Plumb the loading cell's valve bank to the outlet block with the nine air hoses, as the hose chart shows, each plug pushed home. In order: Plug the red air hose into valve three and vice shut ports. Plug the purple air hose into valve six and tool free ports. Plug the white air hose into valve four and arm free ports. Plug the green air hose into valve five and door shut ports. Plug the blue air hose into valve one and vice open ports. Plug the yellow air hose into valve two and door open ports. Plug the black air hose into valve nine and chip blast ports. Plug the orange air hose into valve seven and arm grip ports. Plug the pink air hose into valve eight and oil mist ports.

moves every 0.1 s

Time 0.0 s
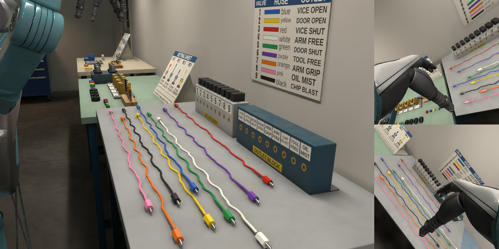C517 R443492495500600500584500554096t515488623i521606624m504606625e424500436 L424494604500600500416500446096t515512623i521394624m504394625e347488611

hold
Lm500502500
Li498500500m500519499
Li496500500m500544485
Li495500500m501555462
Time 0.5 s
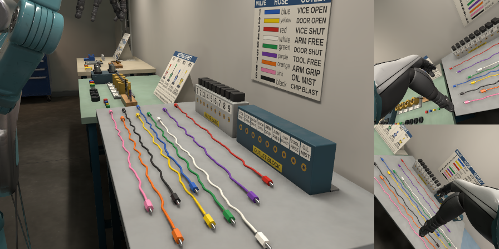C517 R443492495500600500584500554096t515488623i521606624m504606625e424500436 L424494604500600500416500446086t515512623i518395624m504427618e347488611

Lm502542456
Li498500500m502519468
Lm501505486
Lm500501493
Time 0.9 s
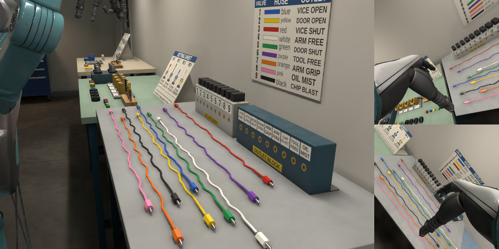C517 R443492495500600500584500554096t515488623i521606624m504606625e424500436 L424494604500600500416500446072t515512623i516395624m506457578e347488611

hold
Rm500498500 Lm500500497
Ri498500500m500481499
Ri496500500m500456485
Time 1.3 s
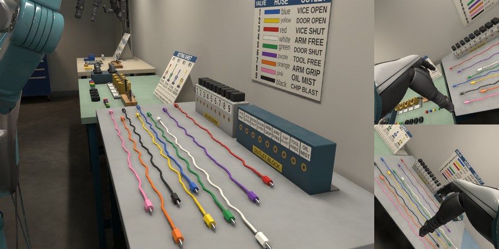C517 R443492495500600500584500554096t515488623i520606624m504595625e424500436 L424494604500600500416500446072t515512623i516395624m506457575e347488611

Ri495500500m501445462
Rm502458456
Ri498500500m502481468
Rm501495486
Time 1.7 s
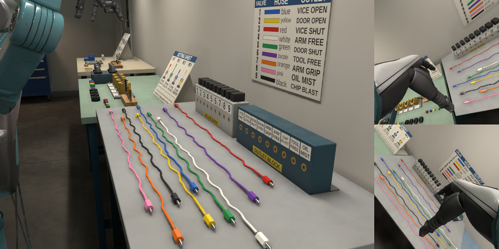C517 R443492495500600500584500554071t515488623i516604624m506544580e424500436 L424494604500600500416500446072t515512623i516395624m506457575e347488611

Rm501499493
Rm500500495
Rm500500497
R500501500 L500501500
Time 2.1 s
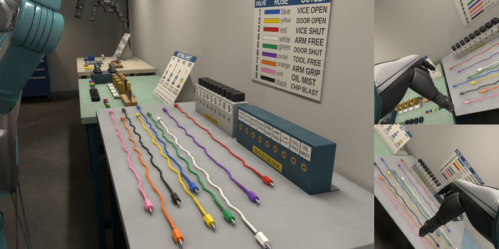C517 R443492495500600500584500554072t515488623i516605624m506544574e424500436 L424494604500600500416500446072t515512623i516395624m506457575e347488611

Re500498497 Le498497502
Re499497495 Le497495503
R500500500e499495494 L500500500e497494504
Re499495493 Le497494505
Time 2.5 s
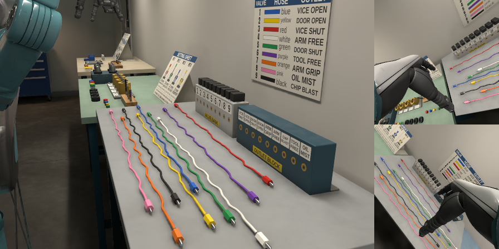C517 R443492495500600500584500554072t515488623i516605624m506544574e423499435 L424494604500600500416500446072t515512623i516395624m506457575e346486612

Re499494493 Le496492505
Re498494492 Le495491505
R500501500e497493491 L500501500e495490505
Re497492490 Le495489506
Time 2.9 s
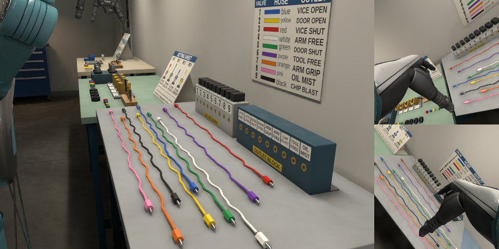C517 R444493495500600500584500554072t515488623i516605624m506544574e422496431 L424495604500600500416500446072t515512623i516395624m506457575e344482614

Re497491490 Le495488506
Re497490490 Le494487505
Re496490490 Le495487505
Re496489490 Le495487505
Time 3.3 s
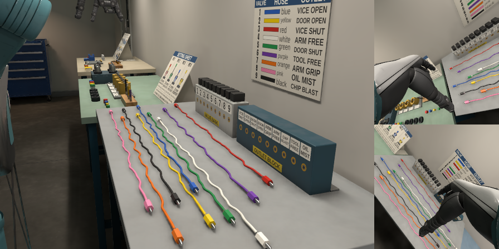C517 R444493495500600500584500554072t515488623i516605624m506544574e421492427 L424495604500600500416500446072t515512623i516395624m506457575e342477616

Re496489490 Le495486504
Re496489490 Le495486504
Re495488491 Le495486504
Re495488491 Le496486503
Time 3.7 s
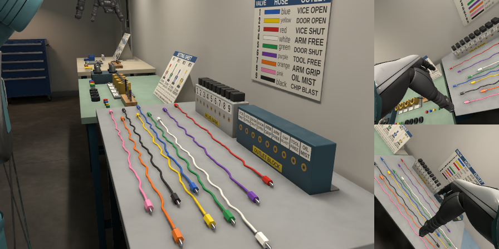C517 R444493495500600500584500554072t515488623i516605624m506544574e419487423 L424495604500600500416500446072t515512623i516395624m506457575e339471618

Re495488492 Le496487503
Re496489492 Le496487503
R500499500e496488492 L500500500e496486502
Re495487492 Le496486502
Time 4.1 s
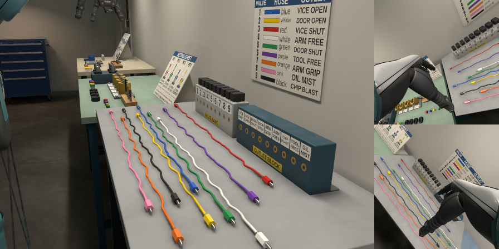C517 R444492495500600500584500554072t515488623i516605624m506544574e417482420 L424494604500600500416500446072t515512623i516395624m506457575e338465619

Re495488493 Le497487502
Re496490494 Le498489502
Re497492495 L500499500e498491501
Re497493496 L500499500e498492501
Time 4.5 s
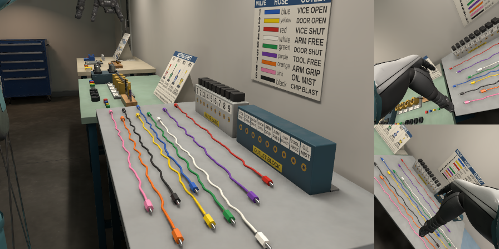C517 R444493495500600500584500554072t515488623i516605624m506544574e416477417 L424494604500600500416500446072t515512623i516395624m506457575e337460619

Re498493497 Le499493501
hold
R500499500e498496498 L500499500e499495500
R500499499e498496498 L500499500e499496500
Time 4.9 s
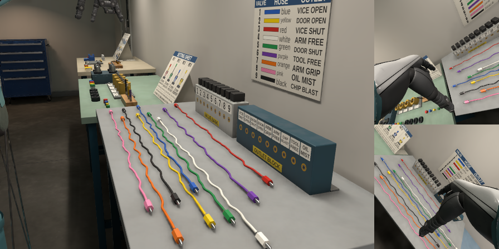C517 R444492495500600500584500554072t515488623i516605624m506544574e415475416 L424495604500600500416500446072t515512623i516395624m506457575e336458619

hold
hold
hold
hold
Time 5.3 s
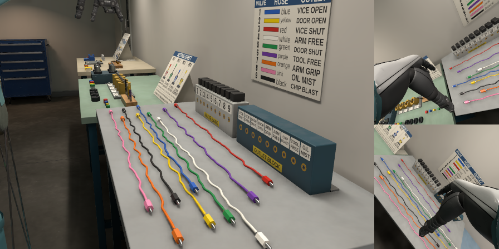C517 R444492495500600500584500554072t515488623i516605624m506544574e415474416 L424494604500600500416500446072t515512623i516395624m506457575e336457620

hold
hold
B503498499
B509492495
B516485491
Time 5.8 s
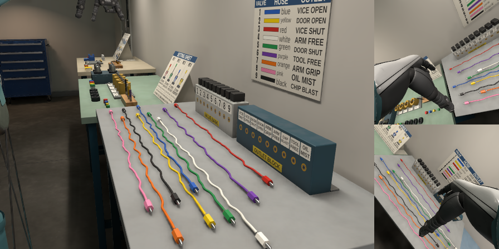C517 R445492494500600500584500554072t515488623i516605624m506544574e416474415 L426494603500600500416500446072t515512623i516395624m506457575e339457619

B524478487
B531472483
B537467480
B542463477
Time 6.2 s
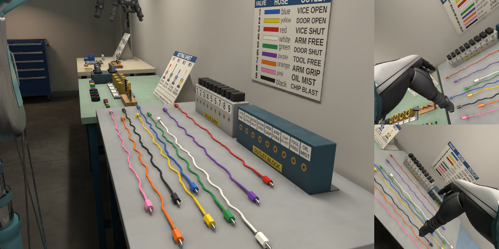C517 R462492485500600500587500549072t515488623i516605624m506544574e429474407 L448494594500600500413500450072t515512623i516395624m506457575e362457615

B545460475
B547457474
B548456473
B549456473
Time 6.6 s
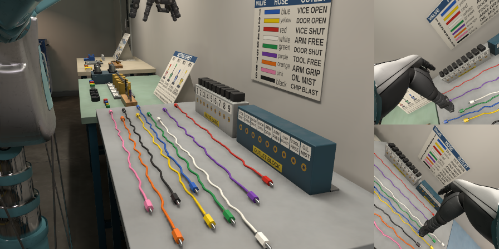C517 R487492468500600500591500542072t515488623i516605624m506544574e448474393 L483494578500600500409500458072t515512623i516395624m506457575e398457606

B547457474
B544459475
B541463477
B536468480
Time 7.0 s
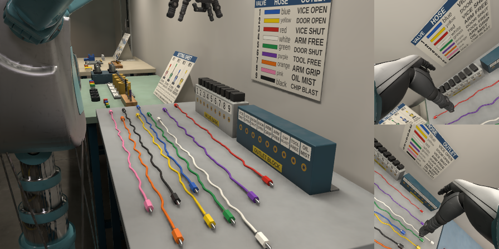C517 R508492452500600500593500536072t515488623i516605624m506544574e465474379 L511494562500600500407500464072t515512623i516395624m506457575e432457594

B530474484
B523480487
B516486491
R498499501 B508492496
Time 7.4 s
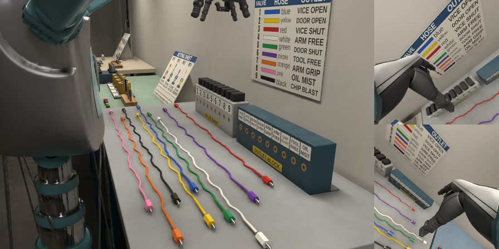C517 R522492440500600500595500531072t515488623i516605624m506544574e474474370 L531494550500600500405500469072t515512623i516395624m506457575e450457587

hold
hold
hold
hold
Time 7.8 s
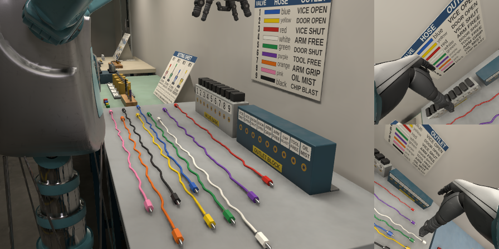C517 R522492440500600500595500531072t515488623i516605624m506544574e474474370 L531494550500600500405500469072t515512623i516395624m506457575e450457587

hold
hold
hold
Rt500503501i500498501 L496508510501500500500t500497501i500502501
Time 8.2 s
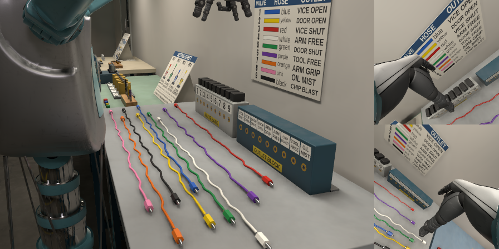C517 R523492440500600500595500531072t515488623i516605624m506544574e474474370 L531494549500600500405500469072t515512623i516395624m506457575e451457587

Rt500508501i499492501 L492516520503500501500t500492501i500508501
Rt500511501i499489501 L488523530505500502500t500489501i500511501
Rt500512500i500488500 L486526535506500502500t500488500i500512500
Rt500510498i500487492 L485529537506501502500t500490498i500513492
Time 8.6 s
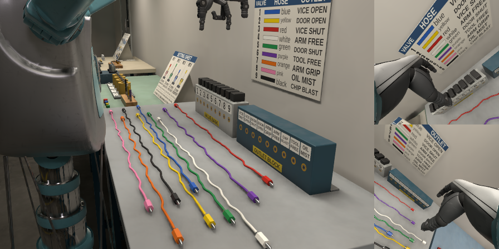C517 R523492439500600500595500531055t515499624i515594625m506544574e475474370 L527503561498600506405500469055t516501624i516406625m506457575e446461595

Rt500510492i500487486 L484531538506501502500t500489491i500514485e481512524
Rt501513483i501488484 L484531539506500502500t500487483i500512484e480511522
Rt500510485i501490490 L484530539506500502500t500490485i500510490e480513521
Rt500510489i501490495 L484530539506500502500t500491490i501510496e481514519
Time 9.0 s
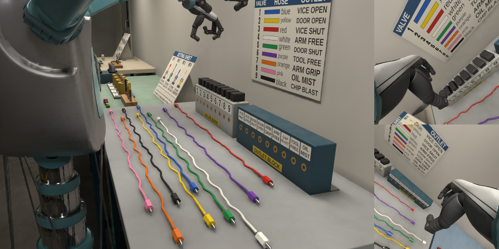C517 R523492439500600500595500531031t517514610i516577609m506544574e475474370 L520516578496599515405501470031t516486610i516424609m506457575e438467605

Rt500511496i501491499 L484531539506500503500t501489496i501509499
Rt501510499 L484531539506500503500t502490499
Rt501503500i501496500 L485530538506501502500t501497500i501503500
Ri500498500 L486528535505501501500i500502500
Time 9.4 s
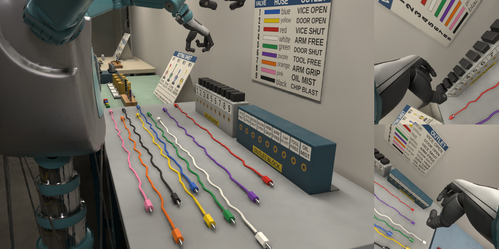C517 R523492439500600500595500531016t517525607i517568608m506544574e475474370 L513529594493597523405500470016t517475607i517432608m506457574e430474612

Rt500499500 L487525532505500501500t499501500i500501500
Rt500503500 L489520526504500502500t500497500
Rt499500499i500499499 L493515519503500501500t500499499i500501499e492504504
Rt500504498i501495498m500500498 L496508510t500496498i501505498m500500498
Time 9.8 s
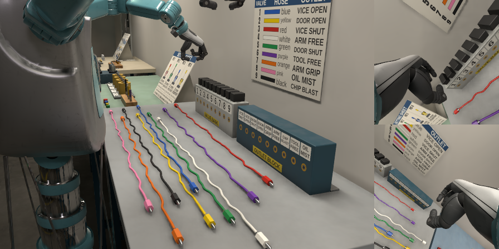C517 R523492439500600500595500531015t517525607i517567608m506543574e475474370 L508538606491595529404500471015t517475607i517433608m506457574e424478616

Rt500500499i500499500m500500499 Lt500500499i500501500m500499500
Rt501504499i501497499m500500499 Lt500496499i500503499m500500499
Rt501501501i500503501m500500501 Lt500499501i499498501m500500501
Li500498501
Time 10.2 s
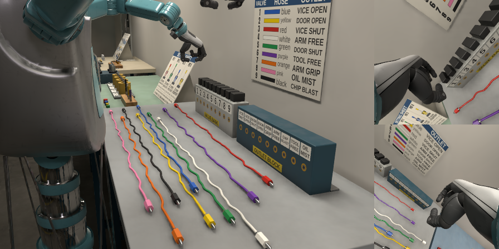C517 R523492439500600500595500531011t517527605i518564607m506543573e475474370 L508538607491595529404500470011t517472606i518436607m506457573e423478616

hold
R499502502501500501500
R498505506503500503500
R497508510506499505500
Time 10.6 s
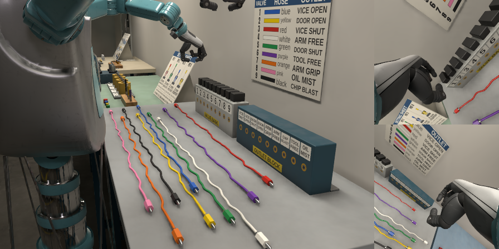C517 R522493441498600502595502531013t518527606i518567608m506543574e475474370 L508538607491595529405500470013t517473606i518433608m506457574e423478616

R495511514509499507500
R493514517511500509500
R491516520513501511500
R489516523516501514500
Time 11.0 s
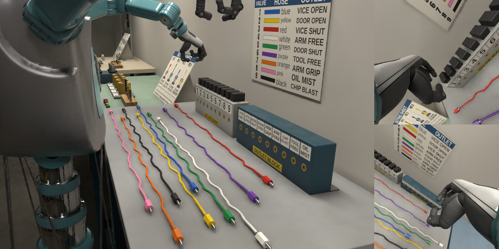C517 R519499448485597517594509532013t518527606i518567608m506543574e475477370 L508538607491595529405500470013t517473606i518433608m506457574e423478616

R486516526519502517500e502514498
R485515527521504520500e503516499
R484513528522506522500
R483510528523508525500
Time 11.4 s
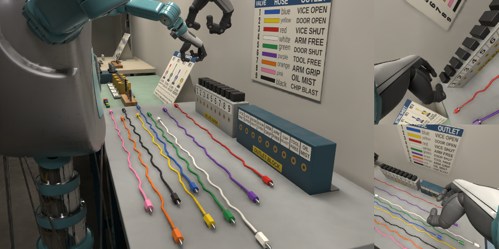C517 R512504461461581545591526532013t518527606i518567608m506543574e476483369 L508538606491595529404500470013t517473606i518433608m506457574e423478616

R484507527525510528500
R487503525526513531500
R492500522525516535500e495517495 Le500500501
R498497519525518538500e495516495
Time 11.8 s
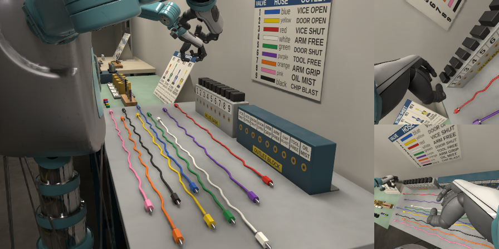C517 R505504473446537576579554530013t518527606i518567608m506543574e475488367 L508538606491595529404500470013t517473606i518433608m506457574e423478616

R507492517527523542500e494514495 Le500501501
R518480517530527547500e495510497
R529468517532528551500e502507503 L500500500
R538459515534528553500
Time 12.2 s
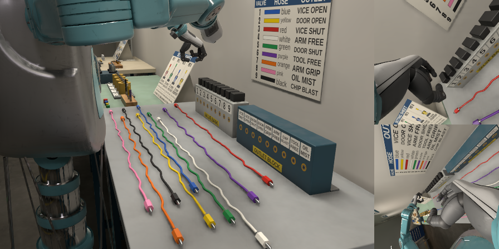C517 R513493481476470592543582537013t518527606i518567608m506543574e474493367 L508538606491595529405500470013t517473606i518433608m506457574e423479616

R543458511535526554500
R545464505536523555500
R545474499536521557500
R543487495536519557500e517501513
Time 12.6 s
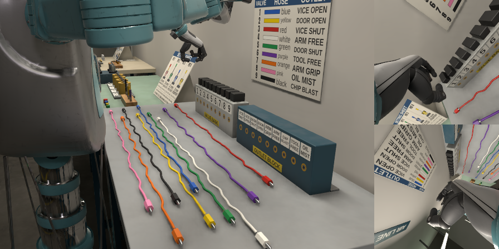C517 R535477482547438563495569572013t518527606i518567608m506543574e481494371 L508538607491595529405500470013t517473606i518433608m506457574e423478616

R539499492537518556500e516501512
R534510490537518555500e516502514
R528521490536519554500e516502514
R520529490535520552500e515500513
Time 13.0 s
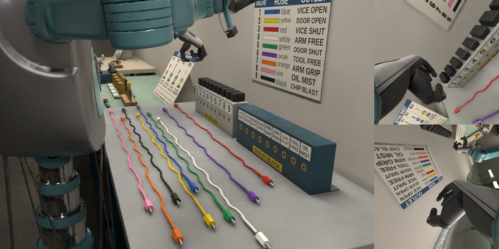C517 R552483477596478518484511598013t518527606i518567608m506543574e487494377 L508538607491595529405500470013t517473606i518433608m506457574e423478616

R512534490533520548500e514500515
R505538491530521545500e513502514
R498540490527523542500e513503515
R492541489524524538500e511505513
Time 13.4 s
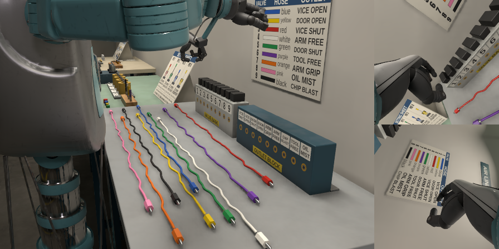C517 R555501472590543492524468592013t518527606i518567608m506543574e493495382 L508538607491595529405500470013t517473606i518433608m506457574e423478616

R488542487520525534500e509504511
R484541485516525531500
R481540483511524528500
R479537482508523525500
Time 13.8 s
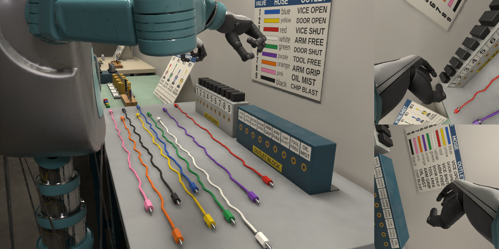C517 R547520465555581480568469567013t518527606i518567608m506543574e495497386 L508538607491595529405500470013t517473606i518433608m506457574e423478616

R479534482505521522500
R479528483503519519500
R480523485501517515500e502509504
R483518487500514512500e502509505
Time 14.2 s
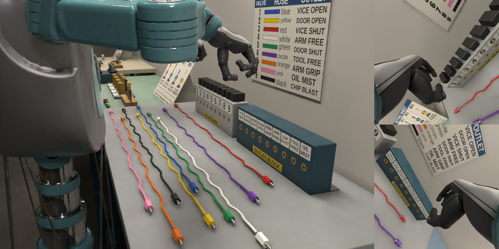C517 R537533457524593474590489542013t518527606i518567608m506543574e496501387 L508538607491595529405500470013t517473606i518433608m506457574e423478616

R486514489499511510500
R489510492499508507500
R493506495499506505500
R496503497
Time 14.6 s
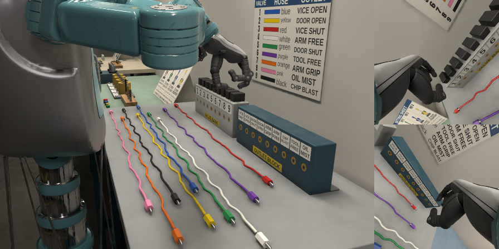C517 R531538454510595471595499530013t518527606i518567608m506543574e497502388 L508538607491595529404500470013t517473606i518433608m506457574e423478616

hold
hold
hold
R503507499499500500500 L496507506501500501500
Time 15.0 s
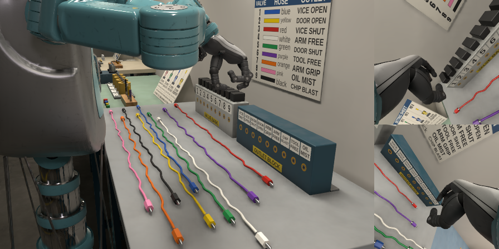C517 R531538453509595470595500530013t518527606i518567608m506543574e497502388 L508538607491595529404500470013t517473606i518433608m506457574e423478616

R507515498498500499500 L491515512502500501500
R510523497497500499500 L486523517503500501500
R511527496497500499500 L482528521504500501500
R513531494496500498500 L480531524504500501500
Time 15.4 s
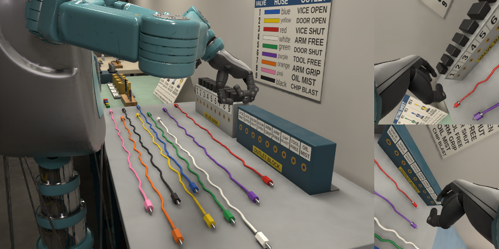C517 R535548451510594466596500529013t518527606i518567608m506543574e496506388 L501549615489593534404500470013t517473606i518433608m506457574e419483618

R514534494495500498500 L479534526504500501500
R515536494495499498500 L479535526505500502500
R515537494496499498500 L479535527505500502500
R515537493496500498500 L482534528505500501500
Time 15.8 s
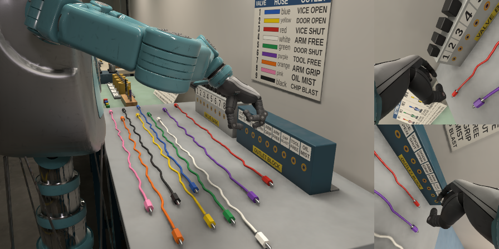C517 R542564448513591460595500530013t518527606i518567608m506543574e495512389 L493563626487591540405500470013t517473606i518433608m506457574e412490621

R515536494495500498500 L485535530505500501500
R514534495495500498500e501511507 L492534531504500501500
R513531495496500498500e501508507 L498533531504500501500e506515499
R511526495497500499500 L502528527504500501500e509516498
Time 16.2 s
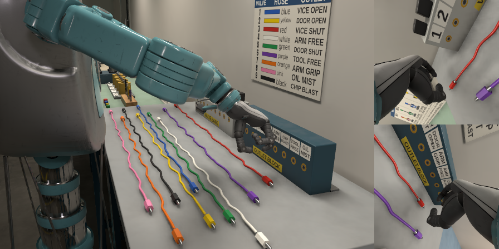C517 R548577446515587454596500530013t518527606i518567608m506543574e496517392 L489577640485588546405500470013t517473606i518433608m506457574e411496621

R509522496498499499500 L504523523503500501500e509514498
R507516497 L505516517502500500500e508509498
R505511498 L503511512
R502505499
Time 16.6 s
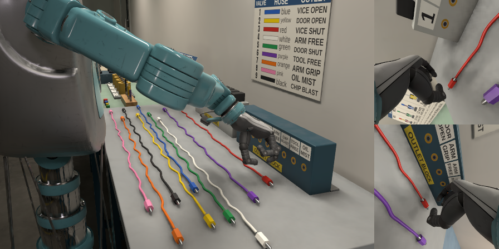C517 R550584445515587453595500530013t518527606i518567608m506543574e496520394 L491583646485586548405500470013t517473606i518433608m506457574e414500620

L500502502
hold
hold
hold
R502507501t500501500i500499500 L498507499t501499499i500501499
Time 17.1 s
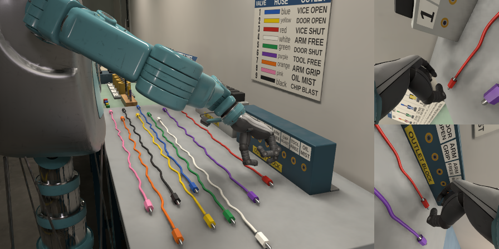C517 R550584445516587453595500530013t518527606i518567608m506543574e496520394 L491584646485587548405500470013t517473606i518433608m506457574e415500620

R505514502t500505498i500495498m500500499 L497515498t501495498i501505498m500500498
R505519502t500501500i500499500m500500501 L497519497t500498499i500502499m500499500
R505519502499499500500t500506498i500495498m500500498 L497519497t500495499i500504499m500500498
R503517501t500499501i500500501m500500501 L498518498t500501501i499499501m500500501
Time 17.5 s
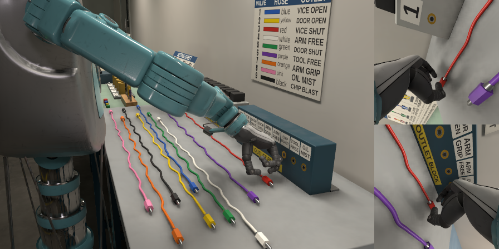C517 R552592445516586452595500531007t518531605i518563606m506543573e496523397 L490591645485586548405500470007t517469605i518437606m506456573e416504619

R502515500500499500500t500501500i500498500m500500499 L498515499t500500501i500502500
R501511500t500498501i500502501m500500501 L499511499t500502501i500499501
R501507501 L500507499
R501504500 L500503500
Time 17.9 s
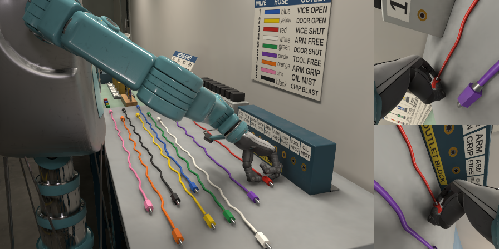C517 R553596446516586452595500532009t518530606i518564607m506543574e496525398 L489596645485586548405500470009t517470606i518437607m506457574e418506619

L500502500
hold
Rt500499501 Li499499501
hold
Ri499500501 Li499498501
Lt500501501
Rt500498501
L500502500500500501500
Lt501501501
Ri499501501 Li499498502
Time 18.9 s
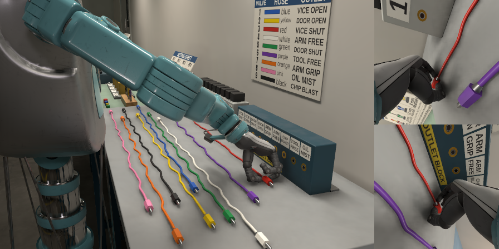C517 R553596446516587453595500532010t517529606i518564608m506543574e496525398 L490596645485586548405500470009t517470606i518436607m506456574e418506618

Rt500504500i500495500 Lt500495500i500504501
Rt500505500 L499501500
Li500505500
Rt501500500i500499500 Lt500501500i500501500
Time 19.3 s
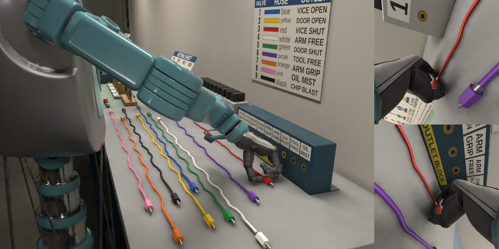C517 R553596446516586452595500532005t517532607i518561608m506543574e496525398 L490595645485586548405500470005t517467607i518438608m506456574e418506619

Rt501506496i501493496m500500499 Lt501495496i501508496m500500499
Rt502514492i503486492m500500497 Lt502486492i503514491m500500497
Rt502520489i504481488 Lt503480488i504519488
Ri504482489m500500497 Lt503482490m500500497
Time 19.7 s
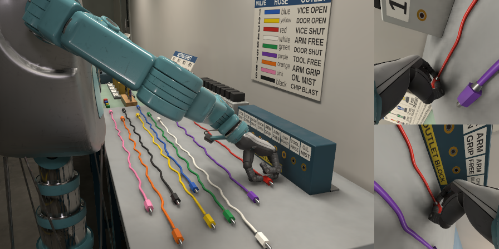C517 R553596446516586452595500532002t518534605i519559606m506543571e496525398 L489596645485586548405500470002t518466605i519440606m506456571e418506618

R497497501t502519490i503481489m500500497 L500496499t502484492i503515492m500500497
R494490502500499500500m500500497 L501489498500501500500t501488495i502512495m500500497
R491481504500495500500t502516491i503484491m500500497e500488492 L502481496500505500500t500489495i501510496m500500497
R488475507500489501500t501512493i502488493m500500497 L502476492500512500500t500492496i501508497m500500497
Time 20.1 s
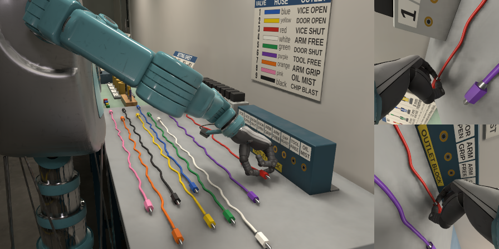C517 R550590447518587453593500537002t518534606i519559607m506543567e496523396 L490590644487586549403499475002t518466606i518441607m506456567e416504619

R488473510500484501500t501508496i501492496m500500497 L501474489499516501500m500500497
R489475514500482502500m500500497 L500475487499518501500i502508496m500500497
R491476517500482502500m500500497 L500476485499518501500t501490494i502509495m500500497
R491478520500482502500 L499479483499518501500t500491495i501508496m500499498
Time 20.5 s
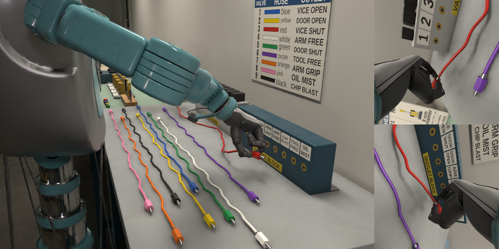C517 R546580453528587459581502559003t518533606i519559607m506543564e495517391 L490580638499587549400498501003t518466606i519441607m506456564e407498621

R492481522500482501500m500501499 L500481481499518501500i501508496
R493485525500482501500 L501485479499519501500m500499499
R493489528500482502500 L504489478499519501500
R493492529501482502500 L506492478498518502500e497498500
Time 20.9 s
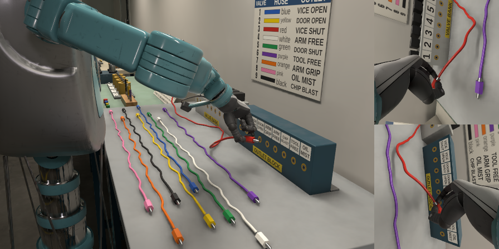C517 R543574465536588468562503578003t518533606i519559607m506544563e496514391 L492574629511587547404497528003t518466606i518441607m506455563e401495622

R493494529501482502500 L507495478498518502500
R493496530500481501500e508495510 L507497478499519501500
R493498531500481501500e509495512 L508497478499519501500e505498501
R493499530501482502500e509496512 L509499478499519501500e507500499
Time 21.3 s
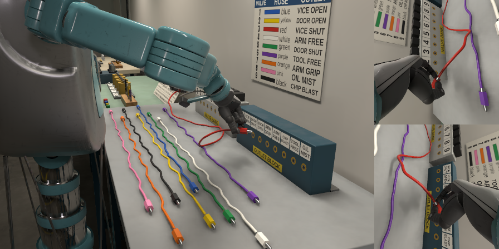C517 R540573478542588479538504592003t518533606i519559607m506544563e499512395 L495572619521589541415496553003t518466606i518441607m506455562e402494622

R493500530501482502500 L509500478499518501500e511502499
R494500530500482501500 L509500478499518501500e512500499
R494500530500482501500t501510494i502491495m500501499 L509501478499519501500
R494501530500482502500 L510501479499519501500
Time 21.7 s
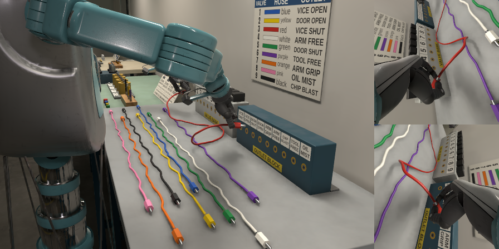C517 R538573491544589490512505599003t518533606i519559607m506545563e503511402 L500572610530589533433495574003t518466606i518441607m506455562e407495621

R493501531501481502500t501512493i502489494 L510501478499519501500
R493501531501481501500t501514492i501487493 L510501478499519501500
R494503530500482501500t501516491i501485491 L510503478499519501500t501490495i502509496
R496505530500482502500t502518490i501483490 L512506479499519501500t501488493i502511494
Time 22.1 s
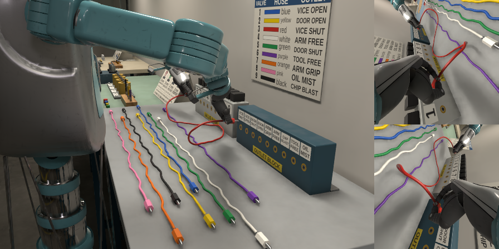C517 R535574504543590502485505599003t518534606i520559607m506545562e507509411 L504573600536590523455496589003t518466606i519441607m506455562e414497620

R499511527500483502500t503520488i503482488 L513511483499517501500t501486492i502513493
R504517522501485501500 L514518488499515501500t501488493i502511494
R506520515501490500500t503521488i503480488 L512520494499510500500t502486492i503513493
R506518507500495500500t502521487i504481488 L509518498500505500500t502484491i503514492
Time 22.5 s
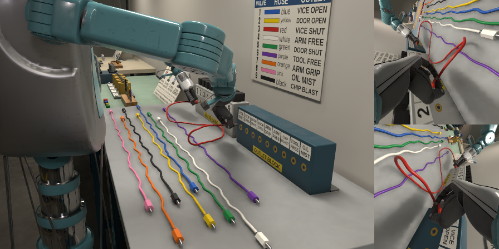C517 R536581513540591511467504594003t519534606i518558607m506545562e509510421 L510581595539591514473497596003t518466606i523441607m506455562e423504617

R504513503 L506512501t502482489i501516490
Rt502520488i504482489 Lt502483490i499515491
Rt501516491i503485492m500500499 Lt502487493i501512494m500499499
R500500499t501512494i502489494 Lt502491495i501508496
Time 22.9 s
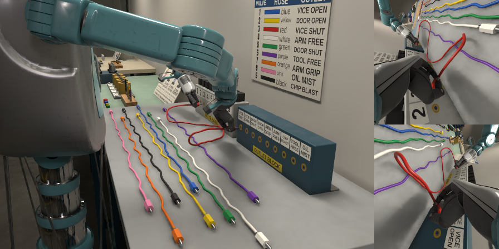C517 R537583514540591511467504594003t519534606i518558608m506545562e509512423 L511583595539591514473496596003t518466606i519441607m506455562e425506616

Rt500510495i502491495 Lt501492495i501507496
hold
Rm500500501 Lm500501501
hold
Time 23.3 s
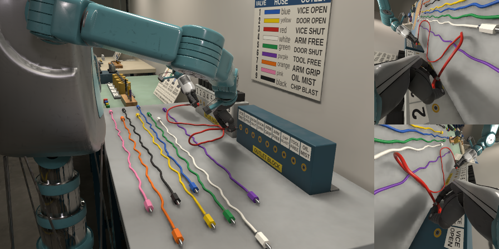C517 R537583513540591511467504594003t518533607i519558608m506545562e508512422 L511583596539591515473496596003t518466606i518441607m506455562e425506616

hold
R503500501500499500500 L502500501500501499500
R505499501500497501500e501498504 L505500502500501498500
R506499502e501498504 L506500502500501499500
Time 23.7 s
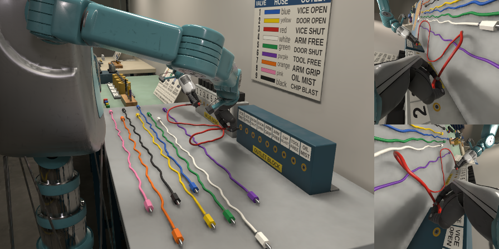C517 R538583514539591512464504593003t518533607i519558608m506545562e509512423 L512583596540590514474497597003t518466606i518441607m506455563e425507616

R506499502e500500504 L506500502
R506500501500499500500e500501503 L506500502500501500500
R506500501t501512494i502490495 L505500502
Rt501514493i502488494 L503500501500501500500
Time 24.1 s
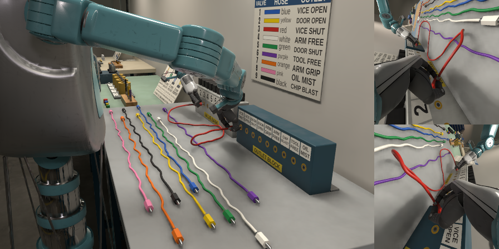C517 R540583514539591512463504593003t519534606i520558607m506545562e509512425 L514583597541590513476497597003t519466605i518441607m506455563e427508615

Rt501516491i502486492 Lt500490495i502508496
Rt501518490i501484491 Lt500488494i502510495
Rt501520488i502483489 Lt500486493i502512494
Rt502521487i503481487 Lt500484491i502514492
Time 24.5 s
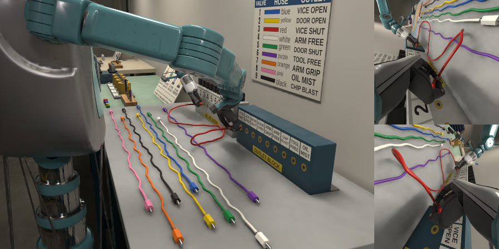C517 R540583514539591512463504593003t519534606i519558607m506545562e509512425 L514582597541590513476497597003t519466606i518441607m506455563e428508615

Lt501482490i503516491
L502500501t501480488i503518489
R504500500 L503500500i501517490
L504500501
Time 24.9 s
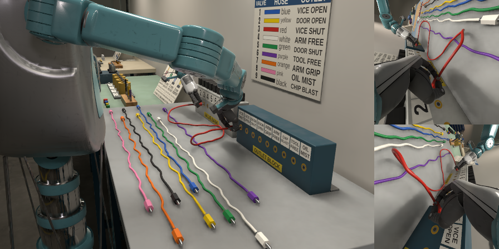C517 R540583514539591512463504593002t519534606i519558607m506545562e509512425 L514583597540590513476497597002t519466606i519441607m506455563e428508615

R505500501501499500500 L504500502500501500500
R507500501 L506499502
R509499501 L508499503
R510499501 L510499503500500499500e508498496
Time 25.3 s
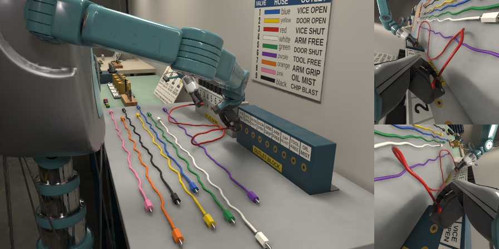C517 R541583515538591513462503592002t519534606i519558607m506545562e509513425 L515583597540591512477497597002t519465606i519441607m506455563e429509614

R510500501 L510499503
R512500501 L511498504
R514500502 L513499504
R515500502 L514499505
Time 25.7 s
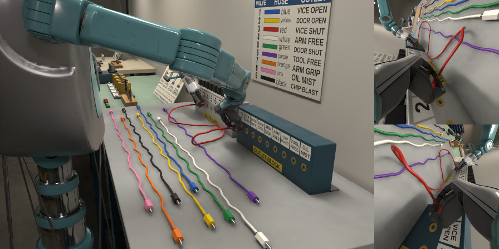C517 R542583515538591513461503592002t521535605i519558607m506545562e508514427 L517583597540591512478497598002t521465605i519441607m506455563e431508613

R517499502500501499500 L515499506t500482489i503518488
R516500502 L514499506
hold
hold
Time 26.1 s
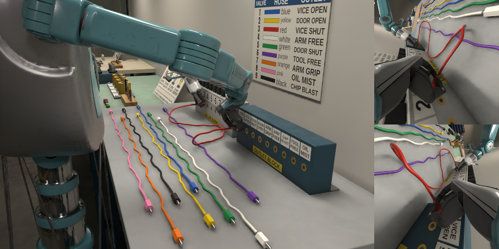C517 R544583515538591513461503592002t521535605i519558607m506545562e508514428 L518583598541591512478497598001t522464604i519441607m506455563e433509612

R507499499t499515492i502485491 L505499502t499486493i502514491
R501498497t499505498i500494498 L499498500t499495498i500505498
R500498497t500499500i500499500 L498498500t500501500i501500500
R500496497t500498500i500501500 L499496500t501502500i501499500
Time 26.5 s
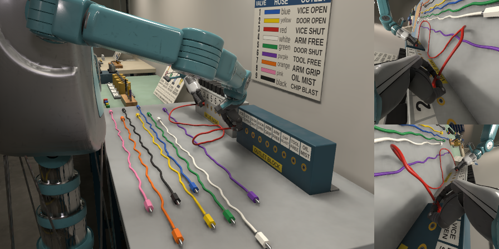C517 R543582515539591513462503592004t521534605i519560608m506545562e508513426 L517582598541590513477497597003t521466605i519439608m506455563e431508613

R498492497500500500500t501498499i501501499 L497492499t501502500i501499500
R494487496t500497500i500501499 L493487498t500502500i500499499
R486480494500503500500t500495501i500504499m500499502 L486481497500497500500t499505501i499495499m500500502
R480475491500507500500t498495501i499506499m500499505 L480479495500493500500t497505502m500501506
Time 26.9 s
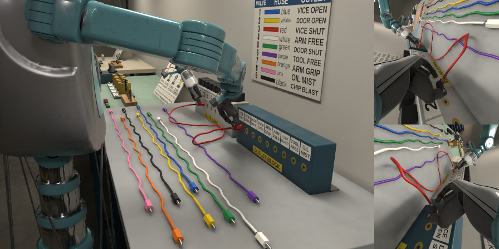C517 R539576513540591512465503593009t521530605i519564608m506545563e509509422 L513576597541590514474496597009t521469605i519436607m506455564e426505616

R479475485500512500500t497496501i499504500m500499506 L480481497501487500500t497504501m500502507e475477512
R482479478500516499500i499502500m500500506 L483485500501483500500t497502500i499499500m500501507
R490487471500519499500i499500500m500500506e494492471 L484488503500481499500t498501500m500500506
R498492466500520499500t499500500m500500505 L484491506500481499500
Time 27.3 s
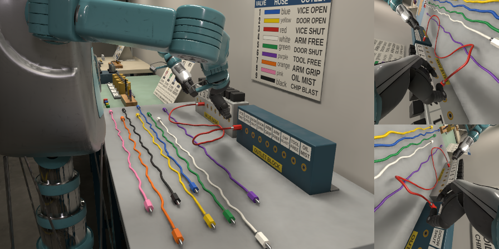C517 R533568502543590502488504599013t518527606i518567608m506544571e508503411 L505570598537589525451496587012t518472606i518434607m506457572e416496620

R503499464500520499500m500499504 L484494510500481499500
R507503464500520499500 L486497513500481500500m500500501e482497503
R508505464499520499500m500500501 L488500515500481500500
R508504464499519499500 L489503517500480499500
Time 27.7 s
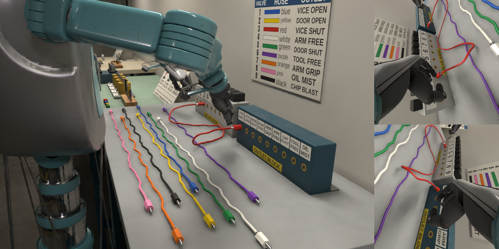C517 R536569486543589489517504599013t518527606i517567608m506543574e503506400 L499569604529589535429496571013t518473606i518434607m506457574e408493621

R507504464500519499500 L490503517501480499500
R507504464500519498500 L490503517501480499500
R507504464499520498500 L491504518501481499500
R508504464499520499500 L490505518501481499500
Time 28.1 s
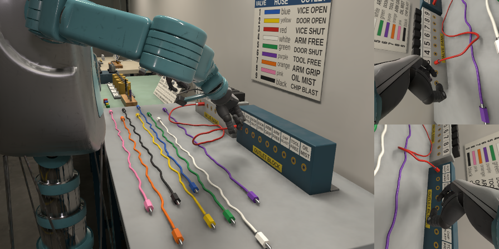C517 R539571470540588477544504590013t518527606i517567608m506544574e498508391 L495571611520588543412496548013t518473606i518434607m506457574e403496622

R508505464500519499500 L490506517501480499500
R507505463500519499500e490499486 L490506516501480499500
R506506464499519498500e492499488 L490507515501481499500
R505507465499519498500 L489508515501481499500
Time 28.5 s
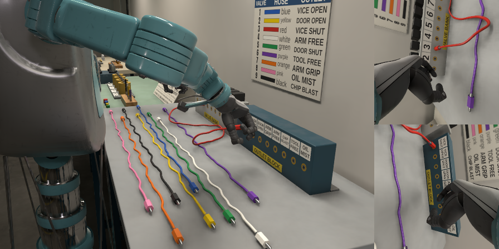C517 R542573455534588466567503574013t518527606i517567608m506544574e493508385 L490574618508588548402497521013t518473606i518434607m506457574e400499622

R504510465500519499500 L489508515501481499500
R503511464500520499500 L488509513501481499500
R502512465499520499500 L488510512501481499500
R501513466499519499500 L489511512501481499500e508504499
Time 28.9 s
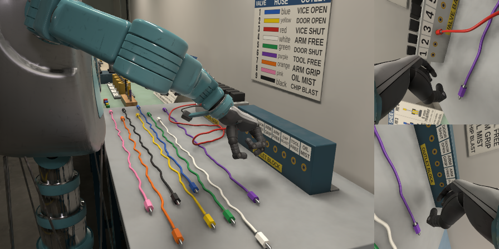C517 R542578439524587458585502552013t518527606i517567608m506544574e490510381 L484578624495587549400499493013t518473606i518434607m506457574e401501622

R501514467499518498500 L489512512501480499500e510503499
R500514468500517498500 L489512511501482499500
R500511475500512499500 L488512510500487500500
R500507482 L490510508500493500500
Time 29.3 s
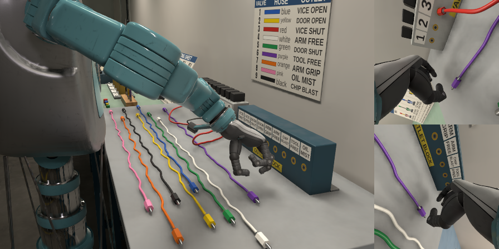C517 R542583427517587453594500533013t518527606i517567608m506544574e487511379 L479582628485587547404500471013t518473606i518434607m506457574e404503621

R500504491 L494506505
R500502497500501500500
L500500500500500500500
L500500500
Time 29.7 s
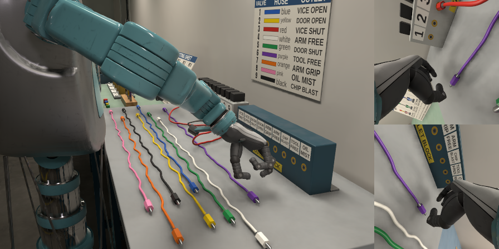C517 R542584426516587453595500532013t518527606i517567608m506544574e486511378 L478583629485587548405500470013t518473606i518434607m506457574e403503621

hold
hold
R498507500t500501500i500499500 L499507496t500499500
R496515499t500505498i501495498m500500498 L498513492t500495499i500504499m500500499
R496519499499501500500t500501500i500499500m499500500 L498518490t500499500i500501500m500500501
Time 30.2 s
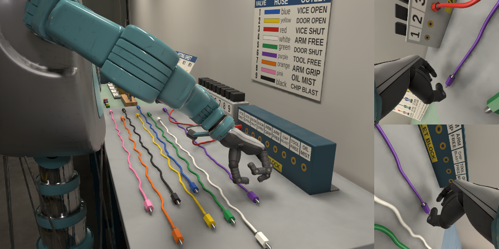C517 R541588425516587453595500532009t518529605i518564607m506544573e486513378 L478587627485587547405500470009t518470606i518435607m506457573e404504621

R497519499t500506498i501495498m500500498 L498519490t500495498i500504499m500500499
R497517499500501500500t500500501i500501501m500500501 L499518492t500501500i500500501m500500501
R498515499t500501500i500498500e503503504 L499515495t500498500i500503500m500500499
R499511500t500498501i500502501 L499511498t500502501i500499501m500500501
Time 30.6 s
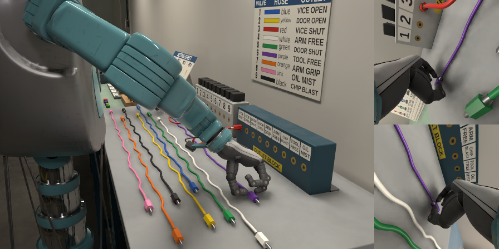C517 R540594425515586452595500531007t518531605i518563607m506543574e487515380 L477594624485587548405500470007t518469606i518437607m506457573e407508620

R500506500i500501501 L500508499
R499504500 L500504499
Rt500499501 L500502500
hold
Ri499500500 L500501500
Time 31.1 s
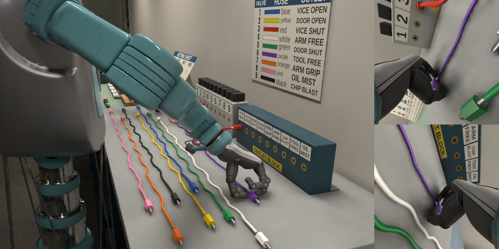C517 R540596425516587452595500531009t517530606i518564607m506544574e487516381 L477596624485587548405500470009t518470606i518436607m506457574e408509620

hold
Li499499501
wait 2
Rt500505500i500495500 Lt500495501i500504501
Lt500495500
Li501505500
Rt500501499i500497499 Lt500502499i500501499
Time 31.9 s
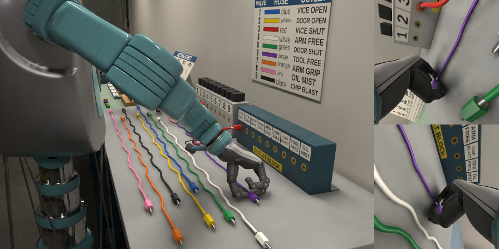C517 R540596425516587452595500531005t517533607i518561608m506544574e487516381 L477595624485587548405500470005t517467607i518438608m506457574e408509620

Rt501509495i502490495m500500498 Lt501494496i502508496m500500498
Rt503517490i504483490m500500497 Lt502486492i503515491m500500497
Rt503519489i504482489m500500497 Lt503480489i504518489m500500497
R500501500t503520489i504481489m500500497 Lm500500497
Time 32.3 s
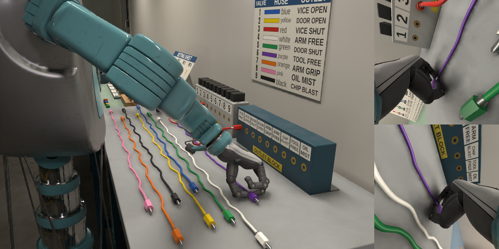C517 R540596425515587452595500531002t518534605i518560607m506544571e487516381 L477596624485587547405500470003t518466605i518440607m506457572e408509620

Rm500500497 Lt502481489i504519489m500500497
Rm500500497 Lm500500497
Rm500500497 Lt501483491i503517491m500500497
Li504517490m500500497
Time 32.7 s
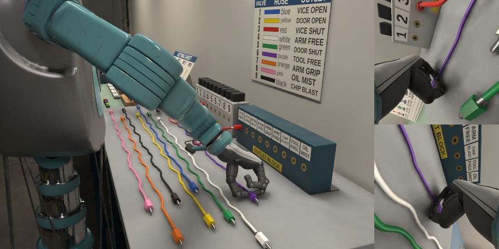C517 R540596425515587452595500531002t518535606i518559607m506544568e487516381 L477596624485587548405500470001t519465605i519441607m507457568e408509620

Ri504481488m500500497 Lt502482489i504518488m500500497
Lm500500497
R501497500m500500497 L501497499t502483490i504517490
R501489501500499500500 L502489497t502482489i504518488m500499498
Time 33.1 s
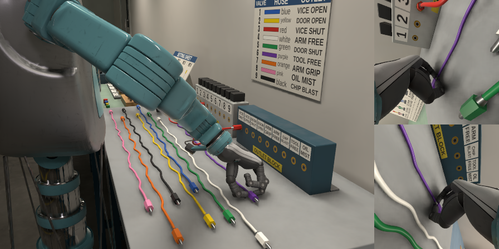C517 R540595425515587452595500531002t518535606i518559607m506544565e487516381 L477595624485587547405500470001t519465606i518441607m507457564e408509620

R503480502500495500500t502518489i504483489m500501498 L505480494500505500500t501483490i504517490
R504474503500489501500t501514492i503486492 L508474491500511500500t500487492i503514492m500499498
R506473504500484501500t500510495i502490495m500501498 L511473488499516501500t500491495i502510495m500499498
R508475505500482501500t500508496i502492496m500501499 L513475487499518501500t499493496i501508496e492485503
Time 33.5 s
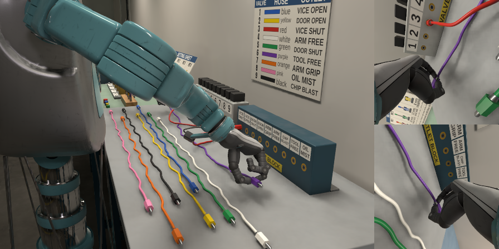C517 R542586426521587455590501544002t519535606i518559607m506545562e484510376 L480586621491587549401499483002t519465606i518441607m507455562e404505621

R509477506500482502500t500510494i502490494 L515477485499519501500i502508496
R510479506500482502500t500513492i502488493 L517479484499518501500
R510482506500481502500t501515491i503486492m500500501 L518482482499518501500
R510485506501481501500t501517490i503484491 L518485480499519501500
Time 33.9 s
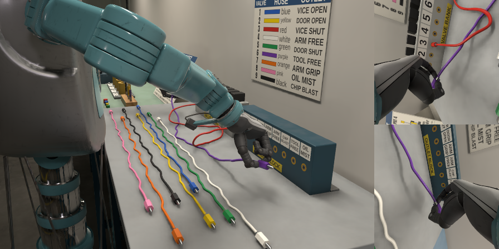C517 R546577429530587462574503567003t519534606i518559607m506545562e481505373 L488577614503587549401498510003t518466606i519441607m507455562e404501622

R509489507501482501500t501519488i504483489 L518489477499519501500
R507492507500482501500t501520488i504482489 L517492475499519501500
R506494506500481502500t502521487i504481488 L516494474499518501500
R505496506501481502500 L515496473499518501500
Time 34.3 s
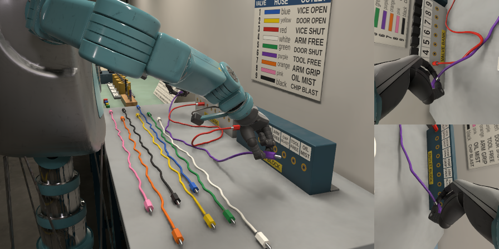C517 R550573433538588472553504584002t518535606i518559607m506545563e480502371 L495573603515588545407496537003t517466606i519441607m507455562e407499621

R505498506501481501500 L515498473499519501500t502491495i501509495m500500501
R504499506500481501500 L515499473499519501500e519492497
R504500506500482501500 L515500472498518501500t502488494i501511494
R504500505500482501500t501519488i504482489 L514500472498518501500t501489495
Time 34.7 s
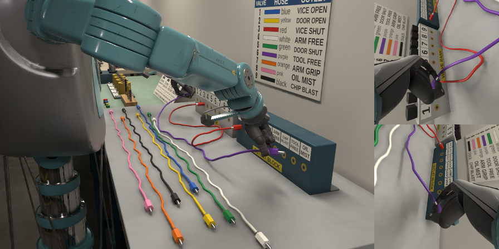C517 R552572436542589483529504596002t519535606i518559607m506545563e481501372 L502572591525589538421496561003t518466606i519441607m506455562e415496620

R504500505500481502500t501517490i504484491e507495505 L513501472499519501500
R503501506500481502500t500513493i503487493m500500499e509497507 L514500472499519500500t502486493i503513493
R503501506500481501500t500510495i502490495e508502507 L514501472499518501500t502484492i503515492
R503502506500481501500t499509495e509505508 L514502472499518501500t502486493i502513493e527494489
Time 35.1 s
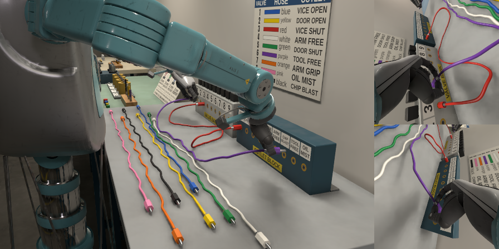C517 R553573438544590495502505600003t518535606i521559607m506545562e484500374 L509573579533590529440496580002t518465606i522441607m506455562e426492617

R504503506500481502500t500510495 L515502472499519501500t502487493i499512493e523502490
R505505507501481502500i501491496m500500501 L515505473499519501500t501491496i499509495m500500499e523507489
R507510507501482501500t501511494i502490495 L516511478499517501500t502489494i499511493
R510517506500485501500t501510495 L516518484499515501500t502487493i501513493m500499500
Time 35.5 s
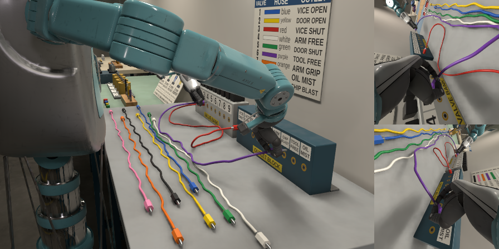C517 R556575441541591507475504597003t518534606i519559607m506545562e489504379 L515575568538591519464496593003t518466606i519441607m507455562e436495612

R510520506500489501500i501491495 L514520491499511500500t503484491i503514491m500500501
R508519504 L510518497t502482490i503516490
R505512502 L505512500t502480488i504518488
R502505500
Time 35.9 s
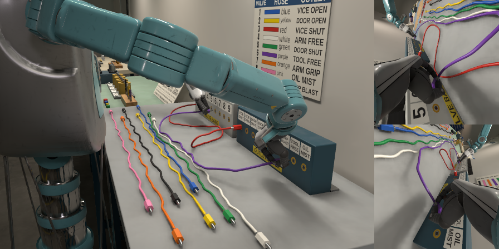C517 R559582443539591511466503594003t518534606i519559607m506545563e494509386 L520582566539591514473497596002t519465606i518441607m506455563e440504609

R500501500 L500501500t501484491i503515491m500500499
Lt501489494i502511494
Lt500493496i501508496
Lt501492496
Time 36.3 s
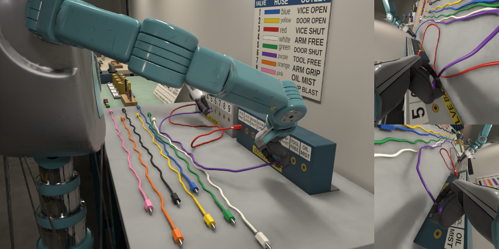C517 R559583443540591511466503594003t518534606i519559607m506545563e494509386 L520583566539591514473497596003t518466606i518441607m507455562e440504609

hold
hold
hold
R503500500 L503500501500501502500
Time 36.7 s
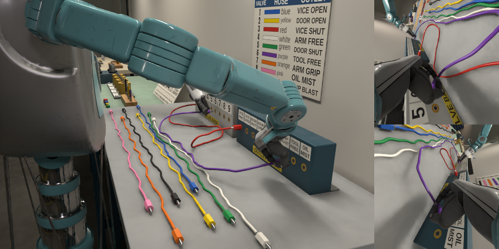C517 R559583443540591511466503594003t518534606i519559607m506545563e494509386 L520583566540591514473497596003t518466606i518441607m507455562e440504609

R506499501499500501500 L506500502500502503500
R507499502 L508500502t501490495i502509495m500500501
R507500502 L507500502t501488494i502511494
R506500501500499500500 L505500502500501500500t501490495i502509495
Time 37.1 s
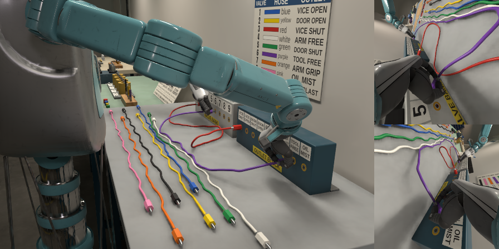C517 R562583444539592510466504594003t518534606i519559607m506545563e496510389 L523583566537592513475496597003t518466606i518441607m507455562e442506607

R505500501 L504499502500502500500t501491496i502507496
R504500501500499500500t501511494i502490495 L504500502
Rt500513493i502488494 L503500501t500490495i501508495
Rt500516492i502486493 Lt500488494i501510495
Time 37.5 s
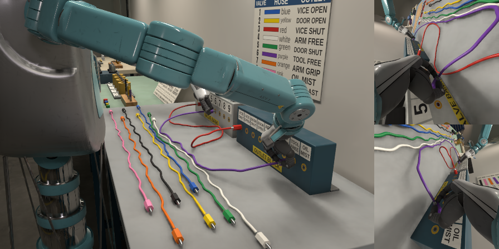C517 R563583444538592511465504593003t519534606i519559607m506545563e497510390 L523583567537592512477496597003t519466606i519441607m506455563e442507607

Rt500518490i502485491 Lt501486493i502512494
Rt501519489i503483490 Lt501484491i503514492
R502500501t501521487i502481488 L502500501t501481489i502517489
R503500501500499500500 L502500501i501517489
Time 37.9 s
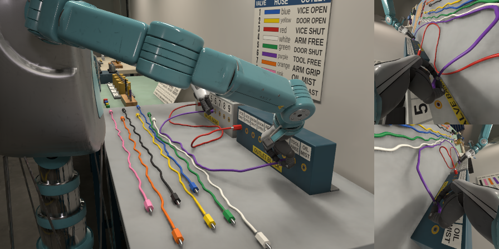C517 R562583444538592511464504593002t519535606i519559607m506545563e497510390 L524582567537592512477496597002t519465605i519441607m506455563e442507607

R504499501 L504500502
R505499501500499499500 L504500502500500500500t501481489
R507499501500499499500 L505500503500501500500
R508499502500499500500 L507500504
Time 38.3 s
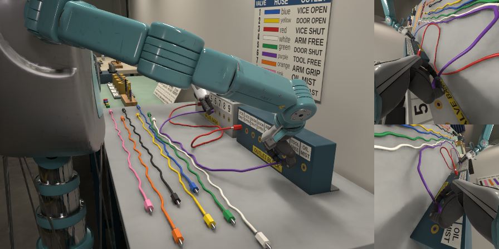C517 R563583444539592511463504593002t519535606i519559607m506545563e497511391 L524583567537592512478496597002t519465605i519441607m506455563e443507606

R509500503500499500500 L510499505
R510499503 L510499504
R511499504 L511499505
R513499504 L513500506
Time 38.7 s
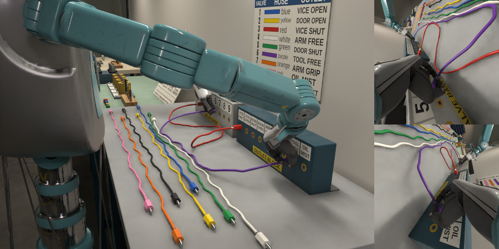C517 R564583445538592512461504592002t520535606i519559607m506545563e498511394 L525583567537592512479496598002t520465605i519441607m506455563e444509605

R515499504 L514500506
R516499504 L515499507
R514499504 L513500506
Re506497509
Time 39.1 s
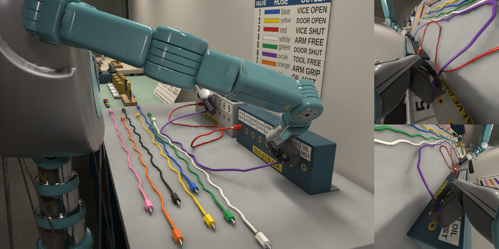C517 R566583445538592512461504592001t521536605i519559607m506545563e500512396 L527583568537592512479496598002t521465605i519441607m506455563e445510604

hold
hold
hold
R505498502t499510495i501489494 L505499504t499491495i501510495
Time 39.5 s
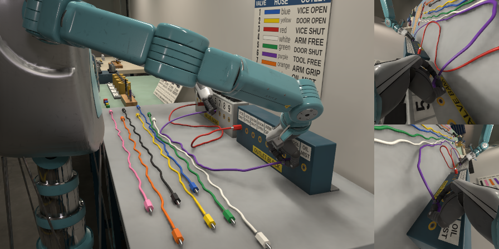C517 R566583445538592512461504592001t522536605i519559607m506545563e500511396 L527583568537592512479496598002t521464605i519441607m506455563e445510604

R500498500t499500500i500499500 L499498502t499500500i500501500e496492505
R499498500t500499500i500501500 L498498502t500501500i501500500
R499496500t501498500i501501500 L498496501500500500500t500502501i500499500
R497492499t500498500i500501500 L496492501t500502500i500499499
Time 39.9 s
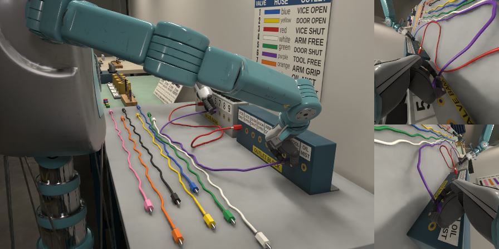C517 R565582445539591512462504592004t522534606i518561608m506545563e499510393 L526582568538592512478496598004t521466605i519439608m506455563e444507605

R493487498t500498499i500502499 L493487499t501503500i500499499
R486481495500503500500t498495500i499506499m500499504 L486482497500497500500t499505501i500495499m500501504
R480477492500507500500t497495501m500498507 L481479495500494500500t497505501i499495499m500502507
R480478489500513499500t497496501m500498507 L480480495501489500500i499496500m500502507
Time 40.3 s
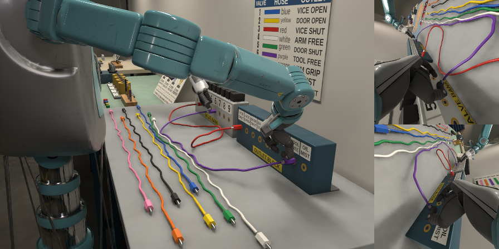C517 R560575443540591510466504594011t520529605i518566607m506544566e494505385 L521575567537592514474496597011t520471606i518434607m506456566e439501610

R482483487500517499500t497498501m500500507 L481484498501485499500m500500506
R485488484500519499500m500500505 L480488500501483499500t499501500m500500505e487475508
R487491481500519499500 L479491502500483500500e485488508
R489495478501519499500 L479494504500482499500t499500500e479502511
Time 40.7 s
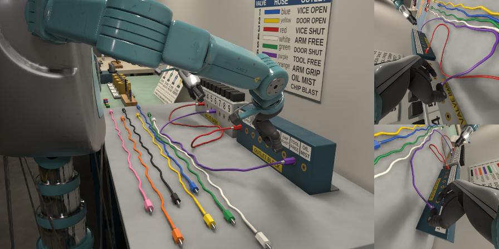C517 R554569436543590498492505600013t517527606i518567607m506543573e484500374 L512570567534591524453495588013t518473606i518433607m506457573e434491613

R491498476501519498500m500500501 L479497507501482499500e478510511
R493502475500519499500 L480500510501482499500
R495503475500519499500 L481501511501482498500
R496504475500520499500 L481503512501482498500
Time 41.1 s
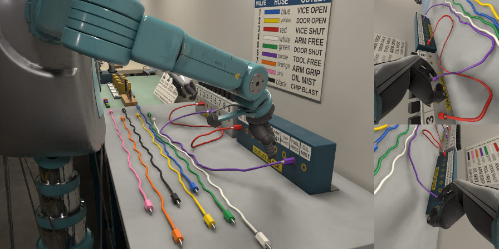C517 R551569425543590487520505598013t517527606i518567607m506543574e475498367 L503569571529590533432495573013t517473606i518433607m506457574e424496617

R496505475500520498500 L481504512501482499500
R497505475500520498500 L481505511501483499500
R496505475500519499500 L481505511501483498500
R496505475500519499500 L481506511501482499500
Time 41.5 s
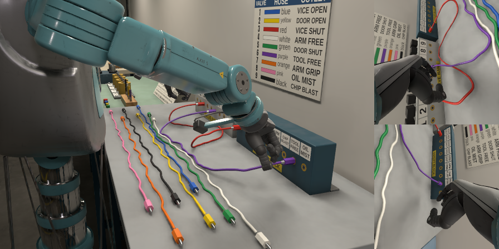C517 R549571414539589475547504588013t517527606i518567607m506543574e468498364 L495571576521589541415496553013t517473606i518433607m506457574e418501619

R495505474499520498500 L481507511501482499500
R495507475499520498500 L481508510502483499500
R494508476500520498500 L481508509502483499500
R494509477500519498500 L481508509501483498500e500506498
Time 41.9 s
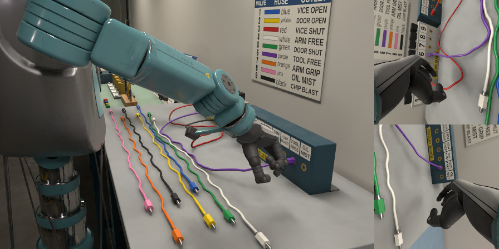C517 R546574403533588464570503571013t517527606i518567607m506543574e464497362 L486574581511588547404497529013t517473606i518433607m506457574e415505619

R493510477500519498500 L481510508501482498500e501507499
R492511477500520499500 L481511508501482499500
R492511478500520499500 L481512507501483500500
R492512479500519498500 L482512507502483499500
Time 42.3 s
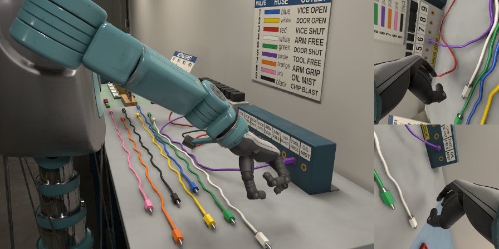C517 R543578393523587456588501548013t517527606i518567607m506543574e463497362 L478578584501587549400499504013t517473606i518433607m506457574e415508619

R492513480499518498500 L482512506502484499500
R493512482499513499500 L484511505501489500500
R494509486500507500500 L488508504500495500500
R496505492 L493505503
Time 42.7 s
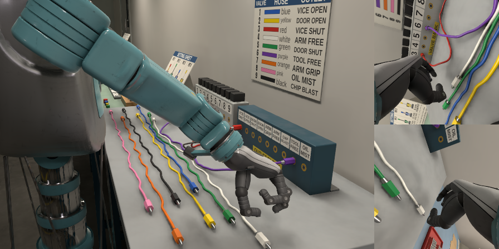C517 R540583385516586452595500531013t517527606i518567607m506543574e464498362 L471583587493586550401500487013t517473606i518433607m506457574e415512618

hold
hold
hold
hold
R499503500t500501500 L499505495500499500500t500499500
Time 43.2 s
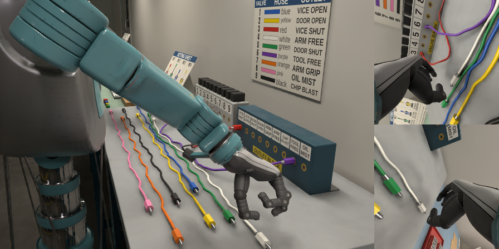C517 R539583384515587452595500531013t517527606i518567607m506543574e464498362 L470583587493586550401500487013t517473606i518433607m506457574e414512618

R499507500t500505499i500496499m500500499 L498511491500498500500t500496499i500503499m500500499
R499509500t500502500i500498500m500501500 L498515489500498500500t500498500i500502500m500500501
R498509501t500503499i500497499m500500499 L498516491500498500500t500497499i500503499m500499500
R498510501t501507497i501493497m500500497 L498515493500498500500t501493498i501507498m500500498
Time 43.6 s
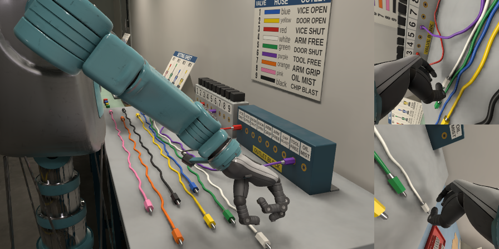C517 R539587385515587452595500531009t517530606i518565607m506544574e465499362 L469589583492587550401500484009t517470606i518435607m506457574e418517616

R498511500t500499500i500499500m500500501 L499513496t500501500i500501500m499500500e508506495
R498510500t500503499i500496499m500500499 L499510498t500497499i500504499m500500499
R498510500t500496502i499503502m500500502 L500508499t499504502i499497502m500500502
R499509500500501500500 L504504500t500502501
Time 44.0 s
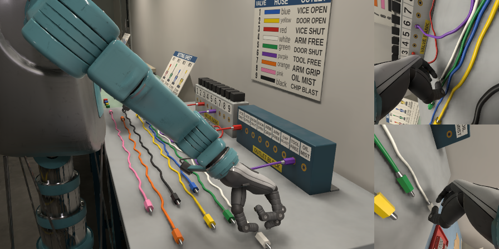C517 R538591385515587452595500531004t518533605i518561606m506543573e467500363 L469593582492586550401500483005t517467605i518439606m506457573e420520614

R499508500 L509501501t500503501
R500507500 L512500502
R500506500 L510500502
R500505500 L505501501
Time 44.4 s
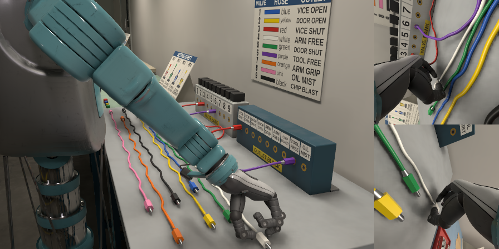C517 R538594385515587452595500530009t518530606i518564607m506543574e468501364 L473594582491586549401500483009t517470606i518436608m506457574e422520613

R499504500 L500502500
R500503500 L499504500i500499500
R500502500 L499505500
R500502500 L499504500
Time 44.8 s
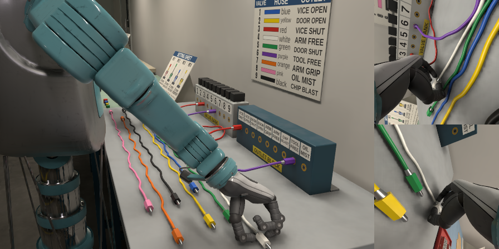C517 R537596385515587452595500530009t518530606i518564607m506543574e469502364 L473595582492586550401500483009t517470606i518436608m506457574e422520613

hold
L500502500
Ri500501501
Lt501501501
Rt500499501
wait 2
Rt500505500i500496500 L500502502500507500500t501496500i500505500
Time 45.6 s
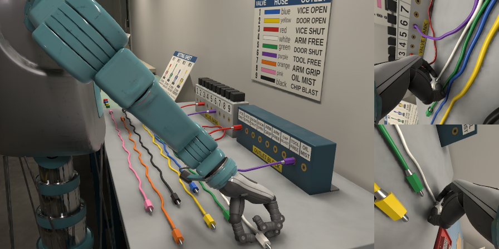C517 R537596385515587452595500530009t518530606i518564608m506543574e469502365 L473595582492587549401500483009t517470606i518435608m506457574e422520613

Ri500495500 L499502503500513500500
L499501503500511500500t501500500i501505500
Rt500501499i500497499 Li500501500
Rt501509495i502490495m500500498 Lt501494497i502507496m500500498
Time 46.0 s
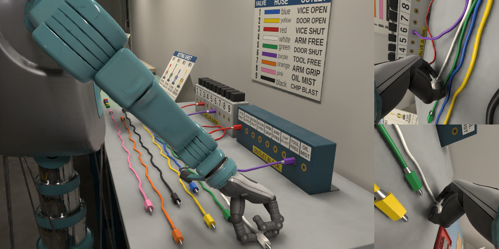C517 R537596385515587452595500530004t517533607i518561608m506543574e469502365 L473595583498587550400500497006t518469606i518439608m506457574e419518615

Rt502517490i503484490m500500497 Lt502485493i503514491m500500497
Rt503518490i504484490m500500497 Lt502479489i504519487m500500497
R500500501i502483490m500500497 L500500501i503519488m500500497
R501493503500499500500t503517490i502483489m500500497 L502494501t503480489i502518489m500500497
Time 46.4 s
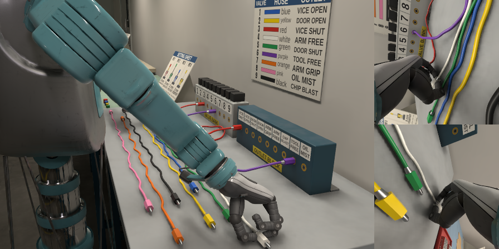C517 R537596385515587452595500530002t518535605i518560606m507543571e469502365 L473595583498587550400500497003t518467605i519441606m506457571e418518615

R502484507500497500500t502515491i503485491m500500497 L505485501500502500500m500500497
R505477511500492500500t501512493i502488494m500500497 L508477502500507501500t501483491i503516491m500500497e498483505
R507474515500487501500t499507495i501492496m500500497 L512474502500511502500t500486493i502513494m500500497
R511474519500483502500t499506497i500493497m500500497 L517474504500514503500t500488494i502511495m500500497
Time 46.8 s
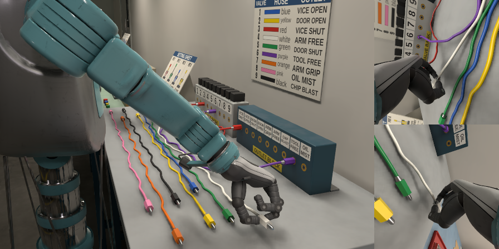C517 R539587389520587454592500540002t519535605i519560606m507543567e466499363 L476587584501587550400498506002t519466606i520442607m506457567e417512617

R514477522500481502500m500500497 L521477505500515504500t500485492i501514493m500500497
R516480523500481501500t500508496 L523480505500515504500t502483491i501516491m500500497
R516482524500481501500t501510494i502491495m500501498 L525482505500515503500t502481489i502518489m500499498
R515485527501481501500t501512493i502489494 L524485505500515503500t503479487i502519487
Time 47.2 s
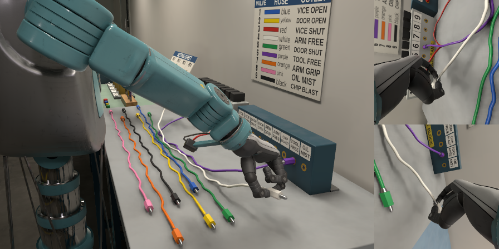C517 R546578399529587461577502563003t518534606i518559606m507544564e466498362 L486578585508587549404493528002t518466607i519442608m506456564e415504619

R514486529501481501500t501510494i502491495m500501499 L523487505500515504500t503478486i504520486m500499499
R511489530500481501500t500512494i502489495 L521490504500515504500
R509491532500481501500t501514492i503487493e515498507 L519492502500515503500e508487499
R506494533500481501500i502488494 L516494501500515503500
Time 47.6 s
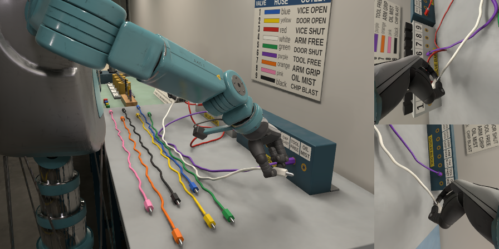C517 R551574412537588471557503582003t518534605i520559606m507545563e470498365 L495574587514587547413488548003t519466607i518442608m506455563e417499619

R504495534500482501500t500509495i500492496m500501499 L514495501500515503500
R500499535500482502500t500506497i497494497 L512497501500515504500
R499499535500481502500i501494497 L511499500500516504500
R498499534500481501500 L510500499500516503500
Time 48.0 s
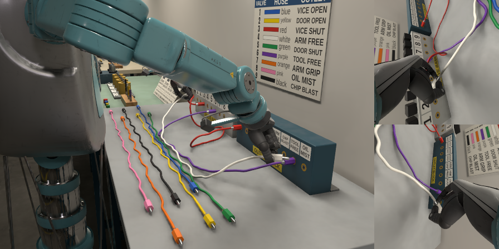C517 R552572427542589482533504594003t518534605i518560607m506546562e478498369 L501572587520588543427484567002t519466607i518442608m506455563e420494619

R497500534500481501500t501508496i502493496 L509500499500515503500
R496501534500481502500t500507496i501493497 L509501499500515504500t501479487i504519488
R496501535500481502500t501508496 L509501499500515504500t500483490i503516491e511497496
R497502535501481501500t501510495i501491496m500499501 L509501498501516503500t501481489i504517489
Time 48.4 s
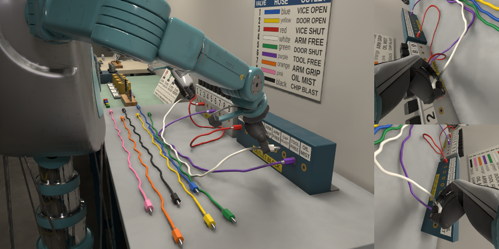C517 R551572442544590494505505600003t518534605i518560607m506546562e485498375 L505572586525589538444481581002t519466607i519442608m506455563e425491617

R497502534501481501500t501512494i502489494 L508503498501516503500t501479487i504519487
R498504534500481501500t502514492i503487492 L510504499500515503500t501478486i504520487
R500508533500482501500t502516491i503485491 L511507500500515504500
R503515528500484501500t502518489i503484490 L512514501500514504500
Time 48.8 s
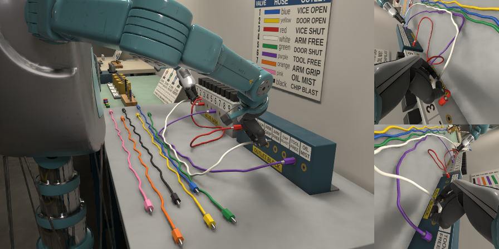C517 R550574457543590506478504598002t518534605i520559606m507545563e493501383 L509574585528590533465478591002t519466606i518442608m506455563e430493615

R507520521500487501500e517513525 L513520501500511502500t501479487i504519488
R508520512500493501500t502520488i502481489 L511520502500506501500t500483491i503515491m500499499
R507515505 L508515502t500487494i502512494m500499498
R503509501 L504509502t500488494i502511494m500499499
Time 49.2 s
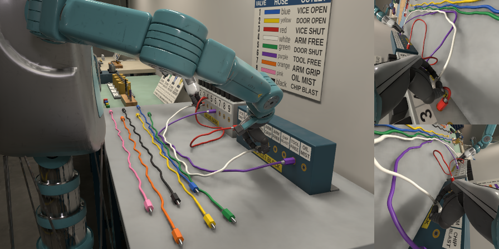C517 R552582463540591511467503594002t518535605i520559607m507545563e498507391 L513581585529591529475478594003t519466606i518442608m506455562e435499612

R502503501500500499500t502519489i502483489 Lt500486493i503513493
Rt502515492i501486492m500501499 Lt500484491i503515491m500500501
R500500500t502511495i501490495m500501498 Lt501482489i504517489
Rt501509496i499492496m500501499 Lt501480488i504519488
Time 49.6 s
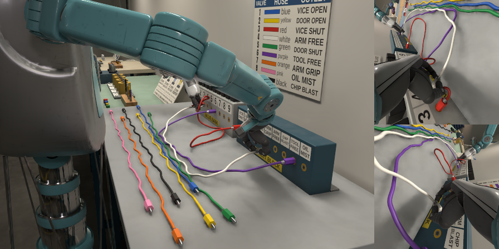C517 R553583463541591511466504594002t517535606i522559607m507546562e498507392 L514582585529591530475478594003t520466606i519442608m506454562e436499612

Rt502509496 Lt501478486i504520486
hold
hold
R502500500500502500500 L502501504499504503500
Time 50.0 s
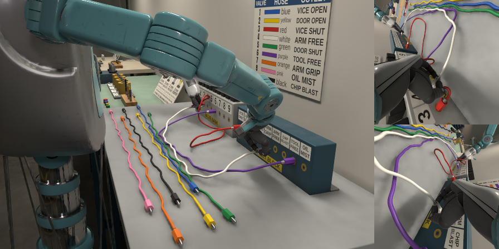C517 R553583463541591511467504594003t518534606i518559607m506546562e498507391 L514582586529591530475478594003t520466606i519442608m506454562e436499612

R503500500501504499500 L504501505498507506500
R504500501 L505501504498506505500
R504501501500502500500 L505501504
R505500502 L505501504
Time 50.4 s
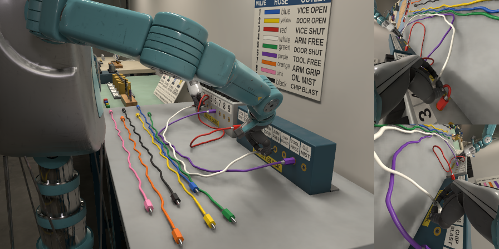C517 R554583463542590510470503595003t518534606i518559607m506546562e498507392 L515582586526593525483479596003t520466606i519442608m506454562e438502610

R506500502 L506501504501500499500
R506500502500498500500 L507501505501500498500
R506501501500496500500 L506501505501500497500
R504500501 L505500504
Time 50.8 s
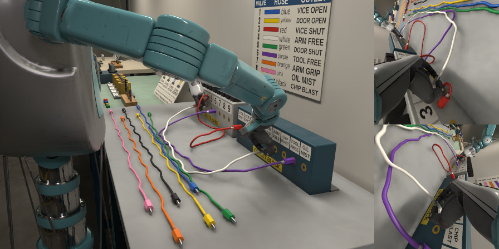C517 R556583464541590511468503595003t518534606i518559607m506546562e499508394 L517582587528593526482478596002t521465606i519442608m506454562e439502609

Rm500499501 L504500504
Rt501512494i502490494
Rt501514493i502488493 L503500504
Rt501516491i503486491
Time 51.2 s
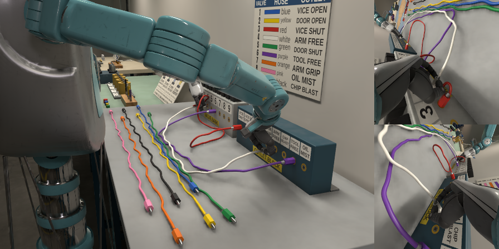C517 R556583464541590511467503594002t518535606i518559607m507545562e499508394 L517582587528592526482478596002t521465606i519442608m506454562e439503609

Rt502518489i504483489 L503500504
R504500501500499500500t502520488i504481488 L504500504501499499500
R504500501500498500500 L504500505501499498500
R505500501500498500500 L505500505
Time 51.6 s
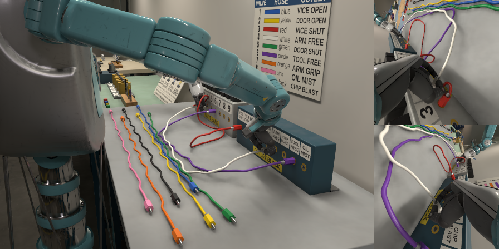C517 R557583464541590512466503594002t519535606i518559607m507545563e500509394 L517583587529592527482478596002t521465606i519442608m506454562e439502609

R505500501500498500500 L505500505500499498500
R505499501 L506500505500498498500
R506499501500499500500 L507500506
R508499502500498500500 L508500507501499499500
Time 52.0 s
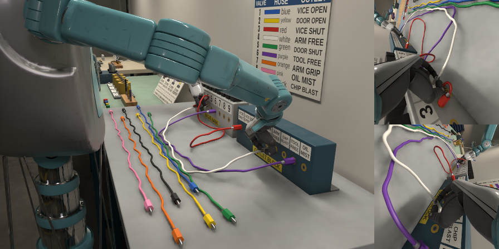C517 R557583464540591513463503593002t519535606i519559608m507545563e500510395 L518583587530591527480478596002t521465606i519441608m506454562e439503609

R510500503 L509500507
R510500503 L510499506
R511499504 L512499507
R513499504 L514499508
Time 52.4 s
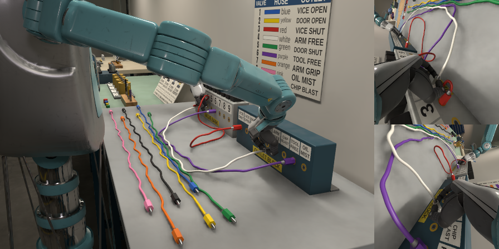C517 R558583465539591514461503592001t520536605i519559608m507545563e501511398 L519583588530591528481478595002t521464605i519441608m506454562e440503608

R514499504 L515499508
R516499504 L516499509
L516499509e508498495
R512499503
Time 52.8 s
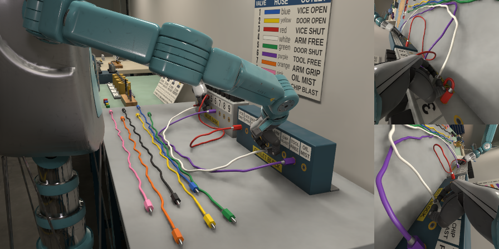C517 R560583465539591514461503592001t521536605i519559607m507545563e502511399 L520583588530592527481478596001t523464605i519441608m506454562e442504607

R512499503500501499500
hold
hold
R506499501t499510495i501489494 L506500506t499483491i503519488m500501501
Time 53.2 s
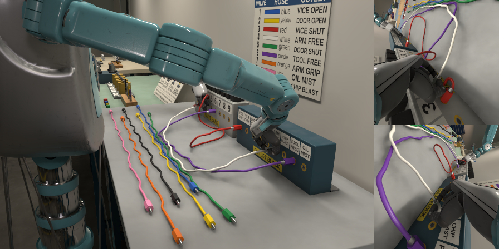C517 R560583465540591514461503592001t521536605i519559607m507545563e502511399 L521583588530591527481478596001t523464605i519441608m506454562e442503607

R500499499t499500500i500499500 L500499504t497493497i501509495m500501505
R499498499t500499500i501500500 L499499503t496504501i499497499m500503508
R499497499t501498500i501501500 L499497503t496508503i499493500m500501507
R497493499t501498500i500501499e500492496 L496493502500499500500t495510503i499492500m500500508
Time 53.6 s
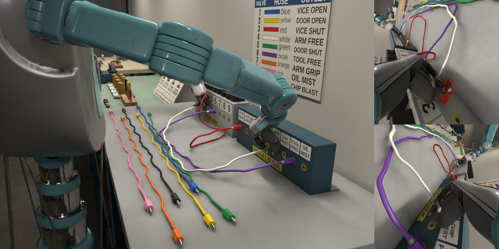C517 R559582465540590513462504592004t521534605i519562608m507545563e501510397 L520582588530591528480478595006t521467605i518436608m506457570e440502609

R493487498t500498499i499502499 L492489500t495511503i499494500m500499508
R487481495500503500500t498494500i499506499m500499504 L484487499t494509501i499497500m500499507
R482478493500506500500t497495501i499505500m500499506 L477487499i500501500
R481479490500511499500t497496501m500500506 L471488499t497504500m500500499
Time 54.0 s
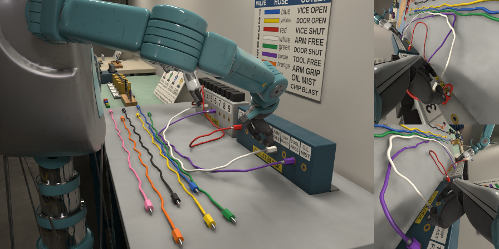C517 R554574462542590511468504595012t519528606i518567607m507544567e498504390 L512577588531591528479477595017t515476607i517432608m506456578e434498613

R482482488500515499500m500500506 L469487499500499500500
R483486485500517499500m500500506 L469486497500496499500t502498500e472485512
R484490482500518500500t499500500 L472485495500492499500t503496500m500500498
R485495478500518500500 L477488497500488498500
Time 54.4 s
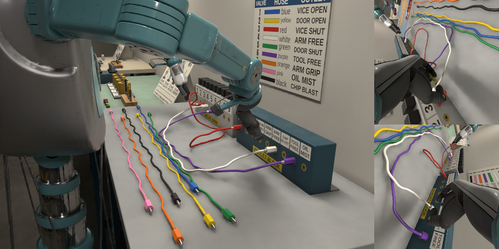C517 R547569455544590500492504600013t518528606i518567607m507544573e491497380 L500571586530590531471477593015t516475607i517433608m507456575e422492618

R488499476500518499500 L481492500500484497500
R490502476500518499500 L484495502500482497500
R491503475500519499500 L484497504500481497500
R492504475500519499500 L485499506500481497500
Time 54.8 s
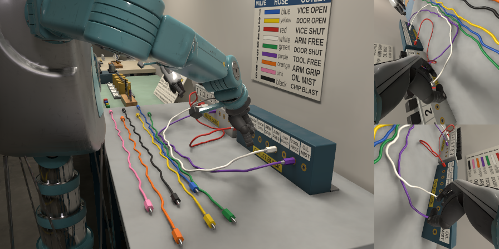C517 R542569444544589488519504598013t517528606i518567607m507544574e482497372 L493569588525589539447479582014t517474607i517433608m507456574e413491620

R493504474500518499500 L485501508500481496500
R493504474500518499500 L486502509500481496500
R492505474500518499500 L486503510500481497500
R492505475500518498500 L487504511500481497500
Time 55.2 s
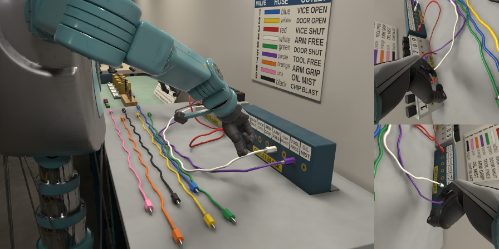C517 R539571433541588477544504590013t517528606i518567607m507544574e474498367 L486570592518588545425482564014t517474607i517433608m507456574e405494622

R491506476500518498500 L487505511500481496500
R491507476500518499500 L488505511500481496500
R490508476500518499500 L488505510500481497500
R490510477500518499500 L487506510501481497500
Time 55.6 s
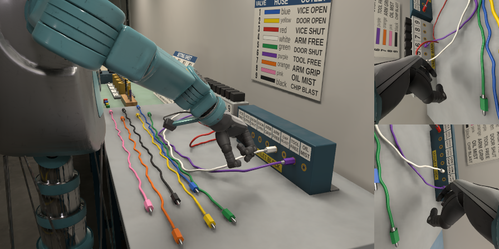C517 R534574422535587467566502575013t517528606i518567607m507544574e469498364 L481572597509587549410487541014t517474607i517433608m507456574e400497622

R490511478500518499500 L487507509501481496500
R489511478500518499500 L487508509500481496500
R488512479500518499500 L488508509500481497500
R489512479500518499500 L488508509500481497500e504502500
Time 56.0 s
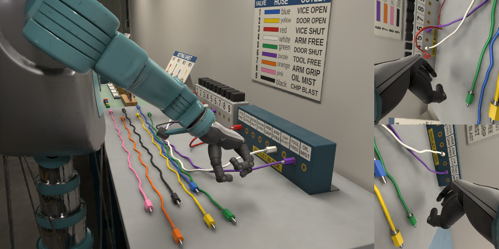C517 R529579413527587459583501555013t517528606i518567607m507544574e467499363 L475575601500586550401492514014t517474607i517433608m507456574e399500622

R489513480499517499500 L488509507501481496500
R491511483499511499500 L488509507501481496500
R493508488500505500500 L487510506500481497500
R496505493 L487510506500482497500
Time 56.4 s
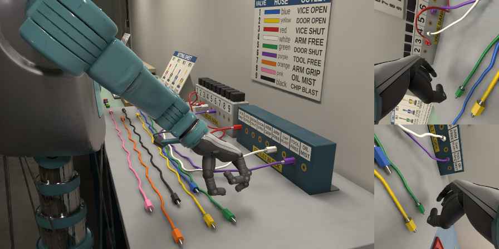C517 R526583406521587455590500543013t517528606i518567607m507544574e466500363 L469579604491587549401497486014t517474607i517433608m507456574e401502622

L488511506501483497500
R500500500 L488511506501487498500
L489510505500492499500
L492507502
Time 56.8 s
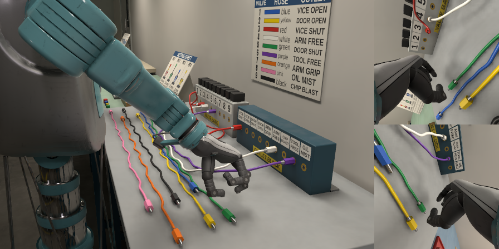C517 R526583406521587455590500543013t517528606i518567607m507544574e466499363 L464583606485587548405500470014t517474607i517433608m507456574e403504621

hold
hold
hold
hold
R499507500500501500500t500501500i500499500 L499507499500502500500t500498500
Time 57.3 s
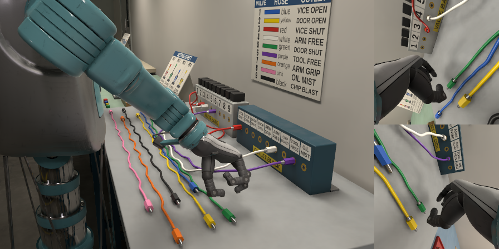C517 R526583406521587455590500543013t517528606i518567607m507544574e466499363 L464584606485587548404500471014t517474607i517433608m507456574e402505621

R497515500t500505499i500495499m500500499 L497514498500505500500t500497498i500504498m500500499
R497520500500502499500t500501500i500499500m500500501 L496519497500506500500t500499500i500502500m500501500
R497520500500502499500t501505498i501495498m500500499 L497519497500506500500t500499499i500503499
R497518501500502500500t500499501i500501501m500500501e512507507 L498517498500505500500t501493498i501507498m500500498
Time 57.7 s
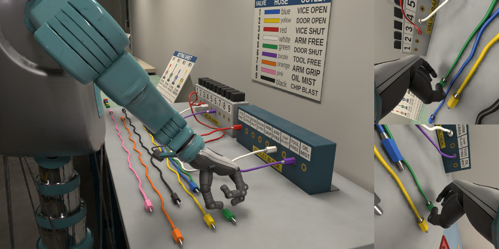C517 R524592406521587454591500541007t518531605i518563606m507544573e469502365 L462592605489587549402500479010t517471606i518436607m507457574e403507621

R498515501t500501500i500497500m500500499e512504507 L498514499500503500500t501500500i500501500m499500500
R500510500t500498501i500502501m500500501 L499510499t500501501i499498501m500500501
R499508499 L500507499i499496502
R499508498t502498501 L500504499
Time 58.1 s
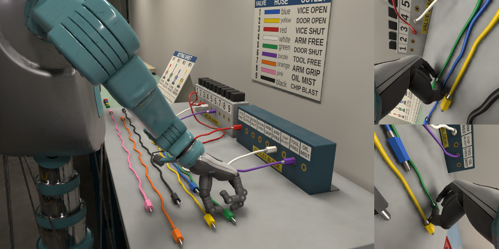C517 R524594407520587454592500540008t515531605i518564607m507544574e473503367 L462595604490587549402500480009t517470606i518436608m507457574e404509620

hold
Rt504498502 L500502500t501501501
Rt505498502
R498507496500500499500
Rt506498501 Lt502501501
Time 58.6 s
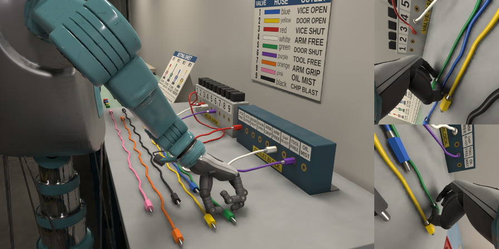C517 R524594407520586454592501540009t515530606i518565607m507544574e473504367 L462595604490587549402500480009t516470606i518436608m507457574e404509620

hold
Rt507497501
hold
Rt508497501
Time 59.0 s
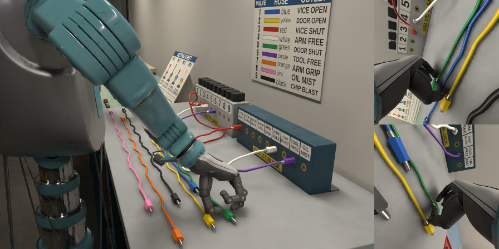C517 R524594407519586453592501540010t515529606i518565607m507544574e473504367 L462595604490587549402500480009t517470606i518436608m507457574e404509620

Rt508498501 Lt503501502
R499507497 Li500499500
R500504498t508499501
R502500499
R506500501t507499500
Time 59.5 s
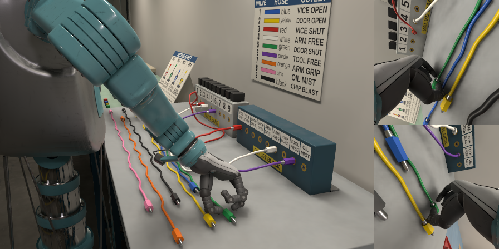C517 R525593406519587454592501540011t519528607i518565607m507544574e473503367 L462595604490587549402500480010t517470607i518435608m507457574e404509620

R508501503t505500500 Lt503501501i500501500
R506502502t500501499
R501502501t495502499
R499504499t494501499
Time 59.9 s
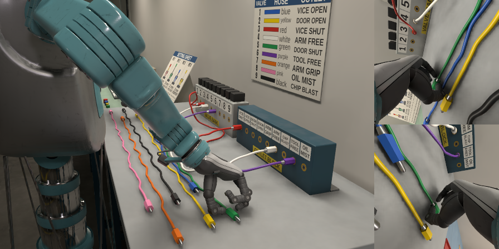C517 R527594407520587454592500540011t522528607i518565607m507544574e474504368 L462595604490587549402500480010t517471607i518436608m507457574e404509620

R499505499t496501500 Lt504501501
R499504500
hold
Ri499500500
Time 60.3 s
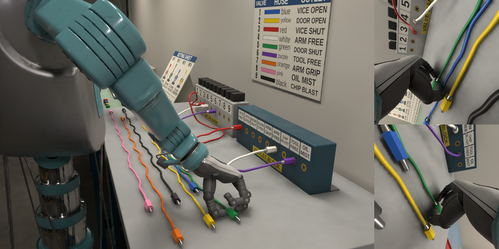C517 R526596407520586454592500540009t517530606i518565607m507544574e475504368 L462595604490587549402500480010t517471607i518436608m507457574e404509620

R500501500
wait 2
Rt500505500i500496500 Lt501495500i501505500
Lt500495500
Ri500496500 Li500505500
Rt500500499 Lt501501500i500501500
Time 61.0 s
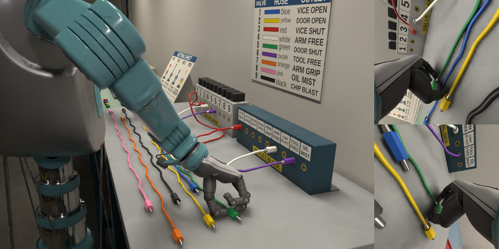C517 R526596407520586454592500540005t517533607i518562608m507544574e475504368 L462595604490587549402500480005t516469607i518440608m507457574e404509620

Rt501508495i502491495m500500498 Lt502494496i501507496m500500498
Rt502516491i503484491m500500497 Lt503485492i503514491m500500497
Rt503518490i504483490m500500497 Lt504478488i504519487m500500497
Rt502514494i501486493m500500497 Li504519488m500500497
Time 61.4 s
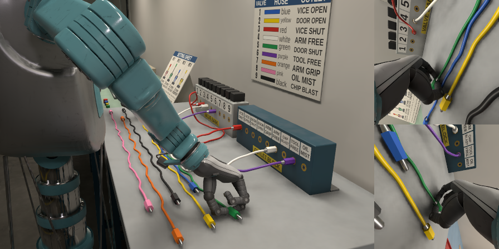C517 R526596407520587454592500540002t518535605i520560607m507544571e475504368 L462596604490587549402500480003t516467605i519442607m507457571e404509620

Rt502516492i500484492m500500497 Lm500500497
Rt502514493i503486493m500500497 Lt504479489m500500497
Rt502516491i503484491m500500497 Lt504479488i504520487m500500497
Rt503518489i504483489m500500497 Lm500500497
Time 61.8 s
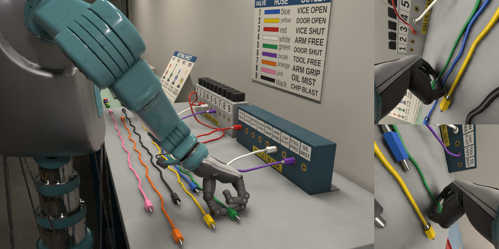C517 R526596407520586454592500540002t518535606i519560607m507544567e475504368 L462595604490587549402500480003t516467606i519442607m507457568e404509620

Ri504482489m500500497
Rt502518489i503482488m500500497 Lm500500497
R501497502m500500497 L502498500500501500500
R502490505500499500500m500501498 L504490500e500494501
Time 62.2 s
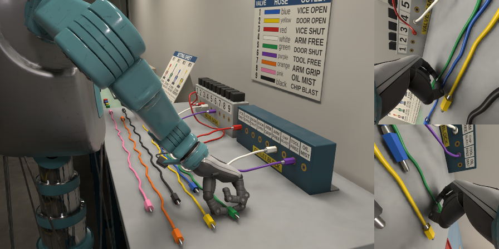C517 R526595407520586454591500540002t519535605i519560607m507544564e474504368 L462595604490587549402499481002t517467606i519442608m507457565e403509620

R505480510500496500500t501517490i503483490m500501498 L508480498500504500500t503478487m500499498e497489502
R508472517500490501500t501513493i502486492 L511472495499510501500t503481489i504517489
R513470524500485501500t500509495i501490494m500501498 L515469493499515502500t502485492i503514492m500499498
R519471529500482501500t500507497i500492496 L520471492499517503500t501490495i502510495m500499498
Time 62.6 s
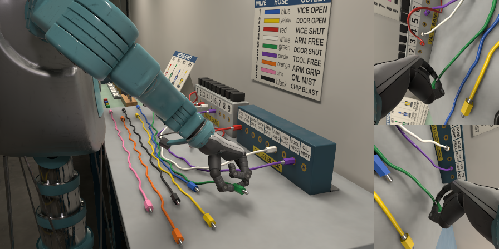C517 R531584415526587458584501555003t518535606i519560607m507545562e473501366 L468583602496587549400497497003t518467607i518442608m507456562e400503621

R523475533500481502500t500507496 L523475490498519504500t501487494i502512494m500499499
R524479537500481502500t501509495i502491495m500500501 L523479489498519504500t502485492i503514492
R521482540500481501500t501511494i502489495 L522483487498519503500t502483490i503516490m500500501
R516486543501481501500t501514492i502488493 L521486483498519503500t503481489i504518489
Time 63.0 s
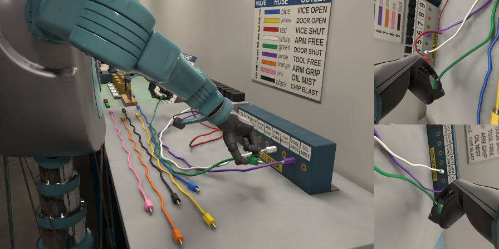C517 R541575432535587466565503576003t518534606i518559607m507546562e478500370 L478575597505588547403492525003t517467607i519442608m507455562e400499622

R511489545501481501500t502516491i503486492e524495518 L518489480498519503500t503479487i504519487
R507493546500480501500t502517490i504484491 L516493477498519503500t503478486i504520486
R503496547500480501500t501514492i503487492 L514496475497520503500e517491499
R498499548500481502500t500510495i502491495m500500499 L512498474497519503500
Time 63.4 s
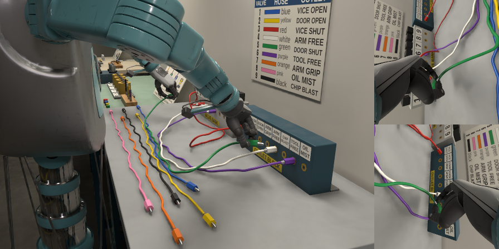C517 R543572452542588478541504591003t518535606i518559607m507546562e489498378 L485572587513590541415489551003t518467607i518442608m507455563e406497622

R496500548501481502500t500508496i502492496 L510499474498519503500t502480488i504518488
R496500548501481502500 L509500473498519504500t503478486i505520486
R495501548500481501500m500500501 L510500473498519504500t502480488i504518488
R495501548500481501500t501511494i501489494e523491535 L510501473498519503500t503478486i505520486
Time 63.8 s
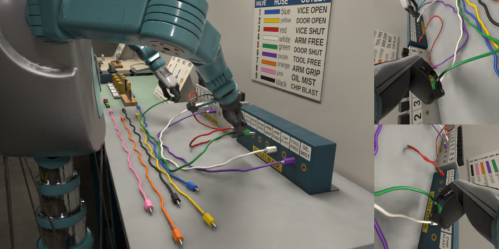C517 R541573473544589490514505599003t518534606i519559607m507546562e498497390 L489572575519592534433487573003t518467607i518442608m507455563e415494620

R495503547501480502500t502514493i502488493 L514503476498519503500
R497506546501480502500t501511494i502490494 L522506482498519504500e531497490
R499510537500482502500t501509495i501492495 L527508490498518503500t502480488i504518488
R502510521500486501500t501511494i499489494e511491530 L526509499498514502500t503478486i505520486
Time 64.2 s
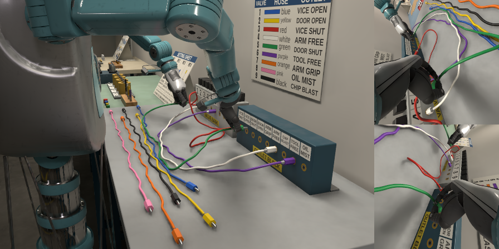C517 R540576491543590502487504599003t518534606i519559607m507546563e507492407 L499575568523594526455486588003t518467607i518442608m507455563e427492616

R503509508500489501500t501513493i501488493e506491520 L525508507499511502500
R503509503500490501500t501512494i502489494e504496514 L523508509499511502500e514514493
R506509504500490500500t501510495i502491495e502512504 L526509511499511502500e514523492
R506512503500489500500t501509495e499530495 L529512514499511502500
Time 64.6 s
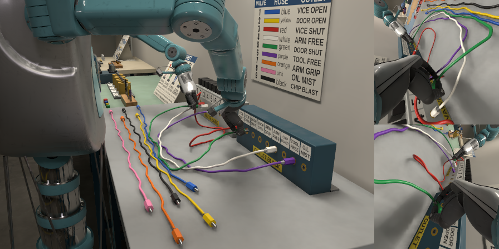C517 R542580493542591508472505596003t518534606i518559607m507546563e509492413 L510579573523595521470486594003t518467607i518442608m507455563e435496613

R505512501501492501500t501512494i502489494e498528494 L526510512499508500500
R503509500501496501500t502514493i503487493e498517497 L519507508
Rt502516491i503485492 L511504506
R500501500t502518490i501483490 Lt502480488i504518488
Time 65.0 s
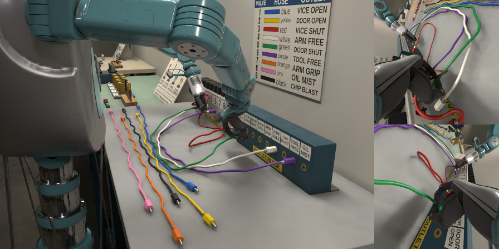C517 R543583493540591511467503594002t517535606i523559607m507546563e508500411 L517581576524595519475487596003t518467607i518442608m507455563e440502609

Rt503516491i497486491 Lt501484491i503515491m500500499
Rt503511494i500489493m500500499 Lt501488494i502511494m500499498
R500500500t502507496i500493496 Lt501489495i502510495m500500499
hold
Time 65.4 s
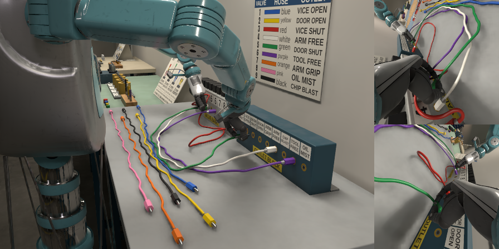C517 R543583493540591511467503594003t518534606i520559607m507546562e508500411 L517581576525595519475487596004t518467607i519442608m507455561e440502609

Lt501489494m500500501
Rm500500501
L500500500500501501500
hold
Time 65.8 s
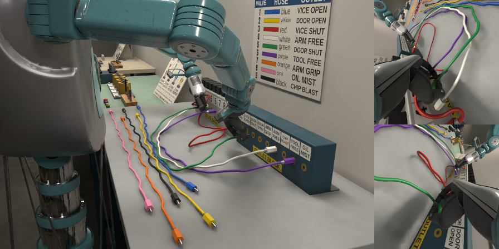C517 R543583493540591511467503594003t518534606i519559607m507546562e508500411 L517581576524595519476487596004t518467607i519442608m507454562e440502609

hold
hold
hold
R503500501498500502500 L504500501500500502500
R506499502498501505500 L507500501500500504500
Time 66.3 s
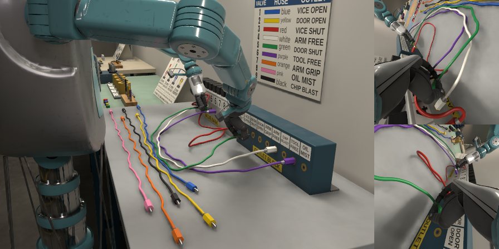C517 R544583493539592509467504594003t518534606i519559607m507546563e508500412 L518581576522596519476487596004t518467607i519442608m507454562e441503608

R506499503 L507500501
R506500502499500502500 L506501502501500500500
R505500502500499500500 L505502503501501496500
R505500501500498500500 L505502502502502494500t501487494i502512494
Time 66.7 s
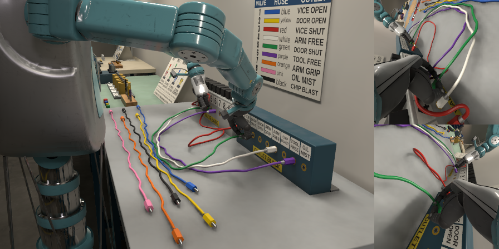C517 R546583494536593509466504594003t519534606i519559607m507546563e508503414 L520582577524595519477486596004t519467607i520442608m507454562e443503607

R504500501500498500500 L505502502501501495500t501485492i502513492
Lt501483491i501515491
Rt500510495i501491495 Lt500481489i499516490
Rt501513494i502489494 Lt501479488i504518489
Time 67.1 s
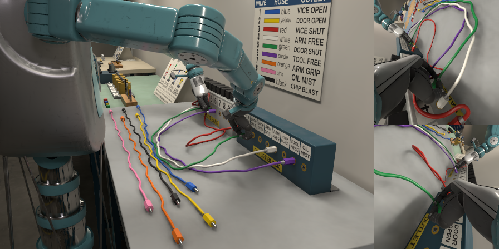C517 R547583494536593510465504594003t519534606i518559607m507546563e508504414 L520582576527594520477486596003t519467607i518442607m507454562e442504607

Rt501515492i502487493 Lt501478486i504520487
Rt501517491i503486492
Rt500514493i502487493
R503500500t501516491i503485491 L504499503501500499500
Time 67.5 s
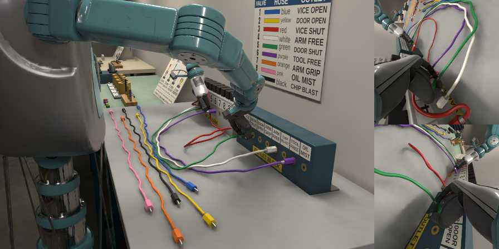C517 R547583494536593509465504594003t519535606i518559607m507546563e508504414 L520582577527594520477486596003t519466606i519442608m507454562e442504607

R504500500500499500500t501518489i504484490 L504500503501500498500
R504500500t501519488i504483489 L504500502501500497500
R505501501500499500500t501520488i504481489 L504500502501501497500
R507500501500499500500 L504501503501501497500
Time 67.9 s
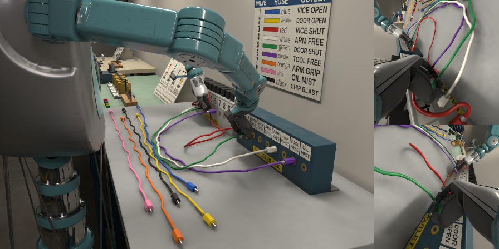C517 R547583494535593510463504593002t520535606i518559607m507546563e508505414 L521582577530593521478486597003t519466606i519442608m507454562e442504607

R509499501500498500500 L505501503501501497500
R510500502 L506501503
R511500502 L507501504
R512500502
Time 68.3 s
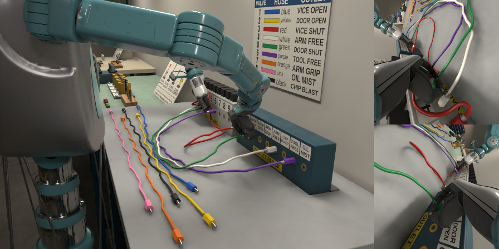C517 R549583495534593511461504592002t521536606i518559607m507546563e508506416 L521582577532592521479485597003t520466606i519442608m507454562e441505607

R514499502 L508501504
R516499503 L509501504
R516499503 L509501505
R514500502
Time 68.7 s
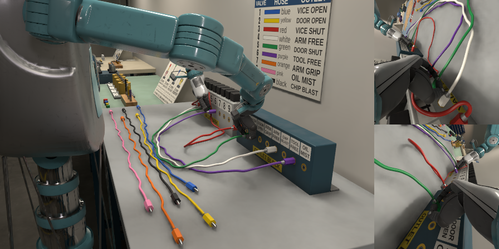C517 R550583495534593511460504592001t522536605i518559607m507546563e509507417 L521582577532592521479485597003t520466606i519442608m507454562e442505607

R512499502
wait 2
R510499501 L506501504m500501501
R507499500 L504501503t500485492i502514491m500501504
L501500502t498496499i500502498m500501506
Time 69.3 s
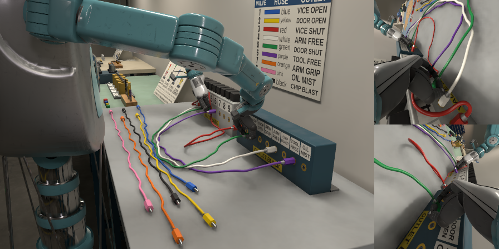C517 R550583495535593511461504592001t522536605i518559608m507546563e509507417 L521582577533592521479485597002t520466606i519442608m507455563e442505608

L498501501500499499500t498503500i499495500m500502508
L494502499500497497500t498505500i499494500m500500506
L490504496501496496500i498494500m499500506e491492507
L492504496t499504500e495493504
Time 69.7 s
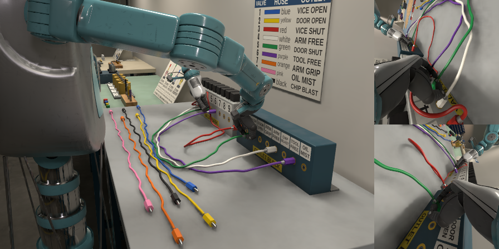C517 R550583495535593511461504592001t522536605i518559608m507546563e509507416 L519582577535591523475485596008t517470606i518437607m506456572e439503610

L497502497500499499500t500501500m500500502
Li499497500m500500501
Lt500499500
Lt500499500
Lt500495500i500503501
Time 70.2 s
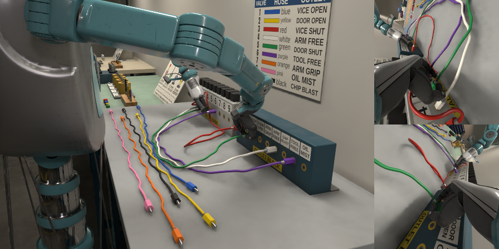C517 R550583495535593511461504592001t522536605i518559607m507546563e508507417 L518583576536590524473486595010t517470606i518435607m506456574e438502610

Li500504501
L501501499i500504501
Li500505500
Lt500499500i501505500
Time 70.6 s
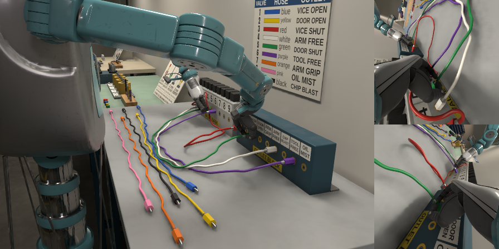C517 R550583495535593511461504592001t522536605i518559608m507546563e508507417 L518583576536590524474486595003t517466606i518440608m506456574e438502610

Lt500499500i501506500
Lt501498500i501505500
Lt500497500i500505500
Lt500497500i500506499
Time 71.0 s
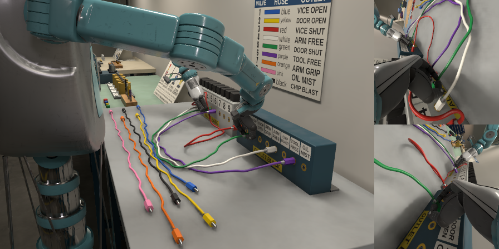C517 R550583495535593511461504592001t522536605i518559608m507546563e508507417 L518583576536590524474485595000t517464607i519445609m506456574e438502610

Lt501495497i501507496m500500499
Lt502489493i503512492m500500497
Lt502483489i504516488
Li504516489m500500497
Lm500500497
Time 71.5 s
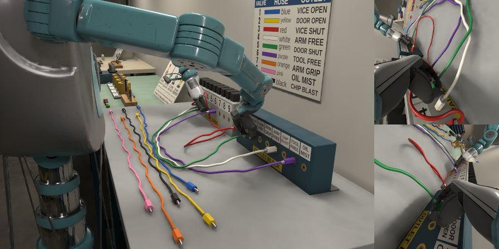C517 R550583495535593511461504592001t522536605i518559608m507546563e508507417 L518583576536590524474485595000t518463606i519447608m506456571e438502610

L503500501t502487493i503513492m500500497
L505500501t501490495i502510494m500500497
L508500502t501489494i502511493m500500497
L510500503t502487493i503513492m500500497
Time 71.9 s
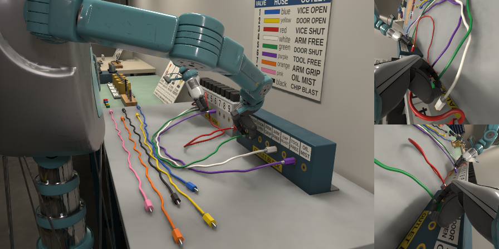C517 R550583495535593511461504592001t522536605i518559608m507546563e508507417 L518583576536590524474485595000t518464606i520447608m506456567e439503610

L511500504t502485491i503515490m500500497
L512499504t502483490i503517488m500500497
L514499505t502481489i504518487m500499498
L516498505t502479488i504520486m500499498
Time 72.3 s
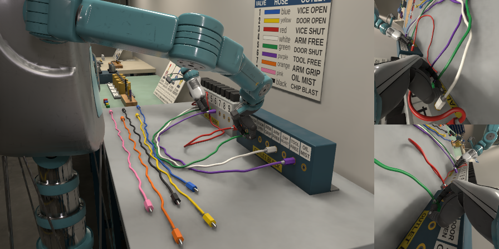C517 R550583495535593511461504592001t522536605i518559608m507546563e508507417 L520583577536590524474485595000t518463605i519447607m506456564e439503609

L514499504
hold
hold
R503500500t498515492i503484491 L505499503i504519487
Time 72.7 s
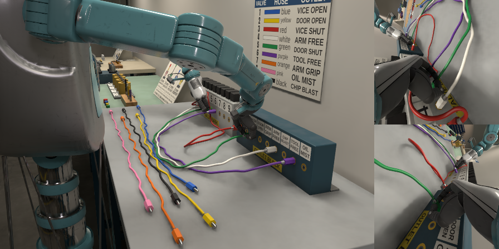C517 R550583495535593511461504592001t522536605i518559608m507546563e508507417 L520583576535591523474485596000t518463605i520447607m506455563e440504609

R500500499t499505498i501494498 L499498501t501486493i502512492m500500503
R500499499t500499500i499500500 L499498501t500498500i500498498m500501506
R499497499i499501500 L499497500t499507501i498488500m500501510
R497492498t501498500i500502499 L496493499t499510502i498486500m500501508
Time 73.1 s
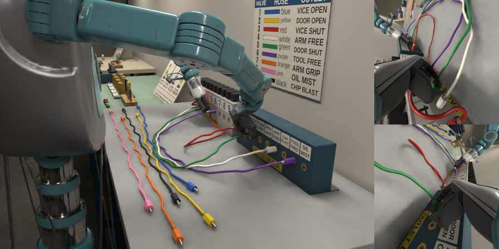C517 R550582495535593511461504592004t522534606i518561609m507546563e508506415 L520582577536590524474485595000t518464605i519443607m506456569e439503610

R493487497t501498499i500502499e501486493 L491489497t499511503i498488501m500500506
R487482495500502500500t500495500i500505499m500499502 L483487497t500505500i499495500m500500502e489486508
R482480494500505499500t497494502i499505500m500498506 L476488497m500500501e485484510
R480480492500510499500t496495501m500498507 L472487498i500501500
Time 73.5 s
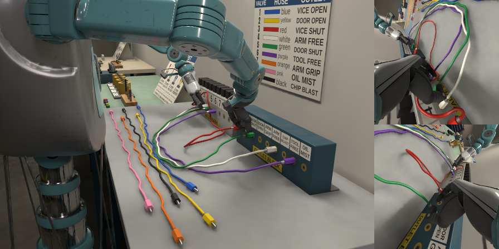C517 R545575493537593510465504594010t522530606i518566608m507544565e508498411 L513577575536590524474485595014t517473607i517432607m506457574e434497613

R480483488499514499500m500499507e496461489 L469488499
R481486486499515499500t498499500m500500506e494465489 L471485498500498500500
R480491484500515499500e492485482 L473484495500495500500
R482495481501515499500t499499500e489509472 L473486500500490500500
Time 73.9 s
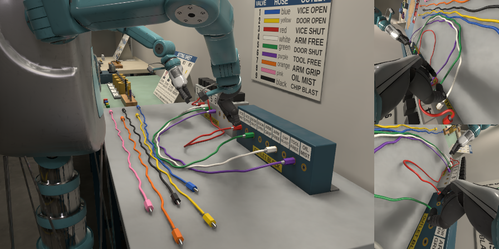C517 R537569487540592501484506599012t518528606i517567608m507543573e506485405 L501571574536590525470485594014t518473606i517433608m506457574e423492618

R485498478500517498500e487521468 L472489507500485499500
R486500476500517498500e486521471 L473492516500482498500
R486502476500517498500 L476497523500481498500
R488503476500517498500 L480501528500481498500
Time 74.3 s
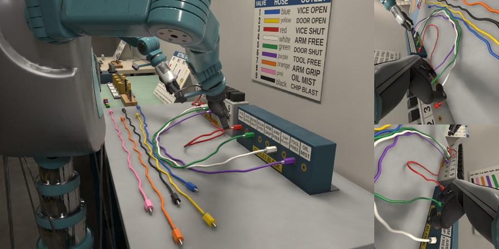C517 R530569477541591492509505599013t518527606i517567608m507544574e500493392 L489568581531589533448486584014t518473606i517433608m506457574e408493621

R488504475500517498500 L482503529500481498500
R487504475500517497500 L482504529501481498500
R487505475500517497500 L482504529501481498500
R486506475500517498500 L483504530500481498500
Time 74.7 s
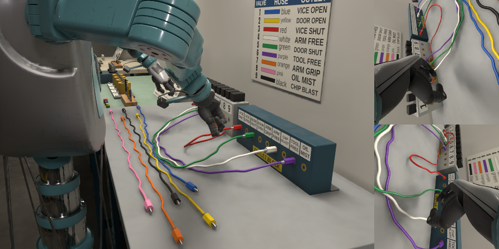C517 R525571466541589482533504594013t518527606i517567608m507544574e494499384 L481569593524588541427488567014t518473606i517433608m506457574e395496622

R486506476499516498500 L483504530500481498500
R486507476499516498500 L482503529501481498500
R486508477499517498500 L482503529501481498500
R485510477500517498500 L482504529501481497500
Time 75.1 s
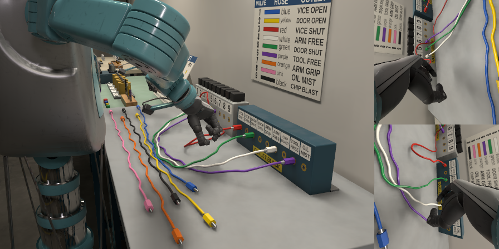C517 R519574455538588471555503583013t518527606i517567608m507544574e490503380 L473570606514587547411491544014t518473606i517433608m506457574e385497621

R485511478500517498500 L482505530501481498500
R485512478499516498500 L482506529501481498500
R485512479499516498500e500508502 L481507528501481498500
R485513480500516498500e500510503 L480509527500481498500
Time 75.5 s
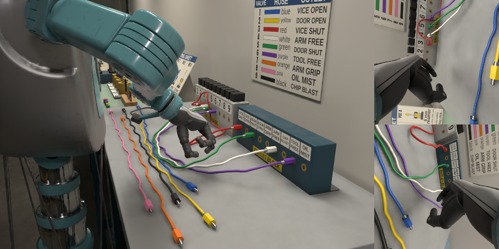C517 R512578445532587463574501567013t518527606i517567608m507544574e488508379 L465573618503586550402494517014t518473606i517433608m506457574e378497619

R485512482500515498500 L480510526500481498500
R488511484499511499500 L479512525501481498500
R492508488499506500500 L479512524501482498500
R496505493 L479513523501482498500
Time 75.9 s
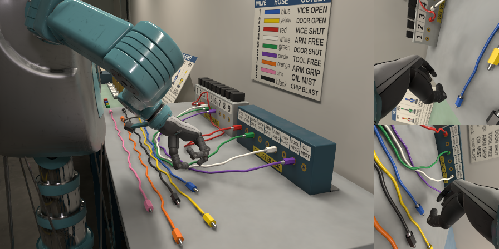C517 R507583439528586458584500555013t518527606i517567608m507544574e487512379 L456578629492586550401497490014t518473606i517433608m506457574e374498618

L480513523501482498500
L483511519500487498500
R500500500 L487508515500493499500
L492505508
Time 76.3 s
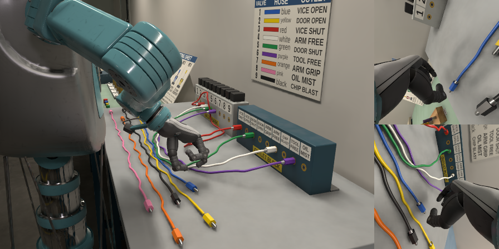C517 R507583438527586457584500554013t518527606i517567608m507544574e486512379 L448582637485587548404499471014t518473606i517433608m506457574e373498618

L497502503
hold
hold
hold
R499508500t500501500 L498507498t500497500i500503500
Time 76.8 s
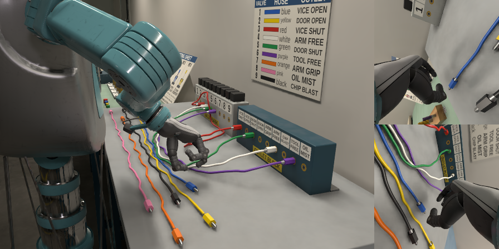C517 R507583438527586457584500554013t518527606i517567608m507544574e486512379 L447583638484586548404499470014t518473606i517433608m506457574e373498618

R498516499t500504499i501496499 L497515497500499499500t500496499i501504499m500500499
R497520499501500500500t500502500i500498500 L496520497t500499500i500502500m500500501
R497520499t500503499i501496499 L496520497500499500500t500497499i501503499m500500499
R497518500t500507498i501493497m500500497 L497518497500499500500t500493498i501507497m500500497
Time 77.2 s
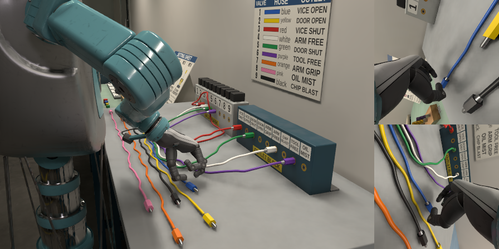C517 R506591437527587458584500554010t518529606i518564607m507544574e487515380 L446590637485586548405500469009t518470606i518436607m506457574e377499619

R498515500t500499500i500499500m500500501 L498516498t500501500i500501500m500499500
R499511500t500498501i499502501 L499512500t500502501i499498501m500500502
R500507500i499504502 L499508499m500500502
L499504500m500500501
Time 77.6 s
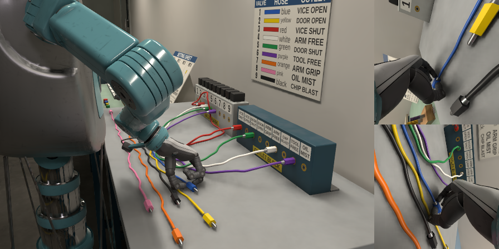C517 R505596438527587458584500554009t517530606i518564607m507543574e487518381 L445595636484586548405500469008t518470606i518437607m506457574e381500620

R500502499
L500501500i500499501
hold
Lt500501501
Ri500501501
Rt501499501 Li499498501
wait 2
R499502500t500504501i500496501e503500504 Lt500496501i500504501
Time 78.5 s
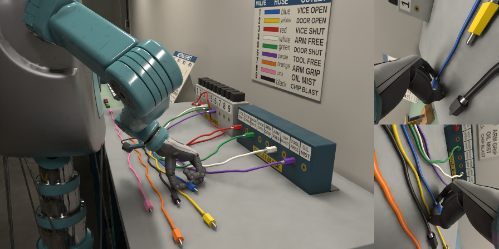C517 R505596438527587458584500554009t517530606i518564607m507544574e487518381 L445596636485586548405500469009t517470606i518436607m506456574e381500620

R498502501 Lt500495500
Rt500504500i500495500 Li500505500
Lt500501500i500501500
R499502500t502507496i502492496m500500498 Lt501494496i501508496m500500498
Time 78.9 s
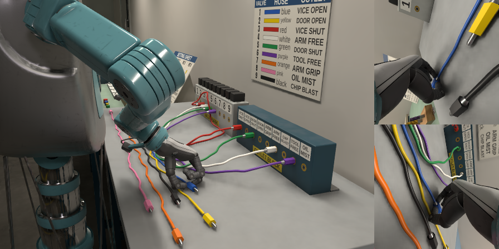C517 R505596438528587458584499554005t517532607i518561608m507544574e488518382 L446595636485586548405501469005t517468607i518438608m506456574e381500620

Rt503515492i503485492m500500497 Lt502486492i503515492m500500497
Rt503521487i504481487m500500497 Lt503480488i504519488m500500497
R500500501i504481488m500500497 L500499499m500500497
R502494503m500500497 L503493499t503481489i504519489m500500497
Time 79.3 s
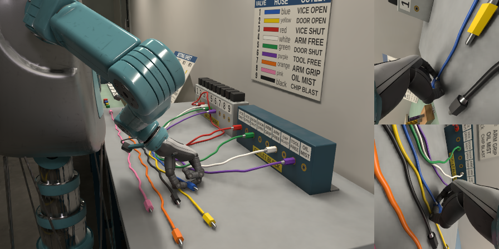C517 R505595438527587458584500554002t517535606i518559607m507544571e488518382 L445595636484587548405500469002t518465605i519441607m507456570e381500620

R504485506500498500500m500500497 L506485499500502500500t502482490i503517490m500500497
R508478509500494501500t503516491i504483491m500500497 L510478499500508500500t501486493i503514493m500500497
R512475511499489503500t502512493i503487493m500500497 L515474499499514500500t500490495i502510495m500500497
R516476514499486503500t501508496i502491496m500500497 L519476500499518501500t500492496i502508496m500500497
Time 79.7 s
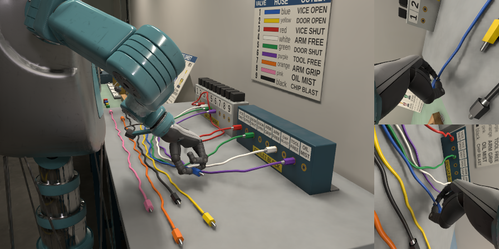C517 R509586442530587461577502564002t518534606i522559607m507544567e488513380 L451586636491587549402499482002t519466606i518441607m507456566e376498618

R519480516500484503500t501510495i501490495m500500497 L523480500499519501500t500491495i502510495m500500497
R522483517500484503500t501512493i498488494m500500497 L524484501499519501500t500488493i502512494m500500497
R524486517499485503500t502509495i500491496e506482502 L525486501499519501500t501486492i502513493m500499498
R524487518499485504500t501512494i502489495m500501498 L526488501499519501500t501484490i503515491
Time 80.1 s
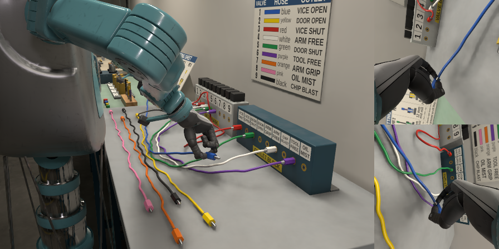C517 R518580450534588467561506579003t518534606i518559607m507544564e489505379 L461579636503588548401497510002t518466606i518441607m507456563e375497618

R524488519500484504500t502514492i503488493 L527489501499518501500t501482489i503517490m500499499
R522489520500484503500t501516491i503486492 L527489499500519501500t502480487i504518488
R521490521500485503500t502518489i503484490 L526489497500519501500t502481488
R519491524500485503500t502520488i500483489 L525491496499519501500t502479488i504519488
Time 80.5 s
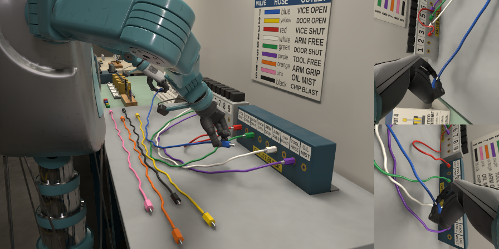C517 R528575459536590475541510591002t518534606i518558607m507545563e492500382 L473575635514588545407496537002t519465606i518441607m507455563e380497620

R518492526500485503500t502516491i503486492 L525493494499519501500
R515494528499484504500t501512494i502489495m500501499 L525494491499519500500
R512495530499484504500t501510495i502491496 L523495489499519501500
R508496531500485503500t500512493i502489494e517485526 L521496487499519501500
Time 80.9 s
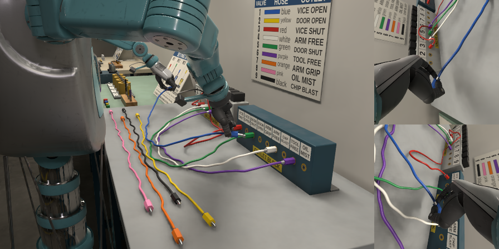C517 R533573470536591481521512597003t519534606i518559607m507546562e499495391 L482573632523589540418496558002t519465606i518441607m507455563e389498621

R506498531500485503500t501515491i503487492e516487528 L520498485499519501500t501482489i504518489
R504499531499484503500t501514492i503487493e515488530 L519500483499519501500t501480487i504520487
R503500532499484503500t500510494i502491495e514489532 L518500483499519501500t501483490i504517490
R502501532500485504500t500512493i502489494e513490535 L516501483499519501500t500487493i503513493m500499499
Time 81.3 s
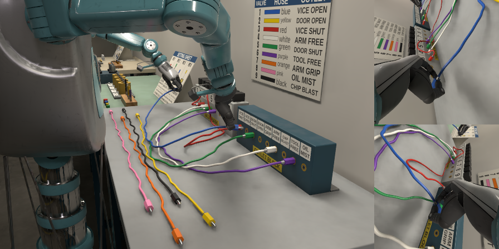C517 R535573485536593489495514599003t518534606i518558607m507546562e506490404 L492572624533590529440496580002t519465606i518441607m507455562e398500622

R501502532500485504500t500510494i502491495e511494534 L516502483499519501500t499491495i502510495
R502503532499484503500i502491496e509502532 L517505483499519501500t500490495i501511495
R504507530499485503500m500500501 L518508484499518501500t501491495i497510495
R507513526500486503500t501513493i502489494 L519514488500516500500m500501501
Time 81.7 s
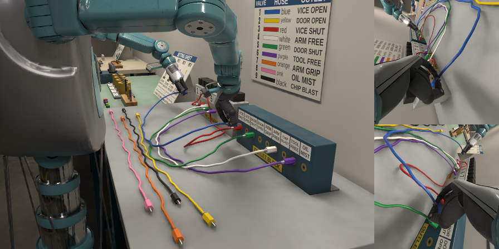C517 R537575499532594495473514595003t518534606i519558607m507546562e510490417 L499575617538591518464497593003t517466606i520441608m507454562e409503621

R508518520500489503500t501515492i502487493 L517520493500513500500i500510495
R508517512500493501500t501517490i502485491 L513520498500508501500
R507513505t502519489i503483490 L509515501
R504508501t502521487i504482488 L504508501
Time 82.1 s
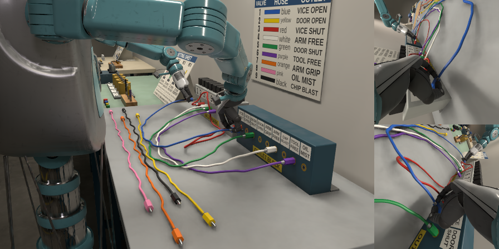C517 R540581503531595498465514593003t518534606i519558607m507546563e511500424 L505582616539591514473496596003t517466606i519441608m507455563e419509617

Rt502517490i503485491
Rt501514492i502487493m500500499
Rt501510495i502490496
Rt500510495
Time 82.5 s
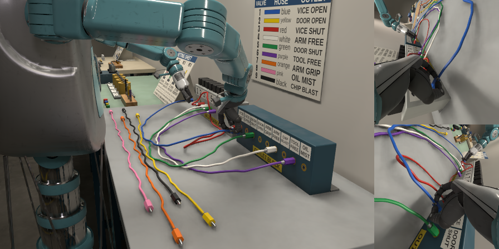C517 R540582503531595498465513593003t518534606i524558607m507546562e511500424 L505582616539591514473496596003t517466606i519441608m507455563e420509617

L500500500
hold
hold
R501499501500506499500 L501500500499501501500
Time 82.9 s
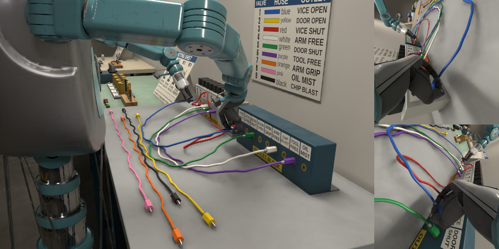C517 R540582503532595498466514593003t518534607i519558608m507546562e511500424 L505582616539591514473496596003t517466606i519441608m507455563e420509617

R502499501499511498500 L501500500498502503500
R503499501499509499500e501486506 L503500501
R504499501 L505500502
R506500502501500499500 L505500502
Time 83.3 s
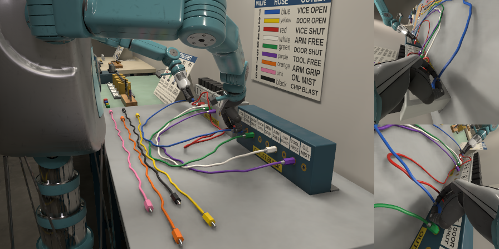C517 R542581504533594494475515596003t518534607i519558608m507546562e511496426 L506582616537592512475497597003t517466606i519441608m507455563e423510616

R506501502501499498500 L506500502
R505502501501497496500 L506500501
R505501501502495494500 L505500502501501500500
R504501500502496496500t501512494i501489494m500499501 Lt501488494i502511494
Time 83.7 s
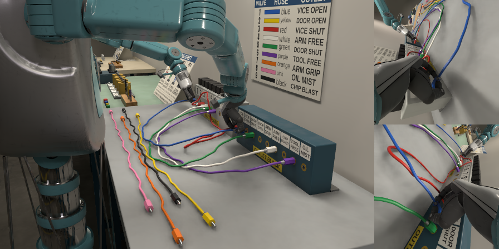C517 R543582504538592498471514595003t518534606i519558608m507546562e511498426 L507582617537592512476497597003t518466606i519441608m507455563e425510615

R503501500t501514493i502487492 L503500501500501500500t501486493i502513493
Rt502516492i503485491 Lt502484491i503515491
Rt502518490i504483489 Lt502482490i504517490
Rt502520489i503481488 Lt502480488i504519488
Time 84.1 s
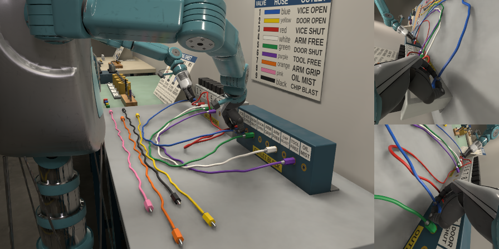C517 R543582504538592499471513595002t518534606i519558608m507545563e511498425 L508583617537592512477497597002t519465606i518441607m507455563e426511615

R503501500500499499500t502522487i504480486 L503500502t502479487
R504501500500498498500 L504500502
R505501500501497498500 L505500502500500500500
R506501500501496497500 L507500503500501500500
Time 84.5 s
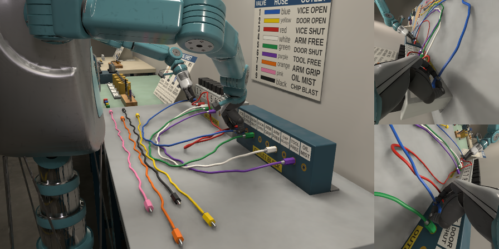C517 R543582504540591501467513594002t518534606i518558608m507545563e511499425 L508583617537592512477497597002t519465606i519441607m507455563e426511614

R507501500501496497500 L509500504
R507501501501495498500 L510500504
R508501501 L511499504
R507501501500499499500 L512499504t500481488i504520487
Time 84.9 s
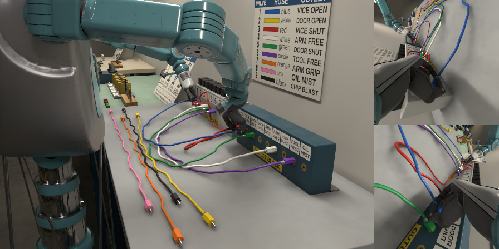C517 R544582504542591504462513592002t519534606i518558608m507545563e510501424 L510583617537592511478497598001t521464605i519441607m507455563e430512613

R507500502 L514499505
R508500502 L515499506
R509500502500500500500 L513499505
hold
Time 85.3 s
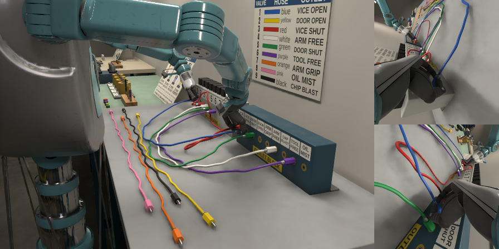C517 R545582504542590504462514591002t519534606i518558608m507545563e510502424 L511583618537592511479497598001t522464604i518441607m507455563e432513611

hold
hold
R506500501t500511494i502489494 L508498503
R504500501t500499500i500499500 L506498502
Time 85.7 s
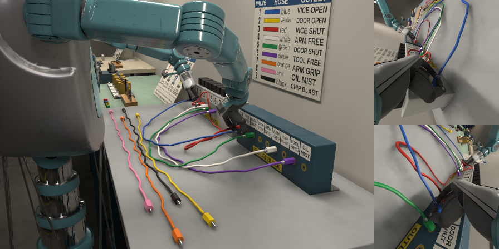C517 R545582504543590505462513591002t519534606i518558608m507545563e510502424 L511583618537592511479497598001t522464604i518441608m507455563e432512611

R502500500i500501500 L505499502
R499500499t500498500i500502500
R493502499500503500500t500498501i500502500
R488503499500505501500t500497500i500502500e501485502
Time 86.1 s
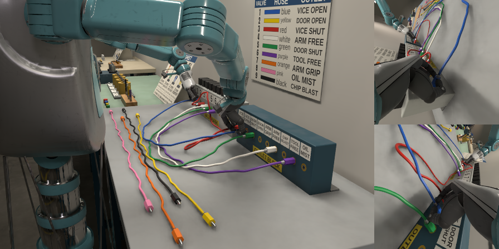C517 R543582504543590503464513593006t519532607i518560608m507545563e511500423 L511583618537592511478497598001t522464604i518441608m507455563e431512612

R491502499500504501500t500496500i499503499
R496501500t499499499i499505499m500499503
Ri499505500m500499506
hold
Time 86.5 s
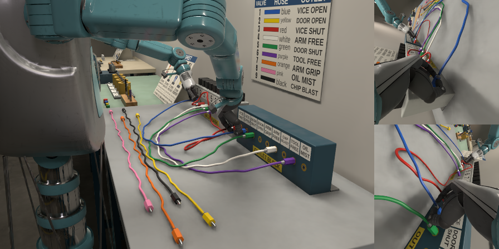C517 R541582503543590502467513594008t518530606i518563607m507544567e511497424 L511583618537592511478497598001t522464604i518441608m507455563e431512612

Ri499504501m500500506
Rt499505500i500497501m499500507
R500501502
Rt500504500i501496500
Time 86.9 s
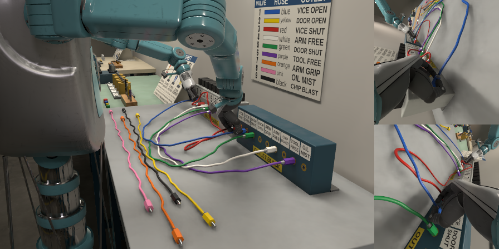C517 R541582504543590502467513593003t517534606i518561608m506543574e511497424 L511583618537592511478497598001t522464604i518441608m507455563e431512612

Rt500502500i500495500
Ri500495500
Rt500502500i500495500
R501501500t500502500i500495500
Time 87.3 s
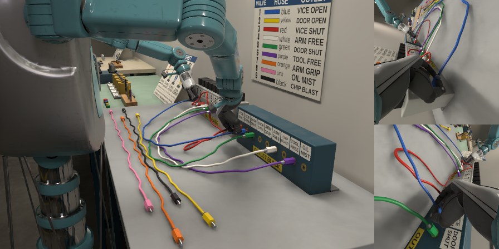C517 R541582504543590502467513593000t517535607i519556608m506543574e511497424 L511583618537592511478497598001t522464604i518441608m507455563e431512612

Rt501503500i501495500
Rt501498500i501495500
Rt501503497i501496497
Rt501513493i502488492m500500497
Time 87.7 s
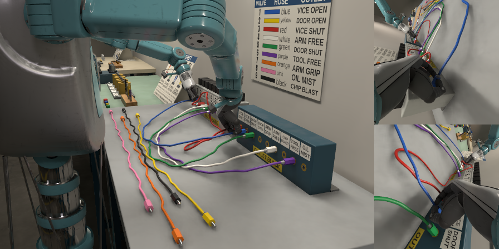C517 R541583504543590502467513593000t518534607i519553608m506543574e511497424 L511583618537592511478497598001t522464604i518441608m507455563e431512612

Rt503521487i504483486
Rt503523486i504481485m500500497
Ri504481485m500500497
R503500501t503520487i504482486m500500497
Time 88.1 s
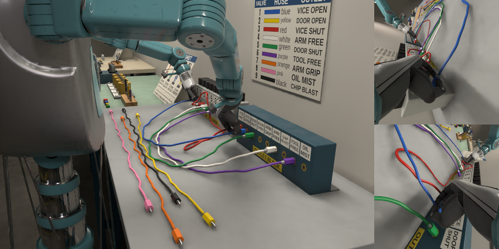C517 R541583504543590502467513593000t518536606i519553608m506544570e511497424 L511583618537592511478497598001t522464604i518441608m507455563e431512612

R506500502t502517490i503485489m500500497
R508500502t501512494i502489493m500500497
R510499503t501514493i502487492m500500497
R512499503t502516491i503485490m500500497
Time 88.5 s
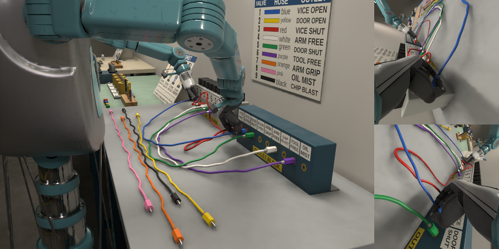C517 R541583504542591502466513593000t518536606i520553608m506544566e511498424 L511583618537592511478497598001t522464605i518441608m507455563e431512612

R513499503t502518489i503484488m500500497 L506499502
R515499503t502520488i503482487
R517498503t502522486i504480485m500501498
R514499503
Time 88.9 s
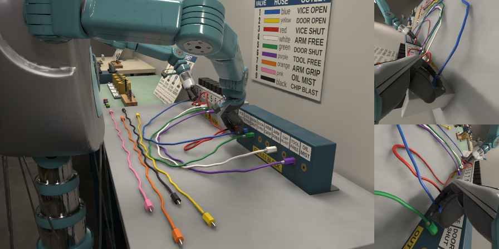C517 R543583504542591502466513593000t518537606i519553607m506544563e511500425 L511583618537592511478497598001t521464605i518441608m507455563e431512612

hold
Rt503521487
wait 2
R506498500t502519489i503483488 L503499501t499490495i502511494
R500498499t501509495i501495495m500499505 L500499500t500501500i500501500
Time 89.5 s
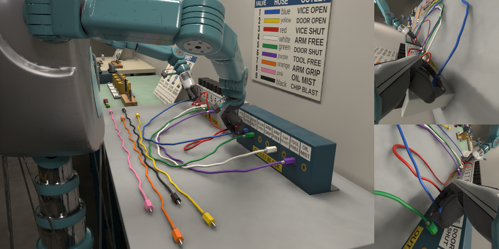C517 R543583504542591502466513593000t518537606i519553608m506545563e511499425 L511583618537592511478497598001t521464605i518441608m507455563e431512612

R499498499t500496500i499509499m500501507 L499498500500500500500i500499500
R499496499t499492500i498514500m500499510 L499497500t500502500i500499500
R496492499t499490501i497514501 L497492500t500502500i500498500
R492488498t499492501i498510501 L493487498500499500500t500503501i500498499
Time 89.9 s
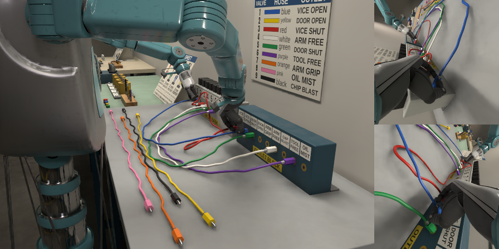C517 R542581504543590502467513593009t517530606i518564607m506543573e511497423 L510581617537592511478497598005t521466605i518438609m507455563e429511614

R485481495500502500500t500496501i499506501e499483489 L485481497500496500500t498506501i499494499m500501504
R480476491500505499500t500499500i500501500e497481483 L479479494500493500500t497505501i499495500m500501506e466480516
R477475484500511499500i500498500e495484475 L479480494501488499500i500497500m500500506
R477477476500516499500 L480485494501483499500t498502500m500500506
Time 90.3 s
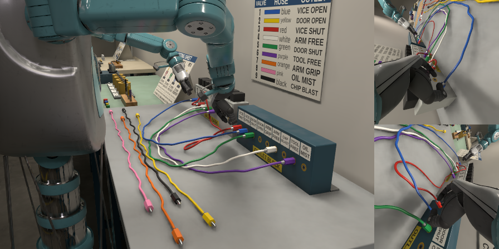C517 R535572500544590499474514596014t517527606i517569608m506543574e510490416 L503573616536592516468496595013t519472606i517433608m507456568e415504619

R482485467501518499500i500498500 L480489493501481499500m500500506
R488493461502518498500 L480491493501481499500
R492500457501519498500 L479494493500481499500t499500500
R494503456501519498500 L479497493500481499500
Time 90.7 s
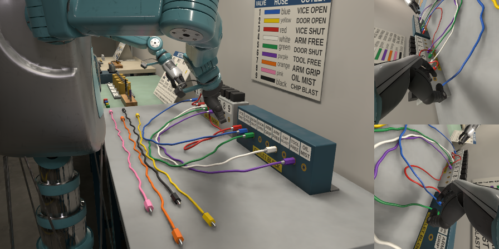C517 R529568483545589489501512599013t517527606i517567608m506543574e504493399 L494569614531591528443495582014t518473606i518433608m507456574e401499622

R495504457501518498500 L478500492501481499500
R496504456501518498500 L478501492501481499500
R496505456501518498500 L478503492501480498500
R495505456501518498500e476504472 L479505493501480498500
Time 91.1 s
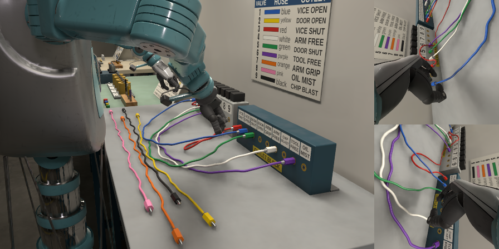C517 R527570464543588479527509596013t517527606i517567608m506543574e494498384 L485570610524590537422495563014t517473606i518433608m507456574e390498621

R495504456500519499500 L479505493501481499500
R496504456500519499500 L479505494501481499500
R495505456501518498500 L480506494501480499500
R495505456501518498500 L480506494501480498500
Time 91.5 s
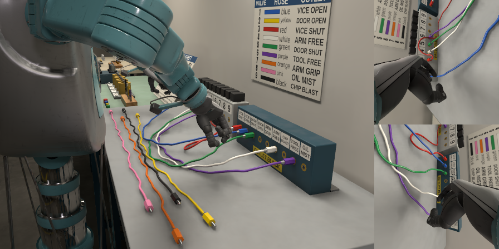C517 R524571445538587469552507585013t517527606i517567608m506543574e483499373 L475572608514589544408496538014t517473606i518433608m507456574e385498621

R494507457501518498500 L480507494501480498500
R493509458500518498500 L480509494501480499500
R492511458500518498500 L480509493501481499500
R491512458501519498500 L481509493501481499500
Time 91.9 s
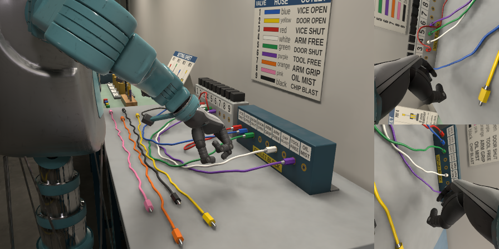C517 R521575427531587461573504568013t517527606i517567608m506543574e471500365 L466575605503588548401498511014t517473606i518433608m507456574e385500621

R490513459501519498500 L481510493501481499500
R490514460501518498500 L481512494501480499500
R491514463501516499500 L481512494501480499500e519509501
R492512468500514499500 L481512494501482499500
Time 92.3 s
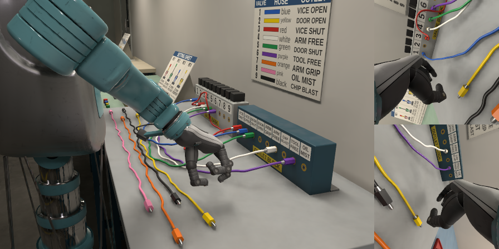C517 R517581410522587456588501547013t517527606i517567608m506543574e462498361 L457580603491587548402500482014t517473606i518433608m507456574e391503621

R493509476500509499500 L484511494501488499500
R496506483 L486510495501493500500
R498503491 L492505498
L497502499
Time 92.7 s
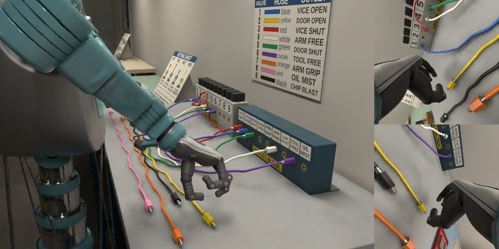C517 R515583402520587454592500540013t517527606i517567608m506543574e459497360 L452583601486587548405501470014t517473606i518433608m507456574e394506621

hold
hold
hold
R499507500 L498507499500502501500t500499500i500501499
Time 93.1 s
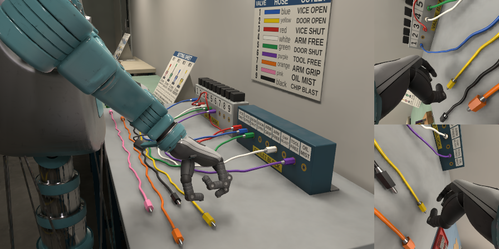C517 R515584402520587454592500540013t517527606i517567608m506543574e459497360 L451584600486587548405501470013t517473606i518433608m507456574e394506621

R498515500t500504499i501495498m500500499 L496514498500503501500t500495499i500505498m500500499
R497519501t500501500i500498500m500500501 L495518498500504501500t500499500i500501500m500500501
R497519501t500503500i500496499m500501500 L495519498500505500500t501495498i501505498m500500499
R498518500t501508497i501492497m500500498 L496518498500504500500t500500501i500500501m500500501
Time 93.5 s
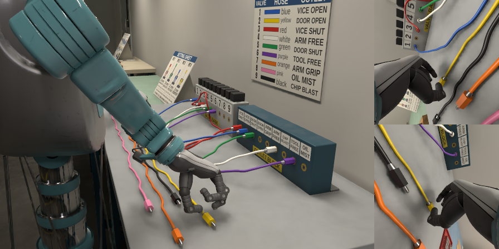C517 R514591402520587454592500540009t517529606i518564607m506543574e464500362 L449592600488586549403500476008t518469605i518437606m507456573e395509620

R499515500t500499500i500499500m500501500 L498515498t500499500i500503500m500500499
R500511500t500499501i499502501m500500501 L499510499500501500500t500502501i499498501m500500501
R500507500t500496502i499504502 L499507500
R499504500
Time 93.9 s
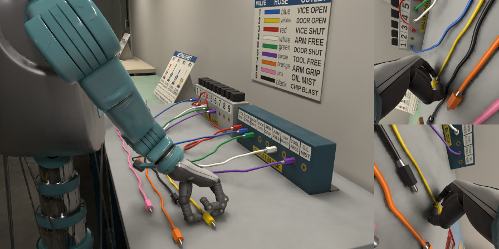C517 R514596402520587454592500540009t517530606i518564607m506544574e467502363 L449596599488586549403500477009t518470606i518436607m507456574e396511620

L500502500
hold
Ri500501500 Li500500501
hold
Lt500500501
Li500499501
R500501500i500500501
hold
Rt500504501i500496501 Lt500495500i500505500
R500501499t500505500
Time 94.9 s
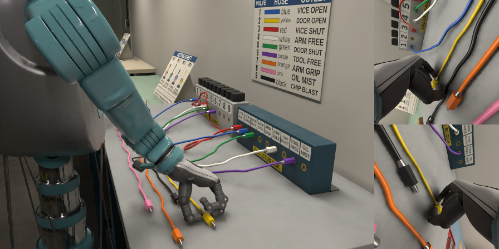C517 R514596402520587455592500540007t517531606i518563608m506544574e467502364 L449595599489587549403500477007t517468607i518438608m507456574e396511620

Ri500495500
Rt501500500i500497500 Lt501499499i501503499
Rt501505497i502493497m500500499 Lt502490495i502510495m500500497
Rt502513492i503486492m500500497 Lt503483490i504517490
Rt502520488i504481488 Lt503480488i504519488m500500497
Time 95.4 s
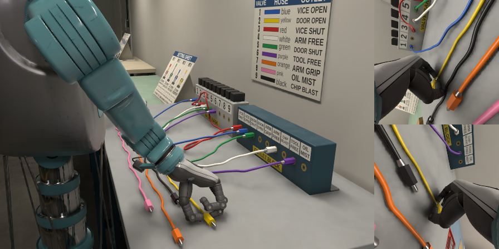C517 R514596402520587454592500540003t518534605i519560607m506544573e467502363 L449596599489586549403500477003t518466605i518440607m507456572e396511620

Rt502518490i503483489m500500497 Lm500500497
Rt502519490i503481489m500500497 Lt502481489m500500497
Rt502518490i503483490m500500497 Lt502481489i504519489m500500497
Ri504482490m500500497 Lt502481489m500500497
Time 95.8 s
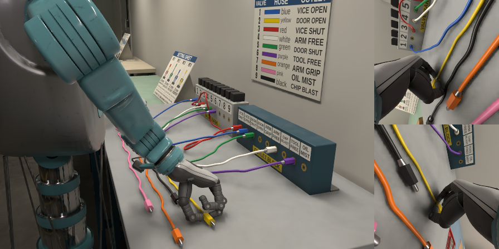C517 R513596402520587454592500540002t518535605i519559607m506544569e467502363 L449596599489586549403500477002t518465605i518440607m507456569e396511620

Rt502519489i504481489m500500497
Rm500500497 Li504519488m500500497
Rm500500497
R501497501 L502496500m500500497
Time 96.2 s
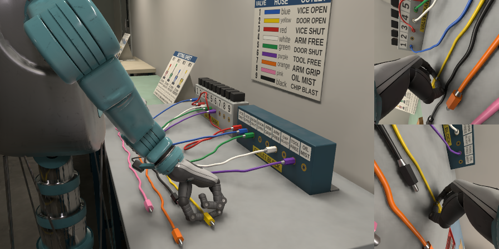C517 R513596402520587454592500540002t518535606i518559607m506544565e467502363 L449596599489587549403500477002t519465606i518440607m507456565e396511620

R503489504500499500500i504481488m500501498 L505488501500501500500
R508479510500495500500t502517489i504483489m500501498 L510480502499505501500t501482489i503518489m500499498
R513473515501489500500t501514492i503486492m500501498 L516474504499511502500t501486492i503515492m500499498
R518473519501484501500t500509495i502490495m500501498 L523473506498516503500t500490495i502511495m500499498
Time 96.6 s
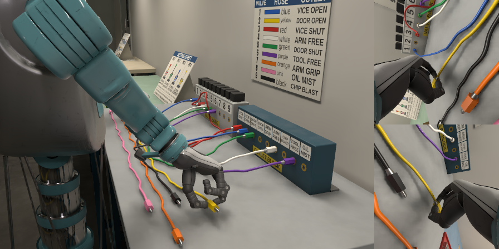C517 R517588406523587457588500547002t519535606i518559607m506545563e464499362 L453588600491587549401498485002t519465606i519441607m507455563e393506621

R523476522502481502500t500507496i502492496 L530476507498519503500t500491495i501510495
R527481524502481502500t500510494i502490494 L534481508498520503500t500488493i502512493
R529484525502481502500t500513493i502488493m500500501 L536484509498520503500t500486492i502514492m500500501
R529485527502481501500t501515491i503486492 L536486510498519503500t501484490i503516491
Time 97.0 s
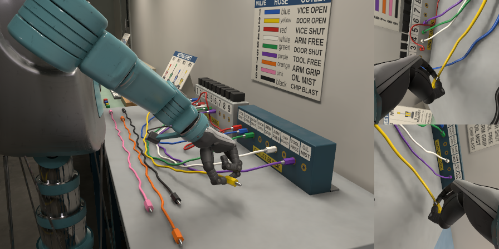C517 R527580416531589466572502569003t518534606i518559607m506545562e464498362 L467580603500588547401493514003t519465606i519441607m507455562e390501621

R528486528502481501500t501517490i503485491 L535487509498519503500t501482489i503517490
R525488530502481502500t502519489i504483490 L534488507498519503500t503480487i501519488e515493502
R522489533502481502500t502520488i504482488 L532490506498520503500
R519491535502481501500t502521488i504481488 L529491505498520503500t502479487
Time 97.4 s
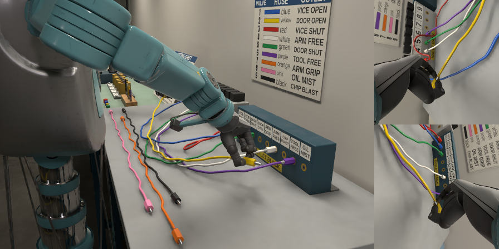C517 R538575429536590478550501586003t519534606i518559607m506545563e472499366 L482575606509590544409489541002t519465606i518441607m507455562e396499622

R514493538502481501500 L526494503498520503500
R510495540502480501500t500517491i503484491 L523495502498519503500
R506497540502480502500t500514493i503486493m500500499 L519497501498519503500
R503499541502481502500t500509495i502490495 L516499499498520503500
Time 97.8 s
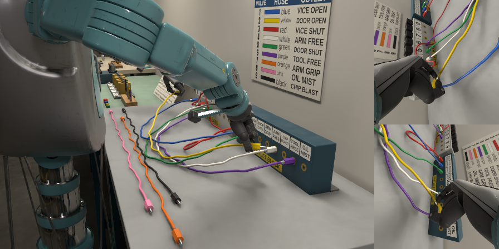C517 R543572446539592491524499597002t518535606i518559607m506545562e483499373 L492573607516591537425487565002t519465606i518441607m507455562e404497622

R500500541502481502500i502490495 L514500498498520504500
R498501541502481502500t500509495 L513500498498519504500
R498501541502481502500m500500501 L512501497498519503500
R499502541502481501500 L512503497498520503500
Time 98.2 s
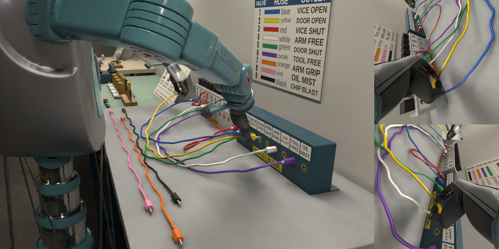C517 R543573464537593504497497600003t518534606i518559607m506545562e493499383 L498573606521593529446486583002t519465606i518441607m507455562e412497621

R500504541502481501500t500511495i502489495 L513505498498520503500
R502510538502482502500e519516531 L514509499498518503500
R506517532502484502500t501513493i503487493e516521532 L516515500499516503500
R508519522502489501500t502515491i503486491 L515518501499511502500t501481488i504518489
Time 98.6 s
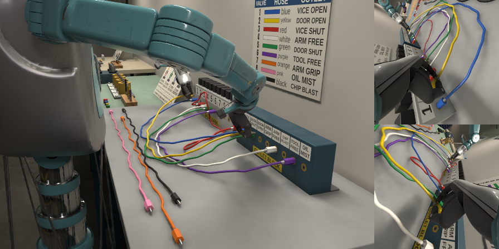C517 R544577481532593516471494596003t517534606i520559608m506545563e501506396 L504577605523595521471487595002t519465606i518441607m507455562e423502617

R507518511t502518490i502484490 L511517502t500485491i503515492m500500499
R505513503t503519488i499483489 L506512502t499489494i502511495
Rt502516492i501486492m500500499 Lt499491495i502509496
Rt501512494i502490494 L500501500
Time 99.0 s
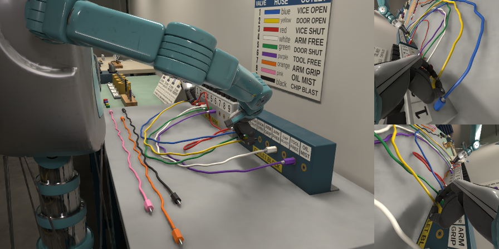C517 R546582484531593518468493594002t518534606i519558607m506545563e502511401 L508582606524595519475487596003t519465606i518441608m507455562e428506615

Rt501510495i501491495 Lm500500501e501496500
L500500500500501500500
hold
hold
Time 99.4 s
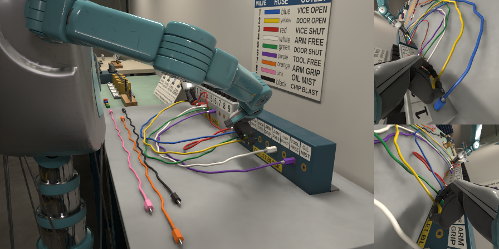C517 R546582484531593518468493594003t518534606i518559608m506545562e502511401 L508582606524595519476487596003t518466606i519441608m507455562e429505615

R503500501499498503500 L502499501500500501500
R506500502498497505500 L504498502
R507500502498498504500 L506499502501500500500
R506500502499499501500 L506501503501500499500
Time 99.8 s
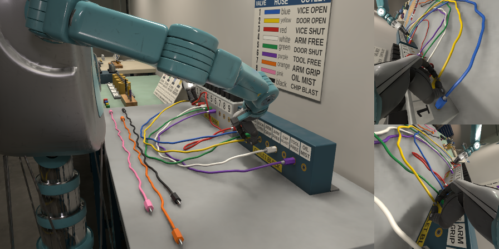C517 R548582484526595517465493594003t518534606i518559608m506545562e504512404 L509581606523595519476486596003t518466606i519441608m507455563e430505614

R505500501501499498500 L505501502501501496500
R505501501501499497500 L504501502502501494500
L504501502502501495500
R503501501500500499500t500512494i502489494m500500501 Lt501488494i501512494
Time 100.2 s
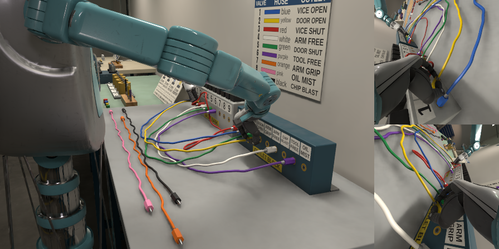C517 R549582484528594518464493593003t519534606i518559607m506545562e504512405 L510582607529593521476486596003t518466606i519441608m507455563e429506614

Rt501514492i503487493 Lt501486493i502513493
Rt501516491i503485492 Lt502484491i503515491
Rt501518489i504484490 Lt502482490i503517490
Rt501520488i504482488 Lt501480488i500518488
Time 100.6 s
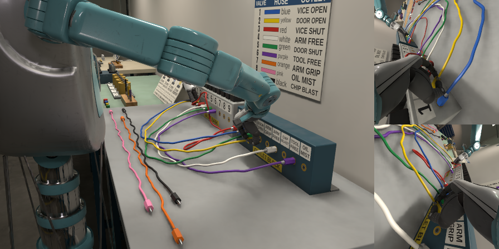C517 R549583485529594518464493593003t519534606i518558607m506545563e504512405 L511582607530593521476486596002t519465606i519441608m507455563e429506614

R503500500500500499500t501521487i504481488 Lt501479487i503519487
L503500502500500499500
R504500500501499499500 L503500502500500498500
R505500500501499499500 L504500503501501497500
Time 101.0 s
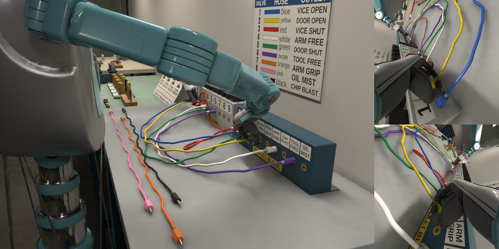C517 R550583485530594518463493593002t519534606i519558607m506545563e504513405 L511582607530593521477486596002t519465606i519441608m507455563e429506614

R506500501 L505501503501501497500
R507501501500499498500 L505501503501501497500
R510501502 L506501503501500497500
R509501502500500499500 L505501503500500498500
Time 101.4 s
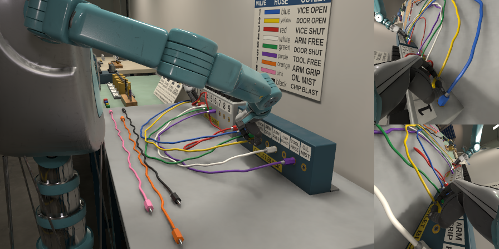C517 R551583485531593520461493592002t519535606i519558607m506545563e504514406 L512582607535591522478485596002t519465606i519441608m507455563e428507614

R511499503 L505500503500500499500
R513499503 L506500503
R515499503 L507501503
R516499504 L508501504
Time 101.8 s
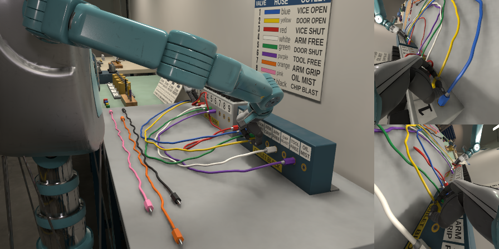C517 R552583485531593520461493592002t520535606i519558607m506545563e504514407 L512582607535591522478486597002t519465606i519441608m507455563e429507614

R517500504
R514500503 L508500504
hold
hold
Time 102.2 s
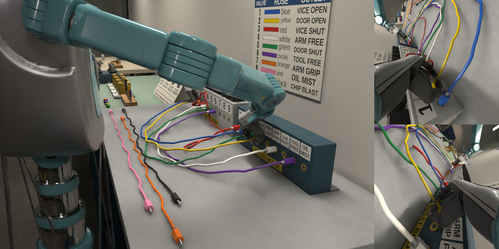C517 R553583485531593520460493592002t521535605i519559607m506545563e504515409 L512582607535591521479486597002t519465606i519441608m507455563e429507614

R510500502 L505501503t500486492i502514492
R507500501 L503501502t500497499i500504499
R506500501 L500501501t500501500i499500500
L497501500t499502500i498499500
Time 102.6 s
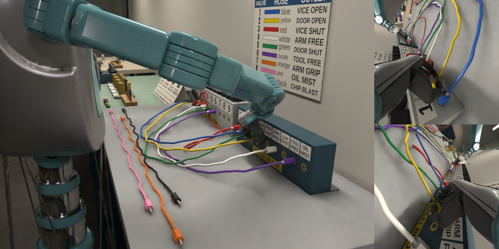C517 R553583485531593520461493592002t521535605i519559607m506545563e504514408 L512582607536591522478486596004t520466606i519440609m507455563e428507615

L493502498500497499500t500502499i500498499
L490503495500495499500t500502500i500498499
L492503496500497499500t501503501i500497499
Lt500502500i499496500m500501502
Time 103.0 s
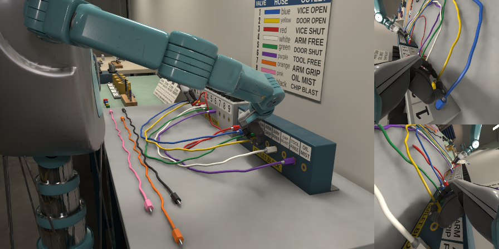C517 R553583485531593520461493592002t521535605i519559607m506545563e504514407 L508582606536590524473486595008t520469606i519438607m507455563e424506617

Lt499501500m500501506
L501501499i499497501m500502507
Lm500501507
Lt499498501i500500501m499500507
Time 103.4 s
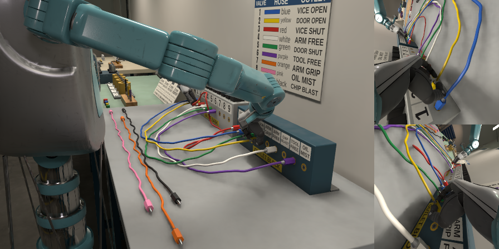C517 R553583485531593520461493592002t521535605i519559607m506545563e504514407 L508583606536590524474486595008t519469606i518436607m507457571e423506617

Lt499495500i500504500
hold
Li501505500
Li501505500
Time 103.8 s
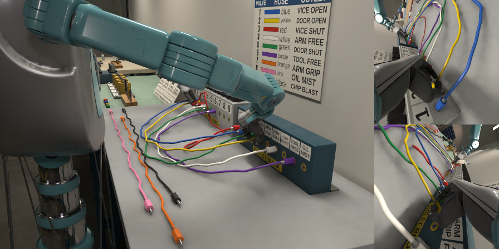C517 R553583485531593520461493592002t521535605i519559607m506545563e504514408 L508582606536590523474486595001t518465606i518441608m506457574e423506617

Lt500499500
Lt500499500i500505500
Lt500498500i500505500
Lt500497500i500505500
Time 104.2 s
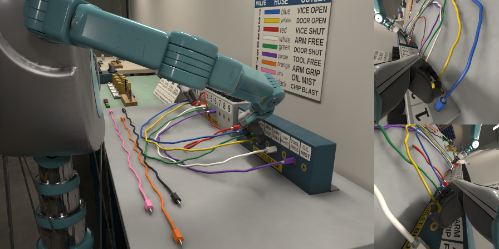C517 R553583485531593520461493592002t521535605i519559607m506545563e504514407 L508583606536590523474486595000t518464607i519445608m506457574e423506617

Lt500498498i500503498
Lt501490494i502510493m500500497
Lt503482489i504517488
Lt503479487i504519486m500500497
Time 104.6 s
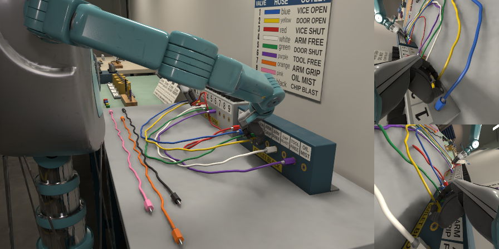C517 R553583485531593520461493592002t521535605i519559607m506545563e504514407 L508583606536590524474486595000t518463606i520447608m506456572e423506617

Lt503481488i503518487m501500497
Lm501500497
L505500501t503480487i504519486m500500497
L507500502m500500497
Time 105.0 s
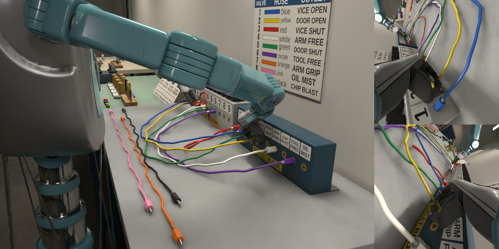C517 R553583485531593520461493592002t521535605i519559608m506545563e504514408 L508583606536590523474486595000t518462606i519447607m506456568e424506616

L510499503m500500497
L512498503m500500497
L513498503m500500497
L515497504t503480487
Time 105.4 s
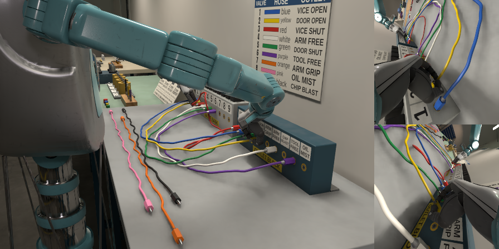C517 R553583485531593520461493592002t521535605i519559608m506545563e504515408 L509583606535591523474486596000t518462605i519447607m507456565e425507616

L516497504
L518497505m500499499e511498496
Re502497501
hold
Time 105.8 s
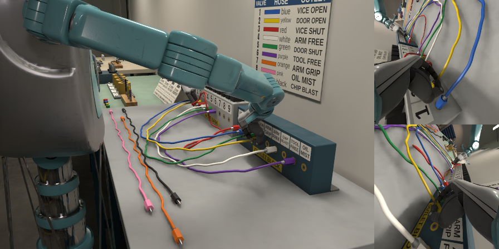C517 R553583485531593520461493592002t521535605i519559608m506545563e504514408 L510583606535591523474486596000t518462605i520447606m507455563e427506615

hold
R503500500t500516491i503484490 L506498502i504518488
R500500499t500506497i501493497 L500498499t501486493i502512492m500500502
R500499499t500499500i500499500 L499497499t500498499i500499498m500500506
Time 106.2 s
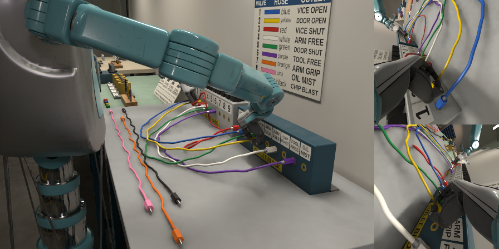C517 R552583485532593520462493592002t521535606i518559608m506545563e504514407 L510583606536590524474486595000t518462605i519447607m507455564e425506616

R500497499t500499500i500501500 L499496499t499508501i498488500
R497493498t500498500i500502500 L497492498t500510502i498486501m500500506
R494489497t500498501i500502499 L493488497t500511502i498487501
R487488495t500495500i500505499m500500501 L487489496t500506501i499495501
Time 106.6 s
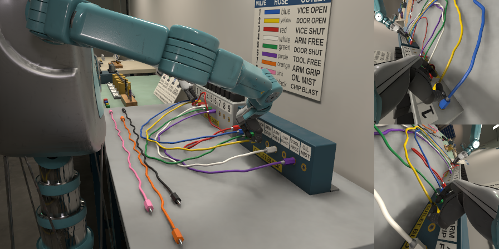C517 R551579484532593520462494592006t521532606i518562608m506545563e504512404 L508579606536590524474486595013t518472607i517432608m507456571e423504617

R484492495t498495501i499506500m500499505 L484492495m500501504
R489496497m500498507 L488496496t500500499
Rt497498500m500498508
Rm500500506
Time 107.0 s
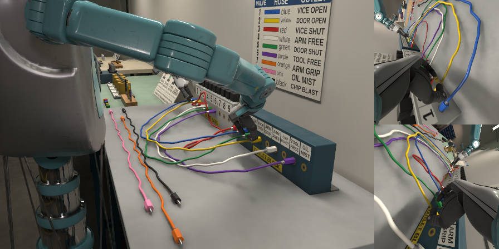C517 R547578483532593520462494592012t518527607i517567608m506543571e503510400 L504578604536590524474486595014t518473606i517433608m507457575e418502619

R500500500m500500504
hold
R499497500m500500502e497503499 L500497500
R500490500m500500501e491512498 L501490500e493508498
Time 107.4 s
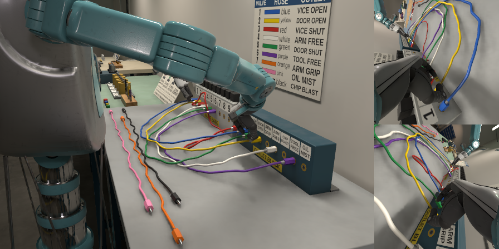C517 R547577483532593520462494592013t517527606i517567608m506543574e502510400 L504576604536590523474486595014t518473606i517433608m507457575e418502619

R500482500501500499500e487515499 L500481500e489513496
R500476499e486512502 L498477501e489509495
R500473499e487507505 L500474501e493503493
R501477500e489503508 L501477500e495501492
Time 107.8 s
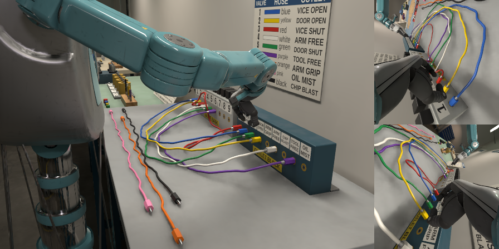C517 R547566483532592520462493592013t517527606i517567608m506543574e496515400 L504566604536590523474486595014t518473606i517433608m507457575e414505617

R501482500e490501510 L501481500e497501491
R500489501499500500500e490503512 L500488500e498503490
Re492507509 Le499507492
R500500500
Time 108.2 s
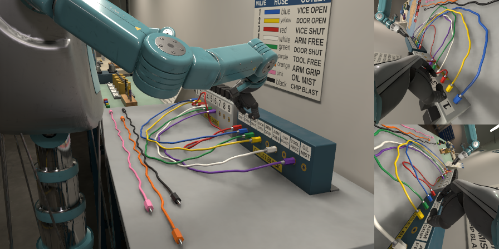C517 R547563483532593520462494592013t517527606i517567608m506543574e492516404 L504562604536590523474486595014t518473606i517433608m507457575e413507613

L501501500
hold
L500499500
R499500500 L499499500500499500500
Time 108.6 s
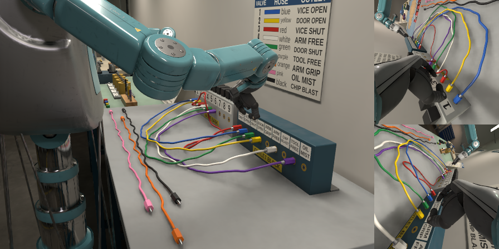C517 R547562483532593520462494592013t517527606i517567608m506543574e492517404 L504562604536590523474486595014t518473606i517433608m507457575e413507613

R495502494500505500500 L492502502500494499500
R488504485499511500500 L481504505500487498500
R481505479499516499500 L473505507500482498500
R478506477499518498500 L471505507500481498500
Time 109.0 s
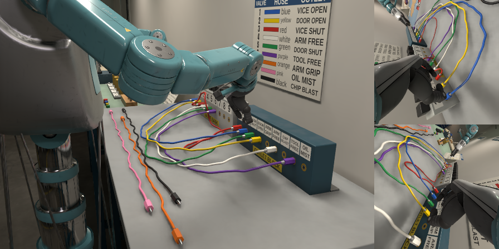C517 R541564476536593512478495598013t517527606i517567608m506543574e487517396 L495564607533589531455486588014t518473606i517433608m507457575e404505616

R478506477499518498500 L471506507500481497500
R479506477499518499500 L472506507500481497500
R479506477498519499500 L471506507500480498500
R479506477498519499500 L471506507500480498500
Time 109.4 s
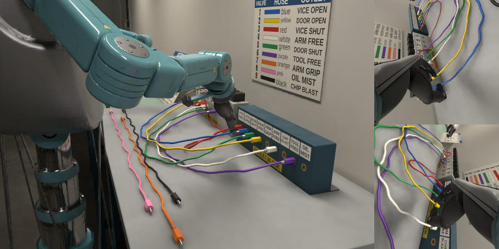C517 R532567466540592500505498600013t517527606i517567608m506543574e478515383 L483567610526588540431488572014t518473606i517433608m507457575e390499618

R479506476499518499500 L471506507500481498500
R479507476499518499500 L471506507500481498500
R479507477498519498500 L471506507500480497500
R479507477498519498500 L471506508500480497500
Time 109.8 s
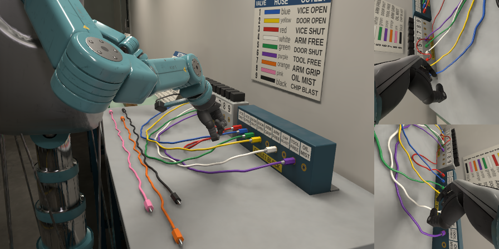C517 R523570456540591487531499595013t517527606i517567608m506543574e468515375 L470569613517587546414491549014t518473606i517433608m507457575e381491619

R479507476498519498500 L471507508500480498500
R479507476498519499500 L471507507500480498500
R480508477499519499500 L472507507500480497500
R480509477499519498500 L472508508500480497500
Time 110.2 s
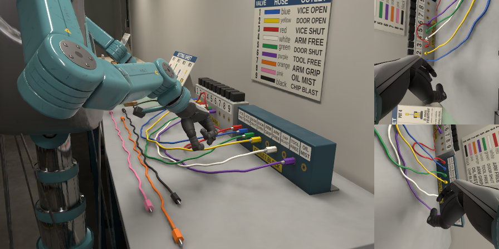C517 R515573445537590475556500583013t517527606i517567608m506543574e459516370 L458572617506587549403494523014t518473606i517433608m507457575e377485619

R480510477498519498500 L473510508500480498500
R480511478498518499500 L473511507501480498500
R480512478498518499500 L473512507501480498500
R480513478498519498500 L473513507500480497500
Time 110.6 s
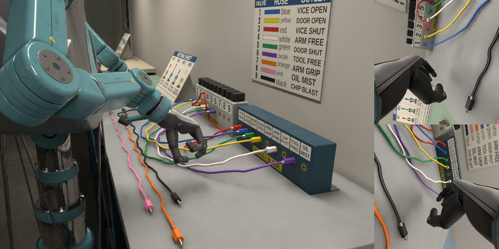C517 R506577435530588464576500565013t517527606i517567608m506543574e450518369 L446577620495586550400497494014t518473606i517433608m507457575e376484618

R480514479498519498500 L473513507500480497500
R481514480498517499500 L473513506500481498500
R485512483498512499500 L477512505500486499500
R489509486498506500500 L482510505501492500500
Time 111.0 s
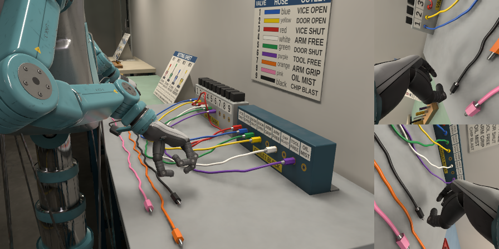C517 R498583427524587457588500547013t517527606i517567608m506543574e441522369 L435582622486587548404500471014t518473606i517433608m507457575e376486618

R493505492499502500500 L490506503
L496502501
L500500500500500500500
hold
hold
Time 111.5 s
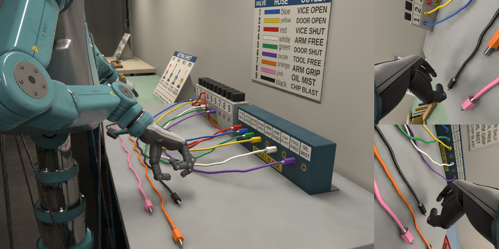C517 R497583425523587456589500546013t517527606i517567608m506543574e440521369 L433583623485586548405500469014t518473606i517433608m507457575e375486618

L500500500
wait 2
R499508499500502500500t500501500i500499500 L498507499i500501499
R498515498500504500500t500504499i500496499m500500499 L497515498500499500500t500496499i501504498m500500499
R497519497500505500500t500502500i500498500m500500501 L496520498t500498500i500503500
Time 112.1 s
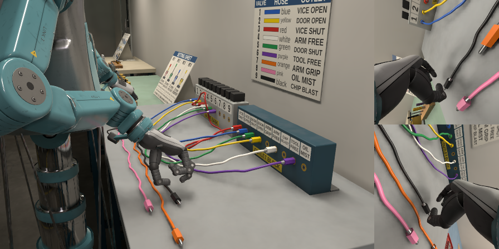C517 R497587425522587455590500543010t517529606i517565608m506543574e439523370 L432587622485587548405500469011t518472606i518435607m507457574e375489617

R498519497500505500500t500503499i500497499m500500499 L496520499500499500500t500496499i501503499
R499518498t500500501i500499500m500500501 L497518499500499500500t500492497i501507497m500500497
R499515499500502500500t500501499i500497499m500500499 L498515499t500501500i500501500m500500501
R499511500t500499500i500501500m500500501 L499511499499499500500t500498500i500503500m500500499
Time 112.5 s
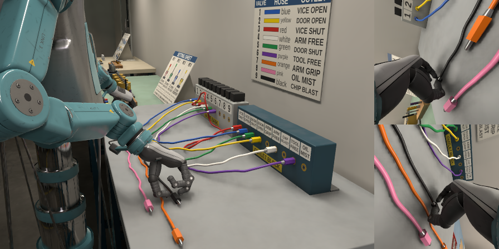C517 R496595424519587454592500539008t517530606i518563607m506543574e436527373 L431594622484587547405500468005t518468605i518439606m507457573e375496616

R500507500t500499500i500501500 L500507499t500504502i499496502m500500502
R500504500 L500503500500500500500
R500502499 L500502500t500503501
L500501500
Li500499501
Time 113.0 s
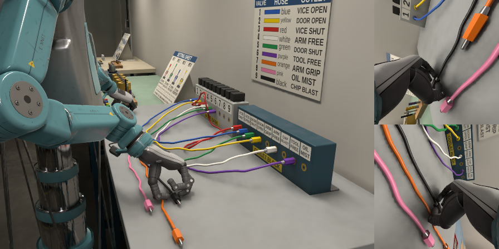C517 R496596424519587454592500539009t517530606i518565607m506543574e436528374 L431596622484587547405500467009t517470606i518436607m507457574e375498616

Rt501499501 Lt500501501i500498501
hold
Ri500500501 Li499498502
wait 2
Rt500505500i500495500 Lt500496501i500504501
R500502498 Lt500495500
Ri500495500 Li501505500
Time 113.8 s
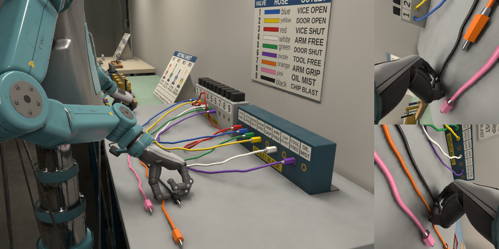C517 R496596424519587454592500539005t517532606i518561608m506543574e436528374 L431595622484587547405500467005t517468607i518438608m507457574e375497616

Rt501500500i500499500 Lt500501500i500501500
Rt501506497i501492496m500500498 Lt501494496i501508496m500500499
Rt502515492i503485491m500500497 Lt502486492i503514492m500500497
Rt503521488i504480487m500500497 Lt503480488i504519488
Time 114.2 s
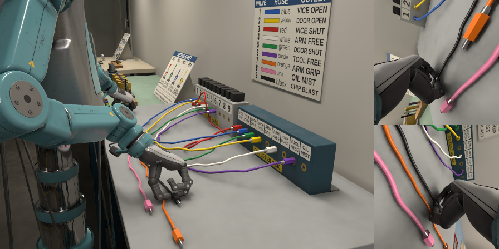C517 R496596424519587454592500539003t517533605i520559607m506543572e436528374 L431596622484587547405500467003t517466605i519440607m507457572e375498616

R501500499m500500497 L500500499m500500497
R502495501t503520489i502481489m500500497 L504494497t503481489i503519489m500500497
R506486502500499500500m500500497 L509486495500502500500t502482490i503517490m500500497
R513478504500494501500t503517491i503484491m500500497 L517477492500506500500t501486493i502514493m500500497
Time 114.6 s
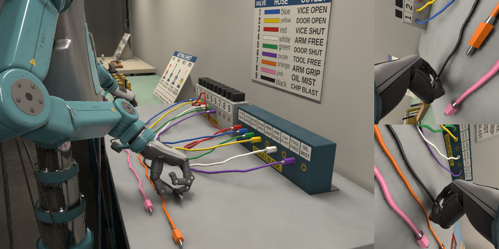C517 R498592424520587455592500540002t517534606i519558607m506543569e437527373 L434592620485587547405500469002t519465606i519441607m507457569e375496616

R519474507499490502500t502513493i502488493m500500497 L525473489500511501500t500491495i502510495m500500497
R527475511499486503500t501509495i502491495m500500497 L536474489499515501500t500493496i500508496m500500497
R535478513500484504500m500500497 L544478489499517501500m500500497
R540481514500484504500m500500497 L549482489499518501500t501491495m500500497
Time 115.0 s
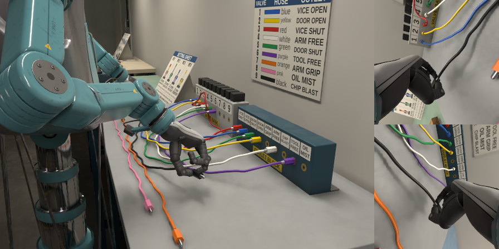C517 R510582429525587458581505558002t518533606i519558607m506543565e447521370 L450582616494587549400498491003t518466606i519441607m507457565e377493617

R541484514500484503500t501511495m500501498 L551485489499518501500
R541486515500483503500t501513493i502488493 L551486489499518500500t501490495i502509496m500499498
R540487515500483503500t502515492i503486492m500501499 L550487488499518500500t501488494i502511495
R539488514500483503500t502517490i503485491m500501499 L549488485499519501500t501486492i502513493m500498499
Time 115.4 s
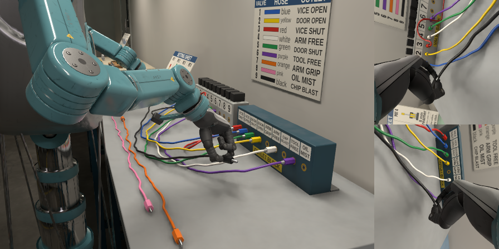C517 R528576436530588464564509576003t518533606i518558607m506544563e460518373 L472576611506588548401497517003t518466606i519441607m507456563e383500617

R536490514500483504500t503519488i504483489 L548489480499519501500t502484491i503514492m500499500
R531491513501483504500t502521487i504482488 L545491473499518500500t502482489i503516490e531516497
R526493512501483503500 L541493468499518500500t502480488i504518489
R521495510500483503500 L536495463500518501500
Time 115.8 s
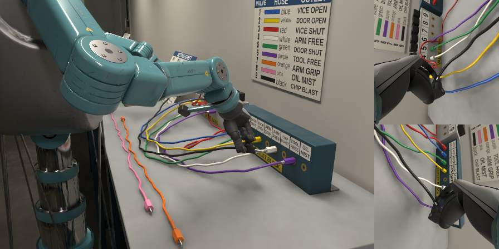C517 R541573441534590472543512589003t518534606i518558607m506545562e470516377 L491572599517588543410496543003t519466606i519442607m507455563e395508615

R516497509500483503500 L532497458499518501500t502479487i504519488
R511499508500484503500 L528499454499518500500
R508500507500484503500 L525500453499518500500t501482490i503516491m500500499
R507501506500483504500 L523501452499518501500t501486493i503512494
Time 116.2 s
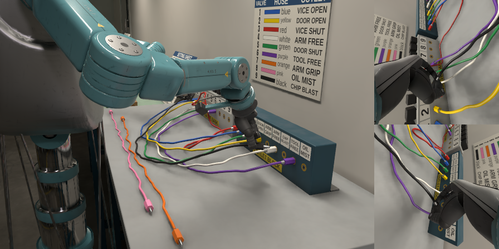C517 R545572445535592480520513597002t518534606i518558607m506545562e476515380 L503572579527589537424496565003t518466606i519442607m507455562e409514611

R507501506500483504500 L524500452499518501500t500489494i502510495
R507501507500483503500 L524501452499518501500
R507501507500483503500 L524501452499518501500t502490495i497509495
R507501506500483503500 L523501451499518501500
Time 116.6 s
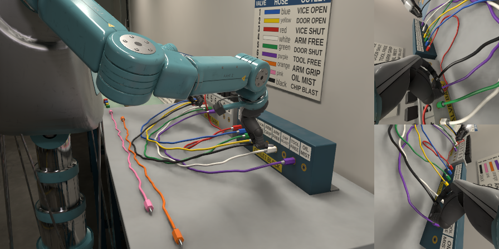C517 R548573448534593489495514599002t518534606i518558607m506545562e481515385 L514573558534590528444495583003t518466606i519441607m507455562e423517604

R507501506500483503500 L523501452499518501500t502489494i501510495m500500501
R508503507499484504500t502518489i504483489 L524502453498518501500t502486493i502512494
R509505507499485503500t502519488i504482488 L524506456498517501500t502484491i503514492
R511511507500487502500t501517490i503484490 L523514467499514500500t502482490i503516491
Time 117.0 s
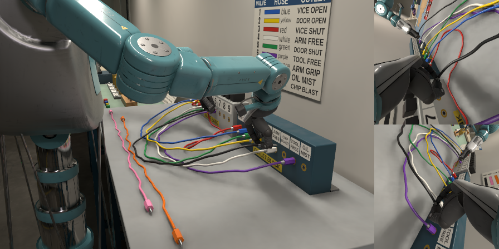C517 R552575451532595496472513595003t519534606i518558607m506545562e487516393 L524575539538591517467497594003t518466606i518441607m507455563e439518593

R512517506500490502500t500515491i503486491 L520520480500510500500t502481488i504517489
R510518505t500513493i502487493 L514520492500506500500t502479487i504519488
R507515503i501488493 L509516499
R504508501t500510495i499490495 L504509501t502480488i504518489
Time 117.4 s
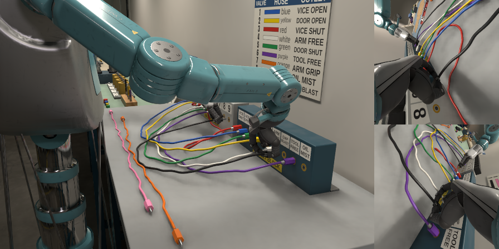C517 R556582453530595498465513593003t517534606i519558607m506545562e491518402 L530582535539591514474496596003t518466606i519442607m507455563e445520585

Rt502509495i498492495 Lt502484491i503514492m500500499
Lt501488494i502511494m500499498
Rt501509495 Lt501490495i502509496m500500499
hold
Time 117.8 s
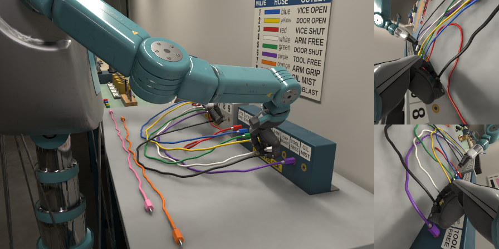C517 R556582453531595498466513593003t518534606i519559607m506545562e491518403 L530582535539591514474497596003t518466606i519441608m507454561e445520584

hold
hold
R503500501499499501500 L503500502499501503500
R506499501499499503500 L506500503499501506500
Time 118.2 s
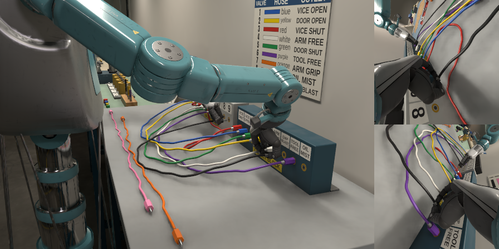C517 R556582453530595497465513593003t518534606i519559607m506545562e491518403 L530583536537592513475497597003t518466606i519441608m507455562e446520584

R507499502 L508500503499501504500
R506500502500500499500 L506500502
R505501502501499495500 L505500503500501500500
R504501501502498494500 L505499503
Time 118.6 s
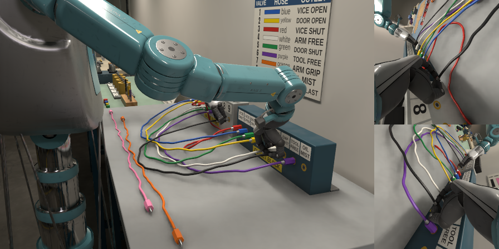C517 R559582454532595499464514592003t519534606i519558607m506545562e493517406 L532583537535593512476497597003t518466606i519441608m507455562e449519581

R503501501
R503500501501500498500t500511494i501489494 L503500501500500500500t501488494i502511494m500500501
Rt501513493i502487493 Lt501486492i502513492
Rt501515492i502486492 Lt501484491i502515491
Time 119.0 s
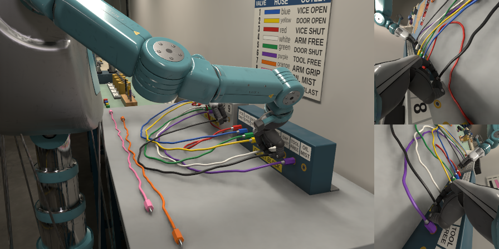C517 R559582454535594500464513592003t519534606i518558607m506545562e492518405 L533583537535593512476497597003t519466606i520442607m507455562e449519580

R503500500t501518490i503484491 Lt501482489i501516490
Rt501519488i504482489 Lt502480488i503518488
Rt501520488i503481488 Lt502479487i504519487
R503500501500499499500 L503500503500500500500
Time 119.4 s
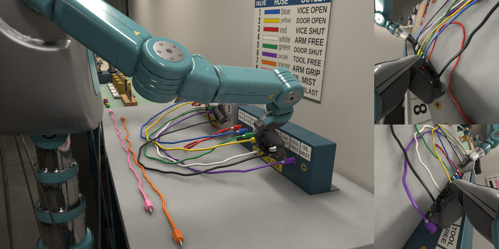C517 R559582454535594500464513592003t519534606i519558607m506545562e492518405 L533583537535593512477497597003t519466606i519442607m507455562e449519580

R504500500500499498500 L504500503
R505500500501499497500t501521487i504480488 L505499503
R505501500501500497500 L505499504500500500500
R506501501501500497500 L507500505
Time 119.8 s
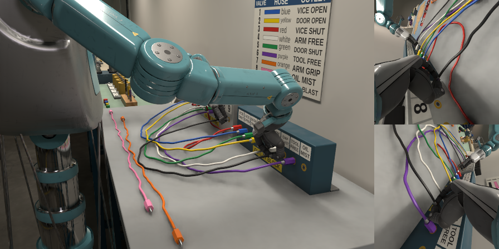C517 R559582454538593502463514592002t519534606i519558607m506545562e491519405 L533583537534593511477497597002t519465606i519441607m507455562e450519579

R506501501501499497500 L509500505
R506501501 L509500505500500500500
R506500501 L511498506
L512499507
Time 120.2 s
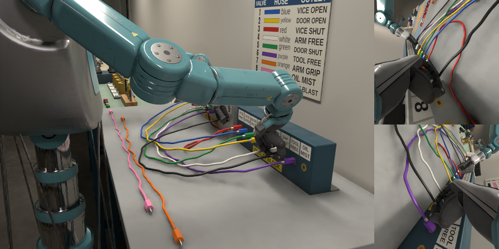C517 R560582454540592503462514591002t519534606i519558608m506545562e491519405 L535583537534593511478497598002t520465605i519441607m507455562e451518577

R507500501 L513499508
R508500502 L514498508
R508500502 L514499508
R508500502
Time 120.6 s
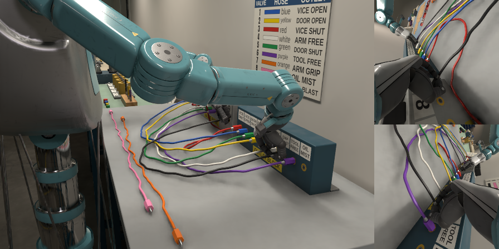C517 R560582454540592503461514591002t519534606i519558608m506545562e492519406 L536583538534594510479497598001t522464605i519441608m507455562e453518575

hold
hold
R505500501t501516491i503485491 L508498507
R503500501t500505498i501495498 L505498506
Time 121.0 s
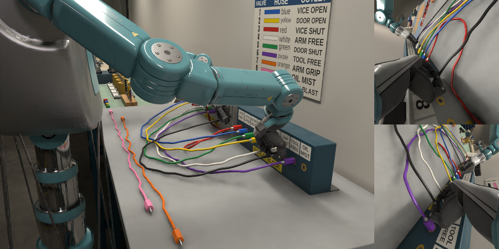C517 R560582454540592503461514591002t519534606i518558608m506545562e491519406 L536583538534593511478497598001t522464605i519441608m507455562e453518575

R502500500t500499500i501500500 Le501495504
R499500499t500499500i500501500 L505498506
R493502498500503498500t500498500i500502500
R488504498501504497500t500497500i499502500e487502479
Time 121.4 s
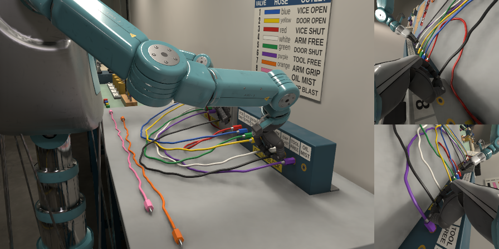C517 R559582454542591502464514592005t519532607i519560608m506545562e490519402 L536583538534593511478497598001t522464605i519441608m507455562e452517577

R490503499501503498500t501496500i500503499
R496501500501501499500t500498500i500505500m500499503
Rt499500500i499505500m500498507
R500501502m500498508
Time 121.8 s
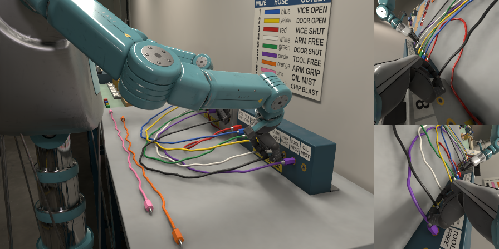C517 R557583453544590502466514593008t519530607i518563607m506543567e487520398 L536583538534593511478497598001t522464605i519441608m507455562e452517577

Ri499504500m500499507
Rt499502500i500501501m500501506
Rt499505500i500496501
hold
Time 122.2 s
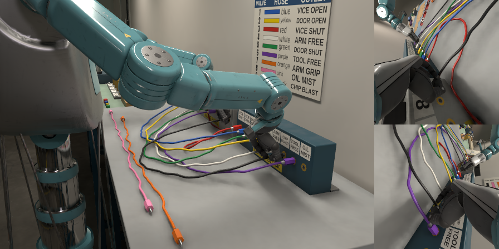C517 R557583453543590503466514593005t518533607i518562608m506544574e487520398 L536583538534593511478497598001t522464605i519440608m507455562e452517577

Ri501495500
Rt500502500i501495500
Ri501495500
Rt500502500i500495500
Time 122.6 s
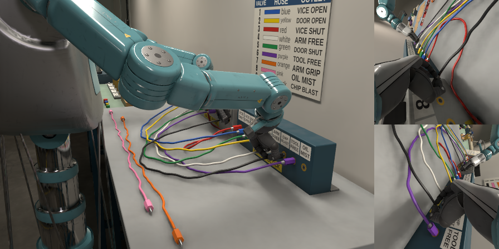C517 R557583454543590503466514593000t518536607i519556608m506544574e487520398 L536583538534593511478497598001t522464605i519440608m507455562e452517577

Rt500502500i500495500
Rt500498499i500495499
Ri501495499
Rt500505497i501495497m500500499
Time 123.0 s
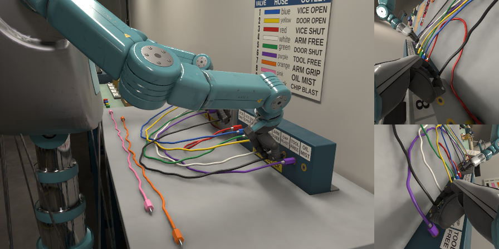C517 R557583454543590502466514593000t518533606i519552608m506544574e487520398 L536583538534593511478497598001t521464605i519440608m507455562e452517577

Rt501511495i502492494m500500497
Rt501512495i502491494
Rm500500497
Rt501511495m500500497
R504500502t501511494m500500497
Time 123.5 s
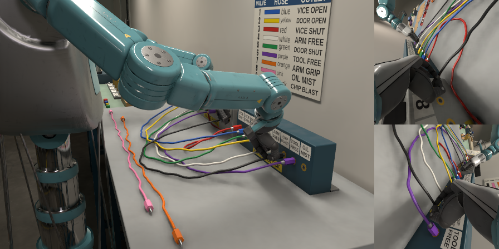C517 R557583453543590502466514593000t518536606i519552608m507544570e487520398 L536583538534593511478497598001t521464605i519440608m507455562e452517577

R506500502m500500497
R508499503t501513493i502488492m500500497
R510498504t501515492i503486491m500500497
R512498504t501517490i503485489m500500497
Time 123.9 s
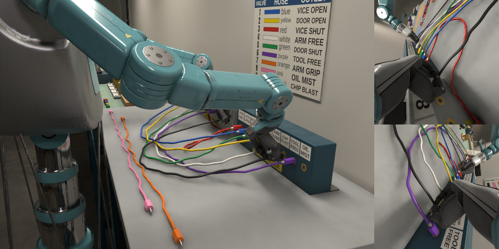C517 R557583454543590502466514593000t518536606i520552608m507544567e488520400 L536583538534593511478497598001t521464605i519440608m507455562e452517577

R513497504t502519489i503483488m500500497
R515497505t502521487i504481486
R516497506m500501498
R513498505
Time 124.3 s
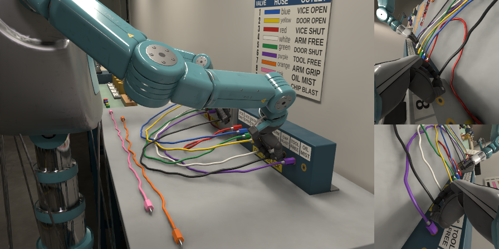C517 R559583454542591502466514593000t518536605i519552607m507544564e489520402 L536583538534593511478497598001t521464605i519440608m507455562e452517576

hold
hold
R505497502t502520489i504482488 L502499504t500488494i502514493
R499497500t501511495i502492494m500499504 L499499503t500498499i500503499
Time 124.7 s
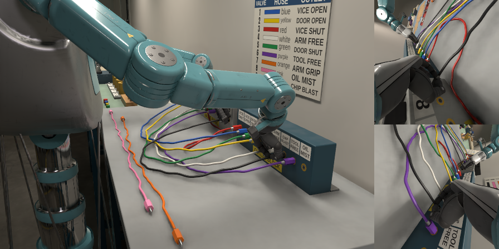C517 R559583454543590502466514593000t518536606i519553608m507545563e489520401 L536582538535593511478497597001t521464605i520440608m507455562e452517577

R498497500t499498500i499507499m500498507 L498498503t500501500i499500500
R499496500t499492500i498514500m500500507 L498497503t500502500i499499500
R497491500t499491501i498515501m500500504 L496492501t500503501i500499499
R493487498500501500500t500491502i499510501m500500502 L493487500t500503500i500499499
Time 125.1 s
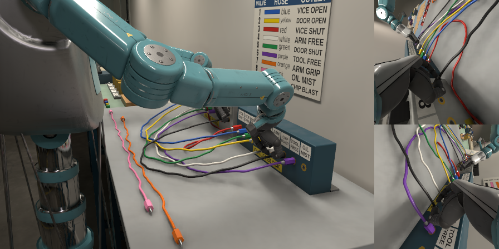C517 R558580454544590502466514593011t517529606i517566608m507544570e488519398 L535580538535593511477497597005t521466606i519437609m507455562e451517580

R486482496500503500500t500496501m500499504 L485481497500498500500t499506501i499496498m500501503
R481478493500505500500t500499500i500500499 L478477495501495500500t498506501m500502507
R478479489500510499500i500499500 L472476497501490499500t497505501i499497499m500502507
R477481486501515499500 L467479502501485499500m500501507
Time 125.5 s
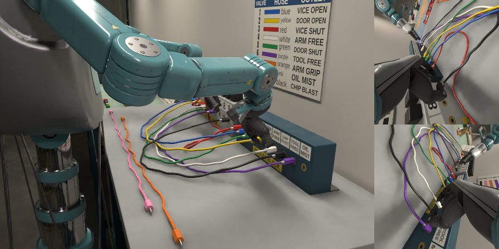C517 R550572450545589497477514596013t517527606i517567607m507543574e482515388 L525571537534592516467495594013t519472607i517433608m507457569e445514590

R477486483502517499500 L464486509501482499500m500500505
R478490480502517498500 L464492515501481499500
R479496477501518498500 L465498519501481499500t499500500m499499502
R480500474501518499500 L466502521501481499500
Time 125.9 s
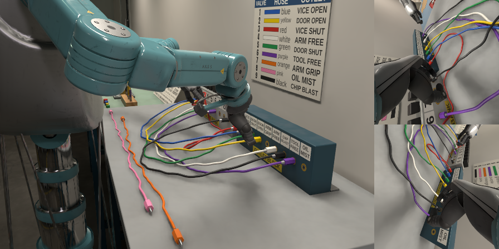C517 R540568441545588487503513599013t517527606i517567608m507543574e473509374 L509568544530591527443495582013t518473607i517433607m506457574e432516600

R481502473501518499500 L467504523501482499500m500500501
R482504473501517498500 L467504523501482499500
R482504474501517498500 L466503523501481499500
R482504473501518499500 L466504523502481499500
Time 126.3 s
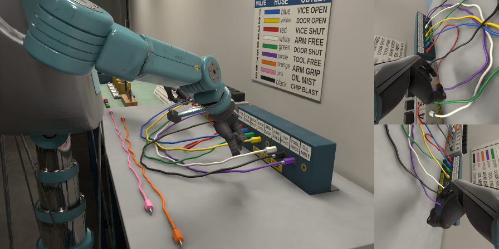C517 R532569429543587477528511595013t517527606i517567608m507543574e465500366 L495570554523591535423495563013t517473607i517433607m506457574e418519605

R482504473501518499500 L467504523502482499500
R482504473501518498500 L466504523502482499500
R482504473501518498500 L466504523502482499500
R482504474501518498500 L466505523502481499500
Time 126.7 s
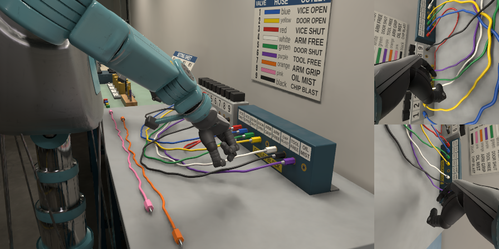C517 R524571417538587468552509585013t517527606i517567608m507543574e460489361 L480571564515589543409496541013t517473607i517433607m506457574e405519608

R482505474502518498500 L467505523502481499500e476495506
R482506474502518498500 L467505522502482499500
R482507475501518498500 L466507521502482499500
R482508475501518498500 L465509521501481499500
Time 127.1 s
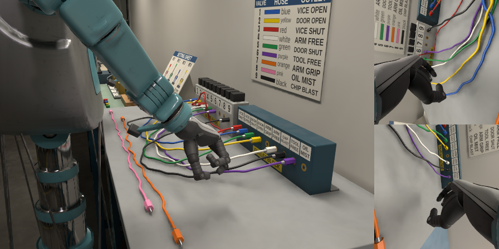C517 R517574406531587461572505569013t517527606i517567608m507543574e461480361 L465574574504588547401497514013t517473607i517433607m506457574e395517611

R481509475501518498500 L465511520501481499500
R481511476501518498500 L466512519502482499500
R481512477501518498500 L466513518502482499500
R480513477501518499500 L466513517502482499500
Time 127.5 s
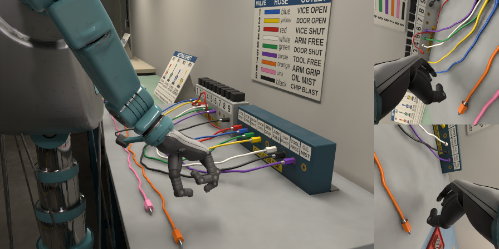C517 R508579396523587456588502548013t517527606i517567608m507543574e461479361 L450579582493587548401499487013t517473607i517433607m506457574e386515611

R480512477500517499500 L468512517502483499500
R482512479500515499500 L471511515502485500500
R486510484500510499500 L477509512501491500500
R490507488500505499500 L484506508500496500500
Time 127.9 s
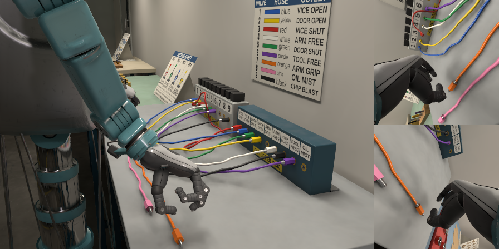C517 R501583388516587452595500531013t517527606i517567608m507543574e460482360 L439583587485587548405500470013t517473607i517433607m506457574e380513611

R495503493 L492503504
hold
hold
hold
hold
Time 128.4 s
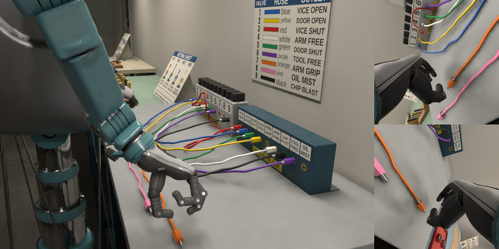C517 R500584386516586452595500530013t517527606i517567608m507543574e460482360 L437583588485587547405500470013t517473607i517433607m506457574e379512611

R498507501t500501500i500499500 L499507498
R497515502500501501500t500506498i501494498m500500499 L498515497t500496499i500504499m500500499
R496519503t500501499i500498499m499500500 L497519497t500498500i500502500m499500500
R497519503500501500500t501506498i501494498m500500498 L497520497501501500500t500497499i500503499e503510495
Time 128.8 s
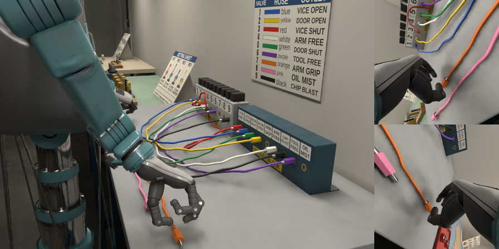C517 R499590387514587452596500530008t517530605i518564607m506543573e457488360 L436589587485587548405500470010t517470606i518435607m506457574e379515610

R497518502t500499501i500501501m500500501 L498518498t501493497i501506497m500500497
R498515501t500501500i500498500m500501500 L499514499t500501500i500501500m501500500
R499510500t500498501i500502501m500501502 L499510499t501497499i501504499m500500499
R499507500 L499507500t500504502i499497502m500500502
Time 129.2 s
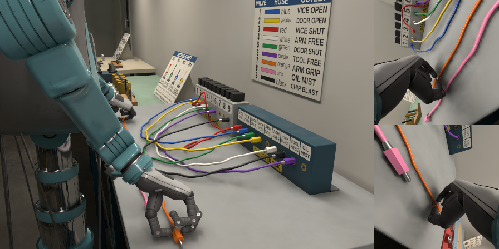C517 R498595387514587452596500529008t518531606i518563607m506544574e454495360 L436595587485586548404500470005t518468605i518438606m506457573e380518608

Ri500502501m500500501 L500504500
R500502500 L500502500
Ri499501501 L500501500
hold
Rt500499501 Lt500502501
hold
Ri499502501
Lt501502501i500499501
hold
Rt500504501i500496501 Lt500496500i500504500
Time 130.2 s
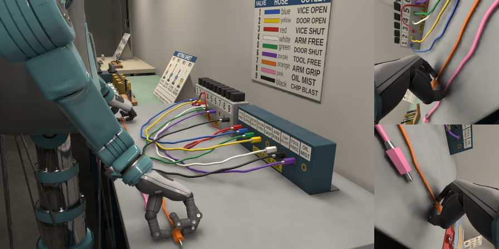C517 R498596388515587452596500529009t517530606i518564607m506544574e454496360 L436596587485586548404500470009t517470606i518436608m506457574e380519608

Li500505500
Rt500504500
Rt500498500i500499500 Lt501499500i500500501
Rt501506496i501493496m500500498 L499502500500500501500t501494497i501507497m500500499
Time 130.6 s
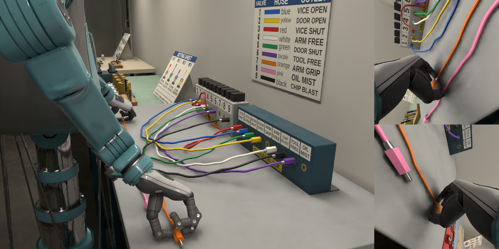C517 R498595388515587452596500529005t517532607i518562608m506544574e454496360 L436595587485586548404500470005t517468607i518439608m506457574e380519608

Rt502514492i503486492m500500497 Lt502485492i503514492m500500497
Rt503520488i504481488m500500497 Lt503479488i504520488
Rt503518490i504483490m500500497 L500501500m500500497
Rt502519489i503481489m500500497 Lm500500497
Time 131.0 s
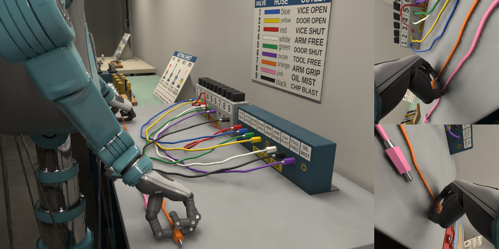C517 R498596388515587452596500529002t518535605i518559606m506544571e454496360 L436596587485586548404500470002t517465605i519440607m506457571e380519608

Rm500500497 Lm500500497
Rm500500497 Li504519488m500500497
Rt502518489m500500497 Lm500500497
hold
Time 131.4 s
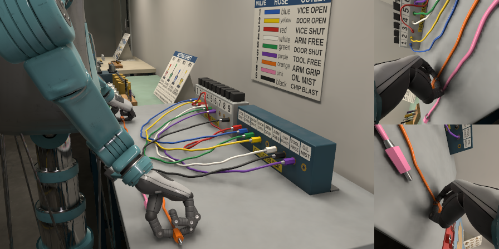C517 R498596387515587452596500529001t518535605i519560607m506544567e454496360 L436596587485586548404500470002t518465606i518440607m506457567e380519608

Rm500500497 Lt503481488m500500497
R501497502 L502497500
R504490506 L506490499500501500500
R511481510500496501500t501517490i502483490m500501498 L513481499500505501500t502482489i504518490m500499498
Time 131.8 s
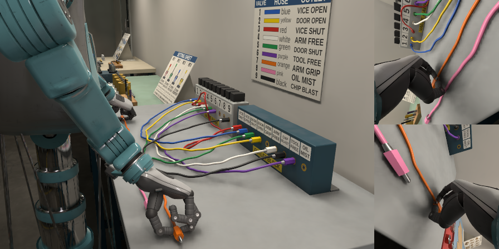C517 R499594388514587452596500529001t519535606i519559607m507544564e455494360 L437594586485586548404500471001t519465606i518440607m506457564e380518608

R516475514500489502500t501513493i502486493m500501498 L520475498500510502500t501486492i503515493
R522474518500484503500t500509495i501490495m500501498 L528474499500515503500t500490494i502511495m500499498
R529478521500482504500t500507496i501492496 L535478500499517503500t500492496i502509496m500499499
R533483523500481504500 L539483502499518503500t500491495
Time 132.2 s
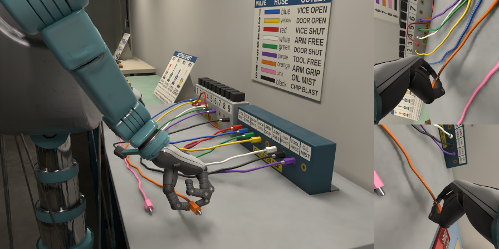C517 R508584396520587456588504548003t518534606i519559607m507545562e459486360 L448584586491586550401496490003t519466606i518441607m506455562e384513612

R535486523500481503500 L541486502499519503500t500489494i502511494
R535488523500481503500t501510495i502490495 L541488503500519504500t500486492i502513493
R536489523500481504500t501513493i502488493 L541489504500519504500t501484491i503515492
R536490524500481504500t501515492i502486492 L542490502499519503500t501482489i503516490
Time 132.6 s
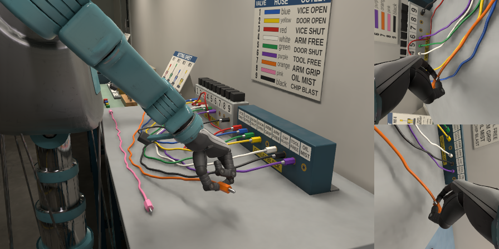C517 R523579406527588462571509570003t518534606i519559607m507545562e460488361 L466579587500586551402490517003t519466606i518441607m506455562e391511614

R535490525500481503500t502517490i503485491 L542490501499518503500t502481488i504518489
R533490527500481503500t502518489i503483490m500500501 L541490499499518503500t502480487i504519488e525496502
R531491530500481504500t502519489i501482489 L541491496499519503500t502479487
R527493533500480504500t502520488i504481489 L540492492499519503500
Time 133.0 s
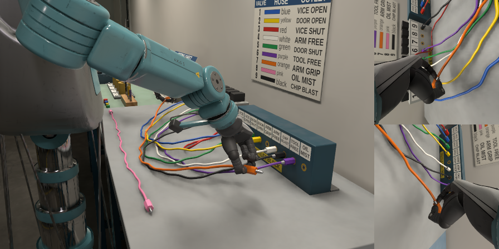C517 R536575416531590468552511584002t519535606i518559607m507545562e465499365 L482575587508587549409486540002t519465606i519441607m506455562e401510614

R522494537500480503500 L538493487500519503500
R516495540500480503500 L534495483500519503500
R511496542500480504500 L532497479499518504500
R508498543500481504500 L528499475499518504500
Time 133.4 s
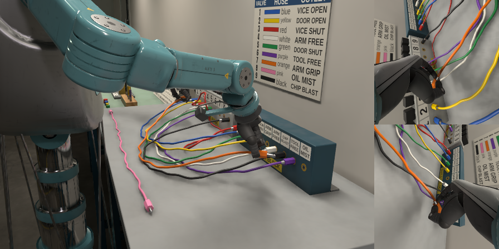C517 R545573435534592479522514597002t519535606i518558607m506545563e474508375 L499573580518588544427482566002t519465606i519441607m506455562e414510611

R504500543500481503500 L526499472500519503500
R500501544500481503500 L523500471500519503500
R498501544500481503500 L521501470499519503500
R499502544500481504500 L521503470499519504500
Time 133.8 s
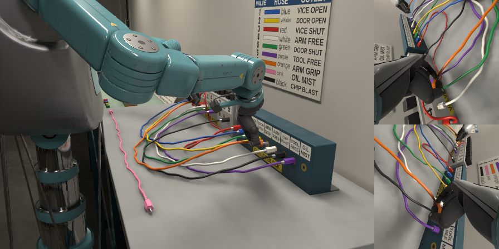C517 R546573454534593489493514599002t519534606i518558607m506545563e483515387 L510573567525589538448479583002t519465606i519441607m506455562e427511606

R500504543500481504500 L523504470499518504500
R502508539500483503500 L523509475500517503500
R506515532500486503500 L521517482500514502500
R508518521500491502500 L517520490500509502500
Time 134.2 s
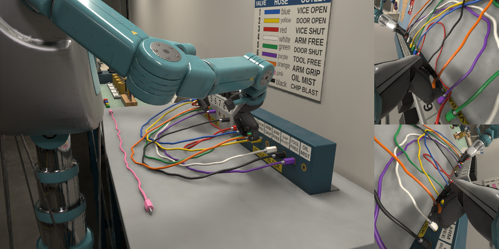C517 R547577470531595497468513594002t519534606i518558607m506545563e491519403 L520577557529591531471477593002t519465606i519441607m506455562e440512597

R508517511 L512519497500504501500
R506512503500499500500 L507513500
Rt501519489i504482489 Lt501483489i503517490
Rt500515492i503486492m500500499 Lt500487492i502513493m500499499
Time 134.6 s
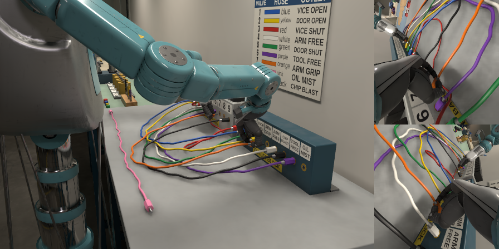C517 R549582473530595498465513593002t519534606i518558607m506545563e492520410 L523583556529591530475477594002t519465606i519441607m506455562e443515592

Rt500511494i502489494m500501498 Lt500490495i501510496
R500500500t500509495i502491495 L500500501
Rm500500499 Lm500500501
Rm500499501
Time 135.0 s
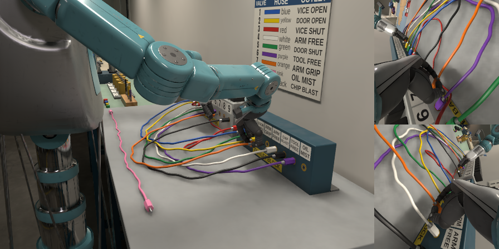C517 R549582473530595498465513593003t518534606i519558607m507546561e492520409 L523583556529591530475477594003t519466607i518441608m506454561e443515592

L500500500500501500500
R501500500499500501500 L500499500499502501500
R503499500499499502500 L501498501498503502500
R504499501499499502500 L503498501
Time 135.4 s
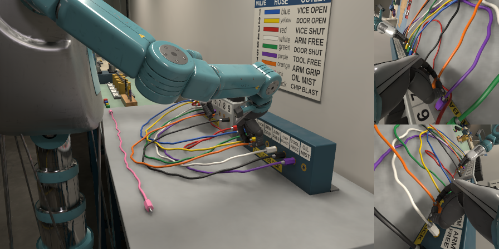C517 R550582473529596498464513592003t518534606i519558607m507545562e493520411 L523582556529592528477478595003t519466607i518441608m506454562e443514592

R504500501 L505499501
R504501502500500499500 L506500501
R506500501500500498500 L506500502
R506501501501499496500 L505500502501501499500
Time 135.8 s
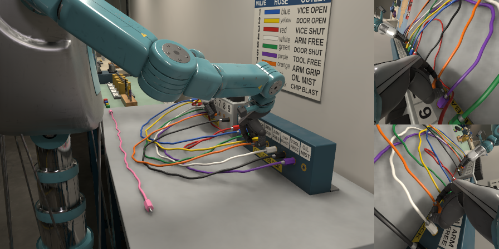C517 R552582474529596497464514592003t518534606i519558607m507545562e494520413 L526582557528592527478479595003t519466607i518441608m506454562e445514590

R505501501502499494500 L504501503501501498500
R503501501502499495500 L504500503t500489494i502511494m500501500
Rt500511495i502490495 L503500502500500499500t501486493i503512493
Rt500513493i502488493 Lt501484491i503514491
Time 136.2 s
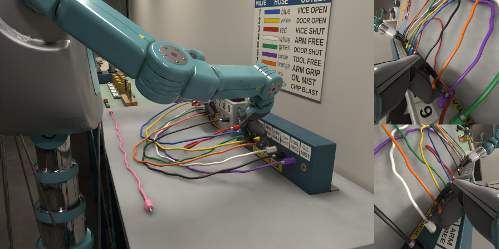C517 R553582474535594500463514592003t519534606i519558607m507545562e493520412 L526582557530591528479478595003t519466606i519441608m506455562e445514590

Rt500515492i502486492 Lt501483490i503516490
Rt501517491i502485491 Lt501481488i501518489
Rt501520488i503482489 Lt501479487i503519487
R503501500500500499500t501521488i504481488 L503500503500500499500
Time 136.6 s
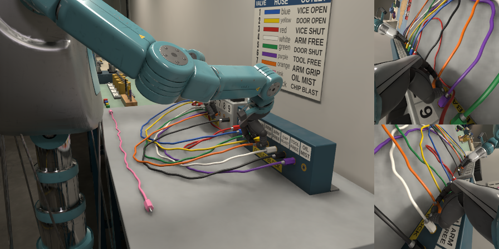C517 R553582474535594500463514592002t518534606i518558607m507545562e493520411 L526582557530591528479478595002t519465606i519441607m506455562e445514590

R504501500501499497500 L505500504501500498500
R505501501501499496500 L507500505501500498500
R505501501501499497500t502521487 L509500505
R506501501501499498500 L509499505500500499500
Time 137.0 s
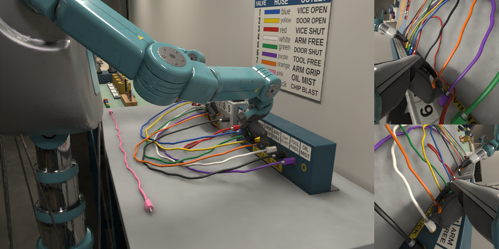C517 R553582474539592502462514592002t519534606i519559607m507545562e492521411 L528583557532590528479478595002t519465606i518441607m506455562e446515589

R507501502501500498500 L511498506
R507501502500500499500 L513499507
R506501502 L514498507
R507501502 L514499508
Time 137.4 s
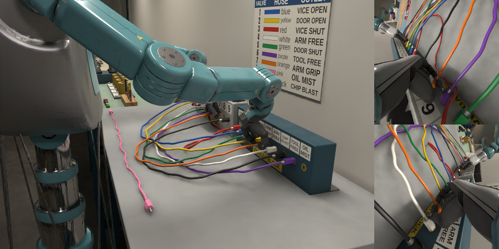C517 R554582474540592503462514591002t519535606i519559607m507545562e492521411 L529583558532591528480478596002t521464605i519441607m506455562e447515587

R507500502 L513498507
hold
L512498507
hold
R507501502
hold
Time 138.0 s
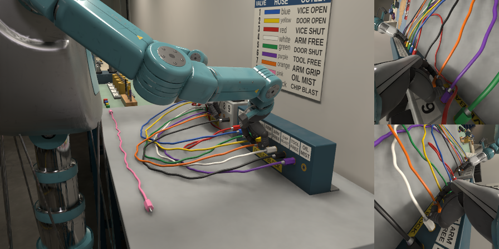C517 R554582474540592503461514591002t519535606i519559607m507545562e492521412 L530583558532590528481478596001t522464604i519440607m506455562e448515587

Rt501516491i503485491 L511498506
R505501501t500506497i501494497 L508498505
R504500501t500499500i501500500e501496497 L506498504e500495503
R502500501t500499500i500501500 L505498504
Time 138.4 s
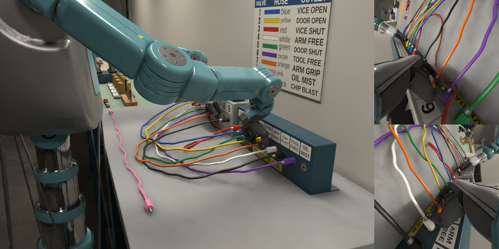C517 R554582474540591503461514591004t520533606i519559608m507545562e492521411 L530583558533590528480478595001t522464605i518440607m506455562e447514588

R499501500t500498500i500502500
R492502499501503498500t500497501i500502500
R487503499501505497500t500497500i500503500
R489503499501504498500t500497500i500503500
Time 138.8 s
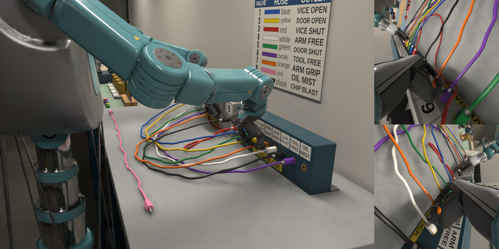C517 R551582474543590502466514593008t519530607i519561607m507545562e490521406 L530583558533590528480478595001t522464605i518440608m506455562e447514588

R496502500t499499499i499504500m500499504
Ri499504500m500498507
Ri499504501m500499509
Ri499504501
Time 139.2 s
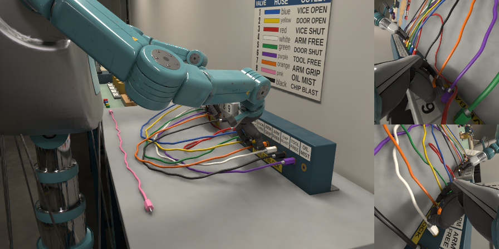C517 R551583473544590502467514593009t518530606i518563607m507543570e489522405 L530583558533590528480478595001t522464605i518440608m506455562e447514588

Rt499502500i499501501m500501506
Rt499505500i500496501
hold
Rt500504500i501495500
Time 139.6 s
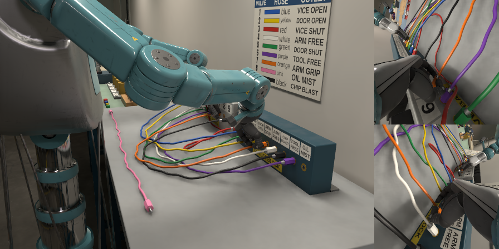C517 R550583474543590502467514593003t517534606i518560608m507544574e489522405 L530583558533590528480478595001t522463605i518440608m506455562e447514588

Ri500495500
Ri500495500
Rt500497500i501495500
Ri501495500
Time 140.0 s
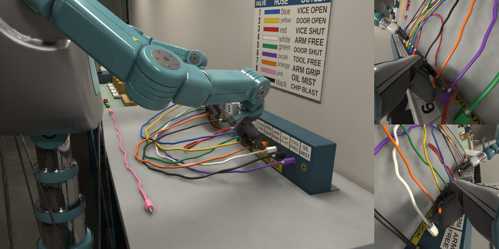C517 R550583474543590502467514593000t518534606i519554608m507544575e489522405 L530583558533590528480478595001t522463605i518440608m506455562e447514588

Ri501495499
Ri500495499
Ri500499500
Rt501508497i501494496m500500498
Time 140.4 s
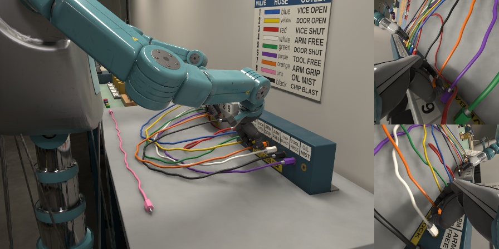C517 R550583474543590502467514593001t517532606i519551608m507544575e489522405 L530583558533590528480478595001t522463605i518440608m506455562e447514588

Rt502515493i503488491m500500497
Rt502520489i504483487m500500497
Rt502520488i504482486m500500497
Rt502520488i504482485m500500497
R502500501t502517491i504484488m500500497
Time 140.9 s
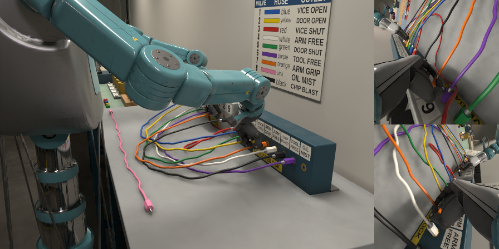C517 R550583474543590502467514593000t518535606i519551608m507544570e489522405 L530583558533590528480478595001t522463605i518440608m506455562e447514588

R504500502t501513493i503487491m500500497
R506499502t501511494i502488492m500500497
R509498503t501514493i503486491m500500497
R511498503t502516491i504485489m500500497
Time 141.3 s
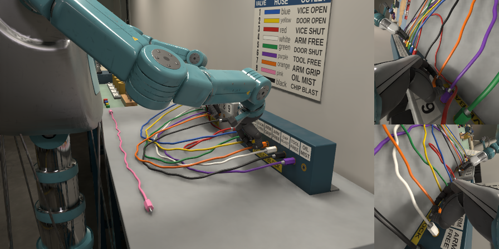C517 R551583474543590502467514593000t518535606i520551608m507544567e490522406 L530583558533590528480478595001t522463605i518440608m506455562e447514588

R512498504t502518490i504483487m500500497
R514498504t502520488i504481485m500500497
R516497504t502521487i505480484m500501498
R517496504
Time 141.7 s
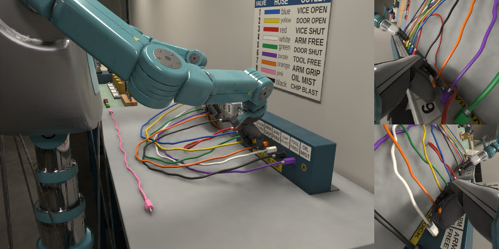C517 R552583474542591501466514593000t518535605i519551608m507544563e490522408 L530583558533590528480478595001t522463605i518440608m506455562e447514588

hold
hold
R506497501 L502498503t499485491i504517489
R500497499t501516492i503486490m500499502 L499498502t499494497i501507497
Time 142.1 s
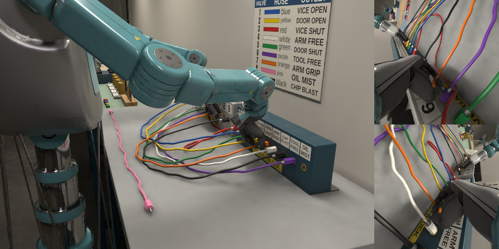C517 R553583474543590502466514593000t518535605i519551608m507545563e490522408 L530582558533590528480478595001t522463605i518440608m506455562e447514588

R499497499t500503498i500501497m499500504 L499498502t500501500i501500500
R499496499t499494500i498513500m499499508 L499496502i500499500
R497491498t499493500i498515500 L496492501t501502500i500499500
R493487498t499491502i498514501 L492486499t501503500i500499499
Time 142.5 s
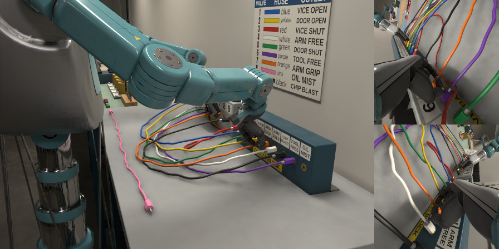C517 R552581474544590502467514593006t517531605i518562607m506544570e490521405 L529581558533590528479478595004t522465605i518436610m506455562e446513590

R487483496500501500500t500495501i499506500m500500502 L485480497500498500500t500506500i500497498m500500501
R482480494500504500500i500501500m500500502 L478477496500495499500t497507502i499496498m500501506
R478479490500509499500m500500503 L469476498500490498500t496505502i499497500m500501509
R476481487501513499500 L463478503500485498500t497503501m500501508
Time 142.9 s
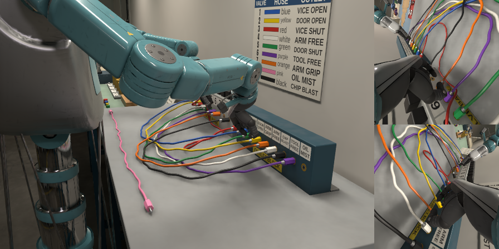C517 R545573471544590499473514595014t517527606i517567608m506544573e487518396 L520572557532589531471478593012t520471607i517433608m506456567e439510599

R474485484502515499500 L460486512499482498500t498501500m500500506
R474490481501516499500 L460494520499481497500
R475495478501516498500 L460500524500481497500t499501500m500500502
R476500476501516498500 L461503526500481497500
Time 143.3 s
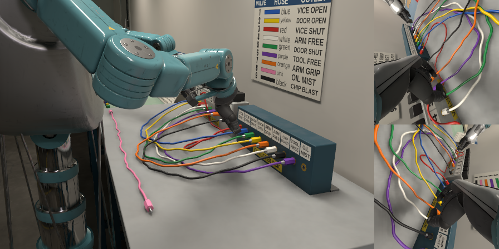C517 R534568463546589490496513599014t517527606i517567608m506544574e479516384 L503568565527588539447480582013t518472607i517433608m506456573e422509609

R476503475501516499500 L462504526500482497500m500500501
R477504475502516499500 L462504526500482497500
R477504475502516498500 L462504527500482497500
R477504474501516498500 L462504527500481497500
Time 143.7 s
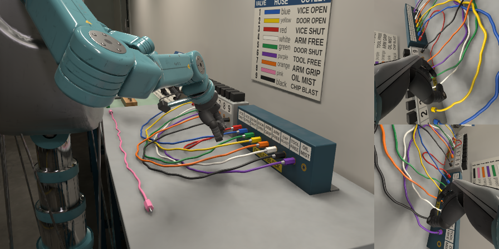C517 R524569452544588482519510598014t517527606i517567608m506544574e469512373 L486569576520587545426483565013t518473607i517433608m506457574e404507615

R477504474501516499500 L461504526500481497500
R478504474501517499500 L462504526500482497500
R477505474501517498500 L462505527500482497500
R477505475501516498500 L462505527500481497500
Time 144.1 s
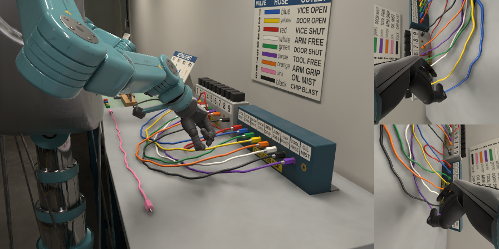C517 R514571440541587473542508590014t517527606i517567608m506544574e460507366 L469571588512586549410488543013t518473607i517433608m506456574e389501617

R477505475501516498500 L461505526500481497500
R477506475501516498500 L461505526500482497500
R477508476501516498500 L461507525500482497500
R477509476501517499500 L461509524500481497500
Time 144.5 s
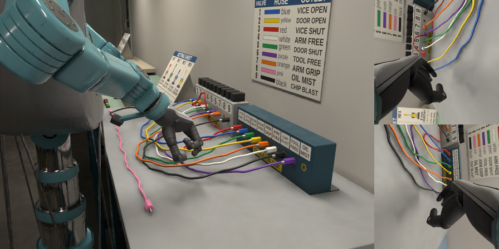C517 R504574430537587466562505578014t517527606i517567608m506544574e455501362 L452573599502586551402492517013t518473607i517433608m506456574e379491618

R477510477501517499500 L461511523500481497500
R477511477500516498500 L461513522500481498500
R476513478500516498500e491502498 L461514522500482498500
R476513478501516499500e491503500 L461513521500482497500
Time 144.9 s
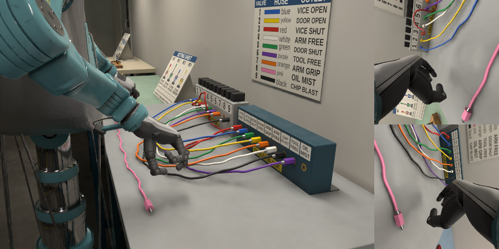C517 R495578421531586460577502564014t517527606i517567608m506544574e451500361 L438578607493586550400496493013t518473607i517433608m506456574e375485618

R479512480501515499500 L464512519500483497500
R481511482500512499500 L470511516500486498500
R485508486500507499500 L477508513500491499500
R490506491 L484505509
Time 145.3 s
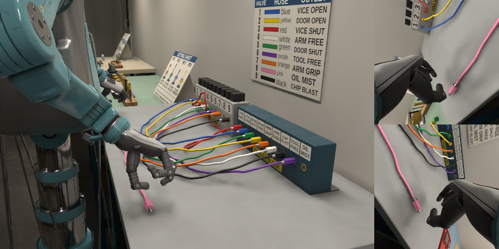C517 R486583412524587456588500547014t517527606i517567608m506544574e447501360 L422583615485587547404500471013t518473607i517433608m506456574e374483618

R495503495500501500500 L492503504
hold
hold
hold
hold
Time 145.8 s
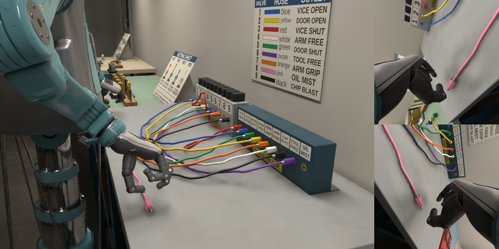C517 R485583411523587456589500546014t517527606i517567608m506544574e447500360 L420584616485587547405500470013t518473607i517433608m506456574e374482618

R498507504500503500500t500501500i500499500 L498507499501499500500t500498499i501502499
R496514508500507500500t500506498i501494498m500500499 L496514498501498500500t500495498i501505498m500500498
R495518509500509500500t500502499i500498499m500500501 L495518497500497500500t500498499i500502499m499500500
R495519509500509500500t501506498i501494498m500500499 L496519498500497500500t500495498i500505498m500500498
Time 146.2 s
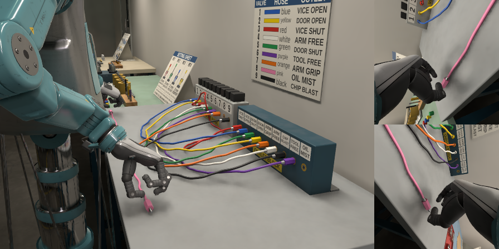C517 R483589414519587454593500537009t517530605i518564607m506544574e440510362 L418589615483587547406500467009t518470605i518436607m506457573e374487617

R496518507500508500500t500499501i500501501m500500501 L498517499t500501501i500499501m500500501
R497515505500506500500t500501500i500498500m501500500 L498514499500499500500t500500501i500502500
R498511503t500498501i500502501m500500501 L499510499t500502501i500498501
R499508501t500499501 L499507499
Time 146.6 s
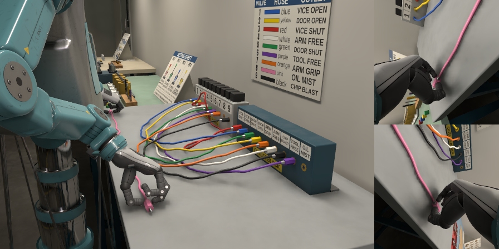C517 R482595415515586452595500531008t518531606i518564607m506543574e435519367 L418595615483587547406500466008t518470606i518436607m506457574e375493617

R500505500i500501501 L500504500
L500502500
Ri499501501
Rt500499500 Li499500501
hold
Li499499501
hold
Ri499502501
Rt500500501
Rt500505501i500496501 Lt500496501i500504501
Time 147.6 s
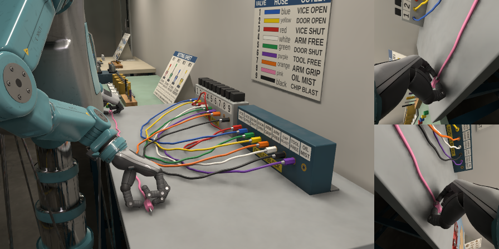C517 R482596416516587453595500531009t517529606i518564607m506543574e435520367 L418596615483587547406500466009t518470606i518436607m506457574e375494616

Rt500505500
Ri501495500 Lt500496500i501505500
Rt500498500i500499500 L499502500500500500500t500502500i500501500
Rt501506496i501493496m500500499 Lt501494496i502507496m500500499
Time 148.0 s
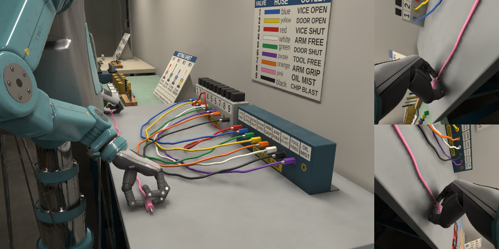C517 R482595416516587453595499531006t517532607i518561608m506543574e435520367 L418595615483587547406501466006t517468606i518439608m506457574e375494616

Rt502514492i503486492m500500497 Lt502486492i503514492m500500497
Rt503520488i504481488 Lt503480488i504519488
Rt502516492i503484491m500500497 Lt503482490i503518490m500500497
Rt502518490i502482489m500500497 Lt502481490m500500497
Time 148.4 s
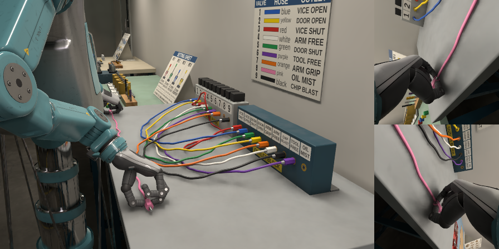C517 R482596416516587453595500531002t518535605i519560606m506543571e435520367 L418596615483587547406500466002t519465605i518441606m506456570e375494616

Ri503483490m500500497 Li504518490m500500497
Rt502519489i503481489m500500497 Li504518489m500500497
Rm500500497 Lm500500497
hold
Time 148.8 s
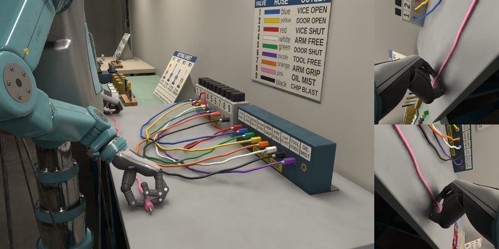C517 R482596415516587453595500531001t518535606i519560607m506544567e435519367 L418596615483587547406500466001t518465605i518440607m506456567e375494616

Rm500500497 Lm500500497
R502497501 L502497499
R505490501 L507490497
R512482503500496501500t502517489i503482489m500501498 L514481496500504501500t502483490i504517490m500499498
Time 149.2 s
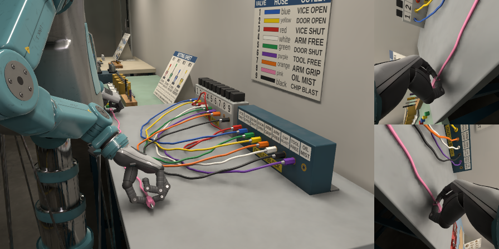C517 R483593416516587453595500531001t518535606i519559607m506544564e436519367 L420593614483587547406500467001t519465606i518440607m506456564e375493617

R518475504500491501500t501513492i502486492 L522474495500509501500t501487493i503514493
R527473507501487501500t501509495i501489495m500501498 L531472494499513502500t500491495i502510495m500499498
R535474509502485501500t501507496i501491496m500501498 L540473494498516503500t500493496i502508496
R541476511502483501500t501508496m500501499 L546476496498518503500
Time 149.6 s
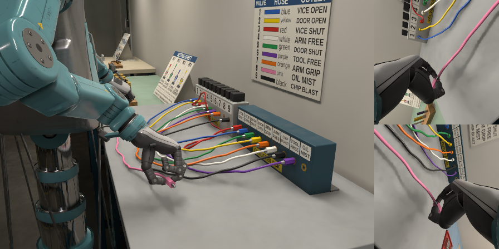C517 R496582419523588458587501549003t518534606i518559607m506545562e445510363 L434582612490587548401496486003t519466606i519441607m506455562e375486618

R544479512502482501500 L549479497498518502500t500492496
R545481512502482502500t500510495i502491495m500500501 L550481498498518502500t500489495i501510495
R545483512502482502500t500512494i502489494 L551482498498518503500t500487493i501512494m500500501
R546483512502483501500t501514492i503487493 L551482498498518503500t501485491i502514492
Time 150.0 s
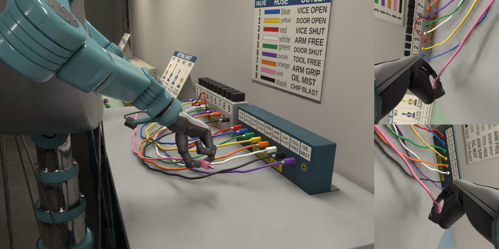C517 R515574425531589467571502570003t518534606i518559607m506545562e456501362 L456574611499588547401492512003t518466606i518441607m506455562e378487619

R546483512502483501500t501516491i503485492 L551482498498518503500t501483490i503515491
R545483512502482502500t502518490i502484490 L550482496498519502500t502482489i504517489e522515501
R543483511502482502500t503520488i499483488 L550482492498519502500t502481489i501518489e527514501
R539484510502482501500i502482488 L548483485498518502500t503480488i503519488e532515500
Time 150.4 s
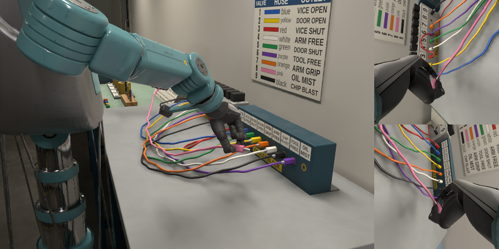C517 R534567430536591477551501586002t518534606i518558607m506545562e463500365 L477566608508590544408489538002t518465605i518441607m506455563e387493619

R536485508502482501500 L545485478498518503500t502480488
R530487506503482502500 L542487470499519503500
R525489503502482502500 L538489464499519503500
R519492501502482501500 L532491459498518503500
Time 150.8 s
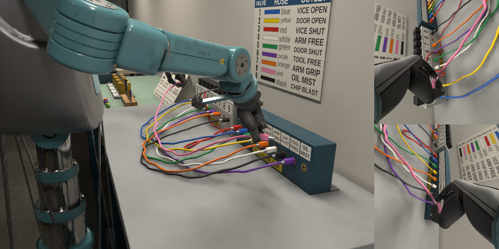C517 R546562433538592489527500596002t519535606i519558607m506545562e470500369 L495561595515591539423486562002t519465606i518441607m506455563e402500618

R514493500502482501500 L528493456498518502500
R511494499502482501500 L525494454498518502500t501481489i504518489
R510494498502482501500 L524495452498518503500t501485492i503515492m500499499
R510494498502482502500 L524495452498518503500t500489495i502511495m500499498
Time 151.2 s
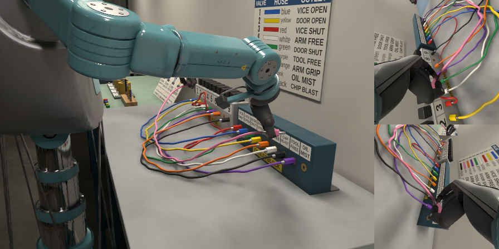C517 R551559432538593502502497600002t519535606i519558607m506545562e474503372 L506559575520593531442486580002t519465606i518441607m506455562e418505613

R510494498502482502500 L525494453498518503500t500491496i502509496
R510494498502482501500 L525494453498518503500m500501500
R510495498501482501500 L524495453498518503500t500489494i502511494e541500475
R511496499501485501500 L523496457498516502500t501487493i502512493
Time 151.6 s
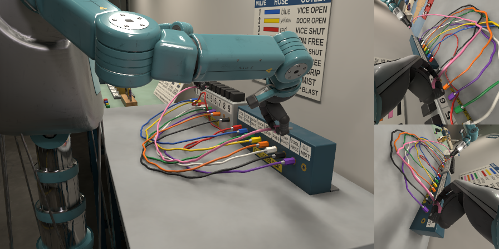C517 R555557432534593514476494597002t519535606i519558607m506545562e481507380 L517556554524594523466486593003t518466606i518441608m506455562e436506603

R513497500501488501500t501518490i503484490 L524497465499512501500t501485492i502514492m500500501
R513499502500492501500t501516491i503485491 L521499476499507501500t501483490i503516490
R513501503t501512494i502489494m500500499 L518501489t502481489i502518489
R510502503t500508496i502492496 L512502498t503480487i500519487
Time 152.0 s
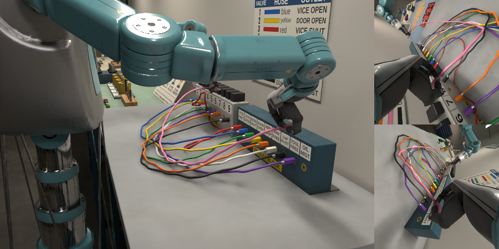C517 R561557433531593518467493594003t519534606i519559607m506545562e488508389 L525556546524595520475487596002t517465606i519441608m506455563e447506593

L506501500t503483490i501516489
Ri501492496 Lt502487493i502513493m500499499
L500499500t501491496i501509495
hold
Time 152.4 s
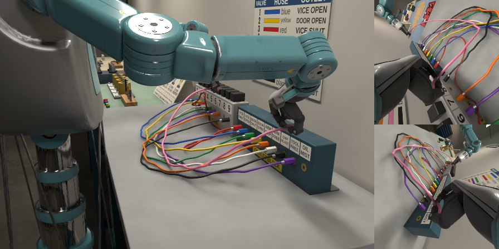C517 R561557433531593518467493594003t518534606i519559607m506545562e489508390 L526556546524595520474487596003t518466606i518441608m506454562e448506592

hold
hold
R501502500 L500502500
R501508500e500513503 L500508500e500514497
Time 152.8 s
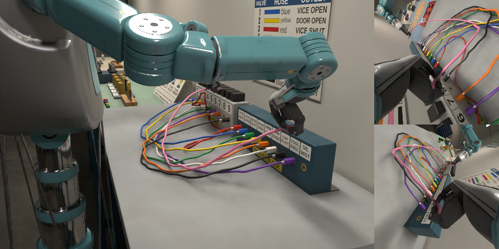C517 R562558433531593518467493594003t518534606i519558607m506545562e489508390 L526557546525595520474487596003t518466606i518441608m506454562e448506592

R500517500e499527504 L500517500500501501500e500528496
R500525500e499534505 L500525500e500536496
R501528500e500534506 L501528500t501490495i502509495m500501501e499536497
R500525500e500531504 L500525500e499532499
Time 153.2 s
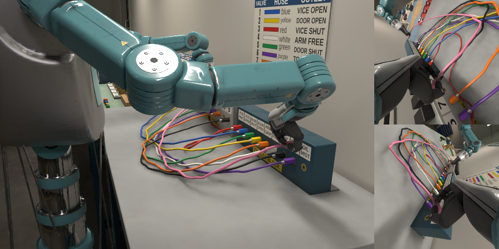C517 R562569433531593518467493594003t518534606i519558607m506545562e489520392 L526568546524595519475487596003t518466606i518441608m506455562e448520591

R499522500e500528502 L499522500e500529500
R500519500e500526501 L500519500e501527501
R500520500e501526501 L500520500e501527501
R500520500e501526501 L500520500e501527501
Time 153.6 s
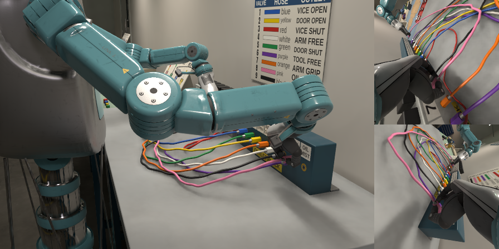C517 R562577433531593517467493594003t518534606i519558607m506545562e489532393 L526576546524595519475487596003t518466606i519441608m506455563e448532591

R500519500e500527501 L500520499e501527500
R500515500e500526500 L500515500e502526501
R500509500e500521500 L500508500e502520501
R500502500e500510501 L500501500e501510500
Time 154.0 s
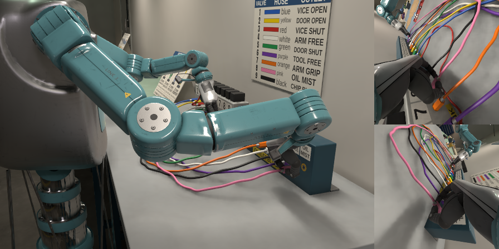C517 R562583433531593517467493594003t518534606i519558607m506545562e489543393 L526582546524595519475487596003t518466606i519441608m506455563e449542591

hold
hold
hold
L500502500
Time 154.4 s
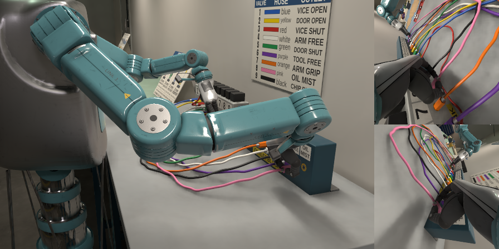C517 R562582433531593517467493594003t518534606i519558607m506545562e489543393 L526581546524595519475487596003t518466606i519441608m506455563e449543591

L500501500
R502500501500499503500 L502501500500500502500
R505500501499499505500 L504501500499500503500
R506500502499499504500 L505501501499500503500
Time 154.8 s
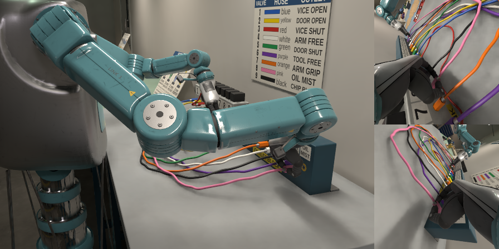C517 R563582434527595517467492594003t518534606i519558607m506545562e492542395 L527582546521596519476487596003t518466606i519441608m506455563e450542590

R505500502 L505500501
R505499502 L505500501500500499500
R506500501500500499500 L506501502501500497500
R506501501501499497500 L505502503502501495500
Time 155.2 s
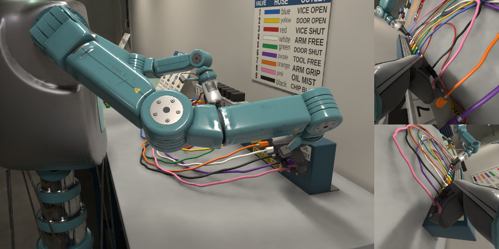C517 R565582434527595517466492594003t518534606i519558607m506545562e494541398 L529582547523595519476486596003t518466606i519441608m506455563e451542589

R504501501501499496500 L504502502502502494500
Lt501489494i502511494
R502501500 Lt501486493i502513493
Lt501484492i503515492
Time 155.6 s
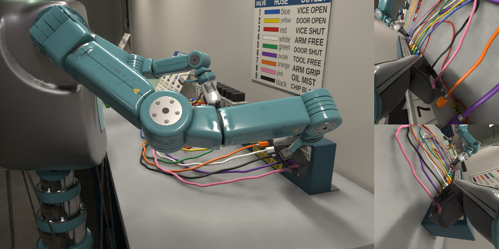C517 R566583434530594518465493593003t518534606i519559607m506545562e494541398 L530582547527594520477486596003t519466606i518441607m506455563e450542589

R501500501500499500500t500510494m500500501 Lt501482490i503516490
R501500501t500512493i502489494 Lt501481488i504518488
Rt500514492i502487493 Lt502479487i505520487
Rt501517491i503485491
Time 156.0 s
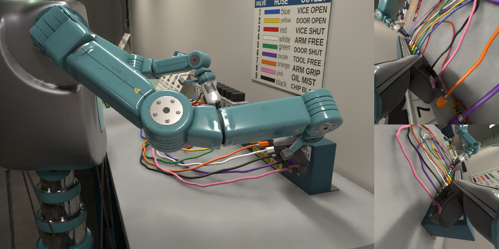C517 R566583434530594519464493593003t518534606i519558607m506545562e494541398 L530582547528594520477486596002t519465606i518441608m506455563e450542589

Rt501519489i503483489
Rt501520488i503482488 L502500502500500499500
R502500500500500499500 L503501503500500498500
R503501501 L503501503501500498500
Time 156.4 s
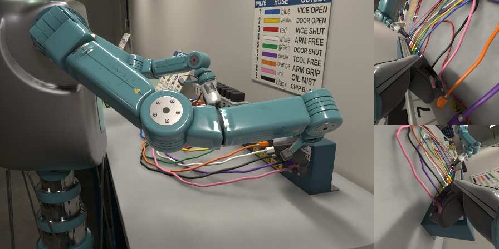C517 R566583434530593519464493593002t518534606i519558607m506545562e494541398 L530582547529594520477487596002t519465606i518441608m506455563e450543590

R503501501501499499500 L504501503501500498500
R505501502501499498500 L504501504501500497500
R507500502501499498500 L505501504501500497500
R508500503 L506502505501500498500
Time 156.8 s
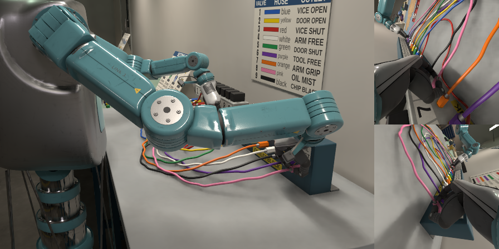C517 R567583435532593520462493592002t519535606i519558607m506545562e495541399 L531582547533592521478486596002t519465606i518441608m506455563e449543590

R508500504500499500500
R510500504 L506501505500500499500
R511500504
R512500505 L507502505
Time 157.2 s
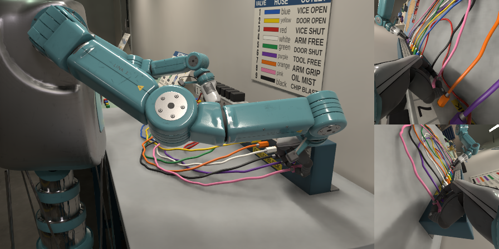C517 R568583435531593521461492592002t520535605i519559607m506545562e497539401 L531582547534592520479486597002t519465606i518441608m506455563e449543590

R514500506 L508502505
hold
R510500504
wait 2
R507500503 L506502504t500485491i503515491
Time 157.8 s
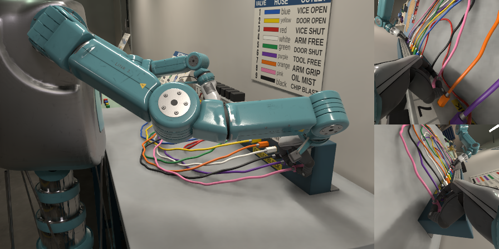C517 R569583436531593521461492592002t521535605i519559607m506545562e499538403 L531582547534592520479486597002t519465606i518441608m506455563e449543590

R505500503 L503502504t500495498i501505498
R505500503 L501502503t500501500i500499500
R505500503 L498502502t500502500i499499500
L493503499501497498500t500502500i499499500
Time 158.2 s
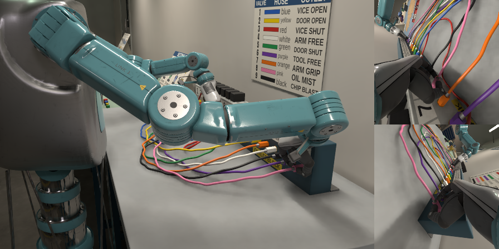C517 R569583436532592521461492592002t521535605i519559607m506545562e498539402 L531582547534592521478486597004t519466606i518439608m506455563e449543590

L490504496501495496500t501503501i500498500
L492504496t501504500i500498499
L497502498500499499500t500502500i500496500m500501502
Lt499501500i500496500m500501506
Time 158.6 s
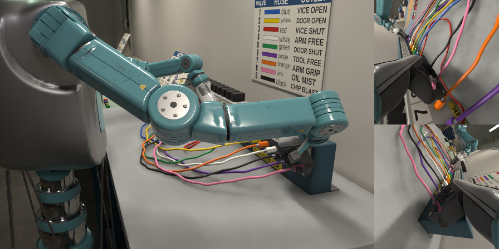C517 R569583436532593521461492592002t521535605i519559607m506545562e498539402 L528583546537590524473486595008t519470606i518438607m506455563e445545592

hold
Lt499500500m500500506
Lt499495500i500504501m500500507
hold
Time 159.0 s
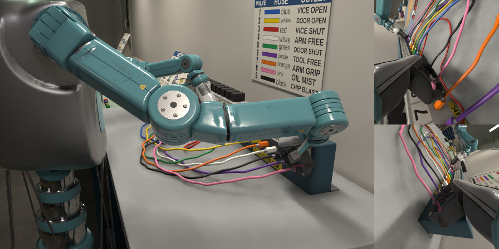C517 R569583436532593521461492592002t521535605i519559607m506545562e498539402 L528583546537590524473486595007t518469607i518437608m506456571e445546592

Li500505500
Li501506500
Li501505500
Lt500499500i501505500
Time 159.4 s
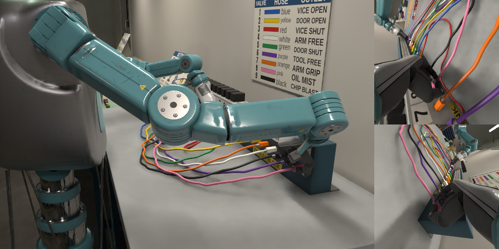C517 R569583436532593521461492592002t521535605i519559607m506545562e498539402 L527583546537590524473486595000t518464607i519444608m506456574e445546592

Lt500498499i501506499
Lt500501499i500501499
Lt500494496i501507495m500500498
Lt501488494i502511493m500500497
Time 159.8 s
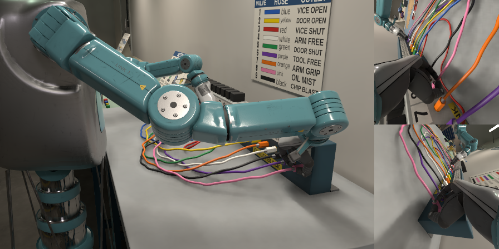C517 R569583436532593521461492592002t521535605i519559607m506545562e498539402 L527583546537590524474486595000t518465606i519446608m506456574e445546592

Lt501487493i502513492m500500497
Lt501487493m500500497
L503501501i502513492m500500497
L506501502t501487493m500500497
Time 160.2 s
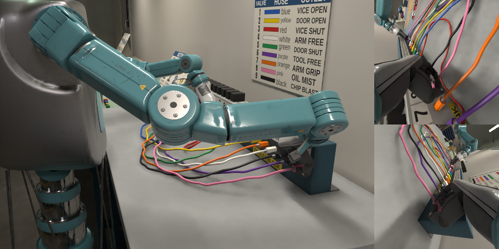C517 R569583436532593521461492592002t521535605i519559607m506545562e498539402 L528583546537590524474486595000t518463606i520447608m506456570e445546592

L507500503t500491495i500510494m500500497
L509500504t500488494i501512493m500500497
L510500505t501486493i501513492m500500497
L511500506t501484491i500515490m500500497
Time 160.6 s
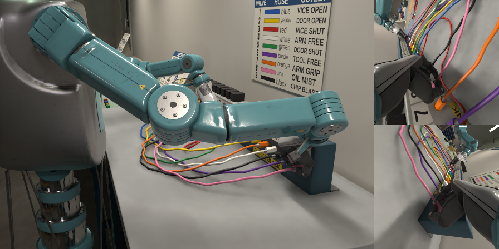C517 R569583436532592521461492592002t521535605i519559607m506545562e498539402 L529583546536590523474486596000t519463605i520447608m506456566e446545591

L513499506t501482489i502517488m500500497
L515499507t502481488i504518487m500499498
L512500506t502480488i504519487
L511500506500499499500m500499499
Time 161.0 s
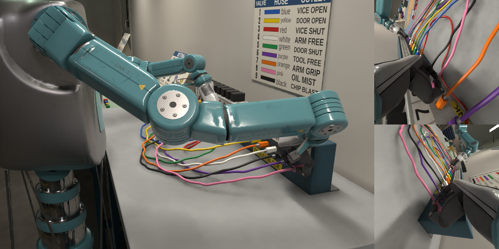C517 R569583436532592521462493592002t520535605i519559607m506545562e498539402 L530583546536590523474486596000t519463605i519447607m506455563e447545591

hold
hold
R502500502t500510495i501490495 L505500504t502482490i504516489m500500501
R499500501t500499500i500499500 L499499503t500493498i501505496m500501505
Ri500501500 L498499502t499504502i499492500m500502509
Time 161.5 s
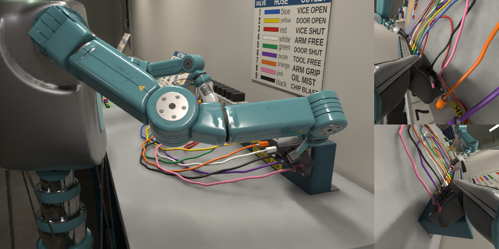C517 R569583436532592521462493592003t520534605i519559608m506545562e497540401 L530583546537590523474486595000t518463605i519446607m506455564e446545591

R499498500t500499500i500502500 L499497502t499509502i498487501m500501506
R496493499t500498500 L497493500t499510501i498486501
R493488498t500497501i500502500 L492487498t499508501i498489501m500500502
R488483496t498494499i499506499m500499504 L484480496t500503500i499493500m500500504
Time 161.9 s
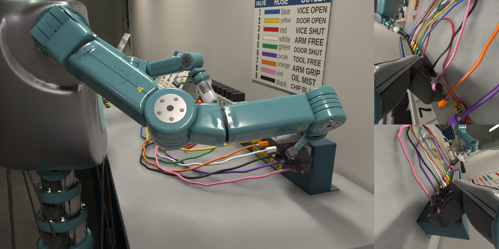C517 R568580435532592521462493592006t521532606i519561608m506545562e495540399 L528580546537590523473486595013t517472606i517432608m506457570e445544593

R483481495t497495500i499506500m500498507 L478475495i500499500
R479478493m500498508 L470470498i500503500
R476474492m500499507 L464468504
R472473491m500500505 L461472516
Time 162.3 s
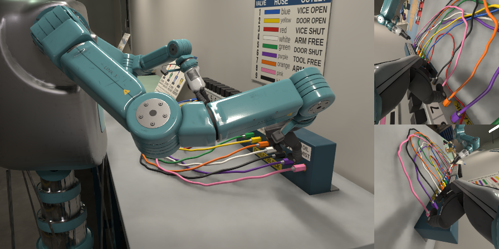C517 R559571432532592520462493592013t518527606i518567608m506543571e489540390 L516568546537590524473486595014t517473606i517432608m506457574e441542599

R470474491 L460478527i500501500
R471477491 L462483534
R473480491 L464485536
R476484492 L468488533
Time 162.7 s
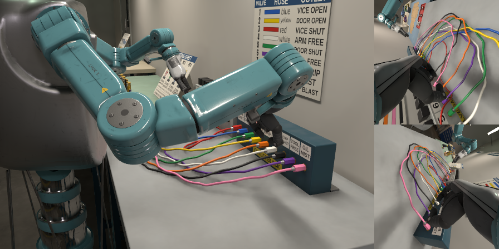C517 R547560429532592520462493592013t518527606i518567608m506543574e480538380 L500559559537590524473486595013t517473606i517433608m506457574e425536611

R480487494 L473490528
R485490496e489492488 L481493521
R490493497 L487495514
R495497498 L493498507
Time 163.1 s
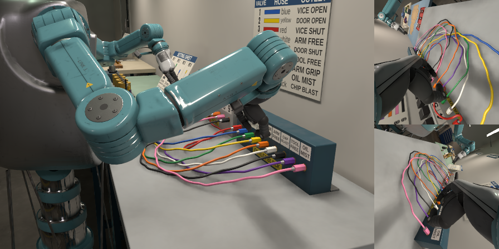C517 R540556427532592520462493592013t518527606i518567608m506543574e475535374 L491556568537590523473486595013t517473606i517433608m506457574e413530617

hold
L500500501
hold
hold
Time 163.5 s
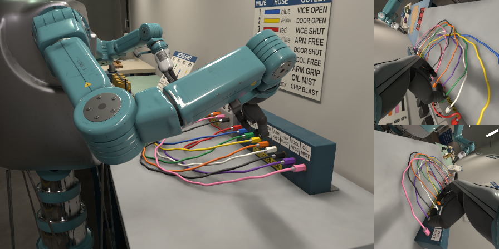C517 R540556426532592521462493592013t518527606i518567608m506543574e474535374 L490556568537590523473486595013t517473606i517433608m506457574e412530617

hold
hold
hold
hold
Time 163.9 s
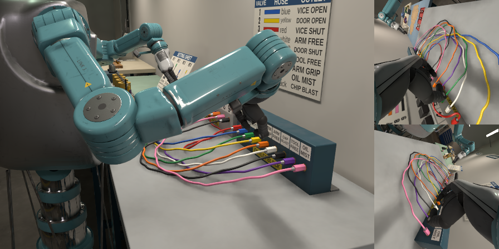C517 R540556426532593521462493592013t518527606i518567608m506543574e475535374 L490556569537590523473486595013t517473606i517433608m506457574e412530617

hold
hold
hold
hold
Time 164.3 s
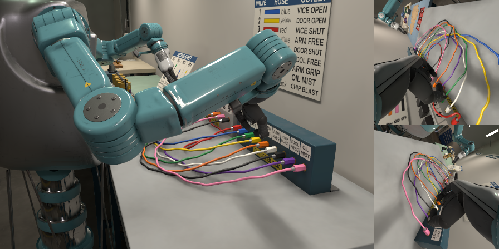C517 R540556426532593521462493592013t518527606i518567608m506543574e475535374 L490556569537590523473486595013t517473606i517433608m506457574e412530617

done
